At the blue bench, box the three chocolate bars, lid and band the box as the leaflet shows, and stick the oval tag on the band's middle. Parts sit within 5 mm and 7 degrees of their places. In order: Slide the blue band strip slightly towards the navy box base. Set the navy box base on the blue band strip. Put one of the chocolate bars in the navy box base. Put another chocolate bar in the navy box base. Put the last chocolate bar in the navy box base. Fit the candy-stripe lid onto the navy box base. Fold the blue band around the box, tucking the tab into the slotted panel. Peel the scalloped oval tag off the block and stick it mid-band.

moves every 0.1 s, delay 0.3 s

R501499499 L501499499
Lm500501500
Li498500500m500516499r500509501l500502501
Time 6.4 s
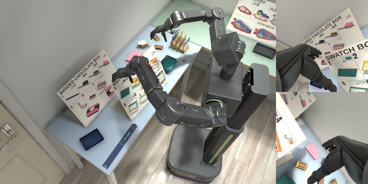C554 R529757538500600500404500527081t513490603i518589604m503590605r489590602l476588586e621729559 L474745441500600500596500473081t513510603i518411604m503410605r489410602l476412586e528702365

Li497500500m500537488r500536496l502520506
Li496500500m501546468r502553473l505545497
Li497500500m502534464r502543457l506551473
Lm501515474r502519463l503531461
Ll501509472
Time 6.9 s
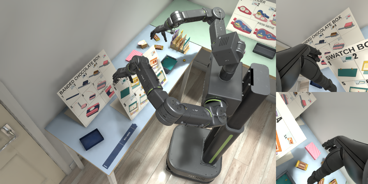C554 R529757538500600500404500527081t513490603i518589604m503590605r489590602l476588586e621729559 L474745441500600500596500473073t513510603i515411604m503439598r489436601l478426591e528702365

Lm500501494l500500487
L501500498r500499496l501500495
L501507492501501500500t500494501i500505501
L500518483502502500500t500491500i499511498
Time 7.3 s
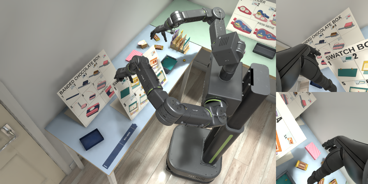C554 R529757538500600500404500527081t513490603i518589604m503590605r489590602l476588586e621729559 L474745441500600500596500473061t513511603i513411604m505464566r491467559l482468554e528702365

L500531472504504499500t500488495i500511495
L499541462505505499500t500487488i500512487
L499547457505506498500t500487492i500509495m500500499e504530454
L500550455506506498500t500484498i501515497m500500498r500500498l500500498e507532454
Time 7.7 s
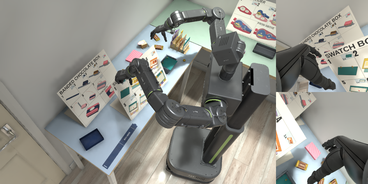C554 R529757538500600500404500527081t513490603i518589604m503590605r489590602l476588586e621729559 L474749438500600501596500472048t513503604i513421604m505464563r491466556l482468550e527704362

L500551455506506498500t500500497i500501496m501500500r500500499l500499500
L500551455506506498500t500498498i500502499m501500500
L500551455505507498500t501488496i501510497m500500498r500500498l500499499
L500551455505507498500t500503497i500497498m499500500r500500501l500501500
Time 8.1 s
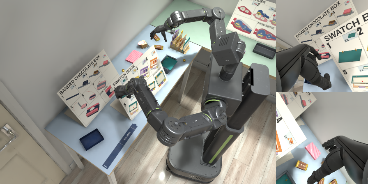C554 R529757538500600500404500527081t513490603i518589604m503590605r489590602l476588586e621729559 L473765424502600507594500465023t513486596i513436596m505464562r492466555l482467549e528713347

L499551455505506498500t500498498i501502496r501500500l500501500
L499551455505506498500t499507498i499492499r500500501
L499552456505506498500t499506499i499494500m500500501
L499552457505506498500
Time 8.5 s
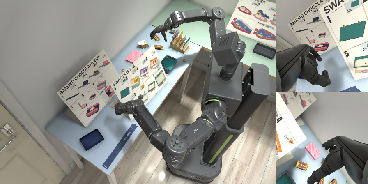C554 R529757538500600500404500527081t513490603i518589604m503590605r489590602l476588586e621728559 L472782409506599514591501458021t513484592i513437592m505464561r492466555l482467549e533726333

L499552459505505498500
L500550462504505499500t500501500
L500546469503504499500
L500541476502503499500
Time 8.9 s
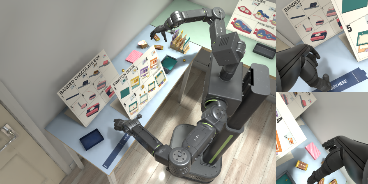C554 R529757538500600500404500527081t513490603i518589604m503590605r489590602l476588586e621728559 L472800395510598519587501451030t512490591i513431592m505464563r492466555l482468550e539737324

L500530485
L500517492501501500500
hold
hold
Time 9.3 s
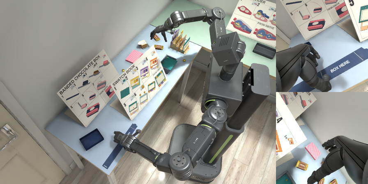C554 R529757537500600500404500527081t513490603i518589604m503590605r489590602l476588586e621728559 L471816385512597522585501447031t512491591i513430592m505464563r492466555l482468550e541744322

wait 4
L502499501
L502498501
hold
hold
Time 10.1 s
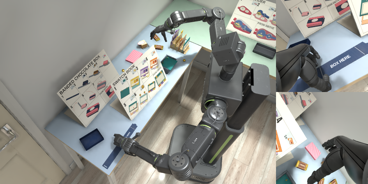C554 R529757537500600500404500527081t513490603i518589604m503590605r489590602l476588586e621728559 L471819383512597523585502447031t512491591i513430592m505464563r492466555l482468550e541746322

hold
L500507500
L500514501
L500519501
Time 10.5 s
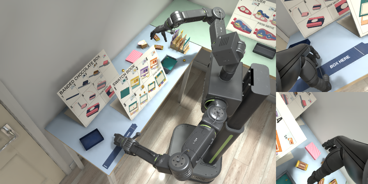C554 R529757537500600500404500527081t513490603i518589604m503590605r489590602l476588586e621728559 L471819384512597523585502447031t512491591i513430592m505464563r492466555l482468550e541746322

L500517500
L500511499
L501505500
hold
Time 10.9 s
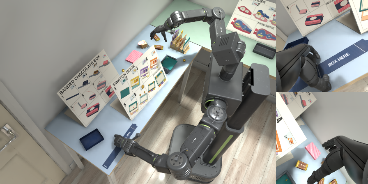C554 R529757538500600500404500527081t513490603i518589604m503590605r489590602l476588586e621728559 L471823384513596523585502447031t512491591i513430592m505464563r492466555l482468550e540747323

Lt500501500
hold
hold
Lt501495500i501505500
hold
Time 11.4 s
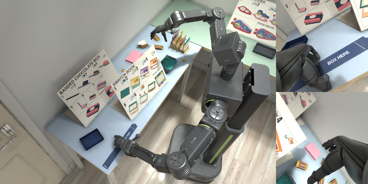C554 R529757538500600500404500527081t513490603i518589604m503590605r489590602l476588586e621728559 L471824384513597523585501447031t513490591i513430592m505464563r492466555l482468550e539748324

Li501505500
Lt500495500i500505500
Lt500495500i500505500
Lt500495500i500505500
Lt500495500i501505500
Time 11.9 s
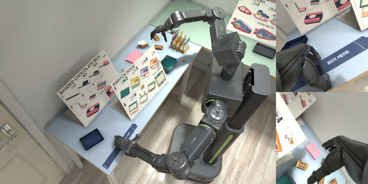C554 R529757537500600500404500527081t513490603i518589604m503590605r489590602l476588586e621728558 L471825384513597523585501447027t514489591i514435592m505464563r492466555l482468550e539748324

Li501505500
Lt499500500i500501499
Lt499497500i500504499m501500499r500500499
Lt499496500i501505498m501500497r500500497l501500498
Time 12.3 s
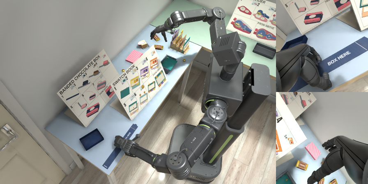C554 R529757538500600500404500527081t513490603i518589604m503590605r489590602l476588586e621728559 L471825384513597523585501447022t514486590i514441592m505464563r492466555l482468550e539748324

Lt499496500
Lm500500497
Lm500500497r500500498l501500498
hold
Lm500500497r500500498l500500498
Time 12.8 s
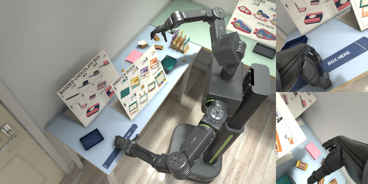C554 R529757538500600500404500527081t513490603i518589604m503590605r489590602l476588586e621728559 L471825384513597523585502447021t514485591i514440592m506464560r492466553l482468548e539748324

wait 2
L500501500m500499498r500499499l500499499
L499499500500502501500
L495499497500505501500
L491499494500508500500
L490500492500510500500r500499499l500499499
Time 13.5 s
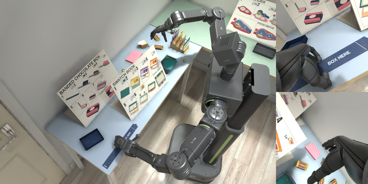C554 R529757538500600500404500527081t513490603i518589604m503590605r489590602l476588586e621728559 L471825384513597523585501447021t514485591i514440592m506463555r492466550l482467545e539748324

L490500493500511500500
L494499495
L497499498
Lt498498498i500505498
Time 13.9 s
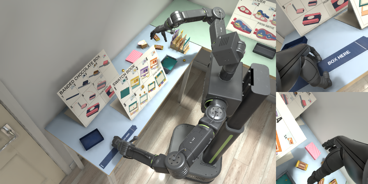C554 R529757538500600500404500527081t513490603i518589604m503590605r489590602l476588586e621728559 L468825382515597521579501439021t515485591i514440592m506463554r492465549l482466544e538750325

Lm500500501
Lt499499499i500504499m500500502r500500501l500500501
hold
Li501502500m500500501
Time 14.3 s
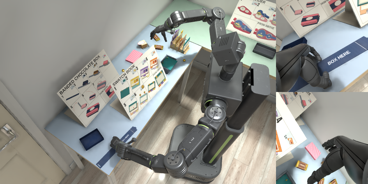C554 R529757538500600500404500527081t513490603i518589604m503590605r489590602l476588586e621728559 L467825381516597520576501435021t514485591i514440592m506463554r492465549l482466544e537751326

Lt500499500i500500499m500500499r500500499l500500499
Lt500501500i500499500
Lt500502500i500498500
Lt500503500i500497500
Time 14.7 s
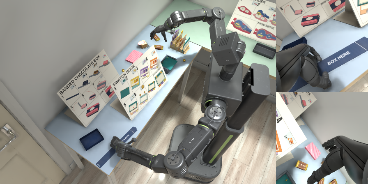C554 R529757537500600500404500527081t513490603i518589604m503590605r489590602l476588586e621728559 L467825381516597520576501435021t514485591i514440592m506463556r492465549l482466545e537752326

Lt499507502i499491500m500501503r500501502l501501502
Li499491501m500500505r500502503l501502503
Lt499505501i499494501m500500505r500501505l500501504
Lt499504501m500500504
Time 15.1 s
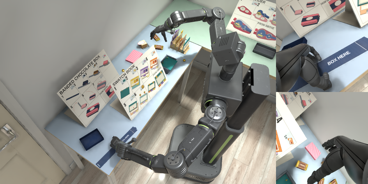C554 R529757537500600500404500527081t513490603i518589604m503590605r489590602l476588586e621728559 L467825381516597520576501435025t514487591i514437592m506463555r492465548l482466544e537751326

Lt499504501m500500503r500499503l500500502
L501497499r500500502
L501489499l500500501
L501482499t499503500l500500501
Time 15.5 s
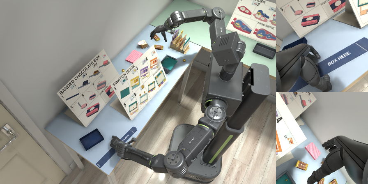C554 R529757538500600500404500527081t513490603i518589604m503590605r489590602l476588586e621728559 L467824381516597520576501435032t513491592i513429593m506463561r492466553l482467548e537751326

L501479500t500500499
L501482500t501498499
hold
L501495500t500499500
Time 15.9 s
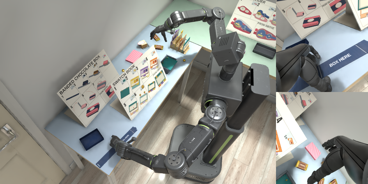C554 R529757537500600500404500527081t513490603i518589604m503590605r489590602l476588586e621728559 L467821381515597520576501435036t512494593i513429593m506463562r492466555l482467549e537750325

hold
hold
hold
L501490500e499494500
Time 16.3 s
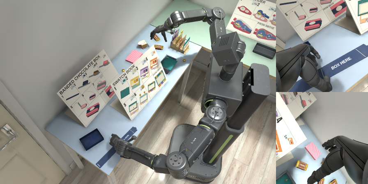C554 R529757537500600500404500527081t513490603i518589604m503590605r489590602l476588586e621728559 L467817381515597520576501435034t513492592i513429593m506463562r492466555l482467549e538749324

L501481500500501500500
L501476500500501499500
L501478500499501499500
L501485500
hold
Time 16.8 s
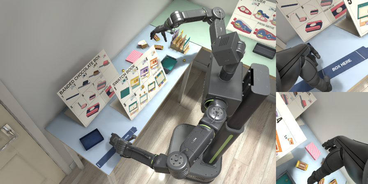C554 R529757537500600500404500527081t513490603i518589604m503590605r489590602l476588586e621728559 L467814381516597520576501435034t513492592i513429593m506463562r492466555l482467549e539747324

hold
hold
hold
B503500499
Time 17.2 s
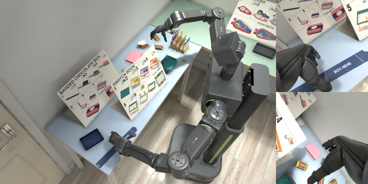C554 R529757538500600500404500527081t513490603i518589604m503590605r489590602l476588586e621728559 L467809381517597519576500435034t513492592i513429593m506463562r492466555l482467549e539746323

B512499498
B524497496
B536496494
B544495492
B549494491
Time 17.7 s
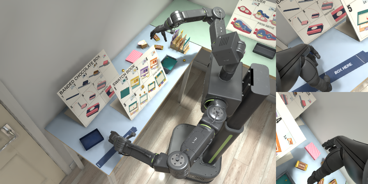C554 R528757538500600500404500527081t513490603i518589604m503590605r489590602l476588586e619728559 L466808382516597520575501434034t513492592i513429593m506463562r492466555l482467549e537746324

B550494491
B548495491
B541496492
B531497494
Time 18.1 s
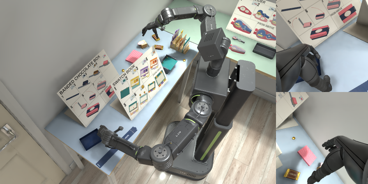C554 R513757547500600500404500529081t513490603i518589604m503590605r489590602l476588586e605728566 L447809393517597519574500433034t513492592i513429593m506463562r492466555l482467549e518746333

B520498497
hold
hold
B500500500
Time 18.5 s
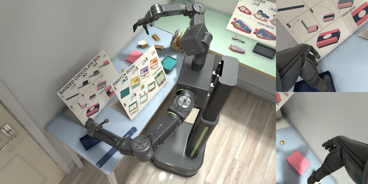C554 R498758557500600500405500532081t513490603i518589604m503590605r489590602l476588586e592728573 L429809404518597518572500431034t513492592i513429593m506463562r492466555l482467549e499746342

R500499498499500500500
R496502495495501501500
R495501486488502503500
R496497472479503506500
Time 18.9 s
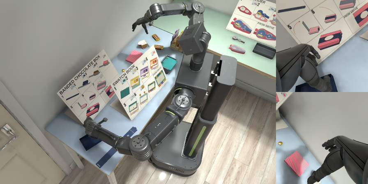C554 R498757557500600500405500532081t513490603i518589604m503590605r489590602l476588586e591729574 L428808404517597519572500431034t513492592i513429593m506463562r492466555l482467549e497746343

R496492459469505508500
R494486448458507508500e501502500
R493478440447510507500e503502500
R493465436436513505500
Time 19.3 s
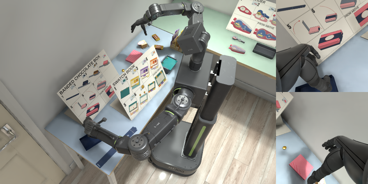C554 R496757553497599488406501534081t513490603i518589604m503590605r489590602l476588586e590729574 L427809405518597519572500431034t513492592i513429593m506463562r492466555l482467549e497746343

R495450437425517502500
R496436445416519497500
R496425461407521490500e507509501
R495420483399521483500e508510501
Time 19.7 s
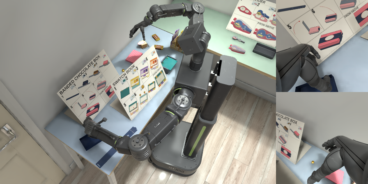C554 R493750532485577438409513540081t513490603i518589604m503590605r489590602l476588586e591730574 L427809405518597519572500431034t513492592i513429593m506463562r492466555l482467549e497746343

R492422508392521477500e507509500
R489434533386520471500
R487455555383518467500
R485478566385516465500
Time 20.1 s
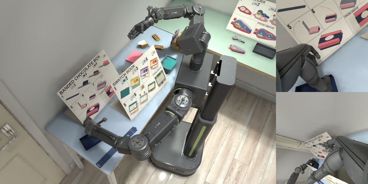C554 R490724515466490406421557523081t513490603i518589604m503590605r489590602l476588586e593733575 L427809405518597519572500431034t513492592i513429593m506463562r492466555l482467549e497746343

R483498566391515465500
R483515558397515466500e495489499
R487531547403516466500
R494544534408518467500
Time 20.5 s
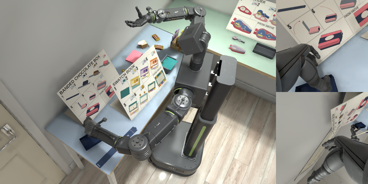C554 R484703532434426487442562447081t513490603i518589604m503590605r489590602l476588586e595737575 L427809405518597519572500431034t513492592i513429593m506463562r492466555l482467549e497746343

R502552521413520467500
R511556508420522467500
R519554496428523467500e494484498
R526549487436524467500
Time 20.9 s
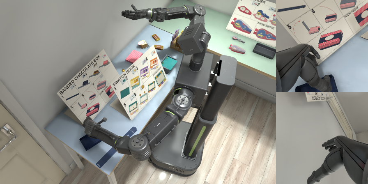C554 R478714553420490559441497419081t513490603i518589604m503590605r489590602l476588586e594734575 L427809405518597519572500431034t513492592i513429593m506463562r492466555l482467549e497746343

R531542480445524468500
R533534477454522470500
R532527476462520472500
R530519478470517476500
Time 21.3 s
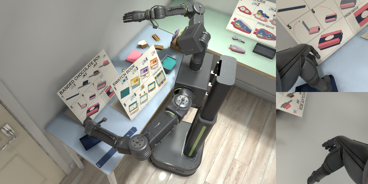C554 R484735553448570549416466459081t513490603i518589604m503590605r489590602l476588586e592729574 L427809405518597519572500431034t513492592i513429593m506463562r492466555l482467549e497746343

R526513482477514480500
R520508486484510484500
R513505491489507489500
R508502495
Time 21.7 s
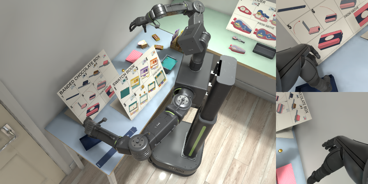C554 R496747544484598515401485495081t513490603i518589604m503590605r489590602l476588586e590727574 L427809405518597519572500431034t513492592i513429593m506463562r492466555l482467549e497746343

hold
hold
hold
hold
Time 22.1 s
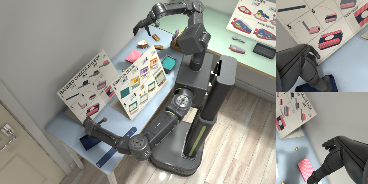C554 R501749540500600500400500506081t513490603i518589604m503590605r489590602l476588586e589725574 L427809405518597519572500431034t513492592i513429593m506463562r492466555l482467549e497746343

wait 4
Li500499500
Lt500506505i500491502m499498508r499500503l501500501
Lt501517508i501481502m498483526r499496519l501501511
Lt501527504i504468498m498451533r497470539l498488531
Lt500531493i505471495m499432519r497435533l494455535
Lt500522490i504482494m500448503r498430511l491431511
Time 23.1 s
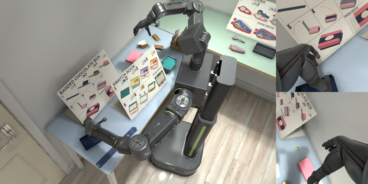C554 R502749540500600500400500506081t513490603i518589604m503590605r489590602l476588586e589725574 L427809405518597519572500431036t513494594i513427594m505463564r492467556l482467550e497746343

Li502493497r501457496l493441488
Lm500490495r501484493l498470481
Lt499502497r501492495
Ll501497496
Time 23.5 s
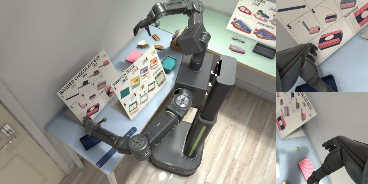C554 R502749540500600500400500506081t513490603i518589604m503590605r489590602l476588586e589725574 L427809405518597519572500431081t513525595i517392591m503400596r488409597l476425589e497746343

Rr500496501
Ri501500500m501500500r500476499l501487505
Ri502500500r501450481l504461502
Rm502500500r502451459l506447481
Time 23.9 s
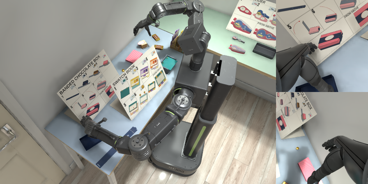C554 R502749540500600500400500506081t513490603i518589604m503590605r489590602l476588586e589725574 L427809405518597519572500431081t513531589i518390590m503390591r490390588l474395570e497746343

Rr502473457l505462461
Rl502485466
Rl500500483
Rl500501495
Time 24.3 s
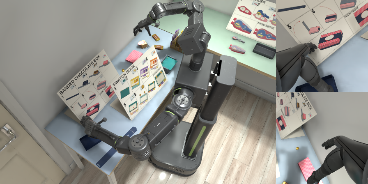C554 R502749540500600500400500506081t513490603i519589604m505590605r490540583l480547586e589725574 L427809405518597519572500431081t512531589i518390590m503390591r490389587l474395570e497746343

Rr500500499 L501498496499501501500t500496504i500505504m500504504r500505504l501504505
Rl500500498 L501495485496504505500t500495505i500506505
L501493472492508508500t500496504i500506505m500505504r500505504l501505505
R502499499 L501493461489511512500t500498502i500505503m500505504r500504504l501503503
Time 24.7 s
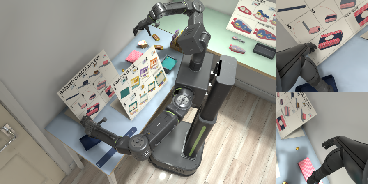C554 R502749540500600500400500506081t513489603i520589604m505590605r491534557l482533552e589725574 L427809405518597519572500431081t512531589i518390590m503390591r490389587l474395570e497746343

L501498459489512513500t500498501i500503502m500504503r500504503
L501506464490510511500t500498501
L501511474493508508500t500497502
L501509485t501500500i500501500m500501500
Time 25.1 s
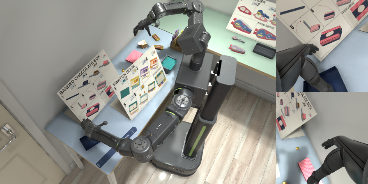C554 R502749540500600500400500506081t513489603i520589604m505590605r491534556l482533550e589725574 L427807397511599510567501426081t513527594i518397596m503395596r490395592l476401576e500745340

L501505494498502502500t500497502i500504502m500502501
Lt500499501i500499500m499500500
Lt500498501i500501500m500501500
Lt500501499i500499499m500499499
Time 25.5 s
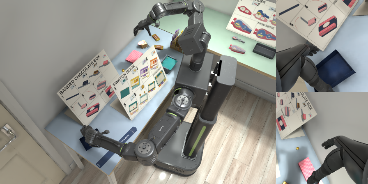C554 R502749540500600500400500506081t513489603i520589604m505590605r491534556l482533550e589725574 L427810386500600501559501419081t513524595i518399597m503398598r490397594l476401577e504746337

Lt500501500m500499500
L500507500m500499500
L500516501i500499500
L500523501
L500524501
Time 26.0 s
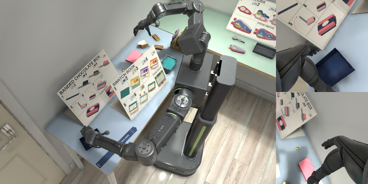C554 R502749540500600500400500506081t513489603i520589604m505590605r491534556l482533550e589725574 L427811386500600500558500419081t513523596i518400597m503398598r490397594l476401577e504747337

L501518500
hold
hold
hold
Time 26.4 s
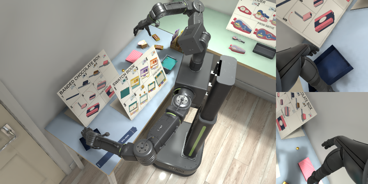C554 R502749540500600500400500506081t513489603i520589604m505590605r491534556l482533550e589725574 L426817386500600500558500419081t513523596i518399597m503398598r490397594l476401577e502748339

Lt496499500i501502502m500502502r499502502
Lt492496502
Lt494491504
Lt496492503i500502501m500502501r500502502
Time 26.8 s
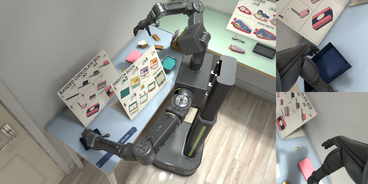C554 R502749540500600500400500506081t513489603i520589604m505590605r491534556l482533550e589725573 L426820386500600500559500419081t513523596i518399597m503398598r490398594l476401577e502749339

Lt496489504i500502501m500502502r500502502
Lt498489504r500503502
Lt498491503i500502501m500502502r500504502
Lt496493501m500503501r500504502
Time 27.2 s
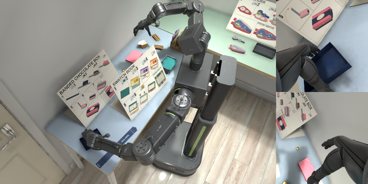C554 R502749540500600500400500506081t513489603i520589604m505590605r491534556l482533550e589725574 L426820386500600500559500419081t505515600i519401599m503400600r489400597l476401577e502749339

Lt497495500i500502501m500504501r500504502
Lt498496500m500504501r500504502
Li500502501m500503501r500504502
Lm500502501r500504501
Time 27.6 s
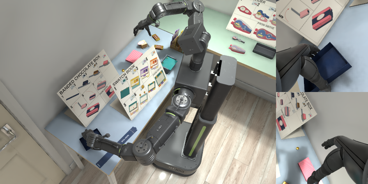C554 R502749540500600500400500506081t513489603i520589604m505590605r491534556l482533550e589725574 L426820386500600500559500419081t501504603i518403600m503403602r489404599l476401577e502749339

Lt500499500i500502501m500502501r500503501
Lt500498500m500502501
Li500502501m500503501r501503501
Lt500496501m500503501
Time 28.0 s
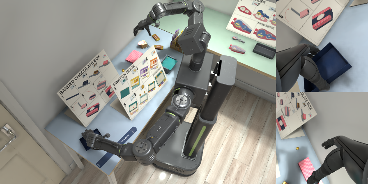C554 R502749540500600500400500506081t513489603i520589604m505590605r491534556l482533550e589725574 L426820386500600500559500419081t500501603i518405601m503407603r489409601l476401577e502749339

Li500502501m500503501r501503501
hold
Li499502501m500502501
hold
R500503506500499500500t500505501i500492501m500495500 L501493500i499502501m500502501r500503501
R498511518500497500500t500510501i500487501m500489500 L501481501
R495520533500494500500t500511501i500487500m500488500 L503468506
R493527545500492500500t500512500i500496500m500488500e506515502 L509459514e507487494
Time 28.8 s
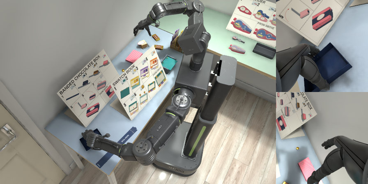C554 R502749540500600500400500506081t513489603i520589604m505590605r491534556l482533550e589725574 L426819386500600500559500419079t500501604i518408602m503410605r490410602l476401577e502749339

R492531552500491501500t500505500i500496500m500495500e510520503 L515458523
R491533555500491501500t500505500m500496500e505518502 L519461530
R491534556501490501500t500509500i500494500m500496500r500500499e502517502 L520467532
R490534556501490501500t500502500i500499500m500498500 L518472530
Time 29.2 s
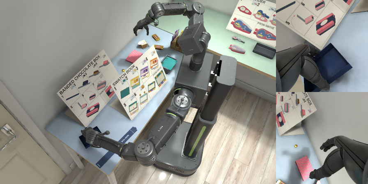C554 R500754549501600500400501501061t513502605i520575605m505576605r491534556l482533550e591730574 L427811388500600500559500419079t500501604i518409603m503410605r490411602l476401577e504747337

R492534555501490501500 L514479523
R496535555501490501500 L508488513
R503535553501490501500
R514536551501490500500
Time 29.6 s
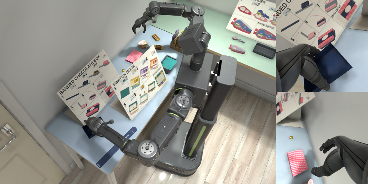C554 R497766567500600499401500489049t513509605i520571605m505572605r491534555l482533550e593736575 L433799398500600500559500419079t500501604i518409603m503410605r490411602l476401577e506744336

R525535546501490500500
R536534542501490500500
R542533538501490501500
R545532536501490501500
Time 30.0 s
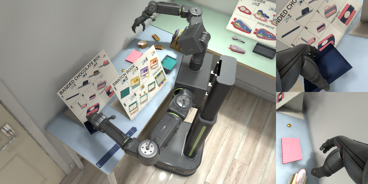C554 R497778586500600499403500477053t513507605i520572605m505572605r491534555l482533550e591738576 L435796401500600500559500419079t500501604i518409603m503410605r490411602l476401577e506744336

R545532535501490500500
R545532535500490500500
R544533534500491500500
R542535533501491500500
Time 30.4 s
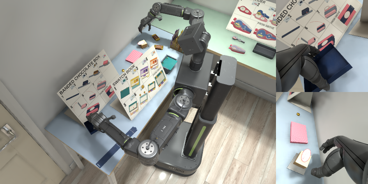C554 R510790600499600500406499465053t513507605i520572605m505572605r491534555l482533550e596744575 L435796401500600500559500419079t500501604i518409603m503410605r490411602l476401577e506744336

R536536528501492499500
R527535520501494499500
R517529512
R508518506501498500500
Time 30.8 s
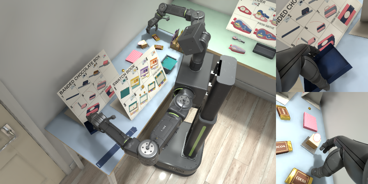C554 R525802611499600499411499455053t513507605i520572605m505572605r491534555l482533550e598746575 L435796401500600500559500419079t500501604i518409603m503410605r490411602l476401577e506744336

hold
hold
hold
hold
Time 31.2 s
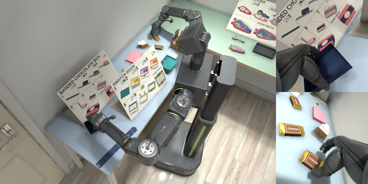C554 R532812617500600500413500450053t513507605i520572605m505572605r491534555l482533550e594747576 L435796402500600500559500419079t500501604i518409603m503410605r490411602l476401577e506744336

hold
hold
R500498498 L501500499
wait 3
R501507498
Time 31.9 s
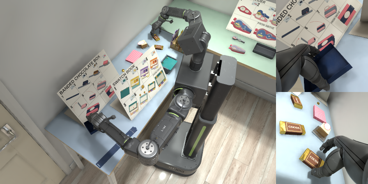C554 R532813617500600500414500450053t513507605i520572605m505572605r491534555l482533550e593747576 L435796401500600500559500419079t500501604i518409603m503410605r490411602l476401577e506744336

R501515497
R500520497e494507500 Le499500500
R500519498
R501513499
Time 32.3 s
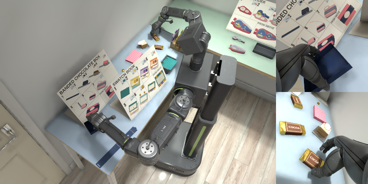C554 R532814617500600500414500450053t513507605i520572605m505572605r491534555l482533550e594747576 L435796401500600500558500419079t500501604i518409603m503410605r490411602l476401577e506744336

hold
R501501499
hold
hold
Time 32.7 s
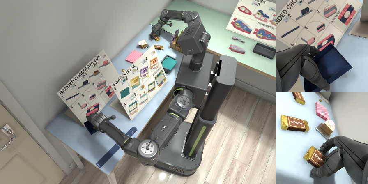C554 R532820616500600500414500450053t513507605i520572605m505572605r491534555l482533550e592749576 L435796401500600500559500419079t500501604i518409603m503410605r490411602l476401577e506744336

Rt500505500i500495500m500495500
hold
Ri500495500m500495500
Rt500504500i500495500m500495500
Rt500504500i500495500m500495500
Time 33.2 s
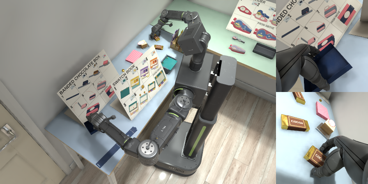C554 R532820616500600500414500450048t513509605i520570605m505569605r491534555l482533550e592749576 L435796401500600500559500419079t500501604i518409603m503410605r490411602l476401577e506744336

Rt500504500i500495500m500495500
Rt500504500i500495500m500495500
Rt500499500i500498500m500499500
Rt500505499m500498499
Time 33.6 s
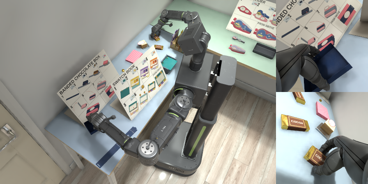C554 R532820616500600500414500450037t513514605i520563605m505563605r491534555l482533550e592749576 L435796401500600500558500419079t500501604i518409603m503410605r490411602l476401577e506744336

Rt500509499i500498500m500497499r500500498l501500498
Ri500498499
Rt500509499i500496499m500496499r500500497
Ri500495499m500495499l501500498
Rr500500498
Rt501508499r500500498l500500498
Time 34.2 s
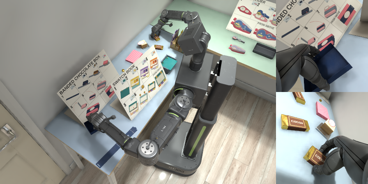C554 R532820616500600500414500450034t513515605i520562605m505562605r491534553l482533548e592749576 L435796401500600500558500419079t500501604i518409603m503410605r490411602l476401577e506744336

hold
R500496499r500501498l500501498
R499484497
R496470494
R487459485500498500500
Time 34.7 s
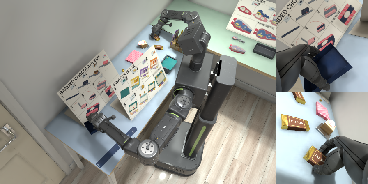C554 R532820616500600500414500450034t513515605i520562605m506562605r492534551l482533546e592749576 L435796401500600500559500419079t500501604i518409603m503410605r490411602l476401577e506744336

R476454474500497500500r500501499l500501499
R467454466500495500500
R463456461500495500500 L500500499
R461459459499495500500
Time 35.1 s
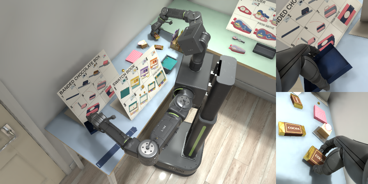C554 R530813615500600500414500449034t513515605i520561605m506562605r492534549l482534545e595748575 L435796401500600500558500419079t500501604i518409603m503410605r490411602l476401577e506744336

R461461458499496500500
R461462457499495501500
R463463456500495501500
R466462453500495501500
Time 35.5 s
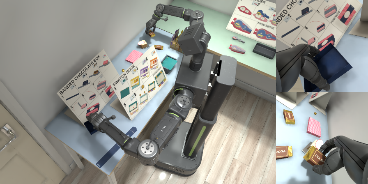C554 R518798603500600500417501445034t513515605i520561605m506562605r492535549l482535544e596746575 L435796401500600500559500419079t500501604i518409603m503410605r490411602l476401577e506744336

R469461451500495500500
R474461450499495500500
R478462449499496500500
R483464450499496501500e487484499
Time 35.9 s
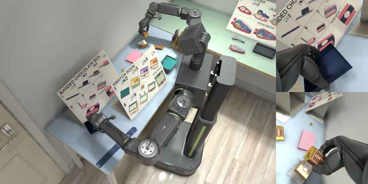C554 R505785588500600500420500440034t513515605i520561605m506562605r492535548l482535544e590742576 L435796401500600500558500419079t500501604i518409603m503410605r490411602l476401577e506744336

R488465452500496501500e486485499
R492466453500496500500e489484498
R495468453500496500500
R498468452499496500500
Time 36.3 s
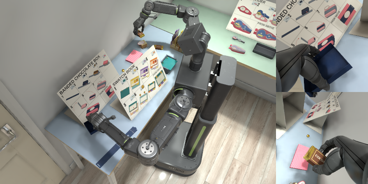C554 R496772571500600500423500436034t513515605i520561605m506562605r492535548l482535544e585738576 L435796401500600500559500419079t500501604i518409603m503410605r490411602l476401577e506744336

R501468451499496500500
R503468451499496500500
R505468451500496500500
R506469452500496500500
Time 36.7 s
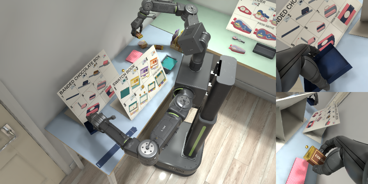C554 R493761555500600501426500432034t513515605i520561605m506561605r492535548l482535544e581733575 L435796401500600500559500419079t500501604i518409603m503410605r490411602l476401577e506743336

R507469452499496500500
R507470452499496500500e486479493
R506470453499496500500
R506475460
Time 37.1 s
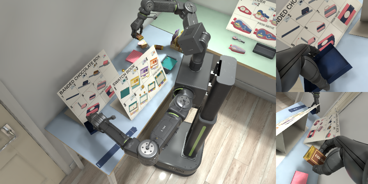C554 R494750538500600501429501429034t513515605i520561605m506561605r492535548l482535544e577728574 L435796401500600500559500419079t500501604i518409603m503410605r490411602l476401577e506743336

R505481470499497500500
R503489482
R502494492
hold
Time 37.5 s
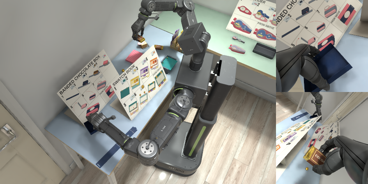C554 R495740522500600500433500426034t513515605i520561605m506561605r492535548l482535544e572721572 L435796401500600500559500419079t500501604i518409603m503410605r490411602l476401577e506743336

hold
hold
hold
hold
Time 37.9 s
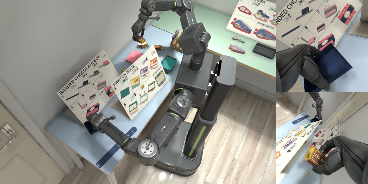C554 R496737518500600500434500425034t513515605i520561605m506561605r492535548l482535544e570719571 L435796401500600500558500419079t500501604i518409603m503410605r490411602l476401577e506743336

R502500501
hold
R502500501t502508499
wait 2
B498503500
B494512500
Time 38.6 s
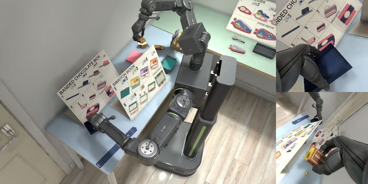C554 R496738518500600499434500425034t514515605i520561605m506561605r492535548l482535544e571720571 L435796401500600500559500419079t500501604i518409603m503410605r490411602l476401577e506743336

B488524499
R502498495 B481536499
Rt499509499 B476545499
B473551499
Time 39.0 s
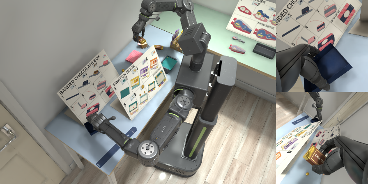C554 R497738516500600499434499425034t515515605i520561605m506561605r492535548l482535544e571720569 L436796399500600500558500419079t500501604i518409603m503410605r490411602l476401577e506743334

B472553499
B472552499
B474548499
B478541499
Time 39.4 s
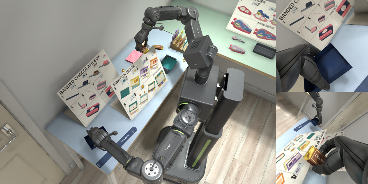C554 R501738492500600500434500425034t514515605i520561605m506561605r492535548l482535544e575720548 L439796375500600500558500419079t500501604i518409603m503410605r490411602l476401577e509743314

B484531499
B490520500
hold
hold
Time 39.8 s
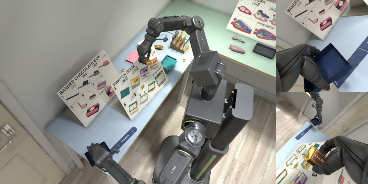C554 R505737470500600500433500425034t513515605i520561605m506561605r492535548l482535544e579720525 L443797353500600501558501419079t500501604i518409603m503410605r490411602l476401577e512743291

hold
hold
hold
hold
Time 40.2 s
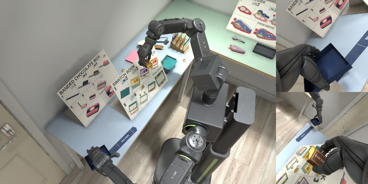C554 R505738468500600499433500425034t513515605i520561605m506561605r492535548l482535544e580720519 L443796351500600500558500418079t500501604i518409603m503410605r490411602l476401577e513743285

R501499499
hold
hold
hold
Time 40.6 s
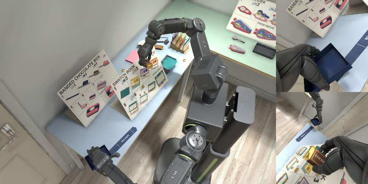C554 R505738467500600500433500425034t513515605i520561605m506561605r492535548l482535544e580720520 L443796350500600500558500419079t500501604i518409603m503410605r490411602l476401577e513743285

hold
R501501498 L503500501
R498513492 L510502511500498500500
R495526485 L520506523500496500500
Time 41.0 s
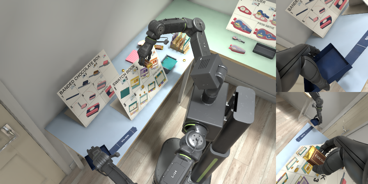C554 R505738467500600499433500425034t513515605i520561605m506561605r492535548l482535544e580720519 L443796351500600500558500419079t500501604i518409603m503410605r490411602l476401577e513743285

R492538479 L530509535500494500500
R491544475 L536511542500494500500
R490546473e482504497 L540512546500493500500
R490547473 L541513547501493500500
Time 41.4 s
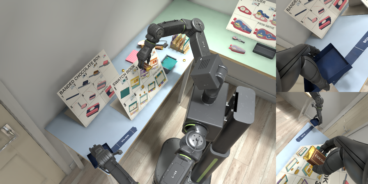C554 R503743464500600500433500425034t513515605i520561605m506561605r492535548l482535544e579720520 L447798355500600500560500420079t500501604i518409603m503410605r490411602l476401577e513743285

R490547473 L541515547501492500500
R491546473 L540516546501492500500
R492541476 L538517544501493500500e471502526
R494533481 L535519541501494500500
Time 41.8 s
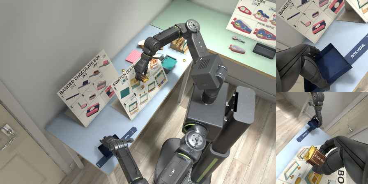C554 R499759455501600500433500425034t513515605i520561605m506561605r492535548l482535544e573722519 L460802370500600499567500425079t500501604i518409603m503410605r490411602l476401577e510744287

R497520488 L529521533501495500500
L522521525501496500500
L513515514
L507508506
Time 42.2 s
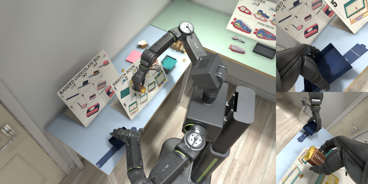C554 R496773447501600500433500425034t513515605i520561605m506561605r492535548l482535544e565724517 L473809385500600500572500431079t500501604i518409603m503410605r490411602l476401577e501745295

hold
hold
L501499500
hold
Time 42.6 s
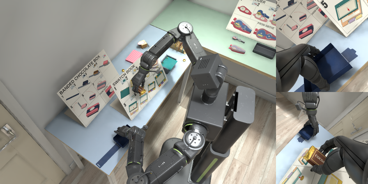C554 R496774446500600499433500425034t513515605i520561605m506561605r492535548l482535544e564725517 L477814390500600500574500433079t500501604i518409603m503410605r490411602l476401577e496748301

L500502500
L500508500502500499500
L500513499
L501515499
R501499500501500500500 L501512499
hold
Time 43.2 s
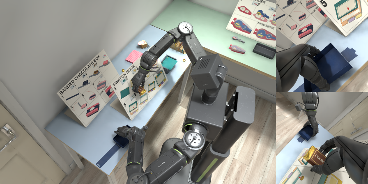C554 R496774447500600499433500425034t513515605i520561605m506561605r492535548l482535544e564725517 L477815390500600501574501433079t500501604i518409603m503410605r490411602l476401577e496749301

hold
hold
L501500500t500497501m500501500r500500499
Lt500499500i500501500r500500499
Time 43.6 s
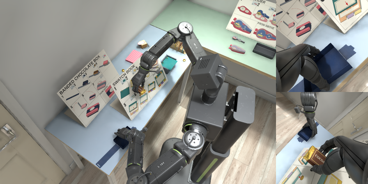C554 R496774447500600500433500425034t513515605i520561605m506561605r492535548l482535544e563725517 L477819390501600502574501433079t500501603i518409603m503410605r489411602l476401577e496751301

Lt500501500i500499500m500499500r500499500
Lt500501500i500498499m500498499r500499500l500499499
Lt500502500i500498499m500497499r500498500l499498498
Li500498498m500497498r500497499l499497497
Lt501505499i500494497m500495497r500494497l498495495
Lt507514495i500491494m500491494r500491495l499496495
Lt509514495i500494496m500494496r500494496
Lt509510496i500498498m500497498
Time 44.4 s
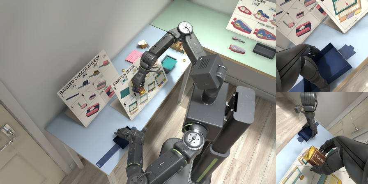C554 R496774447500600500433500425034t513515605i520561605m506561605r492535548l482535544e563725517 L477819390501600502574501433081t500504603i518406602m503408604r489408601l475399575e496751301

Lt506505498i500502501
Ll500500499
R500501497 L501497500l500501501
R497507487 L500486500t501500500i500501501l501502502
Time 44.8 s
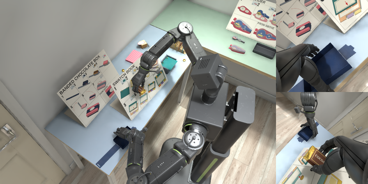C554 R496774447500600500433500425034t513515605i520561605m506561605r492535548l482535544e563725517 L477819390501600502574501433081t509518599i518399597m503400599r489401597l475396572e496751301

R492514474502500499500e473493485 L497473498500499500500t501500500l501501502
R488521461503500498500e458490473 L486464490500497500500l500501501
R485525451504500497500e450491466 L474463480499495500500l500502502
R483528446503500497500e446496459 L465466474499494500500l501503503
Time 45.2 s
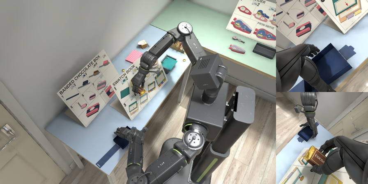C554 R496775445500600500433500425034t513515605i520561605m506561605r492535548l482535544e562725516 L477818390501600502574501433081t512520598i518401598m503400599r489401597l475399575e496750301

R483529444503500497500e446499453 L461471472499493501500
R483530444503500497500 L459475471499493501500l500502502
R484530445504500498500 L460478472499494500500l500501501
R484531445504500498500 L464481475499495500500
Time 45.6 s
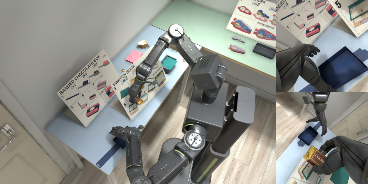C554 R490783431504600504434506425034t513515605i520561605m506561605r492535548l482535544e547722506 L469806385501600501577500437081t513520598i518401599m503400599r489401597l476401577e500745297

R484532447503500498500e462515445 L471485479499496500500
R485533450503500498500 L482491487499497501500e502494498
R486533455502500498500 L492495494
R489532464502500499500
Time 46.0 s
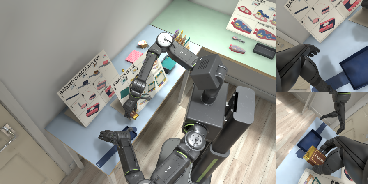C554 R484793412508599509434512426034t513515605i520561605m506561605r492535548l482535544e530723489 L455799375501600501582500443081t513520598i518401599m503400599r489401597l476403579e504742293

R493529474
R496519485501500500500
R499509493
L502499501
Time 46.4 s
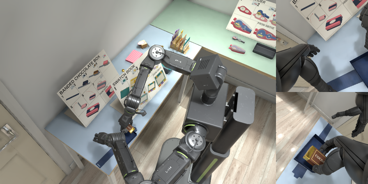C554 R479805396512599512435517426034t513515605i520561605m506561605r492535548l482535544e520730472 L450797372500600500583500445081t513520598i518401599m503400599r489401597l476403579e504741293

hold
hold
hold
hold
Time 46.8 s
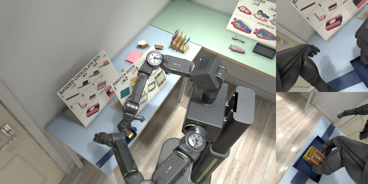C554 R478810392512598514435518426034t513515605i520561605m506561605r492535548l482535544e517734467 L450796372500600500583500445081t513520598i518401599m503400599r489401597l476403579e504741293

hold
L502499502
hold
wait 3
R501501501503500504500
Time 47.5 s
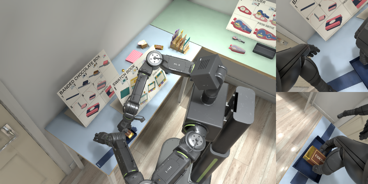C554 R478810392512598513435518426034t513515605i520561605m506561605r492535548l482535544e518734467 L451796372500600500583500445081t513520598i518401599m503400599r489401597l476403579e504741293

R501502501506499507500e499496493
R501503501508499509500e498499491
R501503500508499509500
R501504500e498507496
R501506500e498512499
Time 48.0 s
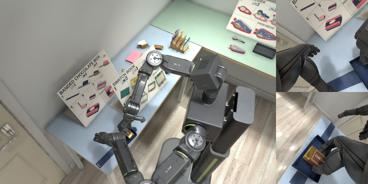C554 R477810393508598516434518427034t513515605i520561605m506561605r492535548l482535544e517733466 L451796372500600500583500445081t513520598i518401599m503400599r489401597l476403579e504741293

R503507499501500501500e498515501
R503507499e498515500
R503506499e499511501
R503506500
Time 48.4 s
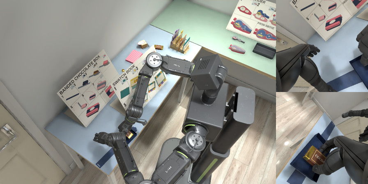C554 R477812393501597523434518427034t513515605i520561605m506561605r492535548l482535544e517734464 L451796372500600500583500445081t513520598i518401599m503400599r489401597l476403579e504740293

R501506501498500499500
R501507501497500497500
R500507502496500496500
R499508502495500495500
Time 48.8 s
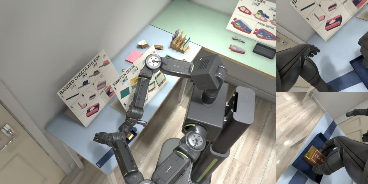C554 R478814392500597524433518428034t513515605i520561605m506561605r492535548l482535544e516738465 L451796372500600500583500445081t513520598i518401599m503400599r489401597l476403579e504740293

R499508502495500495500
R500508502495500495500
hold
hold
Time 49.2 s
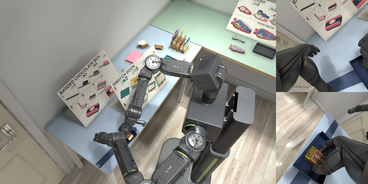C554 R477817392505598520434518427034t513515605i520561605m506561605r492535548l482535544e516741466 L451796372500600500583500445081t513520598i518401599m503400599r489401597l476403579e504740293

hold
hold
Rt500505500i499498500m500498500
Rt500501500i500500501m500499500
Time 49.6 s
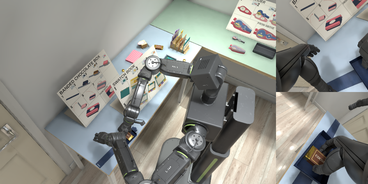C554 R477819393509598515435518426034t513515605i520561605m506561605r492535548l482535544e517744467 L451796372500600500583500445081t513520598i518401599m503400599r489401597l476403579e504740293

Rt500499500i500501500m500501500
Rt500499500i500502500m500502500
Rt500498500i500502500m500503500
Rt500497500i500503500m500503500
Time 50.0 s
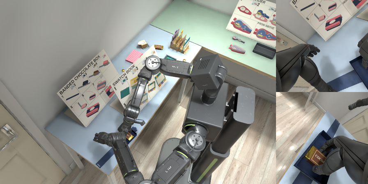C554 R477819393509598515435518426036t513513605i520562606m506562606r492535548l482535544e517744467 L451796372500600500583500445081t513520598i518401599m503400599r489401597l476403579e504740293

hold
Rt500500499i500502500m500502500r500499502l500500501
Rr500498503
Rr500499505l501498503
R501499501502500498500t499501500l500499503
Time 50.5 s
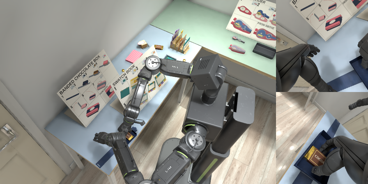C554 R477819393509598515435518426042t513510605i520565606m506565606r492535548l482535544e517744467 L451796372500600500583500445081t513520598i518401599m503400599r489401597l476403579e504740293

R501497501506501495500r500501503
R502496501510501492500r500500502l500500501e496505484
R503495501513501489500l500500501e496508481
R504495502513501489500l500500501e497511482
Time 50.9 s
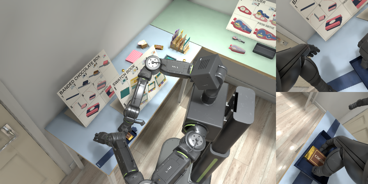C554 R477819393510598516435518426042t513512604i520566606m506566606r492534553l482533547e517744467 L451796372500600500583500445081t513520598i518401599m503400599r489401597l476403579e504740293

R505495503511501490500l500500501e497509483
R505497504508501493500l501499502e499510491
R506498505505500496500e500510497
R507499506e501510504
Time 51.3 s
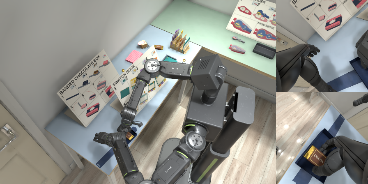C554 R478818394521594528437535431042t512512604i520566606m506566606r492534555l482533548e515746462 L450797372500600500583500445081t513520598i518401599m503400599r489401597l476403579e504741293

R507499507e501507506
R506500506e501506506
hold
hold
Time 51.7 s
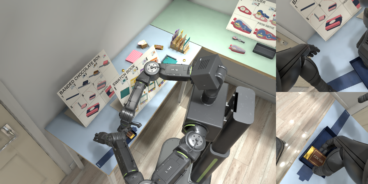C554 R480817395527590535439544434042t512512604i520566606m506567606r492534555l482532550e515749460 L450796372500600500583500445081t513520598i518401599m503400599r489401597l476403579e504740293

R501499501
hold
hold
hold
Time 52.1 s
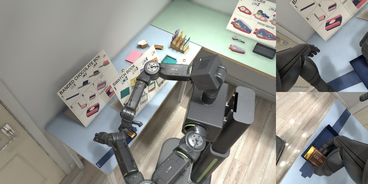C554 R481817396527590535440544434042t512512604i520566606m506566606r492534555l482532550e516750462 L451796372500600500583500445081t513520598i518401599m503400599r489401597l476403579e504741293

R501488501e500501501
R501477501e501501504
R501470501
R502472501
R502481500
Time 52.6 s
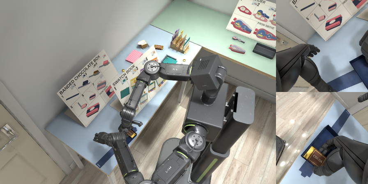C554 R481815396527590535440544434042t512512604i520566606m506566606r492534555l482532550e516750462 L450797372500600500583500445081t513520598i518401599m503400599r489401597l476403579e504741293

R502490500
hold
hold
hold
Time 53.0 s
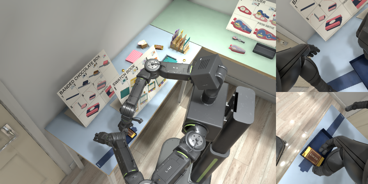C554 R481807397527590535439544434042t512512604i520566606m506566606r492534555l482532550e516748464 L451796372500600500583500445081t513520598i518401599m503400599r489401597l476403579e504740293

hold
R501499500e499485496 Le499501501
Re499470492
Re500458488
Re502456485
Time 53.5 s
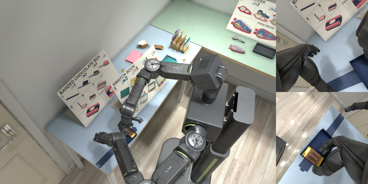C554 R481807396527590535440544434042t512512604i520566606m506566606r492534555l482532550e516748464 L451796372500600500583500445081t513520598i518401599m503400599r489401597l476403579e504740293

Re503460483
hold
hold
hold
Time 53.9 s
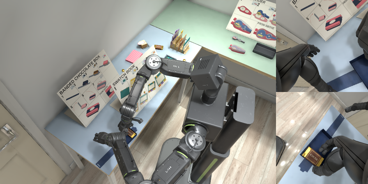C554 R481807396527590536440544434042t512512604i520566606m506566606r492534555l482532550e516736461 L451796372500600500583500445081t513520598i518401599m503400599r489401597l476403579e504741293

hold
hold
R499484511497503502500e504496518
R497469523494506505500e509489535
R495454535492510507500
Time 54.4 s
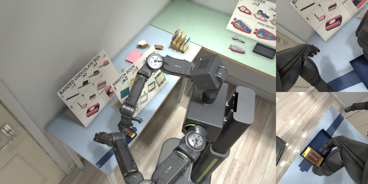C554 R481807396527590535440544434042t512512604i520566606m506566606r492534555l482532550e517729458 L450796372500600500583500445081t513520598i518401599m503400599r489401597l476403579e504741293

R495447540491513507500
R496444542491515506500
R498443543492516504500e529475544
R500443544493517502500e531475539
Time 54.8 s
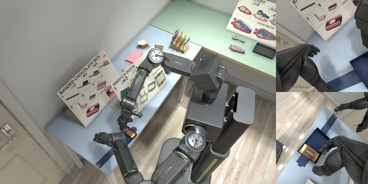C554 R479799402525593529434538435042t512512604i520566606m506566606r492534555l482532550e519726467 L450797372500600500583500445081t513520598i518401599m503400599r489401597l476403579e504741293

R501444545494518501500
R502445545494519500500
R503446546495520499500
R504448549494521499500e534481526
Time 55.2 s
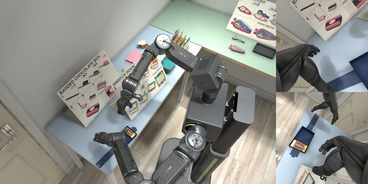C554 R478780416523596515421527446042t512512604i520566606m506566606r492534555l482532550e529717483 L451797372500600500583500445081t513520598i518401599m503400599r489401597l476403579e504741293

R505451552494522500500e537482526
R506457557493522502500e540487528
R507464561493522503500e541495530
R508472566494522504500
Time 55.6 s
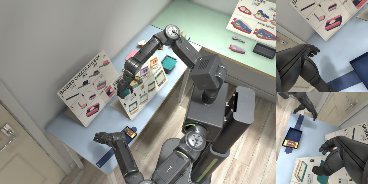C554 R479761431525597503410524464042t512512604i520566606m506566606r492534555l482532550e541710494 L451796372500600500583500445081t513520598i518401599m503400599r489401597l476403579e504741293

R509480568494523505500
R510488569494523506500
R510494570495522508500e543517528
R511498571496522508500e543518525 L501499500
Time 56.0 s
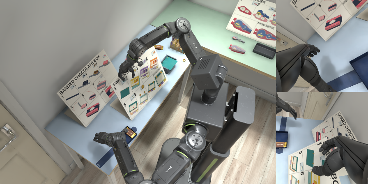C554 R481748451520597488403519487042t512512604i520566606m506566606r492534555l482532550e556707504 L451796372500600500583500445081t513520598i518401599m503400599r489401597l476403579e504741293

R511499570496522509500e541519521
R511500570497522509500e538524519
R511500569497522509500
R511501570498522509500
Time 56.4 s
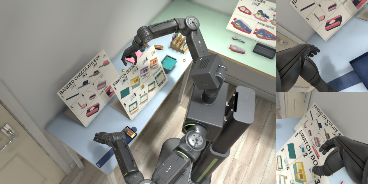C554 R483745475507597478401510512042t512512604i520566606m506566606r492534555l482532550e571713515 L451796372500600500583500445081t513520598i518401599m503400599r489401597l476403579e504741293

R511501569499522509500
R512503569500523508500
R514506568501523508500
R518511566501524506500
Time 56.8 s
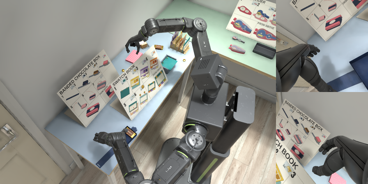C554 R487745498490596473407501537042t512512604i520566606m506566606r492534555l482532550e584721521 L451796372500600500583500445081t513520598i518401599m503400599r489401597l476403579e504741293

R521516563502524504500e524517503
R525522559502524501500
R528527555502523499500
R531533550502522496500
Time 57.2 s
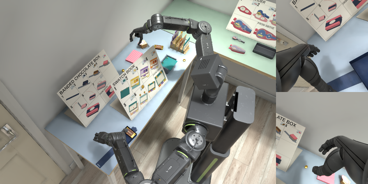C554 R491747522475594478421493561042t512512604i520566606m506566606r492534555l482532550e593729523 L451796372500600500583500445081t513520598i518401599m503400599r489401597l476403579e504741293

R534537547502521494500
R535541543501521493500
R536542541501521492500
R536543539500521492500
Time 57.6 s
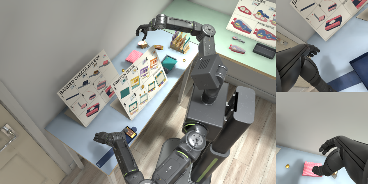C554 R500755542470594486440492580042t512512604i520566606m506566606r492534555l482532550e601736524 L451796372500600500583500445081t513520598i518401599m503400599r489401597l476403579e504741293

R535543539500520491500
R533543537500520491500
R531543536500519492500
R528541534500519492500
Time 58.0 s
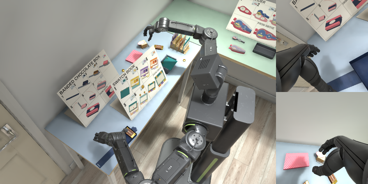C554 R512770557475597493461496592042t512512604i520566606m506566606r492534555l482532550e606742523 L451796372500600500583500445081t513520598i518401599m503400599r489401597l476403579e504741293

R526541533501518492500
R524541531501518492500
R523541531501518492500
R523541530501518492500
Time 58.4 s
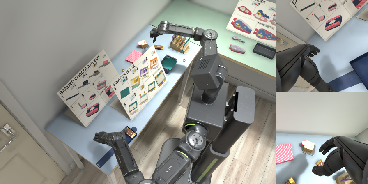C554 R523785570484599497483500598042t512512604i520566606m506566606r492534555l482532550e607744523 L451796372500600500583500445081t513520598i518401599m503400599r489401597l476403579e504741293

R521541530501517492500
R518539525501515493500
R513535518500511495500
R508524510
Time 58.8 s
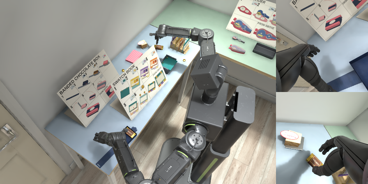C554 R531800581493600500504501600042t512512604i520566606m506566606r492534555l482532550e602744524 L451796372500600500583500445081t513520598i518401599m503400599r489401597l476403579e504741293

hold
R501502500501501500500
R501499499
hold
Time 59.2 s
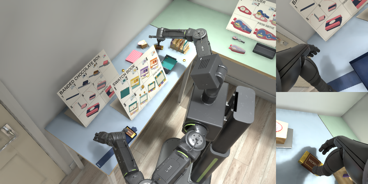C554 R537812588500600500518500598042t512512604i520566606m506566606r492534555l482532550e594744525 L451796373500600500583500445081t513520598i518401599m503400599r489401597l476403579e504741293

hold
hold
hold
R500498498
hold
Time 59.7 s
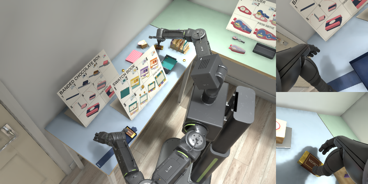C554 R537813589500600501519499598042t512512604i520566606m506566606r492534555l482532550e593744525 L451796372500600500583500445081t513520598i518401599m503400599r489401597l476403579e504741293

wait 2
R500507497t500498500i500503499m500502499
R500515495499500500500t500494500i500506499m500506499
R500519495i500505500
R500518496
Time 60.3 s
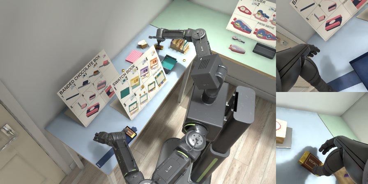C554 R537813588500600501519499598042t512512604i520566606m506566606r492534555l482532550e593744525 L451796372500600500583500445081t513520598i518401599m503400599r489401597l476403579e504741293

R500512498t500499500
hold
R501501499
hold
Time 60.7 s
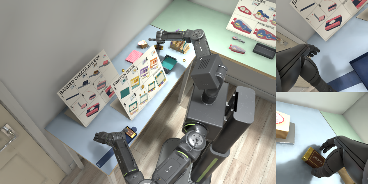C554 R536818587500600500519500598053t512507604i520572605m506572605r492534555l482532550e591745525 L451796372500600500583500445081t513520598i518401599m503400599r489401597l476403579e504741293

hold
Rt500506500i500495500m500495501
hold
Ri500495500m500495500
Rt500504500i500495500m500495500
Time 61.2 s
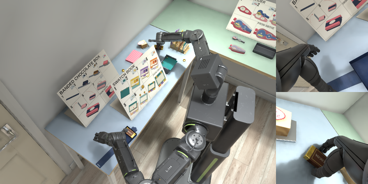C554 R536820587500600500519500598053t512507604i520572605m506572605r492534555l482532550e591746525 L451796372500600500583500445081t513520598i518401599m503400599r489401597l476403579e504741293

Rt500504500i500495500m500495500
Rt500504500i500495500m500495500
Rt500504500i500494500m500495500
Rt501500500i500499500m500499500
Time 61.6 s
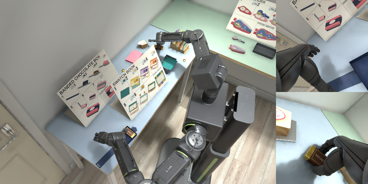C554 R536820587500600500519500598039t512513604i520565605m506565605r492534555l482532550e591746525 L451796372500600500583500445081t513520598i518401599m503400599r489401597l476403579e504741293

Rt501505499i499498499m499498499l500500499
Rt501509499i499497499m499497499r500500497l500500498
hold
Rt500508499i500496499l501500498
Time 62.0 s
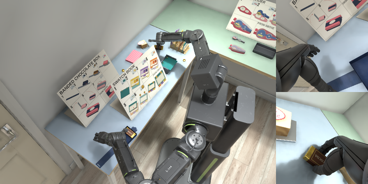C554 R536820587500600500519500598036t513514605i520562606m506562606r492534555l482532550e591746525 L451796372500600500583500445081t513520598i518401599m503400599r489401597l476403579e504741293

Rm500496499r500500498l501500498
Rr500500498
hold
Rr500500498l500500498
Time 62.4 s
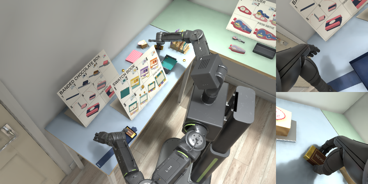C554 R536820587500600500519500598034t513515604i520562605m505562605r492534552l483533548e591746525 L451796372500600500583500445081t513520598i518401599m503400599r489401597l476403579e504741293

R501496499 L500499497
R501483499500499500500 L496500485
R500466499500497500500 L491500471
R500448499501493500500 L488500458
R501437498501490500500 L486499453
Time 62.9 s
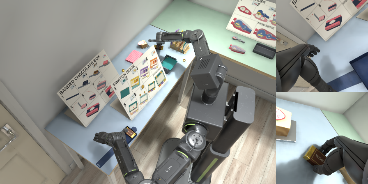C554 R536820587500600500519500598034t513515604i520562605m505562605r492533550l483533545e591746525 L450796372500600500583500445081t513520598i518401599m503400599r489401597l476403579e504741293

R501431498501488500500 L487499456
R501430499501488500500 L489499463
R501430500501488500500 L493499476
R500431499501488500500
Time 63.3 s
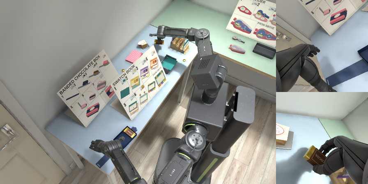C554 R536803587500600500511500599034t513515604i520562605m505562605r492533549l483533545e597744525 L446796359500600500583500445081t513520598i518401599m503400599r489401597l476403579e510743287

R500438497501488500500
R498445495501489500500t499508499r499501499l500501500
R497451493501489499500
R493451488501488500500e498480498
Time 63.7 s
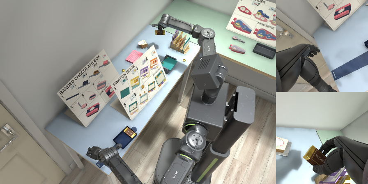C554 R536779587500600501497499600034t513515604i520562605m505562605r492533549l483533545e603742524 L443796351500600500583500445081t513520598i518401599m503400599r489401597l476403579e514744284

R490448482501486500500e500466496
R487448473501484500500r500501499l500501499e502461494
R482449465501483501500e502464493 L501500499
R476457457501482501500e500470493
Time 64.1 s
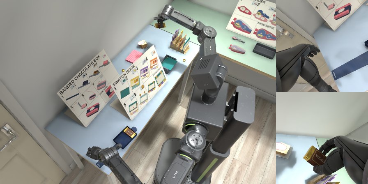C554 R534762584500600502482498598034t511515604i520562605m505562605r491534549l482534545e603739524 L443796351500600500583500445081t513520598i518401599m503400599r489401597l476403579e514744284

R471466449501481501500e498477494
R469477444501481501500e498482495
R468485440501482501500e495487497
R468492439500483501500e491492499
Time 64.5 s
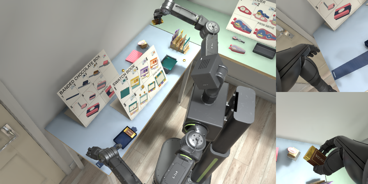C554 R527746572499600504463496593034t511515604i520562605m505562605r491535548l482535544e604727522 L444796351500600500583500445081t513520598i518401599m503400599r489401597l476403579e514744284

R467496438500484501500e486494500
R466499439500484501500e482495500
R465500439500484501500e479492499
R465500438500484501500t502508499r500501500e477487497
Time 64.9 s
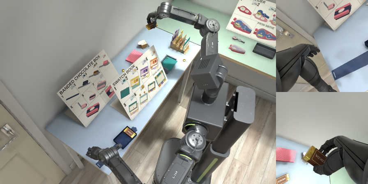C554 R516741553498600505444495583034t511515604i520562605m505562605r491535548l482535544e602722520 L443796351500600500583500445081t513520598i518401599m503400599r489401597l476403579e514744284

R465500438500484501500e476482494
R466500437500484502500e475480492
R467499437500484502500e473480491
R469499437499483502500e473481490
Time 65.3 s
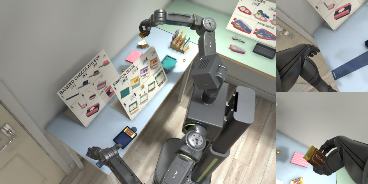C554 R503741532496600506430494571034t512515604i520562605m505562605r491535548l482535544e596719520 L443796351500600500583500445081t513520598i518401599m503400599r489401597l476403579e514744284

R471500436499483501500e472481488
R474500435499483502500e471481486
R477500433500484502500
R479499432500484502500
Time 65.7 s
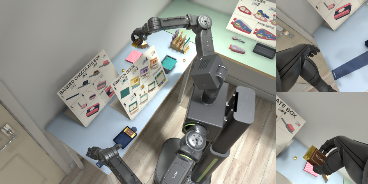C554 R492741511494600505418492557034t512515605i520562605m505562605r492536548l482535544e587712517 L443796351500600500583500445081t513520598i518401599m503400599r489401597l476403579e514744284

R482500431499483501500
R484500431499483501500e471485481
R487500431499483502500e471485479
R490499430499484502500e472485478
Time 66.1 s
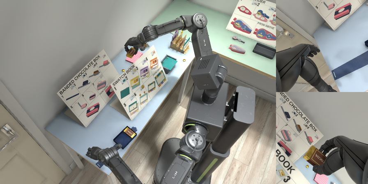C554 R483741489492600505409491540034t512515605i520562605m505562605r492536548l482535544e578705512 L443796351500600500583500445081t513520598i518401599m503400599r489401597l476403579e514744284

R492499429499484502500t499508499i499496500e471487477
R494500429499484502500e471488476
R495500429499483501500e471490474
R496500429498483501500e471491472
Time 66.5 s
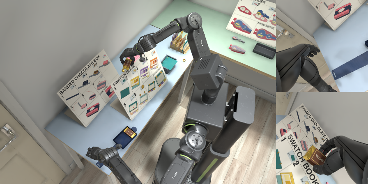C554 R478741466490599504403490522034t512515605i520562605m505562605r492536548l482535544e568700505 L443796351500600500583500445081t513520598i518401599m503400599r489401597l476403579e514744284

R496500430498483501500e470493470
R496499430498484502500e470494468
R497500429498484502500e470496466
R497503429498483501500e469499465
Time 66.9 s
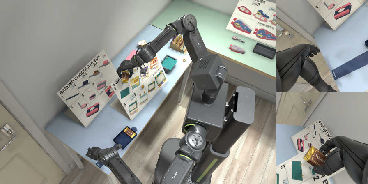C554 R476741442489599502401489503034t511515604i519562605m505562605r492536548l482535544e559695496 L443796351500600500583500445081t513520598i518401599m503400599r489401597l476403579e514744284

R497506430498482501500e469502464
R497513432498482502500
R497521435498481502500
R498530442498481502500t502508499
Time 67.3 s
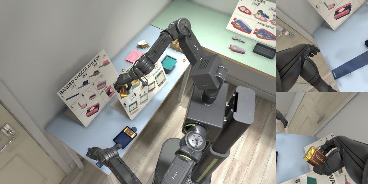C554 R474742418488599499402488484034t511515604i519562605m505562605r492536548l482535544e549693485 L443796351500600500583500445081t513520598i518401599m503400599r489401597l476403579e514744284

R498537450498481501500
R499544460498482501500e472524481
R500549469498484501500e474526486
R501552478498485501500e477529491
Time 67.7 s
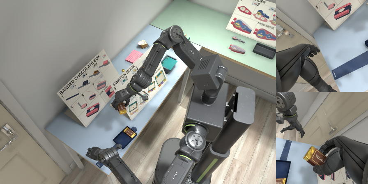C554 R472750397487599497408487464034t512515605i519562605m505562605r492536548l482535544e539696473 L443796351500600500583500445081t513520598i518401599m503400599r489401597l476403579e514744284

R501555485498486501500e478533496
R501556492498487501500e479536499
R501557496498488501500e481537502
R502557499498489501500e482540503
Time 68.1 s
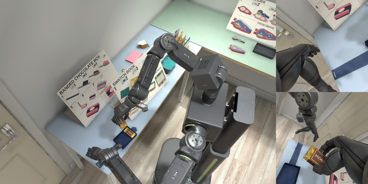C554 R471767387487599493416486447034t512515605i519562605m505562605r492536548l482535544e530704468 L443796351500600500583500445081t513520598i518401599m503400599r489401597l476403579e514744284

R502557500499490501500t500508498m501497499e484542503
R502557501499490500500e485545502
R502556501499490500500e487544500
R502549501499491500500e490540500
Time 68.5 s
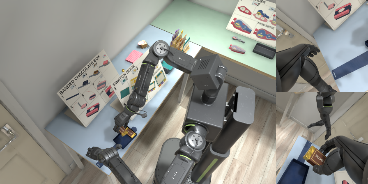C554 R471787385487599490425484436034t512515605i519562605m505562605r492536548l482535544e523716468 L443796351500600500583500445081t513520598i518401599m503400599r489401597l476403579e514744284

R502539501499493501500e493532499
R502525500500495501500
hold
hold
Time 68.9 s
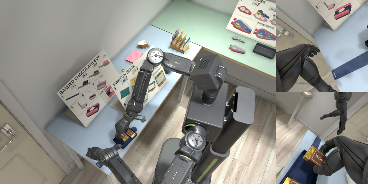C554 R471805385489599488432483428034t512515604i519562605m506562605r492536548l482535544e519730469 L443796351500600500583500445081t513520598i518401599m503400599r489401597l476403579e514744284

hold
hold
R501499501
hold
R502499502
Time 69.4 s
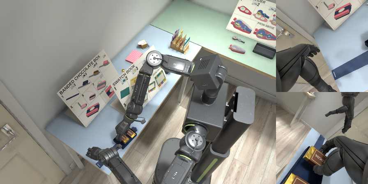C554 R471810385489599488435483426034t512515604i519562605m506562605r492536548l482535544e518735469 L443796351500600500583500445081t513520598i518401599m503400599r489401597l476403579e514744284

R502499503
hold
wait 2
R501501500501501504500
R501502500503501507500
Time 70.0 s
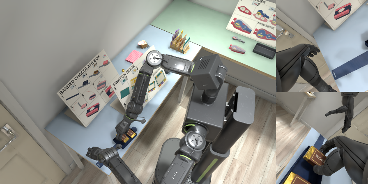C554 R471810386488599488435483426034t512515604i519562605m506562605r492536548l482535544e518735469 L443796351500600500583500445081t513520598i518401599m503400599r489401597l476403579e514744284

R502502500504501509500
R501502501504501509500
R501504501503501507500
R502506500
R503507499
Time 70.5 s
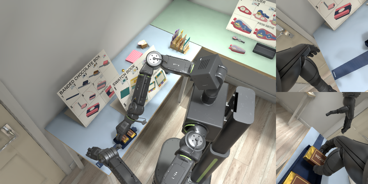C554 R471811386483598490435481426034t512515604i519562605m506562605r492536548l482535544e518738471 L443796351500600500583500445081t513520598i518401599m503400599r489401597l476403579e514744284

R504507498
R503506499
R502506499
R501506501499500498500
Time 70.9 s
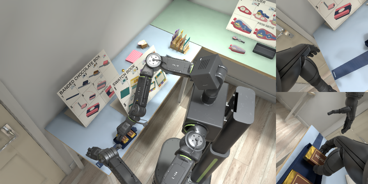C554 R471813386477597493436479426034t512515604i519562605m506562605r492536548l482535544e518742471 L443796351500600500583500445081t513520598i518401599m503400599r489401597l476403579e514744284

R501506501497500497500
R500507502496500495500
R500508502495500495500
R500508502495500495500
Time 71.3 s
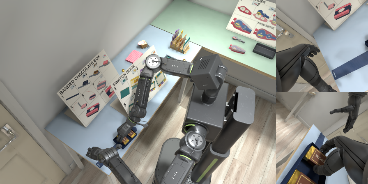C554 R471815385477597493436480426034t512515604i519562605m506562605r492536548l482535544e518745471 L443796351500600500583500445081t513520598i518401599m503400599r489401597l476403579e514744284

R500507502495500495500
R500504502
R500502501t501508499i501496499m499496499
hold
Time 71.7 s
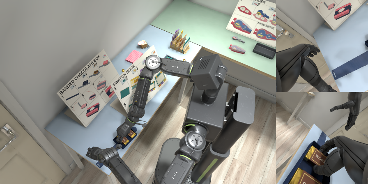C554 R471818386483598488435480427034t512515604i519562605m506562605r492536548l482535544e518747472 L443796351500600500583500445081t513520598i518401599m503400599r489401597l476403579e514744284

hold
hold
hold
Rt501504500i500498500m500498500
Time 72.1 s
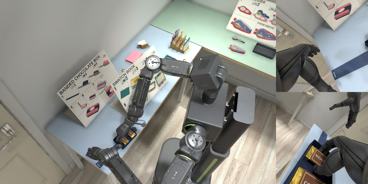C554 R471819386486598485434480428034t512515604i521562605m505562605r492536548l482535544e518748472 L443796351500600500583500445081t513520598i518401599m503400599r489401597l476403579e514744284

Rt499500500i499500500m500499500
Rt500499500i500501500m500501500
Rt500498500i500502500m500502500
Rt500498500i500502500m500503500
Rt500498500i500502500
Rt500499500i500502500m500502500r500500501l500500501
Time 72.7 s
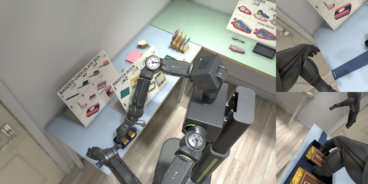C554 R471819386486598485434480428037t512514604i520563605m505563606r492536548l482535544e518748472 L443796351500600500583500445081t513520598i518401599m503400599r489401597l476403579e514744284

Ri500502500l500499503
R502499501498500502500r500497503
R502497501494499505500r500499503
R502495500490499508500l500500501
R500494499488499510500t501500501r500500502l500500501
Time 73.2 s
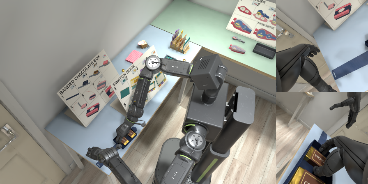C554 R471819386486598485434479428042t512512604i520566605m506566606r492536549l482534546e518748472 L443796351500600500583500445081t513520598i518401599m503400599r489401597l476403579e514744284

R499495499488499511500l500500501
R499497499489499510500r500500502l501500501
R498498498492500507500t500501500r500500502l501500501
R497499497l500500501
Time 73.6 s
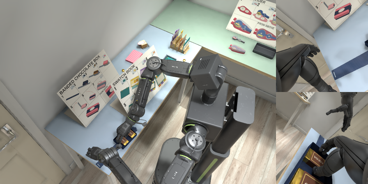C554 R471818385477594475437466430042t512511605i520566605m506566606r492534552l481534547e521756477 L443796351500600500583500445081t513520598i518401599m503400599r489401597l476403579e514744284

R496499495r500500502l500500501
R496499494l500500501
R497499495
hold
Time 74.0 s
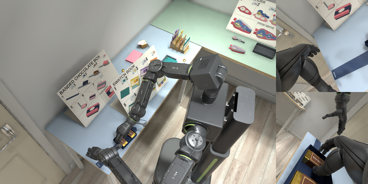C554 R469817384470590467440456433042t512512605i520566605m506566606r492534554l482533548e525767481 L443796351500600500583500445081t513520598i518401599m503400599r489401597l476403579e514744284

hold
hold
R501488500
R501477500e495479502
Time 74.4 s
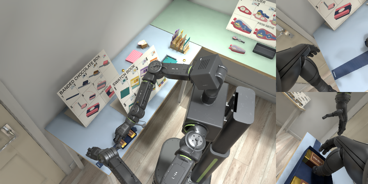C554 R468817382470590467441455433042t512512605i520566605m506566606r492534556l482533549e524767479 L443796351500600500583500445081t513520598i518401599m503400599r489401597l476403579e514744284

R501470501e494473503
R501472501e495473503
R502481501
hold
hold
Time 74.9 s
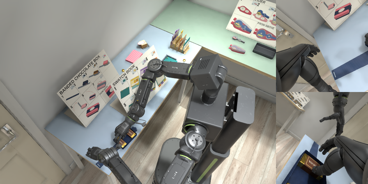C554 R468811382470589467441455433042t512512605i520566605m506566606r492534556l482533549e523762479 L443796351500600500583500445081t513520598i518401599m503400599r489401597l476403579e514744284

R501498500
hold
hold
hold
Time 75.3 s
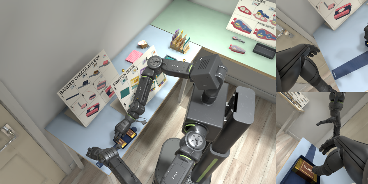C554 R468807382470590467441455433042t512512605i520566605m506566606r492534556l482533549e522758480 L443796351500600500583500445081t513520598i518401599m503400599r489401597l476403579e514744284

hold
Rt500497500i499504501m499496498
Rt500491501i497511501m499482489
Rt500483500i495517500m499472473
Rt501481499i495517498m500478466
Ri495511497m501489473
Rt500493498m501499486
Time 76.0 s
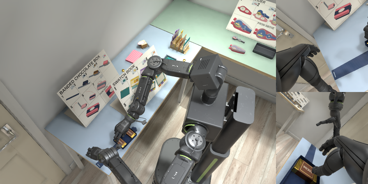C554 R468806382470589467441455433044t512509605i519572606m505559602r492534556l482533549e522758480 L443796351500600500583500445081t513520598i518401599m503400599r489401597l476403579e514744284

Rm500499493
hold
R501497501t500503501i500497501l501499501
R501483501500501500500t500508501i500492499m500500499
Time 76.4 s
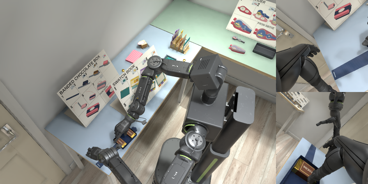C554 R468806382470589467441455433059t513491604i513587604m505537566r492534556l482533549e522758480 L443796351500600500583500445081t513520598i518401599m503400599r489401597l476403579e514744284

R501466501501502500500t500511497i500488492
R501448500501504499500t500511492i500489488
R502437500502505498500t500511487i500494489e498440497
R502432500502505498500t500506492i500497494e501433494
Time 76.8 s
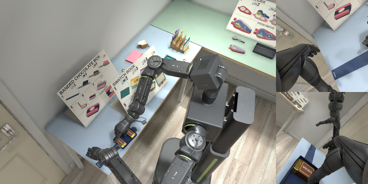C554 R468805382470590467440455433054t513493604i513583606m505536563r492534556l482533550e522757480 L443796351500600500583500445081t513520598i518401599m503400599r489401597l476403579e514744284

R502430501502505498500t500504494e506431493
R502430505502505498500t500502500i500497499m500500499r500500499l500500499e512433494
R502430510502506498500t500500499i500500499r500499500l500501500e519434497
R502433519502506498500t500501499e526438502
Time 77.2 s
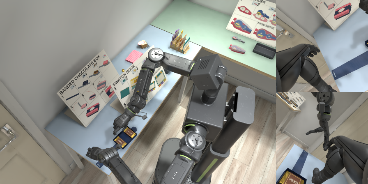C554 R468786382470591470436458436034t513507594i513571593m505537563r492534556l482533550e521739480 L443796351500600500583500445081t513520598i518401599m503400599r489401597l476403579e514744284

R502437528502507498500i500501500
R502444539502507497500t500500499m500500501
R502452549502508497500r500501500l500499500
R502464558502508497500
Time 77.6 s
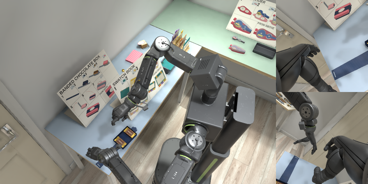C554 R468763385470592474431461439032t513509592i513570591m505537562r492533556l482533550e527716479 L443796351500600500583500445081t513520598i518401599m503400599r489401597l476403579e514744284

R502474563502508497500e532492534
R502485567502507497500e530501536
R502492569502507497500e529507537
R502497570502506497500e528513536
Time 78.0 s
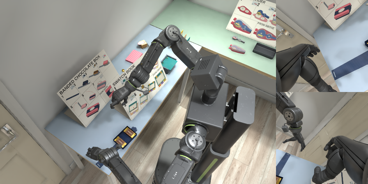C554 R468745401471593479425464445032t513509591i513570592m505537563r492534556l482533550e539704486 L443796351500600500583500445081t513520598i518401599m503400599r489401597l476403579e514744284

R502499570502506496500
R503500570502506496500
R504500570502507497500
R507500570502507497500e530517526
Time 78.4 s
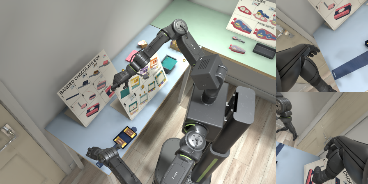C554 R469741424473595483419468451032t513509591i513570592m505537563r492534556l482532550e550706499 L443796351500600500583500445081t513520598i518401599m503400599r489401597l476403579e514744284

R510499570502507497500e531515523
R513499569502507497500e531515521
R516499568502507497500e531516519
R519500567502507497500e531518518
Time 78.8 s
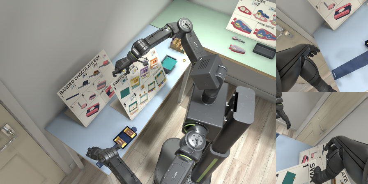C554 R470742448475596487415472456032t513509591i513570592m505537563r492534556l482532550e560712510 L443796351500600500583500445081t513520598i518401599m503400599r489401597l476403579e514744284

R522500566502506496500e532518516
R525500565502506496500e532515513
R528500563502506496500
R531499562502507497500
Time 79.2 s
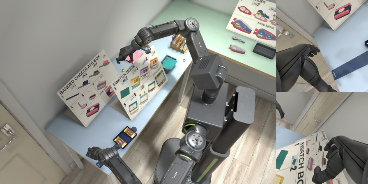C554 R475741471478597490410476463032t513509591i513570592m505537563r492534556l482532550e572718517 L443796351500600500583500445081t513520598i518401599m503400599r489401597l476403579e514744284

R533499561502507497500
R536499560501507497500
R537499559501507496500
R538500559501507496500
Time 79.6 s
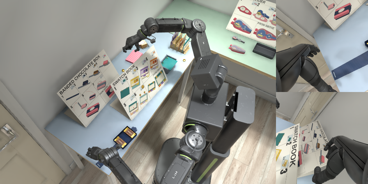C554 R484741493481598494407480469032t513509591i513570592m505537563r492534556l482532550e583724521 L443796351500600500583500445081t513520598i518401599m503400599r489401597l476403579e514744284

R538502558501507496500
R538507558501507496500
R537514556501507496500
R535523553502507496500
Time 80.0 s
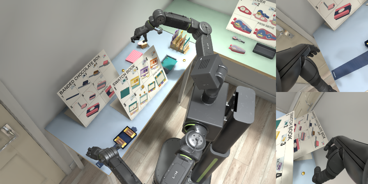C554 R496742514484599496404483477032t513509591i513570592m505537563r492534556l482532550e594730523 L443796351500600500583500445081t513520598i518401599m503400599r489401597l476403579e514744284

R531532548502508496500
R526539540501508496500
R521545531501507496500
R516549522501506496500
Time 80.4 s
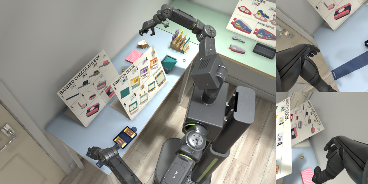C554 R509746533488599497402487484032t513509591i513570592m505537563r492534556l482532550e602737524 L443796351500600500583500445081t513520598i518401599m503400599r489401597l476403579e514744284

R511553516501506497500
R507555510500506497500
R505556506500505498500
R503557502500505498500
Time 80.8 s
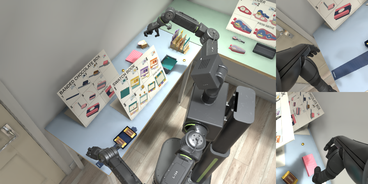C554 R517761545492600499401492492032t513509591i513570592m505537563r492534556l482532550e608742523 L444796351500600500583500445081t513520598i518401599m503400599r489401597l476403579e514744284

R502557500501504498500
R501557499501504498500
R501557499500504498500
R501557499500504498500
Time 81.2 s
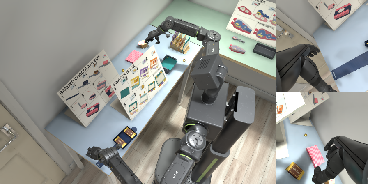C554 R519780548495600499400495499032t513509591i513570592m505537563r492534556l482532550e612746522 L443796351500600500583500445081t513520598i518401599m503400599r489401597l476403579e514744284

R501555499500504498500
R501546499500504498500
R501535500
R501520499
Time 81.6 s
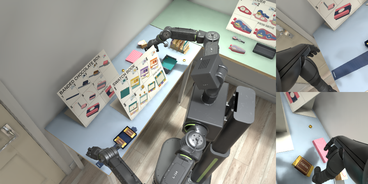C554 R519800548498600500400498503032t513509591i513570592m505537563r492534556l482532550e611747522 L443796351500600500583500445081t513520598i518401599m503400599r489401597l476403579e514744284

hold
hold
hold
hold
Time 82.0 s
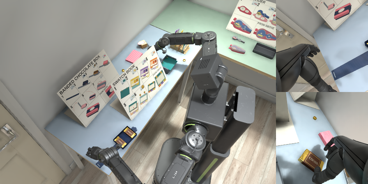C554 R519814548500600499400500507032t513509591i513570592m505537563r492534556l482532550e608748523 L443796351500600500583500445081t513520598i518401599m503400599r489401597l476403579e514744284

hold
hold
R500499499
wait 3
R501507498
R501515498501500500500
R501520498
R500519499
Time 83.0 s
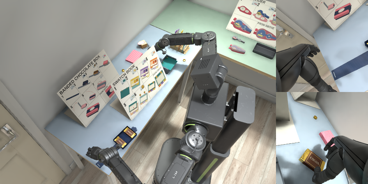C554 R519814548500600500400500507032t513509591i513570592m505537563r492534556l482532550e608748523 L443796351500600500583500445081t513520598i518401599m503400599r489401597l476403579e514744284

R501513499
hold
hold
hold
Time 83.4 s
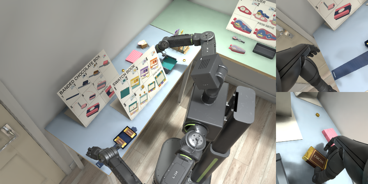C554 R519820548500600500400500507032t513509591i513570592m505537563r492534556l482532550e606748523 L443796351500600500583500445081t513520598i518401599m503400599r489401597l476403579e514744284

Rt500503500i500497500
Rt500505500i500495500
hold
Ri501495500
Rt501504500i501495500
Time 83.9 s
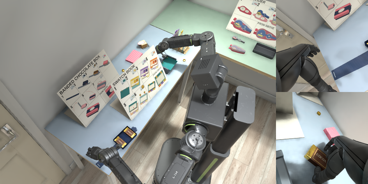C554 R519822548500600500400500507031t513509591i513569592m505537563r492534556l482532550e606748523 L444796351500600500583500445081t513520598i518401599m503400599r489401597l476403579e514744284

Ri501495500
Ri501495500
Rt500500499i500498499m500500499r500500499
Rt500502499i500496498m500500497r500500497l500500498
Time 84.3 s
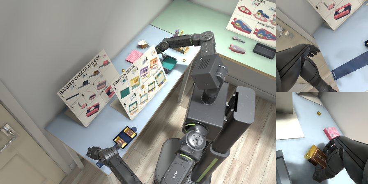C554 R519822548500600500400500507023t513514591i514563592m505537563r492534556l482532550e606748523 L443796351500600500583500445081t513520598i518401599m503400599r489401597l476403579e514744284

Rl501500498
Rt500505499i501495499m500500497l501500498
Rt500504499m501500497r500500498l501500498
Rr500500498
Rm500500497r500500498l500500498
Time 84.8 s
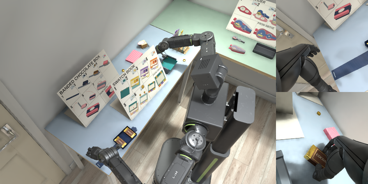C554 R519822548500600500400500507021t513515591i514561591m505537560r492534553l482532548e606748523 L443796351500600500583500445081t513520598i518401599m503400599r489401597l476403579e514744284

hold
Rm500500498r500500498l500501498
hold
R500491500
R500475500
R500457500500498500500m500501499r500501499l500501499
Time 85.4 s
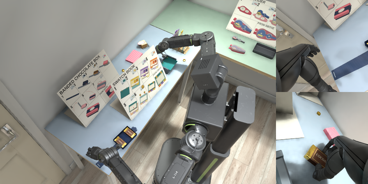C554 R519822548500600500400500507021t514515591i514561592m505537555r492534550l482533545e606748523 L443796351500600500583500445081t513520598i518401599m503400599r489401597l476403579e514744284

R501442499500497500500
R501434499500495500500
R501430499500495500500
R501429499500495500500
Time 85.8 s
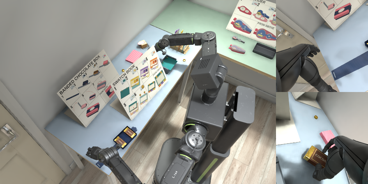C554 R519813548500600500400500506021t514516591i514561592m506537555r492534549l482534544e608748523 L443796351500600500583500445081t513520598i518401599m503400599r489401597l476403579e514744284

R501428499500495500500
R500428498500494500500
R500428496500494500500
R499430492500494500500
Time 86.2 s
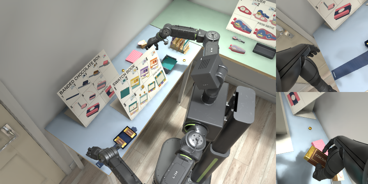C554 R519789548500600500400500500021t514516591i514561592m506538554r492535549l482534544e611746522 L443796351500600500583500445081t513520598i518401599m503400599r489401597l476403579e514744284

R497431486500493500500
R496438479500493500500
R494448474500494500500e483483501
R494458471500494500500e488479499
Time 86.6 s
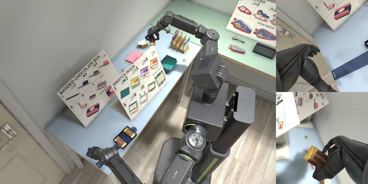C554 R519765546499600501400499494021t514516591i514561592m506538554r492535549l482534544e609743523 L443796351500600500583500445081t513520598i518401599m503400599r489401597l476403579e514744284

R492465464500494500500e493477498
R490471453500493500500
R488478442500493500500
R486487435499493500500
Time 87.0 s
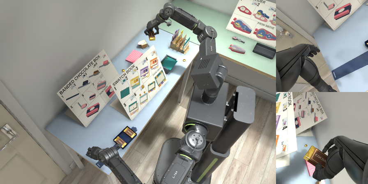C554 R516748538499600501401499486021t514516591i514561592m506538554r492535549l482534544e603738524 L443796351500600500583500445081t513520598i518401599m503400599r489401597l476403579e514743284

R485494432499493500500
R484499432499493500500e485484498
R483500431499493500500
R483500431499493500500
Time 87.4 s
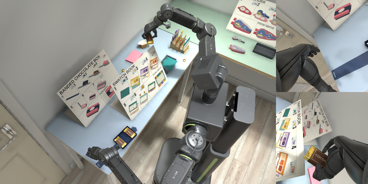C554 R511741519500600501402500478021t514516591i514561592m506538554r492535549l482534544e600732523 L443796351500600500583500445081t513520598i518401599m503400599r489401597l476403579e514744284

R483500431499493500500
R483500431499493501500
R483500431499493501500e468473489
R483499431499494501500
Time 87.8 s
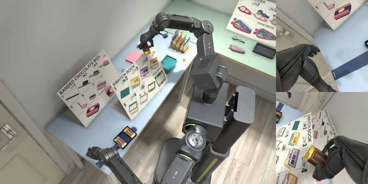C554 R505741495500600501404501470021t514516591i514561592m506538554r492535549l482534544e594726522 L443796351500600500583500445081t513520598i518401599m503400599r489401597l476403579e514744284

R482499432499494500500
R482499432499493501500
R481500431499493501500e457473475
R481500431499493501500e456474471
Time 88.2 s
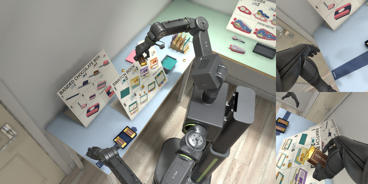C554 R499741472500600501407501464021t514516591i514561592m506538554r492535549l482534544e584717519 L443796351500600500583500445081t513520598i518401599m503400599r489401597l476403579e514744284

R482500431499493501500e456475467
R482499431499493501500e455479464
R482499432499493501500e456482461
R482500432498493500500e456485457
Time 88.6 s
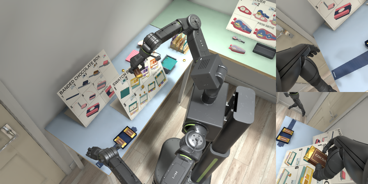C554 R492741449500600501410501456021t514516591i514561592m506538554r492535549l482534544e570707511 L443796351500600500583500445081t513520598i518401599m503400599r489401597l476403579e514744284

R482503432498493500500e457489455
R482507432498492501500e458493453
R482513434499492501500e460499453
R483522437499492501500e461505454
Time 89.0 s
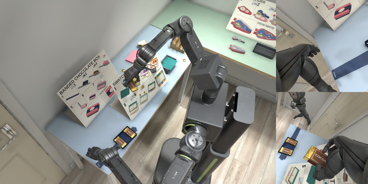C554 R485741427500600501414501450021t514516591i514561592m506538554r492535549l482534544e555700498 L443796351500600500583500445081t513520598i518401599m503400599r489401597l476403579e514744284

R485531443499492501500e464511458
R488538452498492501500e468516465
R491545462498493501500e472520472
R493549472498493501500e475522479
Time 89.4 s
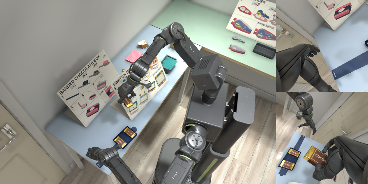C554 R478747405500600502419501442021t514516591i514561592m506538554r492535549l482534544e541698482 L443796351500600500583500445081t513520598i518401599m503400599r489401597l476403579e514744284

R496553480498494501500e478524484
R498555486499494501500e480525488
R500557491499494500500e482526490
R501558496499495500500
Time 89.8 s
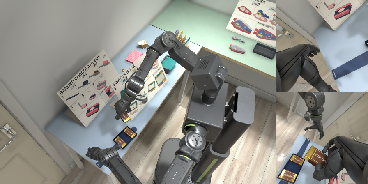C554 R474762392500600501424501436021t514516591i514561592m506538554r492535549l482534544e531704472 L443796351500600500583500445081t513520598i518401599m503400599r489401597l476403579e514744284

R501558499499495500500
R502557500499495501500
R502557500500496501500e485540499
R502556500500496501500e486544501
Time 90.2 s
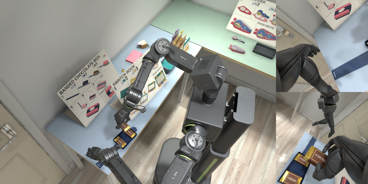C554 R474782389500600500428500431021t514516591i514561592m506538554r492535549l482534544e525712468 L443796351500600500583500445081t513520598i518401599m503400599r489401597l476403579e514744284

R502551500500496500500e488549504
R502541500e491542502
R501528501500498500500
R502514501
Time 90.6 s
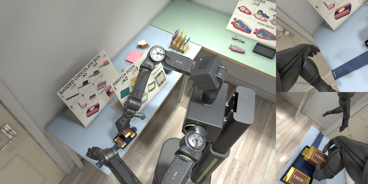C554 R474802389500600500432500427021t514516591i514561592m506538554r492535549l482534544e520724468 L443796351500600500583500445081t513520598i518401599m503400599r489401597l476403579e514744284

hold
hold
hold
hold
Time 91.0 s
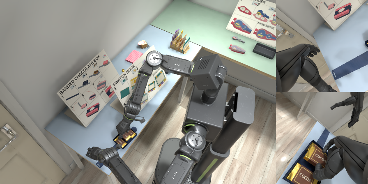C554 R474811389500600500433500425021t514516591i514561592m506538554r492535549l482534544e518735468 L443796351500600500583500445081t513520598i518401599m503400599r489401597l476403579e514744284

hold
R501499501
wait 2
R501502502498500501500
R501505503
R501508503498500500500
R501509502499500500500
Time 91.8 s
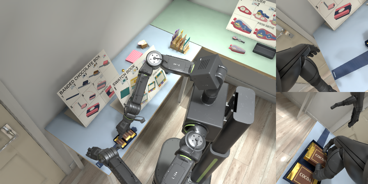C554 R474811389500600500433500425021t514516591i514561592m506538554r492535549l482534544e518735469 L443796351500600500583500445081t513520598i518401599m503400599r489401597l476403579e514744284

R502508500
R504507499
R504506499
R503507500499500500500
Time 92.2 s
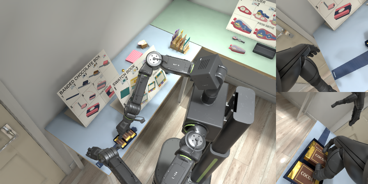C554 R474814390499600498433498425021t514516591i514561592m506538554r492535549l482534544e518738470 L443796351500600500583500445081t513520598i518401599m503400599r489401597l476403579e514744284

R501507501498500498500
R500508502496500495500e500515503
R500509502494500493500e501519506
R500510502493500493500
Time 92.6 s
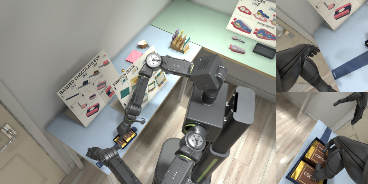C554 R474817389499600498433498425021t514516591i514561592m506538554r492535549l482534544e518740470 L443796351500600500583500445081t513520598i518401599m503400599r489401597l476403579e514744284

R500507502495500495500
hold
hold
hold
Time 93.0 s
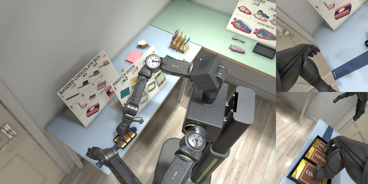C554 R474820390507599491433498425021t514516591i514561592m506538554r492535549l482534544e518745471 L443796351500600500583500445081t513520598i518401599m503400599r489401597l476403579e514744284

hold
hold
Rt500501500i500497499
Rt500500501i500499500
Rt500499500i500501500
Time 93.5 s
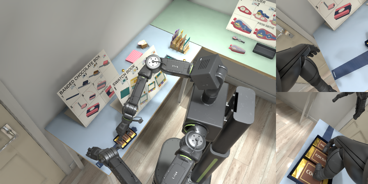C554 R474820390509599490433498426021t514516591i514561592m506538554r492535549l482534544e518746472 L443796351500600500583500445081t513520598i518401599m503400599r489401597l476403579e514744284

Rt500498500i500502500
Rt500497500i500503500
Rt498496501i499504500
Rt498495501i500505500
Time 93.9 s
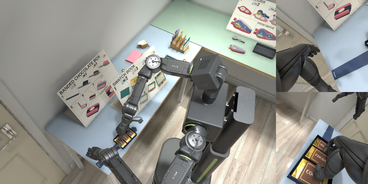C554 R474820390509599490433498426021t514516591i514561592m506538554r492535549l482534544e518746472 L443796351500600500583500445081t513520598i518401599m503400599r489401597l476403579e514744284

Rt498495500i500504500
Rt498495500i500501500
hold
R501496501t500496500
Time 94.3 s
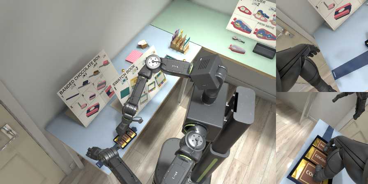C554 R474820389509599490433498426026t513513591i514566592m506538554r492535549l482534544e518746472 L443796351500600500583500445081t513520598i518401599m503400599r489401597l476403579e514744284

R501488501
R501480500t501498499
R502476500t502503500m500499504r500499503l500499503
R502480500t501503500m500500505r500499504
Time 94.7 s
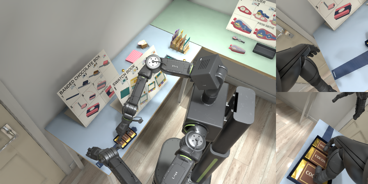C554 R474820389509599490433498426030t511510591i514567592m506538554r492535549l482534544e518746472 L443796351500600500583500445081t513520598i518401599m503400599r489401597l476403579e514744284

R502488501m500500505r500500502
Rt500502500m500500504r500500502l500500501
Rm500499503l500500501
Rr500499502l500500501
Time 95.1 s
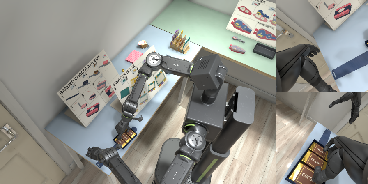C554 R474813389508599490433498426029t513510591i514567592m506537557r492534551l482533546e518743473 L443796351500600500583500445081t513520598i518401599m503400599r489401597l476403579e514744284

Rr500500503l500499503
hold
Rt500496504i499506502m499501505r499500502
Rt501486509i500520504m499509519r499500511l501499506
Rt501473508i502534501m498538534r497520535l499506524
Rt500466498i505532496m499566524r497557538l495535537
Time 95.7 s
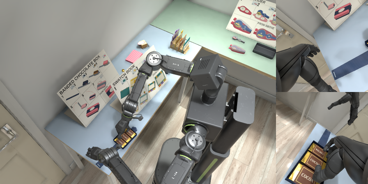C554 R474812390508599490433498425026t513512591i514567592m506536562r492534555l482533549e519742473 L443796351500600500583500445081t513520598i518401599m503400599r489401597l476403579e514744284

Rt499471490m499564507r497573518l490566519
Ri502510495r500556497l492565494
Rm500514494r502521493l496537482
Rt500498497i500503499r501509495l501513488
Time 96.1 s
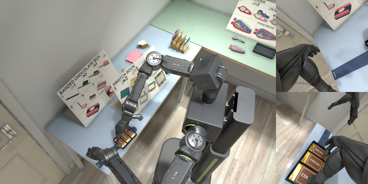C554 R474812390508599490433498425081t514486600i515600594m504572597r489553592l481539577e519742473 L443796351500600500583500445081t513520598i518401599m503400599r489401597l476403579e514744284

R501496500500501500500t500502502i500499502m500496503r500499502l504498502
R501483500500502500500t500504503i500496504m500495504r500497503l503498502
R502466501500504500500t500504504i500495504m500495504l502497503
R502449501500505501500t500504503i500494504m500495504r500496503l501498502e505467503
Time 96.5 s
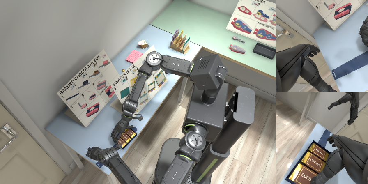C554 R474812389508599490433498425081t513469590i517610590m504611591r490607590l473603572e519742473 L443796351500600500583500445081t513520598i518401599m503400599r489401597l476403579e514744284

R502438501500507501500i500495504e508460504
R501432501500507501500e509459502
R502430501501507500500t500503502e511461502
R502430502501507500500t500502501i500498501m500498501e512463501
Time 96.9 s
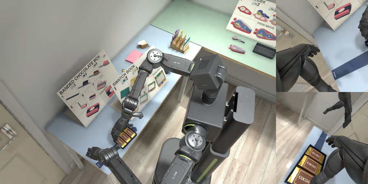C554 R474803389508599490431498428081t513474594i517604594m504604596r490604593l476600575e519736474 L443796351500600500583500445081t513520598i518401599m503400599r489401597l476403579e514744284

R501430505501508500500t499500500i501500500m500499500e513465501
R500431511500509500500t499500500e515468504
R498433518500510500500e517470507
R497439529501510501500m500501500
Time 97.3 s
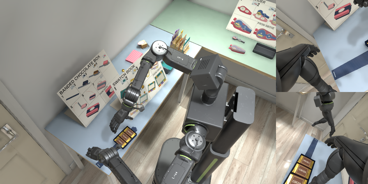C554 R474780390506599490425498434081t513477596i517601597m504602598r489602595l476599577e523722475 L443796351500600500583500445081t513520598i518401599m503400599r489401597l476403579e514744284

R494444539501511501500
R492454549501511501500t501500500
R491464557501511500500
R490475563501511500500e521496528
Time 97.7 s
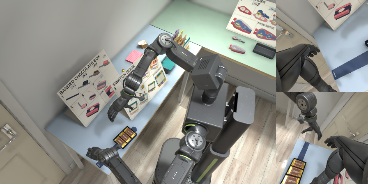C554 R473757395505599490418498443081t512477596i518601597m504601598r489602595l476599577e529711478 L443796351500600500583500445081t513520598i518401599m503400599r489401597l476403579e514744284

R489484566502511500500
R489492568502510500500
R488496568502509500500
R488499569501509500500e517510526
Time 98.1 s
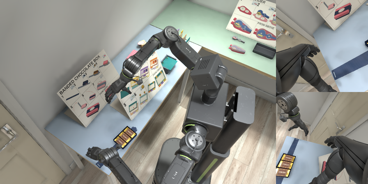C554 R470743413503599490411498455081t513477596i518601597m504602598r489602595l476599577e537707487 L443796351500600500583500445081t513520598i518401599m503400599r489401597l476403579e514744284

R488499569501510501500e517509523
R490500569501510501500e517509521
R492499569502510500500e516510519
R495500570502510500500e516509518
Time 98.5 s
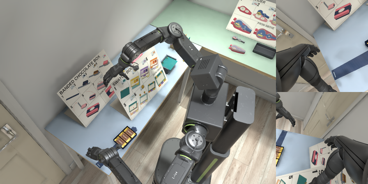C554 R465741436502600491406499465081t513477596i518601597m504602598r489602595l476599577e543710497 L443796351500600500583500445081t513520598i518401599m503400599r489401597l476403579e514744284

R497500570501510500500
R501500570501510500500
R504499570501509500500
R507499570502509500500e518508515
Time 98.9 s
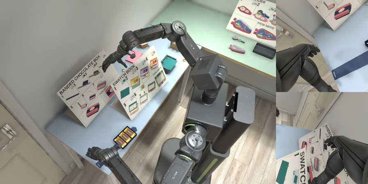C554 R462741460500600492403499476081t513477596i518601597m504602598r489602595l476599577e550713504 L443796351500600500583500445081t513520598i518401599m503400599r489401597l476403579e514744284

R510499569502510500500e519508514
R514500568502510500500e519506513
R517500568502510500500e519506512
R520499567501510500500
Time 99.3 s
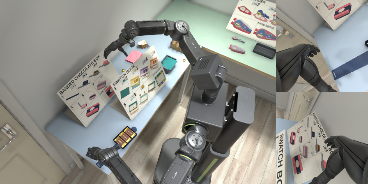C554 R462741484500600493401499487081t513477596i518601597m504602598r489602595l476599577e556717510 L443796351500600500583500445081t513520598i518401599m503400599r489401597l476403579e514744284

R522499566501510500500
R525500566501509500500
R526502565502509500500
R526506564502510500500e516507508
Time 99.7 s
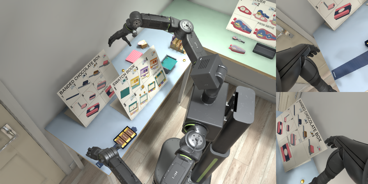C554 R467741507499600495400499499081t513477596i518601597m504602598r489602595l476599577e563719514 L443796351500600500583500445081t513520598i518401599m503400599r489401597l476403579e514744284

R525512563502511500500
R524520559501511500500
R523529555501511499500
R519538546502511499500
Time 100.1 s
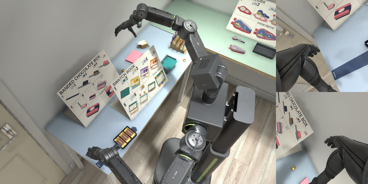C554 R476742530499600496401499510081t513477596i518601597m504602598r489602595l476599577e569722518 L443796351500600500583500445081t513520598i518401599m503400599r489401597l476403579e514744284

R516544538502511499500
R512549527502510500500
R509552519501509500500e510516505
R507554512501508500500
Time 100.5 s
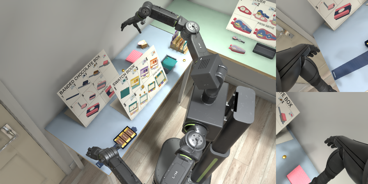C554 R483751549499600497403499523081t513477596i518601597m504602598r489602595l476599577e574727521 L443796351500600500583500445081t513520598i518401599m503400599r489401597l476403579e514744284

R505556508501507500500
R503557503501506500500
R502557501501506500500
R501557499501506500500
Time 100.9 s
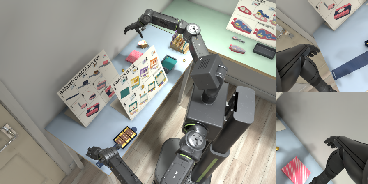C554 R487769558499600499406499534081t513477596i518601597m504602598r489602595l476599577e578733523 L443796351500600500583500445081t513520598i518401599m503400599r489401597l476403579e514744284

R501557499501506500500e494512500
R501557499500506500500
R501554499500506500500
R501546499500505500500
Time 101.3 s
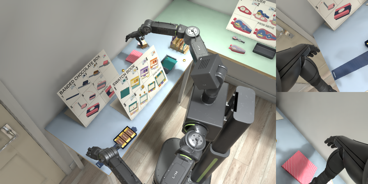C554 R487789559499600500409499541081t513477596i518601597m504602598r489602595l476599577e579739524 L443796351500600500583500445081t513520598i518401599m503400599r489401597l476403579e514744284

R501535499501504500500
R501521499
hold
hold
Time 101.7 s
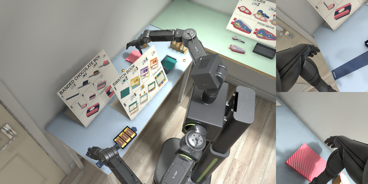C554 R487808559500600500412500547081t513477596i518601597m504602598r489602595l476599577e576744523 L443796351500600500583500445081t513520598i518401599m503400599r489401597l476403579e514743284

hold
hold
hold
hold
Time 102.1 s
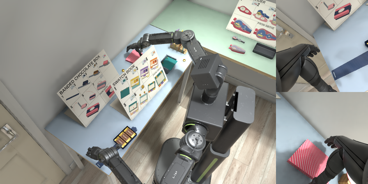C554 R487813559500600501413499549081t513477596i518601597m504602598r489602595l476599577e575745523 L443796351500600500583500445081t513520598i518401599m503400599r489401597l476403579e514743284

R501499499
hold
R501499499
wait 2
R501507498500501500500
R501515497499501500500
R501521497
R501520498
R501514499
hold
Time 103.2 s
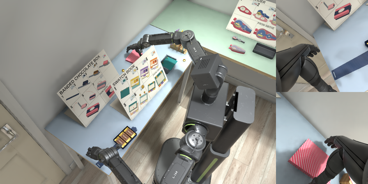C554 R487815558500600500413499549081t513477596i518601597m504602598r489602595l476599577e575746523 L443796351500600500583500445081t513520598i518401599m503400599r489401597l476403579e514743284

hold
hold
hold
Rt497502502i500498502m500498502r499498502
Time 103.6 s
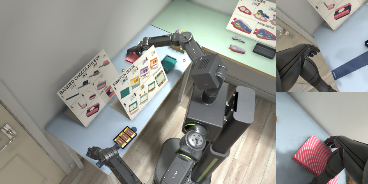C554 R487821558500600500413500550081t513477596i518601597m504602598r489602595l476599577e573748523 L443796351500600500583500445081t513520598i518401599m503400599r489401597l476403579e514743284

Rt497507504
Rt496508504
Rt495509503i500498501m500498501r500498502
Rt496512504i500498501m500498502r500497502
Ri500498501
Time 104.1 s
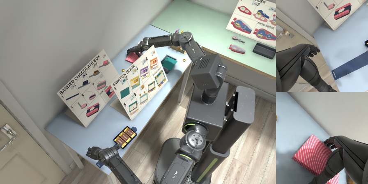C554 R487821558500600500413500550081t510481599i518600599m504601600r489601596l476599577e573748523 L443796351500600500583500445081t513520598i518401599m503400599r489401597l476403579e514743284

Rt498507502i500498501m500498502r500496502
Rt496504500i500498501m500497501
Rt494503500i500498501m500496501r501496502
Rt495503500i500498501m500496501r501496502
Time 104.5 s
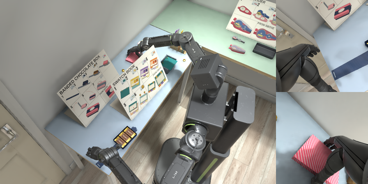C554 R487821558500600500413500550081t506493603i518598600m504599601r489598598l476599577e573748523 L443796351500600500583500445081t513520598i518401599m503400599r489401597l476403579e514743284

Ri500498501m500497501
Rt500502500i500498501m500497501r500496501
Rt500502500i500498501m500497501r500496501
Rt502501500i500498501m500497501
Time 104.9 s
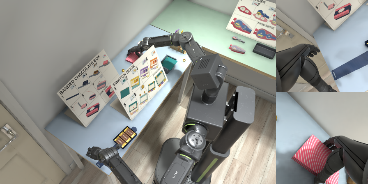C554 R487821558500600500413500550081t500497603i518595601m504594603r490593601l476599577e573748523 L443796351500600500583500445081t513520598i518401599m503400599r489401597l476403579e514743284

R501493499t501502501i500498501r500497501
R501484499i500498501m500498501
R500476499i500498501m499498501r500498501
R501473499i500498501
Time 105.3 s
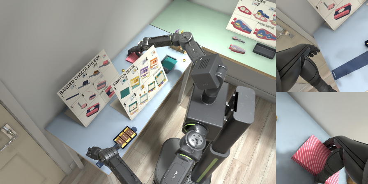C554 R487821558500600500413500550081t501497603i518593602m504591604r490590601l476599577e573748523 L443796351500600500583500445081t513520598i518401599m503400599r489401597l476403579e514743284

R501478499m499498501
R501486500
hold
hold
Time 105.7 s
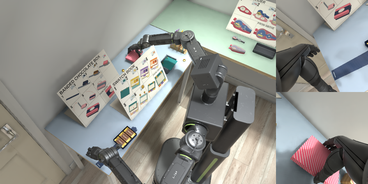C554 R487814558500600500413500550081t501497603i518591603m503590605r489589602l476599577e575746523 L443796351500600500583500445081t513520598i518401599m503400599r489401597l476403579e514743284

hold
Re496496499 Le499501501
Re495491498
Re492487498
Re491484497
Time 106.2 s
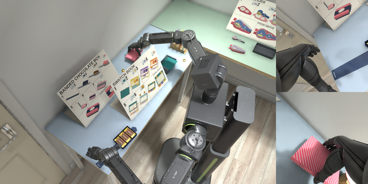C554 R487811558500600500413500550081t501497603i518591603m503590605r489589602l476599577e576745523 L443796351500600500583500445081t513520598i518401599m503400599r489401597l476403579e514743284

Re490485497
Re490487497
hold
hold
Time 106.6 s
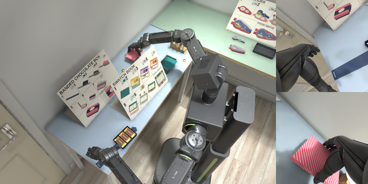C554 R487811558500600500413500550081t501497603i518591603m503590605r489589602l476599577e574741523 L443796351500600500583500445081t513520598i518401599m503400599r489401597l476403579e514744284

hold
hold
R501483499500499500500
R501466499500498500500e512496502
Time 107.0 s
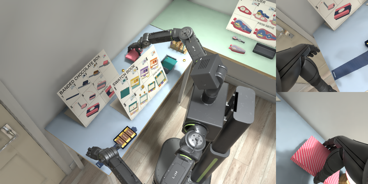C554 R487811558500600500413500550081t501497603i518591603m503590605r489589602l476599577e572738522 L443796351500600500583500445081t513520598i518401599m503400599r489401597l476403579e514744284

R501448499500497500500e515494503
R501439499500496500500e513488501
R501433500500495500500
R501431499500495500500
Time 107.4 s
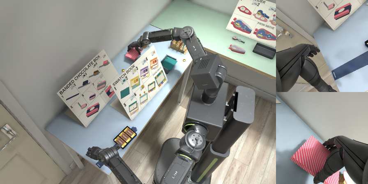C554 R487807558500600500413500549081t501497603i518591603m503590605r489589602l476599577e574737522 L443796351500600500583500445081t513520598i518401599m503400599r489401597l476403579e514744284

R501431498500495500500
R501431495500495500500
R501432489500495500500e498478495
R501434482500494499500e498476493
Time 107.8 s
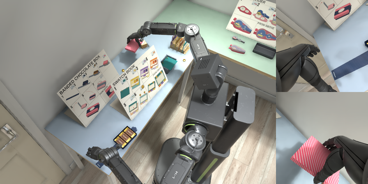C554 R487785558500600500410500544081t501497603i518591603m503590605r489589602l476599577e578733523 L444796351500600500583500445081t513520598i518401599m503400599r489401597l476403579e514744284

R501438472500494500500
R501444462500493500500
R502454452500493500500
R502463444500493499500
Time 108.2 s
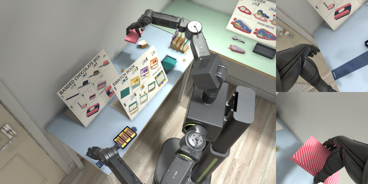C554 R487762555500600500408500539081t501497603i518591603m503590605r489589602l476599577e579726521 L443796351500600500583500445081t513520598i518401599m503400599r489401597l476403579e514744284

R502474438500493500500e506486496
R502484434500493500500e505487496
R502492432499494500500e503489496
R503497431499494500500e500491496
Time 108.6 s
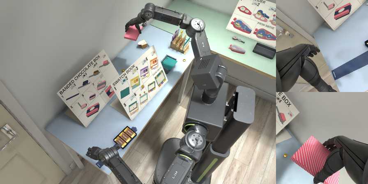C554 R487745540500600500405500531081t501497603i518591603m503590605r489589602l476599577e581720520 L443796351500600500583500445081t513520598i518401599m503400599r489401597l476403579e514744284

R504500431499494500500e498491496
R506501430499494500500e496489495
R509501431499494500500
R512501431499494500500
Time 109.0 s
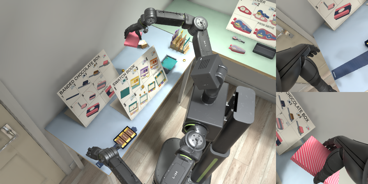C554 R487741518500600501403499524081t501497603i518591603m503590605r489589602l476599577e583716518 L443796351500600500583500445081t513520598i518401599m503400599r489401597l476403579e514744284

R518501433499493499500
R524501436499493499500e499488493
R533504441499494500500e506490495
R538509448499494500500
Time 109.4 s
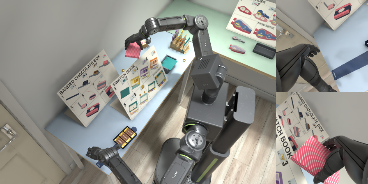C554 R489741494499600501402499517081t501497603i518591603m503590605r489589602l476599577e582712517 L443796351500600500583500445081t513520598i518401599m503400599r489401597l476403579e514744284

R534517460
R525524474499497499500
R514521486
hold
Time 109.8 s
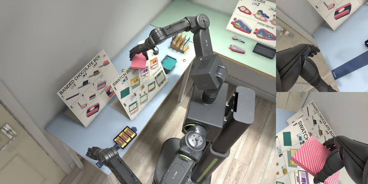C554 R498742474499600501401499510081t501497603i518591603m503590605r489589602l476599577e583709515 L443796351500600500583500445081t513520598i518401599m503400599r489401597l476403579e514744284

hold
hold
hold
hold
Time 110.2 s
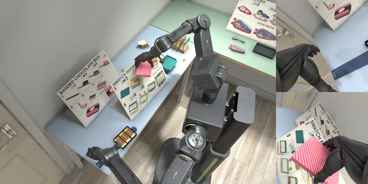C554 R504749467500600501400500508081t501497603i518591603m503590605r489589602l476599577e584710516 L443796351500600500583500445081t513520598i518401599m503400599r489401597l476403579e514744284

hold
hold
R501500501
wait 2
B500502499
R501500500 B498510495
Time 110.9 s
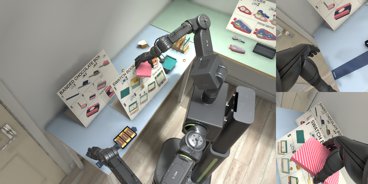C554 R504749467500600500400500507081t501497603i518591603m503590605r489589602l476599577e584710516 L443796351500600500583500445081t513520598i518401599m503400599r489401597l476403579e514744284

B496521490
B494532484
B492541480
B491550476
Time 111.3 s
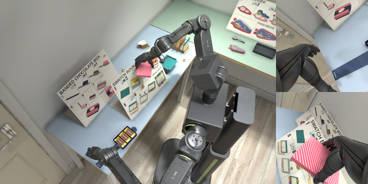C554 R505749466500600500400500508081t501497603i518591603m503590605r489589602l476599577e585710514 L443796351500600499583500444081t513520598i518401599m503400599r489401597l476403579e513744283

B490556473
B490560471
B489562470
B489563469
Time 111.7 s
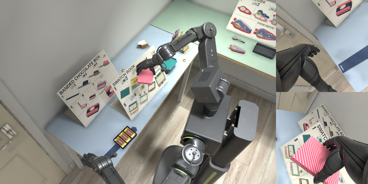C554 R507749451500600500401500515081t501497603i518591603m503590605r489589602l476599577e589710497 L437796341500600500579500439081t513520598i518401599m503400599r489401597l476403579e505744271

B490562470
B490558472
B491552474
B492545477
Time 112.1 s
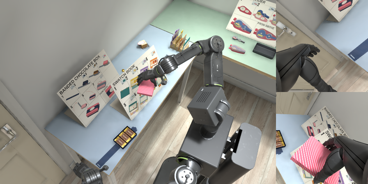C554 R507749432500600500403500524081t501497603i518591603m503590605r489589602l476599577e594710471 L428796328500600500573500432081t513520598i518401599m503400599r489401597l476403579e489744252

R503500503 B494537482
B495527487
B497516492
hold
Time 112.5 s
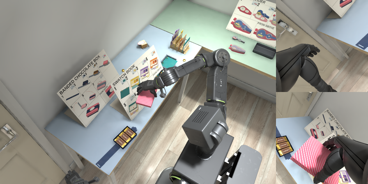C554 R506749416500600500405500531081t501497603i518591603m503590605r489589602l476599577e596710447 L420797318500600500568500426081t513520598i518401599m503400599r489401597l476403579e474744238

hold
hold
hold
hold
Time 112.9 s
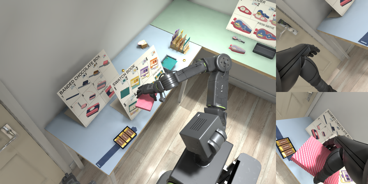C554 R506749412500600500406500533081t501497603i518591603m503590605r489589602l476599577e597711439 L417796316500600500566500425081t513520598i518401599m503400599r489401597l476403579e469744233

hold
hold
hold
hold
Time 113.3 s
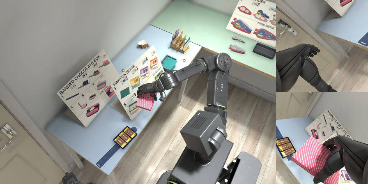C554 R506749412500600500406500533081t501497603i518591603m503590605r489589602l476599577e596710439 L418796316500600500566500425081t513520598i518401599m503400599r489401597l476403579e469744233

Lm500503501
Lt500497502i498503502m500521502r500511503l500502501
Lt501494504i496507504m501549489r500538501l501521509
Lt501492505i496509505m501553474r501559479l504552502
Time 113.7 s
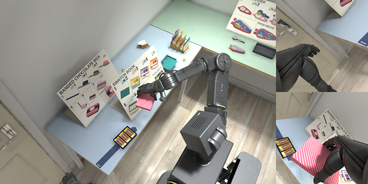C554 R506749412500600500406500533081t501497603i518591603m503590605r489589602l476599577e596710439 L418796316500600500566500425081t513520598i518401599m503400599r489401597l476403579e469744233

Lt500493503m502537464r502550458l506558478
Lm501515477r501525464l504539464
Ll502513472
Lm500501495r501501493
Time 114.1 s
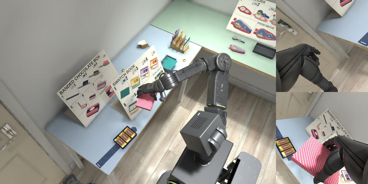C554 R506749412500600500406500533081t501497603i518591603m503590605r489589602l476599577e596710439 L418796316500600500566500425069t513514602i514409603m504454582r491453587l479443587e469744233

Lt500496501i500501500m500501496l501499495
R495505492500502500500 L506500508502499498500t500490499i499506501r500500497
R485514481501504501500 L513500520504497496500t500486495i500511497
R475523469502506501500 L521502534506495494500t500485488i500515489l500500499
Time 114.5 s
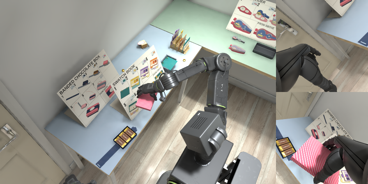C554 R506749412500600500406500533081t501497603i518591603m503590605r489589602l476599577e596710439 L418796316500600500566500425061t513510603i513411604m505463564r491467558l482468553e469744233

R467530461502507501500e441474484 L526504543508494492500t500490491i500512491
R463533456502508502500e431474477 L528507546509494491500t500497500i500504499m500500499r500500499l500500499
R463534454502509502500e426479471 L529509545510494491500t500500498i500500498m500500499r500499500
R463534453502509502500e423487466 L526513538509495493500t500499498i500499499
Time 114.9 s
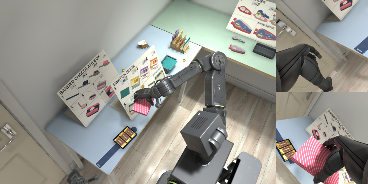C554 R501754406500600502407499538081t501497603i518591603m503590605r489589602l476599577e589707438 L422797324505600504569500428035t513493596i513427598m505464563r491467556l482467550e467744235

R463535453502509502500e423494461 L520516529507496494500t500496497i500503498m500500499r500500499
R464540458502510503500e426504461 L513515518t500501498i500501496m500500501r500501500
R467547466502510503500e431514462 L507509509t500500499i500500499m500500501
R475555482502511502500e443524472 Lt500502499i500498499r500500501l500500501
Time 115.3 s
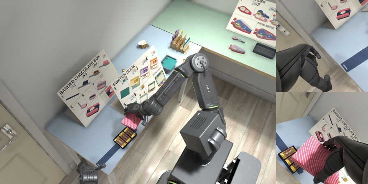C554 R487766391499600504412497547081t501497603i518591603m503590605r489589602l476599577e565699429 L432801338514598515574500433032t513491593i513429595m505464562r491466555l482467550e462744243

R485560499502510502500e455531483 Lt499500500i500500499
R493563512502510502500e465536493 Lt500497500i500504499m500500499r500499499l500500499
R498564518502509502500e471539498 Lt500501500i500500499r500500499l501500500
R499559517502507502500e476538499 Lm500500501r501500500
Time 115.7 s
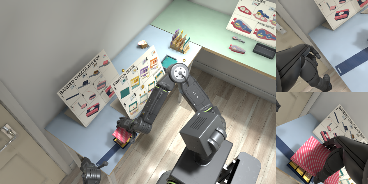C554 R476782380498600507418494557081t501497603i518591603m503590605r489589602l476599577e541702416 L434804342516597518575500434032t513491592i513429594m505464562r492467556l482467550e460745246

R501551512e481534499 Lt500501499i500499499m500500501r500500501
R501534507501502501500
R502518503
hold
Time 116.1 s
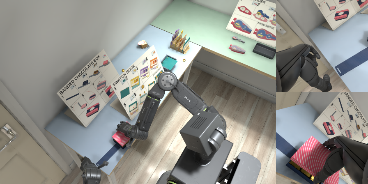C554 R474804386498599510424492565081t501497603i518591603m503590605r489589602l476599577e530714415 L434804342516597518575500434032t513491592i513430592m505464562r492466555l482467550e460745246

hold
hold
hold
hold
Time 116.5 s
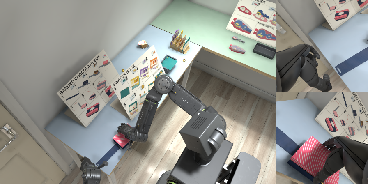C554 R475810387497599510425491565081t501497603i518591603m503590605r489589602l476599577e527720415 L434804342516597518575500434031t513491591i513431592m505464563r492466556l483467550e460745246

R501502500498499502500e503507508
R502505500495498504500e506513514
R502507501495497504500e506515515
R502506502497498503500e505515513
R501504503
R501502503499500501500
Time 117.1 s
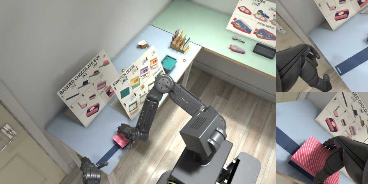C554 R474811387494600507424491565081t501497603i518591603m503590605r489589602l476599577e528722417 L434804342516597518575500434031t513491591i513431592m505464563r492466556l483467550e460745246

R501501502498500500500
R501502502497500499500
R501503502496500499500
R501503502495501499500
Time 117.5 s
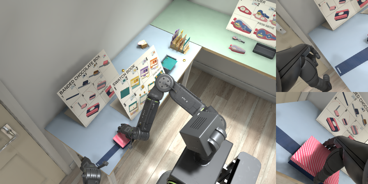C554 R474813387493600505424491564081t501496603i518591603m503590605r489589602l476599577e529725420 L434804342516597518575500434031t513491591i513431592m505464563r492466556l483467550e460745246

R501503501495500499500
R501503501495500499500
R501503501496500499500
R501504501
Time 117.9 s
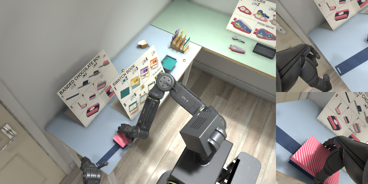C554 R474814388494600500424495565081t501496603i518591603m503590605r489589602l476599577e531726422 L434804342516597518575500434031t513491591i513431592m505464563r492466556l483467550e460745246

R501506501498500500500
R501507500
R502505500
hold
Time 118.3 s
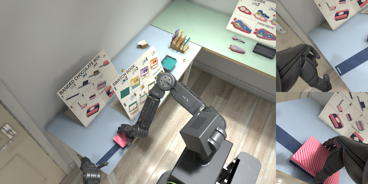C554 R474815388495600496424499565081t501496603i518591603m503590605r489589602l476599577e532728424 L434804342516597518575500434031t513491591i513431592m505464563r492466556l483467550e460745246

hold
hold
Rt500502501m501499500r500499500
Rt500501500m500499500r500499500
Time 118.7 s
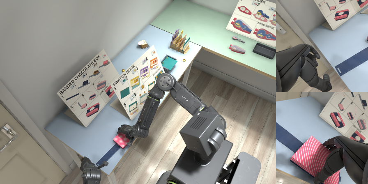C554 R474817388495600495424499565081t501496603i518591603m503590605r489589602l476599577e532729424 L434804342516597518575500434031t513491591i513431592m505464563r492466556l483467550e460745246

Rt500499500i500501500m500501500r500501500
Ri500502499m500502499r500502500l500501499
Rt500498500i500502499m500503499r500502499l499502498
Rt500498499i500502498m500503498r500503499l499503497
Rt501495499i500508495m500505497r500506497l499505495
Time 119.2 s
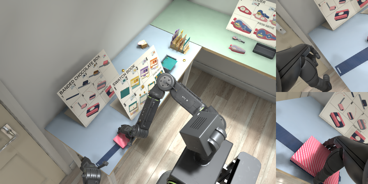C554 R474817388495600495424499565081t501495603i518591603m503590605r489590602l476599577e532729424 L434804342516597518575500434031t513491591i513431592m505464563r492466556l483467550e460745246

Rt506487495i500514489m500509494r500509495l499504495
Rt507488495i500512491m500506496r500506496l499503496
Rt506491496i500504496m500502498
Rt504496498i500498501l499502498
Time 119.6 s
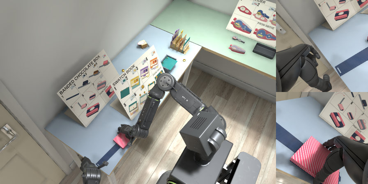C554 R474817388495600495424499565081t501493602i518592603m503594603r489594601l475602573e532729424 L434804342516597518575500434031t513491591i513431592m505464563r492466556l483467550e460745246

Rt502499499i500495503l500500499
R501498500t504499500i500497503l500499501
R501488500t503500500l501498503
R501477500l501498503
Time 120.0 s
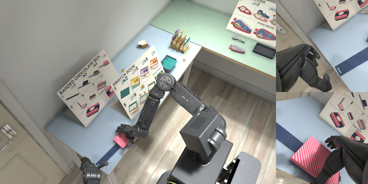C554 R474817388495600495424499565081t509480598i518602596m503599599r489600597l474604571e532729424 L434804342516597518575500434031t513491591i513431592m505464563r492466556l483467550e460745246

R501471501i500499500l501497504e508479500
R501472501l501496504
R501481500l501496504
R501490500l501496503
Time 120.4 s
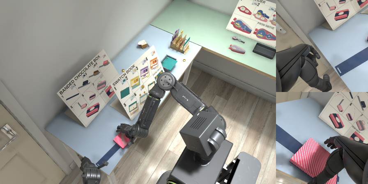C554 R474814388495600495424499565081t512480598i518599599m503599599r489600597l475603573e533727424 L434804342516597518575500434031t513491591i513431592m505464563r492466556l483467550e460745246

Rl500498502
hold
hold
Rm501499501
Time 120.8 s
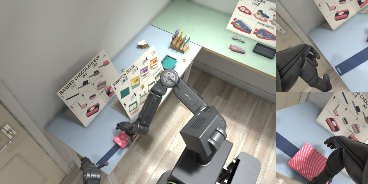C554 R474807388495600495424499565081t512480598i518599598m503599599r489600597l476598578e535722424 L434804342516597518575500434031t513491591i513431592m505464563r492466556l483467550e460745246

Rt500502502i498498502m500488501r500493502l500498501
Rt501505504i497494504m500457494r500467502l501482509
Rt501508505i496491505m501444474r501440481l504453506
Rt500508503m502456464r502447463l506441482
Rr500471460l505458465
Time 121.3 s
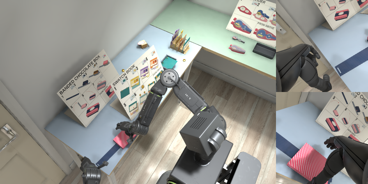C554 R474807388495600495424499565081t512481599i517598599m503590600r489594598l476595580e535722424 L434804342516597518575500434031t513491591i513431592m505464563r492466556l483467550e460745246

Rm501495489l502484468
Rm501499495r501498494l501498486
Rr501500498
Rm500500498r501500498l501500498
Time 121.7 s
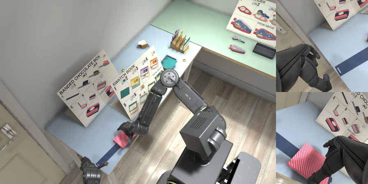C554 R474807388495600495424499565061t513490603i513590604m505537566r491534561l482533560e535722424 L434804342516597518575500434031t513491591i513431592m505464563r492466556l483467550e460745246

hold
Rt500503501i500499500l500501498 L502499501
R509499511498501502500t500509500i499493502 L507502509
R520500525495501504500t500514495i499489497r500501500l500500499 L515506521
R531503539492501506500t500516487i500485489e551515544 L519516528
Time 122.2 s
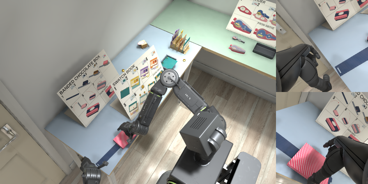C554 R474807388495600495424499565061t513490603i513589604m505537563r492533556l483532551e535722424 L434804342516597518575500434031t513491591i513431592m505464563r492466556l483467550e460745246

R537507547490501507500i500488486e569532553 L519528527
R534516541491501507500t500502500i500497499m500500499r500500499l500500499e566542546 L514535519
R525524530493501505500t501499499i500501499e549546530 L508535509
R514522516t501500498i500500499e530535517 L504526503
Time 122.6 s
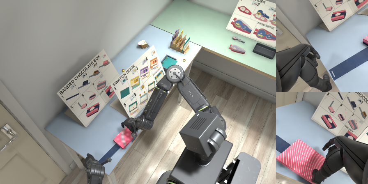C554 R481807396490599489424499565035t512507595i513573598m505537563r492534556l482533550e543723432 L438807348516597518575500433031t513491591i513431592m505464563r492466556l483467550e457746251

R506514507t501504497i501495496
Rt500506499i501493498m500500497r500500498l500500498
Rt500500499i500500498m500500501r500500501l500500501
Rt500500499i500501500m500500501r500500501l500500501
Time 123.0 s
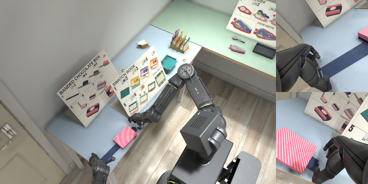C554 R488814406485597482425501566033t513508593i513571594m505537562r492534555l482533549e562737444 L440818352516597517575500434031t513491591i513431592m505464563r492466556l483467550e455751256

Rt499497499i499503499
R501502499t500498499 L500502499e499497502
R500510498500501501500t500499499 L499508498
R500518497 L499515497501500500500
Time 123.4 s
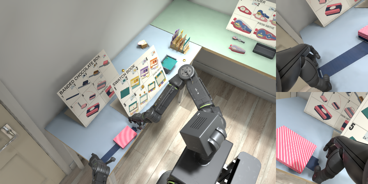C554 R488815406485597482425501566030t513511592i513569593m505537562r492534555l482533550e563739445 L441819352516597518575500434031t513491591i513431592m505464563r492466556l483467550e455752257

R500521498 L499518497
R501520498 L500516498
R501518499 L501510499
R502515499
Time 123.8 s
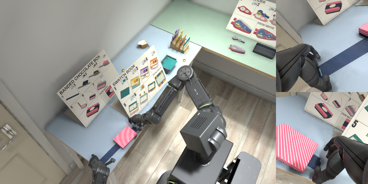C554 R488819406484597482425500567031t513509591i513570592m505537562r492534555l482533550e562741445 L440822351516597518575500434031t513491591i513431592m505464563r492466556l483467550e455752257

R501510500
hold
Lt500501500
hold
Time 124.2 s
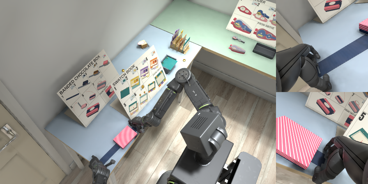C554 R488825405484597482425500567031t513509591i513570592m505537562r492534555l482533550e561746444 L440825351516597518575500433030t513490591i513431592m505464563r492466556l483467550e455754257

Lt500502500
Rt499501500i500499500 Lt500499500i500501500
Rt500505500i500495500 Lt500495500i500504500
hold
Rt500505500i500495500 Lt501495500i501505500
Rt500506500i500495500 Lt501495500i501505500
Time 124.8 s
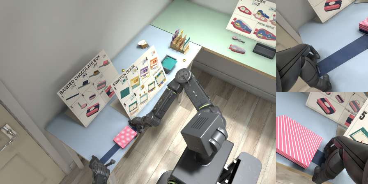C554 R488825405484597482425500567031t513510591i513570592m505537562r492534555l482533550e561746444 L440825351516597518575500433030t513490591i513431592m505464563r492466556l483467550e455754258

Ri501495500 Li501505500
Ri501495500 Lt500495500i500505500
Ri501495500 Li500505500
Ri499500500 Lt500496500i501505500
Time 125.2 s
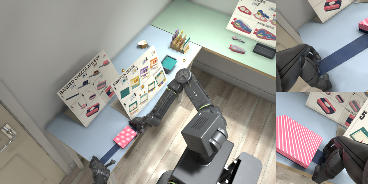C554 R489825405484597482425500567026t514511591i513564592m505537562r492534555l482533550e561747444 L440825351516597518575500433026t513488591i514436592m505464563r492466556l483467550e455754257

Rt499500500i500499500 Lt499501500i500501500
Rt499502500i500497499m500500499r500500499l500500499 Lt499498500i500503499m500500498r500500499l500500499
Rt500503500i501495499m500500497r500500497l501500498 Lt499497499i500504498m500500497r500500497l500500498
Lt500496500i501505499
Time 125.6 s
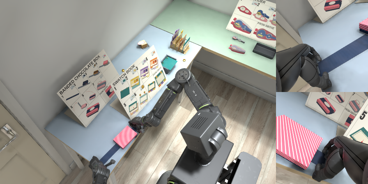C554 R488825405484597482425500567021t514515590i514560591m505537562r492534555l482533550e561747444 L440825351516597518575500434021t514486590i514440592m505464563r492466556l483467550e455754257

Ri501494499m500500497l501500498 Lm500500497r500500497l500500498
Rm500500497r499500498l500500498 Ll501500498
hold
Rm500500497r500500498l500500498 Lm500500497r500500498l500500498
hold
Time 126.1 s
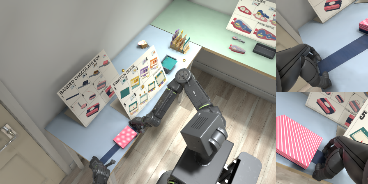C554 R488825405484597482425500567021t514515591i514561592m505537559r492534553l483533548e561747444 L440825351516597519575500433021t514485590i514439592m505463559r492466553l482467548e455754257

Rt499503499m500500498r500501498l500501498
R500501500 L501500500m500499498r500499498l500499499
R500498500 L501494501498499502500
R500495499501500500500 L501485502496499503500
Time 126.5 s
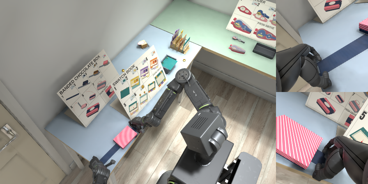C554 R488825405484597482425500567021t514515591i514561592m505537555r492534550l482533545e561747444 L440825351516597519575500433021t514485591i514439592m505463556r492466550l482467546e455754257

R499493498504500498500r500501499l500501499e490490496 L503476503495500505500e498493503
R498491497507500495500i501495498l500501500 L505470504493500506500e496485507
R498490495510500492500i501494498 L508469506493500507500e495484510
R496489494511500491500 L509468508492500507500
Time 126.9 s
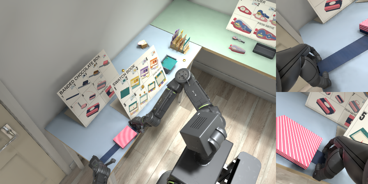C554 R488824405484597482426500567021t514515591i514561592m505537554r492535549l482534544e561746444 L440822351514598516575500434021t514485591i514439592m505462554r492465549l482466545e455754258

R496491494510500491500 L510470510492500507500
R497493495509500492500 L511471511492500507500
R498495497t500502499 L513472513492500507500
Rt500501499i500496498 L514474514492500507500t500498499r500499499l500499499
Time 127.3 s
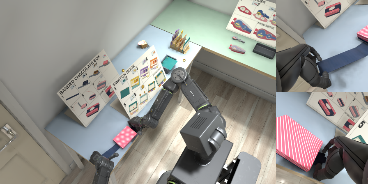C554 R487821404493599493426499567021t513516591i514561592m505537554r492535548l482535544e554741441 L442812353506600508575501434021t514485591i514439592m505462554r492465549l482466545e454749260

Rm500500501r500500501l500499501 L515476515493500506500t500499499i500504499m500500501r500499500e495483530
Rm500500502r500500502 L513480514494500505500r500500501l500500501
L509487510496500504500m500501502
Rl501500501 Lr500500501
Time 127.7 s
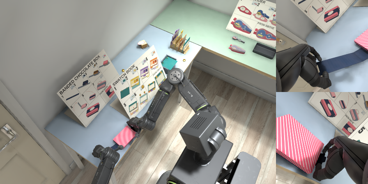C554 R486820403498600499425499567021t513515591i514561592m505537554r492535548l482535544e548739438 L445803357498600499575501434021t514485591i514440592m505462554r492465548l482466544e452744268

Lr500500501
L501499499
hold
hold
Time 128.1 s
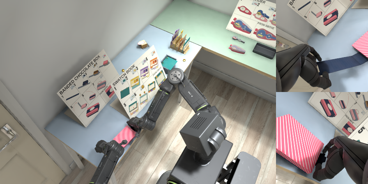C554 R486820404498600499425499567021t513515591i514561592m505537556r492535550l482534545e548739438 L448799360494600494575501434021t514485591i514440592m505463556r492465550l482466545e451740274

hold
hold
hold
Rt500501499i500497499 Lt500499499i500503499
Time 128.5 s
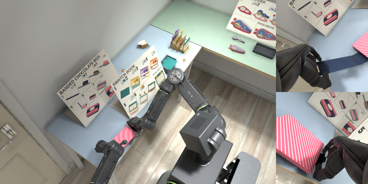C554 R486820404498600499425499567021t513515591i514561592m505537556r492535550l482534546e548739438 L448799360494600494575501434021t514485591i514440592m505463556r492465550l482466545e451740275

Rt500501500i500499500 Lt500499500i500501500
Rt500499500i500501500 Lt500501500i500499500
Rt500498500i500502500 Lt500502500i500498500
Rt500496500i500505500m500500501r500500501l500500501 Lt500503500i500497500
Rt499495500i499507500m500500503r500499502l500499502 Lt499506500i499492499m500500503r500500502l500500501
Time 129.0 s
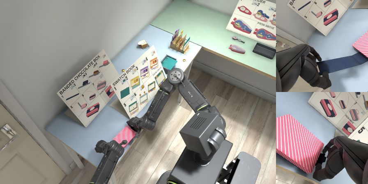C554 R486820404498600499425499567021t513515591i514561592m505537556r492535550l482534546e548739438 L448799360494600494575501434021t513485591i514440592m505463556r492465550l482466545e451740274

Rm500500504r500498503l500499503 Lt499504500m500500504r500501504l500500502
Rt500498500m500500504 Li499496499m500500504l500500502
Rm500500503r500500502 Lm500500503
Rr500500502l500500501 Lt500499500m500500502r500500502l501501503
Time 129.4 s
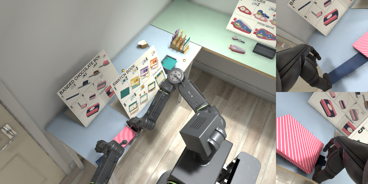C554 R486820404498600499425499567028t513511591i513567592m505537558r492535552l482533547e548739438 L448799360494600494575501434028t513490591i513434592m505464558r492465551l482466546e451740275

R502500501l500500501 L498501497501500499500
R506503505498500502500 L491505488505500495500m500500501l500500501
R510505509496500503500 L483509479509500492500l500500501
R512506511495500504500 L480510474510500491500
R512506512495500505500 L482508476509500492500
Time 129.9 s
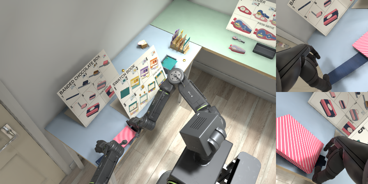C554 R486820404498600499425499567030t513510591i513568592m505537562r492534555l482533549e548739438 L448799360494600494575501434030t513490591i513432591m505464562r492466555l482467549e451740274

R512507512495500505500 L488505485506500495500
R511507512495500504500
R508504509
hold
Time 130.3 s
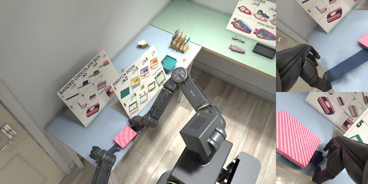C554 R489822407494600494425499567030t513510591i513568592m505537562r492534555l482533550e555741442 L442802353504600504575500434029t513490591i513432591m505464562r492466556l482467550e453744261

hold
L501499499
hold
Ri500499500 Lt500499500i500501500
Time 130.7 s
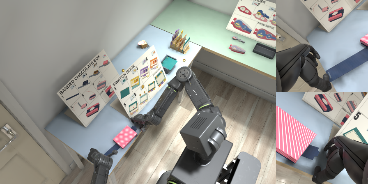C554 R492824410491599490425500567030t513510591i513568592m505537562r492534555l482533550e562743445 L440803352506600507575500434029t513490591i513432591m505464562r492466556l482467550e454745258

Rt501504500i501495500 L495508493503500498500t501494499i501505500
L486521483508500494500e508507481
R501500499i501495500e501503501 L481533477511500491500i501505500e511513475
Rt500504500i500495500 L481538477512500490500t500498500i500505500e510514479
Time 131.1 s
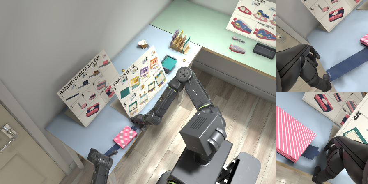C554 R492824410491599490425500567030t513510591i513568592m505537562r492534555l482533550e562743445 L440803352506600507575500434029t513489591i513432591m505464562r492466556l482467550e454745258

Ri500495500 L486539483511500491500i500505500
Rt500503500i501495500 L492538490509500493500t500499500i500505500
Rt500502500i501495500 L500531499507500494500t501498500i501505500
Rt500503500i500495500 L507521505506499495500t501496500i501505500
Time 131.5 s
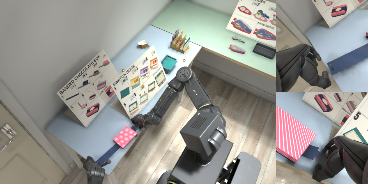C554 R492824410491599490425500567021t514515591i514561592m505537562r492534555l482533550e562744445 L435814345516597518575500434020t513484590i514439591m505464562r492466556l482467550e457748251

Rt500504500i500495500 L512511511505499495500t501496500i501505500
Rt501504500i501495500 L513504514505500496500t500496500i500505500
Rt501504500i501494500 L513494515504500497500t500497500i500505500
Rt501504500i501495500 L513484514503500498500t500497500i500505500
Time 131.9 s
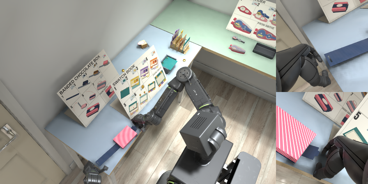C554 R492824410491599490425500567015t514518591i514555592m505537562r492534555l482533550e562744445 L435824345523594527575500434014t514481590i515445591m505464562r492466556l482467550e458753250

Rt500504499i500494499 L513472513502500498500t500496500i500505500
Rt500504499i500495499 L513464513502500499500t500496500i500505500
R498501497499500502500t500504500i501495500 L516457516t500496500i500505500
R494503493497500503500t500504500 L520452522t500496500i501505500e494483511
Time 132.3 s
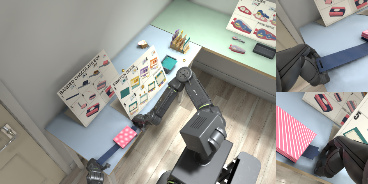C554 R492824410491599490425500567007t515523591i516548592m505537562r492534555l482533550e562744445 L439821350527591531575500434006t514476591i515451592m505464562r492466556l482467550e457754252

R491503490494500506500t500504500i500498500 L526451528t500496500
R491500490491499508500t500505500 L530454533t500496500
R493498491488500510500t500505500 L534460538t500496500
R494497492487500511500t500505500 L538468542t500495500
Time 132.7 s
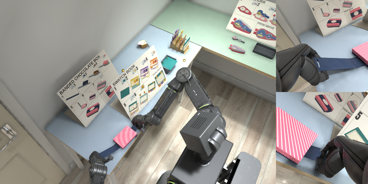C554 R491824408489599488426500567000t515528591i516543592m505537562r492534555l482533550e562745445 L444807356527591532575501434000t514471591i516457592m505464562r492466556l482467550e456750253

R495497493488500511500t500505500e515510504 L541478546500502499500t500495499e488493550
R496498494490500509500t500501499i500497499e511508503 L543487548501503500500t500499499i500501499e488494554
R496498494492500508500t501502498i501496498m500500498r500500498l500500499 L543500548501508500500t501498498i501503497m500500499r500500499l500500499
R497499495493500506500m500500497l501500498 L542511547501513500500m500500497r500500497l500500498
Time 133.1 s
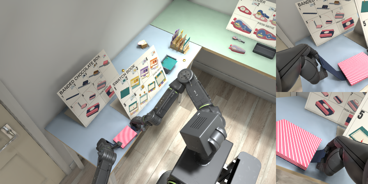C554 R487824405478594475425500567000t514533591i516543592m505537562r492534555l482533550e565749446 L456794370527591532575500434000t514467591i516457592m505464562r492466556l482467550e453746263

R498499496495500504500r500500498 L539522543500517500500i500503498
Rm500500498r500500498l500500498 L534530539500519500500m500500497r500500497l500500498
Rm500500498 L528535531500518500500m500500498l500500498e503517536
Rr500501498l500501499 L521537523501517500500r500499498e504516528
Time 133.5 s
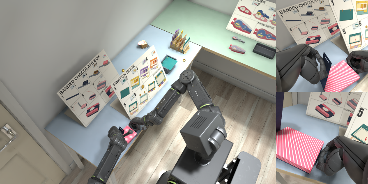C554 R486823403470589466425500567000t515533591i516542592m505537560r492534554l482533548e568752446 L470794386531591529568500427000t515467590i517458591m505464560r492466554l482467549e450745282

L514533515501514500500m500500499
L509528509501511500500
Ri500498498 L506523505501508500500
L504519503500507500500t500498499
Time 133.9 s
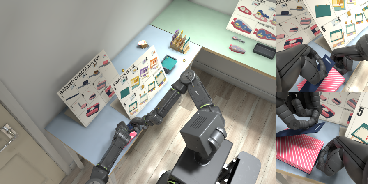C554 R485823403469588465425500567000t515533591i516542592m505537558r492534551l482533547e569752446 L480806397536591521551500414000t515467590i516458591m505464558r492466551l482467547e451751296

L503514502500505500500
Rl500500499 Li500502499
Rt500502499
Rt500503499
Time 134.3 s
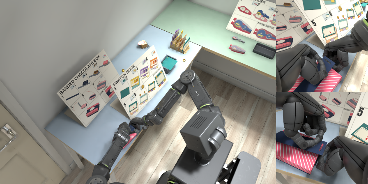C554 R485823403469588465425500567000t515533590i516542591m505537557r492534551l482534547e569752446 L482814399538591518542500409000t514467590i516458591m505464558r492465551l482467547e452755300

Li501502499
Lt501499499
hold
Ri501497499
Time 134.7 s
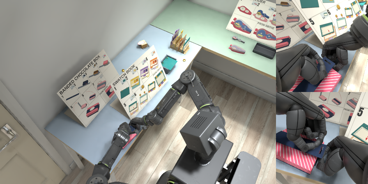C554 R485823403469588465425500567000t515533590i516542591m505537557r492534551l482534546e569752446 L482815399539591517541500409000t514467590i516458591m505464558r492465551l482467547e452755301

R500499498t501503498i501496498m500500499 L500499498t500498499
Rt501504498r499501499
Rm500500498l500500499
Rt500502499i500498499r500500499
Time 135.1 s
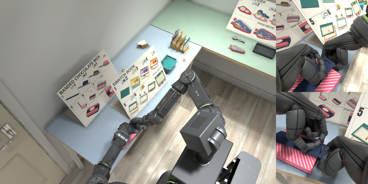C554 R485823403469588465425500567000t514534590i516542591m505537557r492534551l482534546e569752446 L482815399539591517541500409000t515467590i517458591m505464558r492465551l482467547e452755301

Rm500500499
Rm500500501l500500501
Rr500500501
L500500499
Rm500500501 L500500498
Rl501500500 L499501497
Rt500502499 L500502498
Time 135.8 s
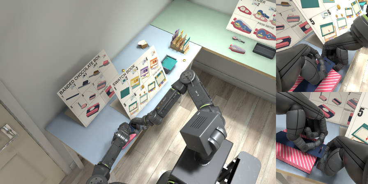C554 R485823402469588465425500567000t514533590i516542591m505537556r492535550l482534546e569752446 L482815399538591517541500409000t514467590i517458591m505464558r492465551l482467547e452755300

L500504498
Ri500499499 L501505499
L501506499
L501506499
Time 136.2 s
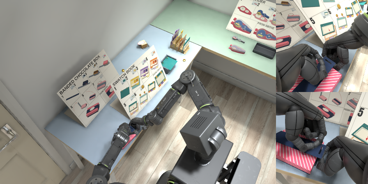C554 R485823402469588465425500567000t514533590i516542591m505537557r492535551l482534546e569752446 L482816398539591517541500409000t514467590i517458591m505464558r492465551l482467547e452756300

Rt501501499 L500507499
Lt500496499i500503498m500500499l500499499
Li500504498m500500498r499500498l500499498
Rt500502499
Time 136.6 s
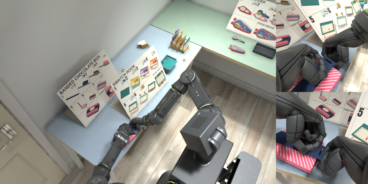C554 R485823402469588465425500567000t514533590i516543591m505537557r492535551l482534546e569752446 L482817398538591518541500409000t515467589i517458591m505464558r492465551l482467547e452757300

Lm500499498r500499498l500500498
Lr500499499
R500499499
L501501499m500500499
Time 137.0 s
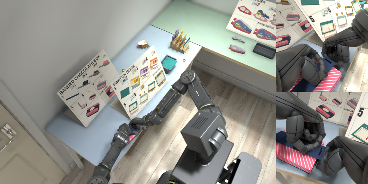C554 R485823402469588465425500567000t515533590i516543591m505537557r492535551l482534546e569752446 L482818398538591517541500409000t515466589i517458591m505463556r491465549l482466545e452757300

R503498502503500498500 L500497498
R507496506507500495500 L499491497
R509491508511500491500 L498484496
R508485507514500488500e485473497 L498479495501501500500e497483495
R506480505515500487500e479469494 L498482495
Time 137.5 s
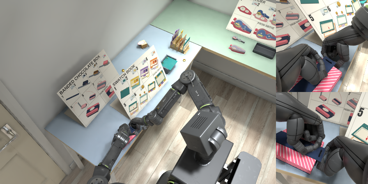C554 R486823403469589466425500567000t514533590i516543591m505537557r492535551l482534546e569752446 L482818398538591517541500409000t515466589i517458591m505463554r491464548l482466544e452757300

R504477503516500486500
R503479502514500487500
R502482501512500490500
R502488500508500493500i500498499 Lt500498500i500502499m500500501
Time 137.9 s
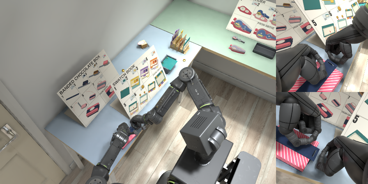C554 R488819406480596479425499567000t514533590i516543591m505537557r492535551l482534546e565745446 L481812397539591518540501408000t514466589i516458591m505463554r491464548l482466544e451753298

Lm500500502r500501501l501500501
Ri501498499 Lt500499500
Lm500500502r500501502l501500502
Lt501499499l500500501
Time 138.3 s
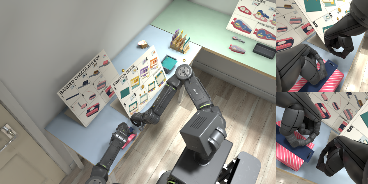C554 R489813407492599493425499567000t514533590i516543591m505537557r492535551l482534546e559737443 L480812397539590518540501408000t514466590i516458591m505463554r491464548l482466544e451752298

Ri500498499 Lr500500501l500500501
R500499499e498496499
Re493485495
Re488474490
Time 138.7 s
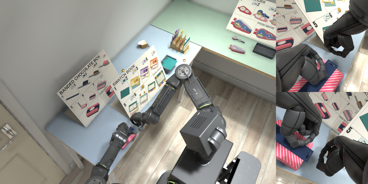C554 R490813407494600494425499567000t514533590i517542591m505537557r492535551l482534546e558736443 L480812397539590518540501408000t514467590i516458592m505463556r492466550l482466546e451752298

Re484467486
Re485471486
hold
hold
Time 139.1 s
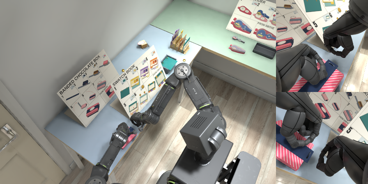C554 R489813407494600494425499566000t514533590i516542591m505537557r492535551l482534546e556732441 L480812397539590518540501408000t514467590i516458591m505463557r492465551l482466546e451752298

hold
hold
hold
R500497501 L500498497
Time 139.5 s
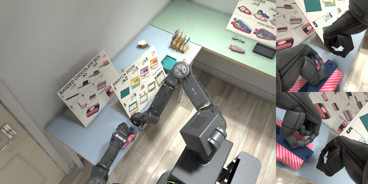C554 R489813407494600494425499567000t514533590i516542591m505537557r492535551l482534546e553725438 L480812397539590518540501408000t514467590i516458591m505463557r492465551l482466546e451752298

R496487509e512500506 L492494490
R491474520e524501511 L482488480
R486461531e534504515 L473484472
R485453537e535501513 L469481468
R486447540e532492508 L468480466
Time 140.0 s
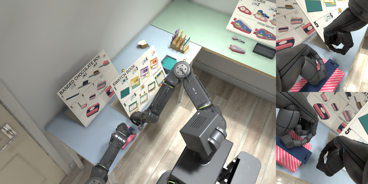C554 R489811409494600494425499567000t514533590i516542591m505537557r492535551l482534546e554725439 L479811395539591518540501408000t514467590i516458591m505463557r492465551l482466546e451751297

R489444539e527484503 L467479466
R494441537e526481500 L467479465
R499440534e526481499 L468480466
R505441529e526483498 L472482470
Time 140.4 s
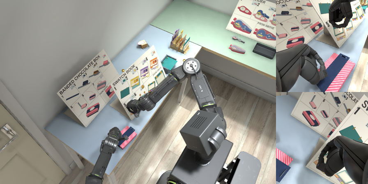C554 R484795422494600494425500567000t514533590i516542591m505537557r492535551l482534546e565724443 L468804385539590518540501408000t514467590i516458591m505463557r492465551l482466546e450746285

R510443525e525486498 L478486477
R515445521e525488498 L487491485
R519447518e525490498
R523448515e526492498
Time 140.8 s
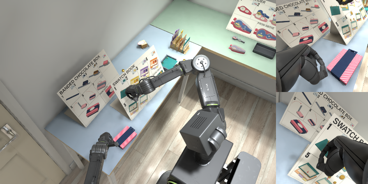C554 R483775433494600494425499567000t514533590i516542591m505537557r492535551l482534546e575718442 L457798374539590518540501408000t514467590i516458591m505463557r492465551l482466546e451742273

R526449512e527490496
R529450509500500500500e527490495
R531453506e526491494
R528459504
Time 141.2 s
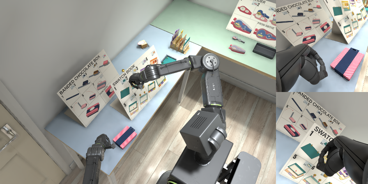C554 R490757439493600494425499567000t514533590i516542591m505537557r492535551l482534546e584714442 L454796371539590518540501408000t514467590i516458591m505463557r492465551l482466546e451742269

R524468502
R515480501 Li500502499
hold
hold
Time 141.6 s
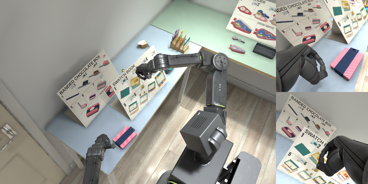C554 R500741442493600494425499567000t514533590i516542591m505537557r492535551l482534546e594712440 L455796371539590518540501408000t514467590i516458591m505463557r492465551l482466546e451742269

hold
R501499499
R501499499
hold
hold
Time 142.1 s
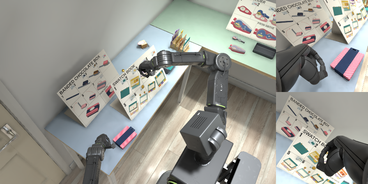C554 R502738442494600494425499567000t514533590i516542591m505537557r492535551l482534546e596711439 L455796372539590518540501408000t514467590i516458591m505463557r492465551l482466546e451742269

B502495503
B506485507
B510475512
B513465517
B517457521
B520450524
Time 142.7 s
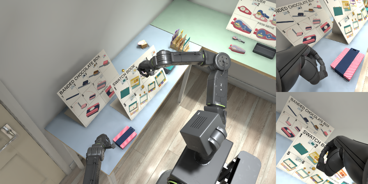C554 R501737443494600494425499566000t514533590i516542591m505537557r492535551l482534546e596711443 L454796372539590519541501409000t514467590i516458591m505463557r492465551l482466546e452742271

B522444527
B523440529
B525438530
B525438530
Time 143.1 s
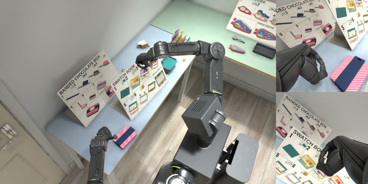C554 R498738458494600493421499561000t514533590i516542591m505537557r492535551l482534546e592711463 L455796385537590520546501411000t514467590i516458591m505463557r492465551l482466546e459742282

B525440530
B523443529
L500500498500500500500 B521447526
B518453523
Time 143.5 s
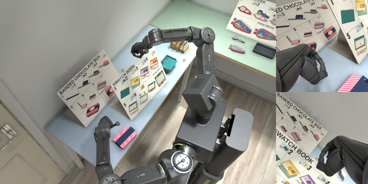C554 R491738480495600493416499554000t514533590i516542591m505537557r492535551l482534546e585711492 L456796402535590524554501416000t514467590i516458591m505463557r492465551l482466546e469742301

L501499498 B515461519
Lt500499499 B512470514
B508480509
B504491505
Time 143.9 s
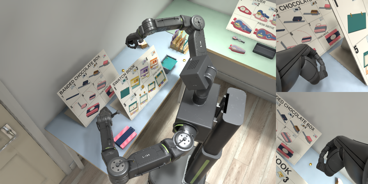C554 R484738498495600492412500547000t514533590i516542591m505537557r492535551l482534546e576711517 L454797418533591526561500421000t514467590i516458591m505463557r492465551l482466546e475742317

Li501501499
hold
hold
Li500502499
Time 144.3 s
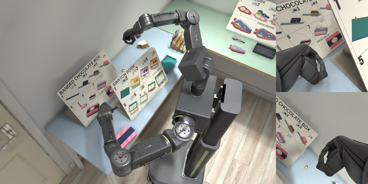C554 R480738505496600492410500544000t514533590i516542591m505537557r492535551l482534546e571711527 L453797424533591527563500423000t514467590i516458591m505463557r492465551l482466546e477742324

hold
Lt501498500
hold
hold
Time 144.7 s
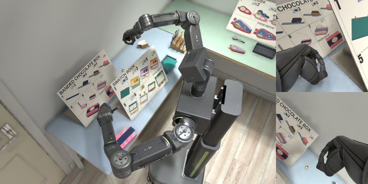C554 R480738504496600492410499544000t514533590i516542591m505537557r492535551l482534546e571711527 L453796423533590527563501423000t514467589i517458591m505463557r492465551l482466546e477742324

Lt500498499
hold
hold
Ri500499500
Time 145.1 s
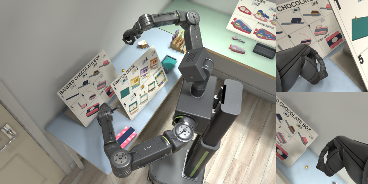C554 R480738504496600492410499544000t514533590i516542591m505537557r492535551l482534546e571711527 L453796423533591527563500423000t515467590i517458591m505463557r492465551l482466546e477742324

Rt500497505i498505506
Rt500483513i497522514m500500502r500500501l500500501
Rt498468514i497535513r500500502
Rt499465508i498537505r500500503l500499502
Rt500474501m500500504r500500502l500499503
Rt500486498i500512498r500500502
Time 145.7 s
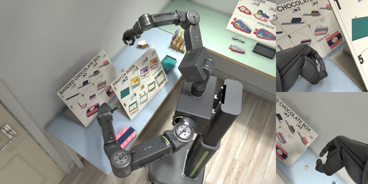C554 R480738504496600492410499544011t514523600i514557603m505537558r492535551l482534546e571711527 L453796423533591527563500423000t514467590i516458591m505463557r492465551l482466546e477742324

hold
Rt499497499
Rr500499501
R502502502t500504501i500496501
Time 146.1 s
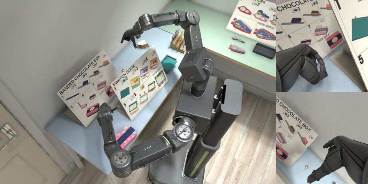C554 R480738504496600492410499544059t513491604i513588604m505537562r492535554l482533549e571711527 L453796423533591527563500423000t514467590i517458591m505463557r492465551l482466546e477742324

R504508512501503500500t500510501i500490501 Li500501499
R507517524502505499500t500512501i500488501
R510526537503508498500t500512500i500491499
R512533545504509498500t500511500i500492499
R512536550504511497500t500512500i500490500
R513537551505511497500t500512500i500488500e514521508
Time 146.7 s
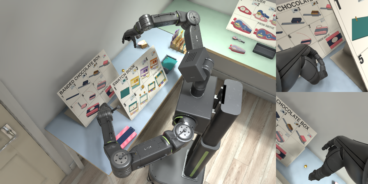C554 R481740508496600493411499546045t513499605i513577606m505537562r492534555l482533550e573713528 L453796423533590527563500423000t514467590i516458591m505463557r492465551l482466546e477742324

R513537551505511497500t500509500i500495500e512518506
R513536551505511497500t500501500i500495500
R513536552504511497500t500502500
R512537552504511497500t500502499i500496499
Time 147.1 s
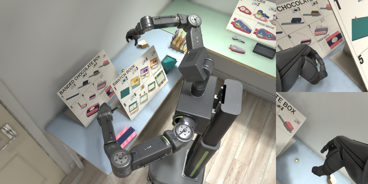C554 R485752524498600498418500557025t513513605i513565606m505537562r492534555l482533550e577722531 L453796423533591527563500423000t514467590i516457591m505463557r492465551l482466546e477742324

R512537552504511497500t499500500i500499500
R512537552504511497500t500502500i500498500
R513537552504511496500t500506499i500494499m500500498r500500499l500500499
R513537551504511496500t500501500i500501500m499500500r500500501l500500501e496517503
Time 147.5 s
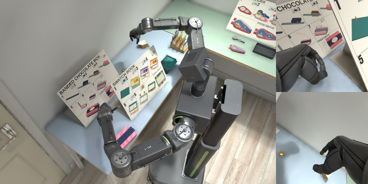C554 R489765542502600502425500567018t513517605i513560605m505537562r492534555l482533550e581728533 L453796423533591527563500423000t514467590i516457591m505463557r492465551l482466546e477742324

R512537551504511496500i500502500r500500501
R512538551504511496500m500500501
R512538551504511497500
R512538549504511497500e484512501 Li500502499
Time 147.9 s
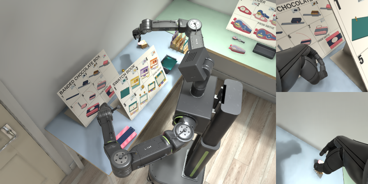C554 R493778560507600505434501576013t513521604i513556605m505537561r492534555l482533549e582734534 L453796423533591527563500423000t514467590i516457591m505463557r492465551l482466546e477742324

R511538546504510497500
R509538540503508497500
R507535531502506498500
R505530521502505499500
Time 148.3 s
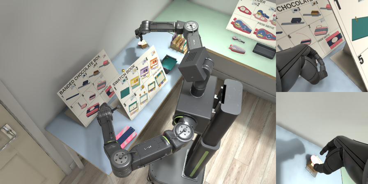C554 R498791578513599507445501583017t513519605i513559605m505537562r492534556l482533550e578738535 L453796423533591527563500423000t514467590i516458591m505463557r492465551l482466546e477742324

R503518511
R501508504
hold
hold
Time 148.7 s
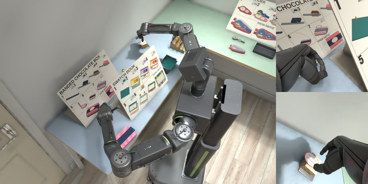C554 R501804590517598508452501588017t513519605i513559605m505537562r492534556l482533550e572741535 L453796424533591527563500423000t514467590i516458591m505463557r492465551l482466546e477742324

hold
hold
hold
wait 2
R500508497
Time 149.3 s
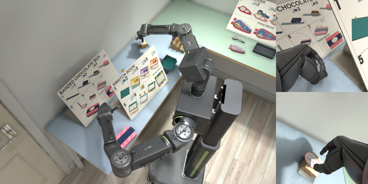C554 R501806591517598509453500588017t513519605i513559605m505537562r492534556l482533550e571742535 L453796423533591527563500423000t514467590i516458591m505463557r492465551l482466546e477742324

R500516497500499500500
R500515497
hold
R501502498
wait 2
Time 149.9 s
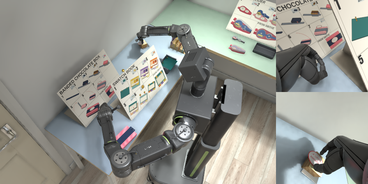C554 R500810591517598509453500588017t513519605i513559605m505537562r492534556l482533550e570743535 L453796423533591527563500423000t514467590i516458591m505463557r492465551l482466546e477742324

hold
Rt500506500i500496500
hold
Rt500506500i500496500
Rt500505500i500496500
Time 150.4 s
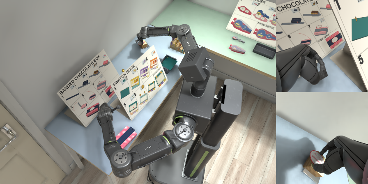C554 R500811591517598509452500588017t513519605i513560605m505537562r492534556l482533550e570743535 L453796423533591527563500423000t514467590i516458591m505463557r492465551l482466546e477742324

Rt500501500i500499500
Rt501505499i501495499m500500499r500500498l501500499
Rt501506498i501494498m500500497l501500498
Rr500500497
Rm500500497l500500498
Rm500500497r500500498l500500498
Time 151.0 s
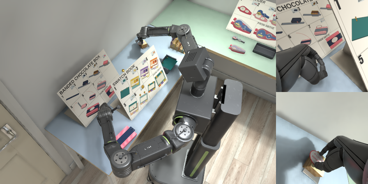C554 R500811591517598509452500588011t512524605i513557606m505537562r492534555l482533550e570743535 L453796423533591527563500423000t514467590i516458591m505463557r492465551l482466546e477742324

Rr500500498l500500498
hold
R501496499 L499499498
R501481499500497500500m500500499r500501498l500501499 L489499492
R500462499500493500500 L477500485
R500445499500488500500 L466500478
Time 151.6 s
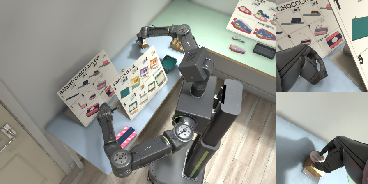C554 R500811591517598509452500588011t513523605i513557605m505537557r492534551l482533546e570743535 L453796423533591527563500423000t514467590i516458591m505463557r492465551l482466546e477742324

R501436498500485500500 L460500475
R501432498501483500500 L458500473500500500500
R501430498500483500500 L458499474
R501430497500482500500 L464499477
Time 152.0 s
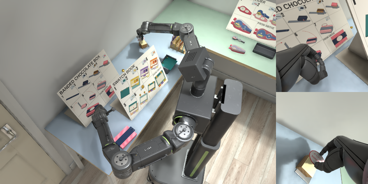C554 R500798591516598510445500583011t513523605i513557605m505537556r492535550l482534545e573741535 L444796419533591527563500422000t514467590i516458591m505463557r492465551l482466546e478744323

R500431494500481499500 L471500481
R497433487500479500500e498481498 L482500488
R494435480500478500500
R491441472500477500500
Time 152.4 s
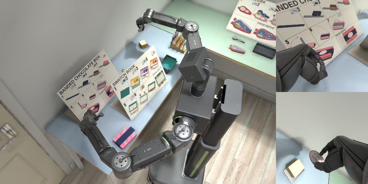C554 R500775591513598513429500570011t513523605i513557605m505537556r492535550l482534545e579738535 L431796411533590527563500422000t514467590i516458591m505463557r492465551l482466546e477747323

R489449465500476500500
R486458457500475500500 L501499499
R484466451500475500500
R481475445500476500500
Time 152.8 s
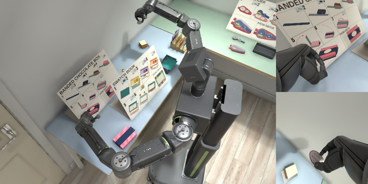C554 R498754584509598516413500549011t513523605i513557605m505537556r492535550l482534545e579732534 L427797409533590527563500422000t514467590i516458591m505463557r492465551l482466546e477749324

R479483440500476500500
R478491436500477500500e493492498
R477496435499477500500
R477499434499478500500
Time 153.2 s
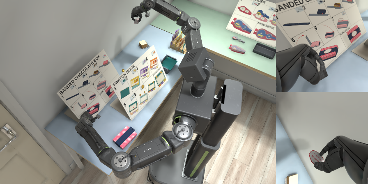C554 R491742568504598519402500522011t513523605i513557605m505537556r492535550l482534545e577729533 L427797409533591527563500422000t514467590i516458591m505463557r492465551l482466546e477748324

R477500434499478500500
R477501434499478500500
R477501434499478500500
R478501433499478500500e477490494
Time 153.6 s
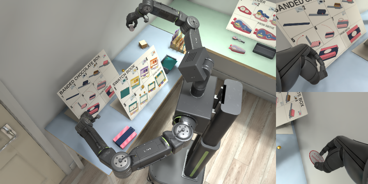C554 R483741546499598520400500495011t513523605i513557605m505537556r492535550l482534545e575727533 L427796409533591527563500422000t514467590i516458591m505463557r492465551l482466546e477748324

R480501433499478500500e476489493
R483500432499478500500e476489492
R486501432499478500500
R488501431499478500500
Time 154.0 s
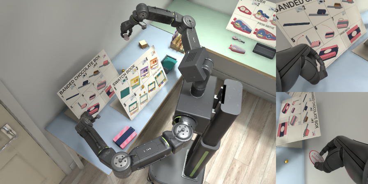C554 R474741524494598519405500469011t513523605i513557605m505537556r492535550l482534545e569724531 L427797409533591527563500422000t514467590i516458591m505463557r492465551l482466546e477748324

R490501431499478500500
R493501431499478500500e472492488
R496501430499478500500e472491486
R499501430499478500500e471492485
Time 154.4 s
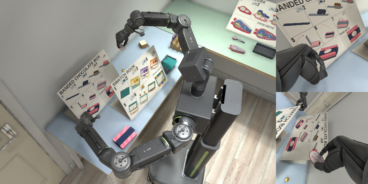C554 R469741501490598517416500446011t513523605i513557605m505537556r492535550l482534545e561721529 L427797409533591527563500422000t514467590i516458591m505463557r492465551l482466546e477748324

R502501430499478500500e470493483 Lt501498500i501503499
R504500431499478500500e470494482
R506501431499478500500e469495480 Li500502499
R507500431499478500500e468495478 Lt500498499
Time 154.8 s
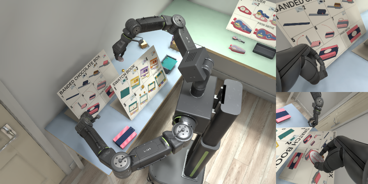C554 R467741477486598514433501426011t513523605i513557605m505537556r492535550l482534545e551718524 L427797409533591527563500422000t514467590i516458591m505463557r492465551l482466546e477748324

R508501432499478500500e467495475
R509500432499478500500e466496472
R509501432499478500500e465498469
R509500432499478500500e465498465
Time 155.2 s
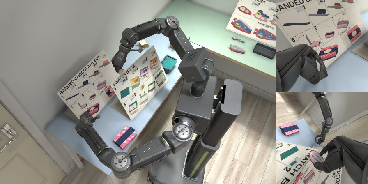C554 R468741453483598509455501411011t513523605i513557605m505537556r492535550l482534545e541715518 L427797408533591527563500422000t514467590i516458591m505463557r492465551l482466546e477748324

R509501432499478500500e465499462
R509505433499477500500e465503459
R509509435499477500500e465507457
R509516439499476500500e467513457
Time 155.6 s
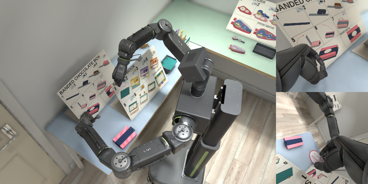C554 R470741430481598504480501402011t513523605i513557605m505537556r492535550l482534545e530713508 L427797408533591527563500422000t514467590i516458591m505463557r492465551l482466546e477748324

R508523444499476500500
R507531451499476500500
R506538459499477501500
R505545468500478501500
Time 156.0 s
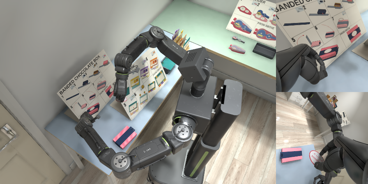C554 R473745407481598499507500400011t513523605i513557605m505537556r492535550l482534545e518714493 L427797408533590527563500422000t514467590i516458591m505463557r492465551l482466546e477748324

R505549475500479501500e483533476
R504552483500481500500e486534480
R503554488499482500500e489535484 Lt501499499
R502556494499484500500 Li501501499
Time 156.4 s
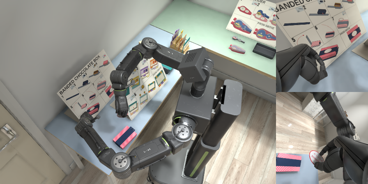C554 R474758393482598494534500406011t513523605i513557605m505537556r492535550l482534545e509724481 L427797408533590527563500422000t514467590i516458591m505463557r492465551l482466546e477748324

R502556498500485500500
R502556500500485500500
R502557501500485501500e497536489
R502556501500486501500e497534486 Li500502499
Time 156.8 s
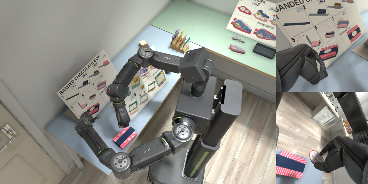C554 R474777389484598490553500415011t513523605i513557605m505537556r492535550l482534545e505736476 L427797408533590527563500422000t515467590i517458591m505463557r492465551l482466546e477748324

R501554501500486501500e500531487
R501546501500488500500e500527486
R501535501500491500500
R502520501
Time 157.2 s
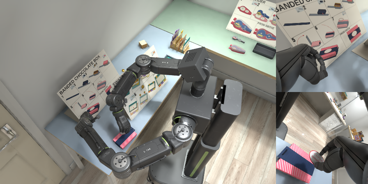C554 R475797389486598487567500426011t513523605i513557605m505537556r492535550l482534545e503748472 L427797408533590527563500422000t515467590i517458591m505463557r492465551l482466546e477748324

R502509501
hold
hold
hold
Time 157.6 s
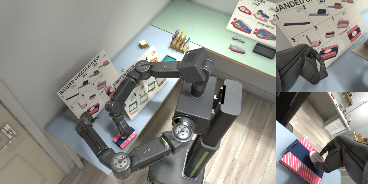C554 R475808389488598486574500433011t513523605i513557605m505537556r492535550l482534545e503756468 L427797408533590527563500422000t515467590i517458591m505463557r492465551l482466546e477748324

Lt500498499
hold
R502499502 L502499501
L502499502e499497502
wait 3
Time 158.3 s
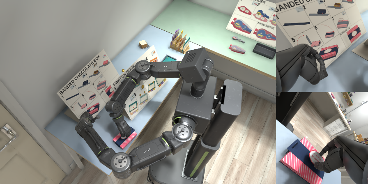C554 R475809389487598486574500433011t513523605i513557605m505537556r492535550l482534545e503756468 L427797408533590527563500422000t514467590i517458591m505463557r492465551l482466546e477748324

hold
R501505501502500499500
R500511501504501499500
R500515501
R500514500
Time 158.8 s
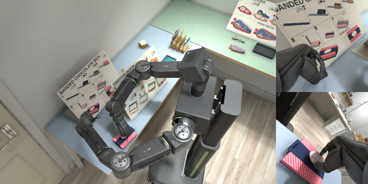C554 R475809389487598486574500433011t513523605i513557605m505537556r492535550l482534545e503756469 L427797409533590527563500422000t514467590i517458591m505463557r492465551l482466546e477747324

R501510501501500500500
hold
hold
hold
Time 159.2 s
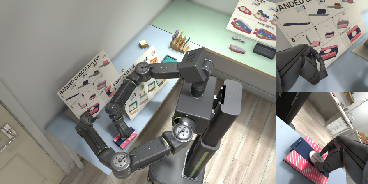C554 R474813389488599489574501432011t513523605i513557605m505537556r492535550l482534545e503758467 L427797409533590527563500422000t514467590i517458591m505463557r492465551l482466546e477747324

hold
Rt500503499i500497499m500500501r500500501
Rt500496500i500503500m500500504r499500503l500499502
Rt500492500i500507500r500499503l500498503
Rt501491500m500501503r500500502
Rt501492500i500508501m500500502r500500502l501499502
Rt500497500i500503500m500500503l501500501
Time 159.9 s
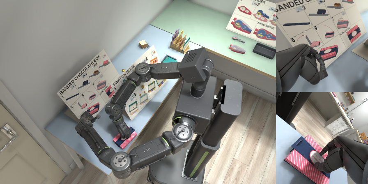C554 R474814389488599490574502433012t512523604i513557605m505537557r492534551l482534546e503759466 L427797409533590527563500422000t514467590i517458591m505463557r492465551l482466546e477747324

Ri500501500r500500502
Rm500500501l500501501
R501498501i500499500
R501496501
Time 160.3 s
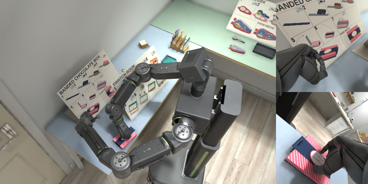C554 R474814389489599490574502433025t513514604i513565605m505537562r492534554l482532549e503759466 L427797409533590527563500422000t514467590i517458591m505463557r492465551l482466546e477747324

R501494500
R501492500
hold
Li500502499
hold
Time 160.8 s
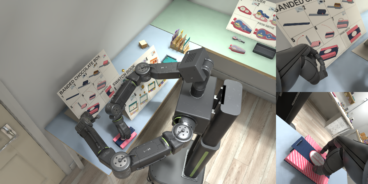C554 R474813389489599490574502433024t513514604i513564605m505537563r492534555l482533550e503759466 L427797409533590527563500422000t514467590i517458591m505463557r492465551l482466546e477747324

R502499501
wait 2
Rt500506500i500495500
Rt500511500i500490500
Rt500505500i500496500
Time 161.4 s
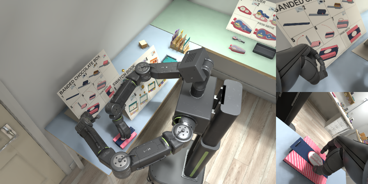C554 R474812389489599490574502433024t513514604i513564605m505537563r492534555l482533550e503758467 L427797409533590527563500422000t514467590i517458591m505463557r492465551l482466546e477747324

Rt501519495i502482495m500500498r500500499l500500499
Rt500502500i500497500m499500500r500500501l500500501
Rt500501501i500499501m500500501r500500501l500500501
Rt501508498i501493498m500499500r500500499l500500499
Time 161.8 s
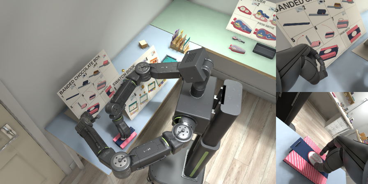C554 R474812389489599490574502433012t513522604i513557605m505537562r492534555l482533550e503758467 L427797409533590527563500422000t514467590i517458591m505463557r492465551l482466546e477747324

Rt500499501i500501501m500500501r500499500l500500499
Rt501509497i501491497m500500499r500500499
R501501500t499494502i499506502m500501500r500500501l500500501
R501503500
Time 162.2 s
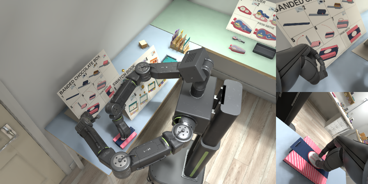C554 R474812389489599490574502433000t513531603i514547603m505536562r492534555l482533550e503758467 L427797409533590527563500422000t514467590i517458591m505463557r492465551l482466546e477747324

R502505501m500500501
R502505501
R502505501t500499500
R501504501
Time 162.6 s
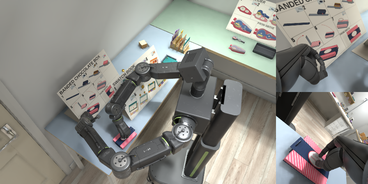C554 R474813389489599490574502433004t513527605i513552605m505537562r492534556l482533550e503758466 L427797409533590527563500422000t514467590i517458591m505463557r492465551l482466546e477747324

R500504500
hold
hold
hold
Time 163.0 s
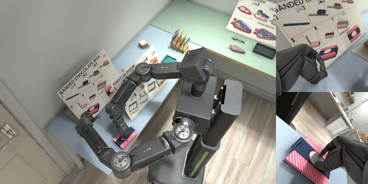C554 R475814389488599489574501433006t512526605i513552605m505537563r492534556l482533550e503759466 L427796409533591527563500422000t514467590i517458591m505463557r492465551l482466546e477747324

hold
R500488500t501498499i499505500e498491498
R500472500t501491499i499511500e498483501 Lt500505503i499494502m500501502r500500501l500500501
R502452500t500486500i499516500e497472504 Lt499518506i497479505m500501504r500501502l501501502
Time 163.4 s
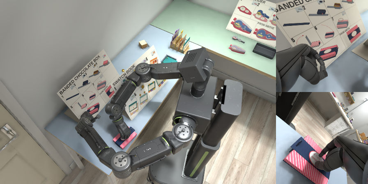C554 R474814389489599489574501433006t512526605i513552605m505537563r492534556l482533550e503759466 L427797409533590527563500422000t514467590i517458591m505463557r492465551l482466546e477748324

R505442500500500500500t500483500i500516500e498469505 Lt498526506i496470505m500500505r500501504l500501503
R515443497t500486500i501512500e499470506 Li497476503r500501504
R524450494e500469506 Lt499513500r500500502e499501502
R532467491t500496500i500503500e501472506 Lr500500501l500500501
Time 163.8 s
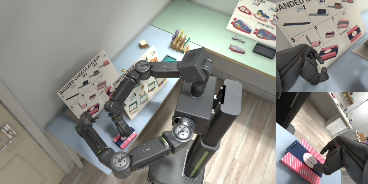C554 R474804389488599490574502433023t513515604i512565605m505537563r492534556l482533550e503754467 L427797409533590527563500422011t514478594i515445595m505464560r492466552l482467547e477747324

R533481491e501478504
R524492494e501489503 Lt500501500
Re500497500
hold
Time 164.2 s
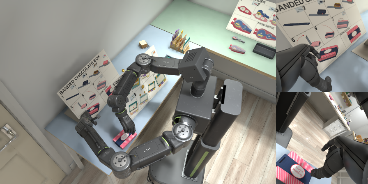C554 R482788386488599490574502433039t513504604i513574605m505537563r492534556l482533550e503743469 L427796409533590527563500422038t512495596i512426597m505463562r492466555l482467549e477747324

hold
hold
hold
hold
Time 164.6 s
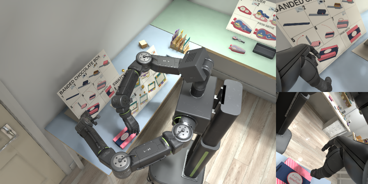C554 R486787385489599490574502432039t513504604i513574605m505537563r492534556l482533550e503740470 L427797409533590527563500422038t513496596i512426597m505463562r492467555l482467550e477748324

hold
hold
hold
hold
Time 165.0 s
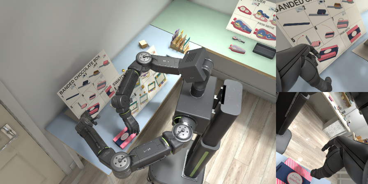C554 R486787385489599490574501433039t513504604i513574605m505537563r492534556l482533550e503740470 L427797409533590527563500422038t513496596i512426597m505463562r492467555l482467550e477748324

hold
hold
hold
hold
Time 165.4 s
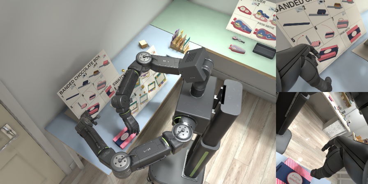C554 R486787385489599490574501433039t513504604i513574605m505537563r492534556l482533550e503740470 L427797409533590527563500422038t513496596i512426597m505463562r492467555l482467550e477748324

done
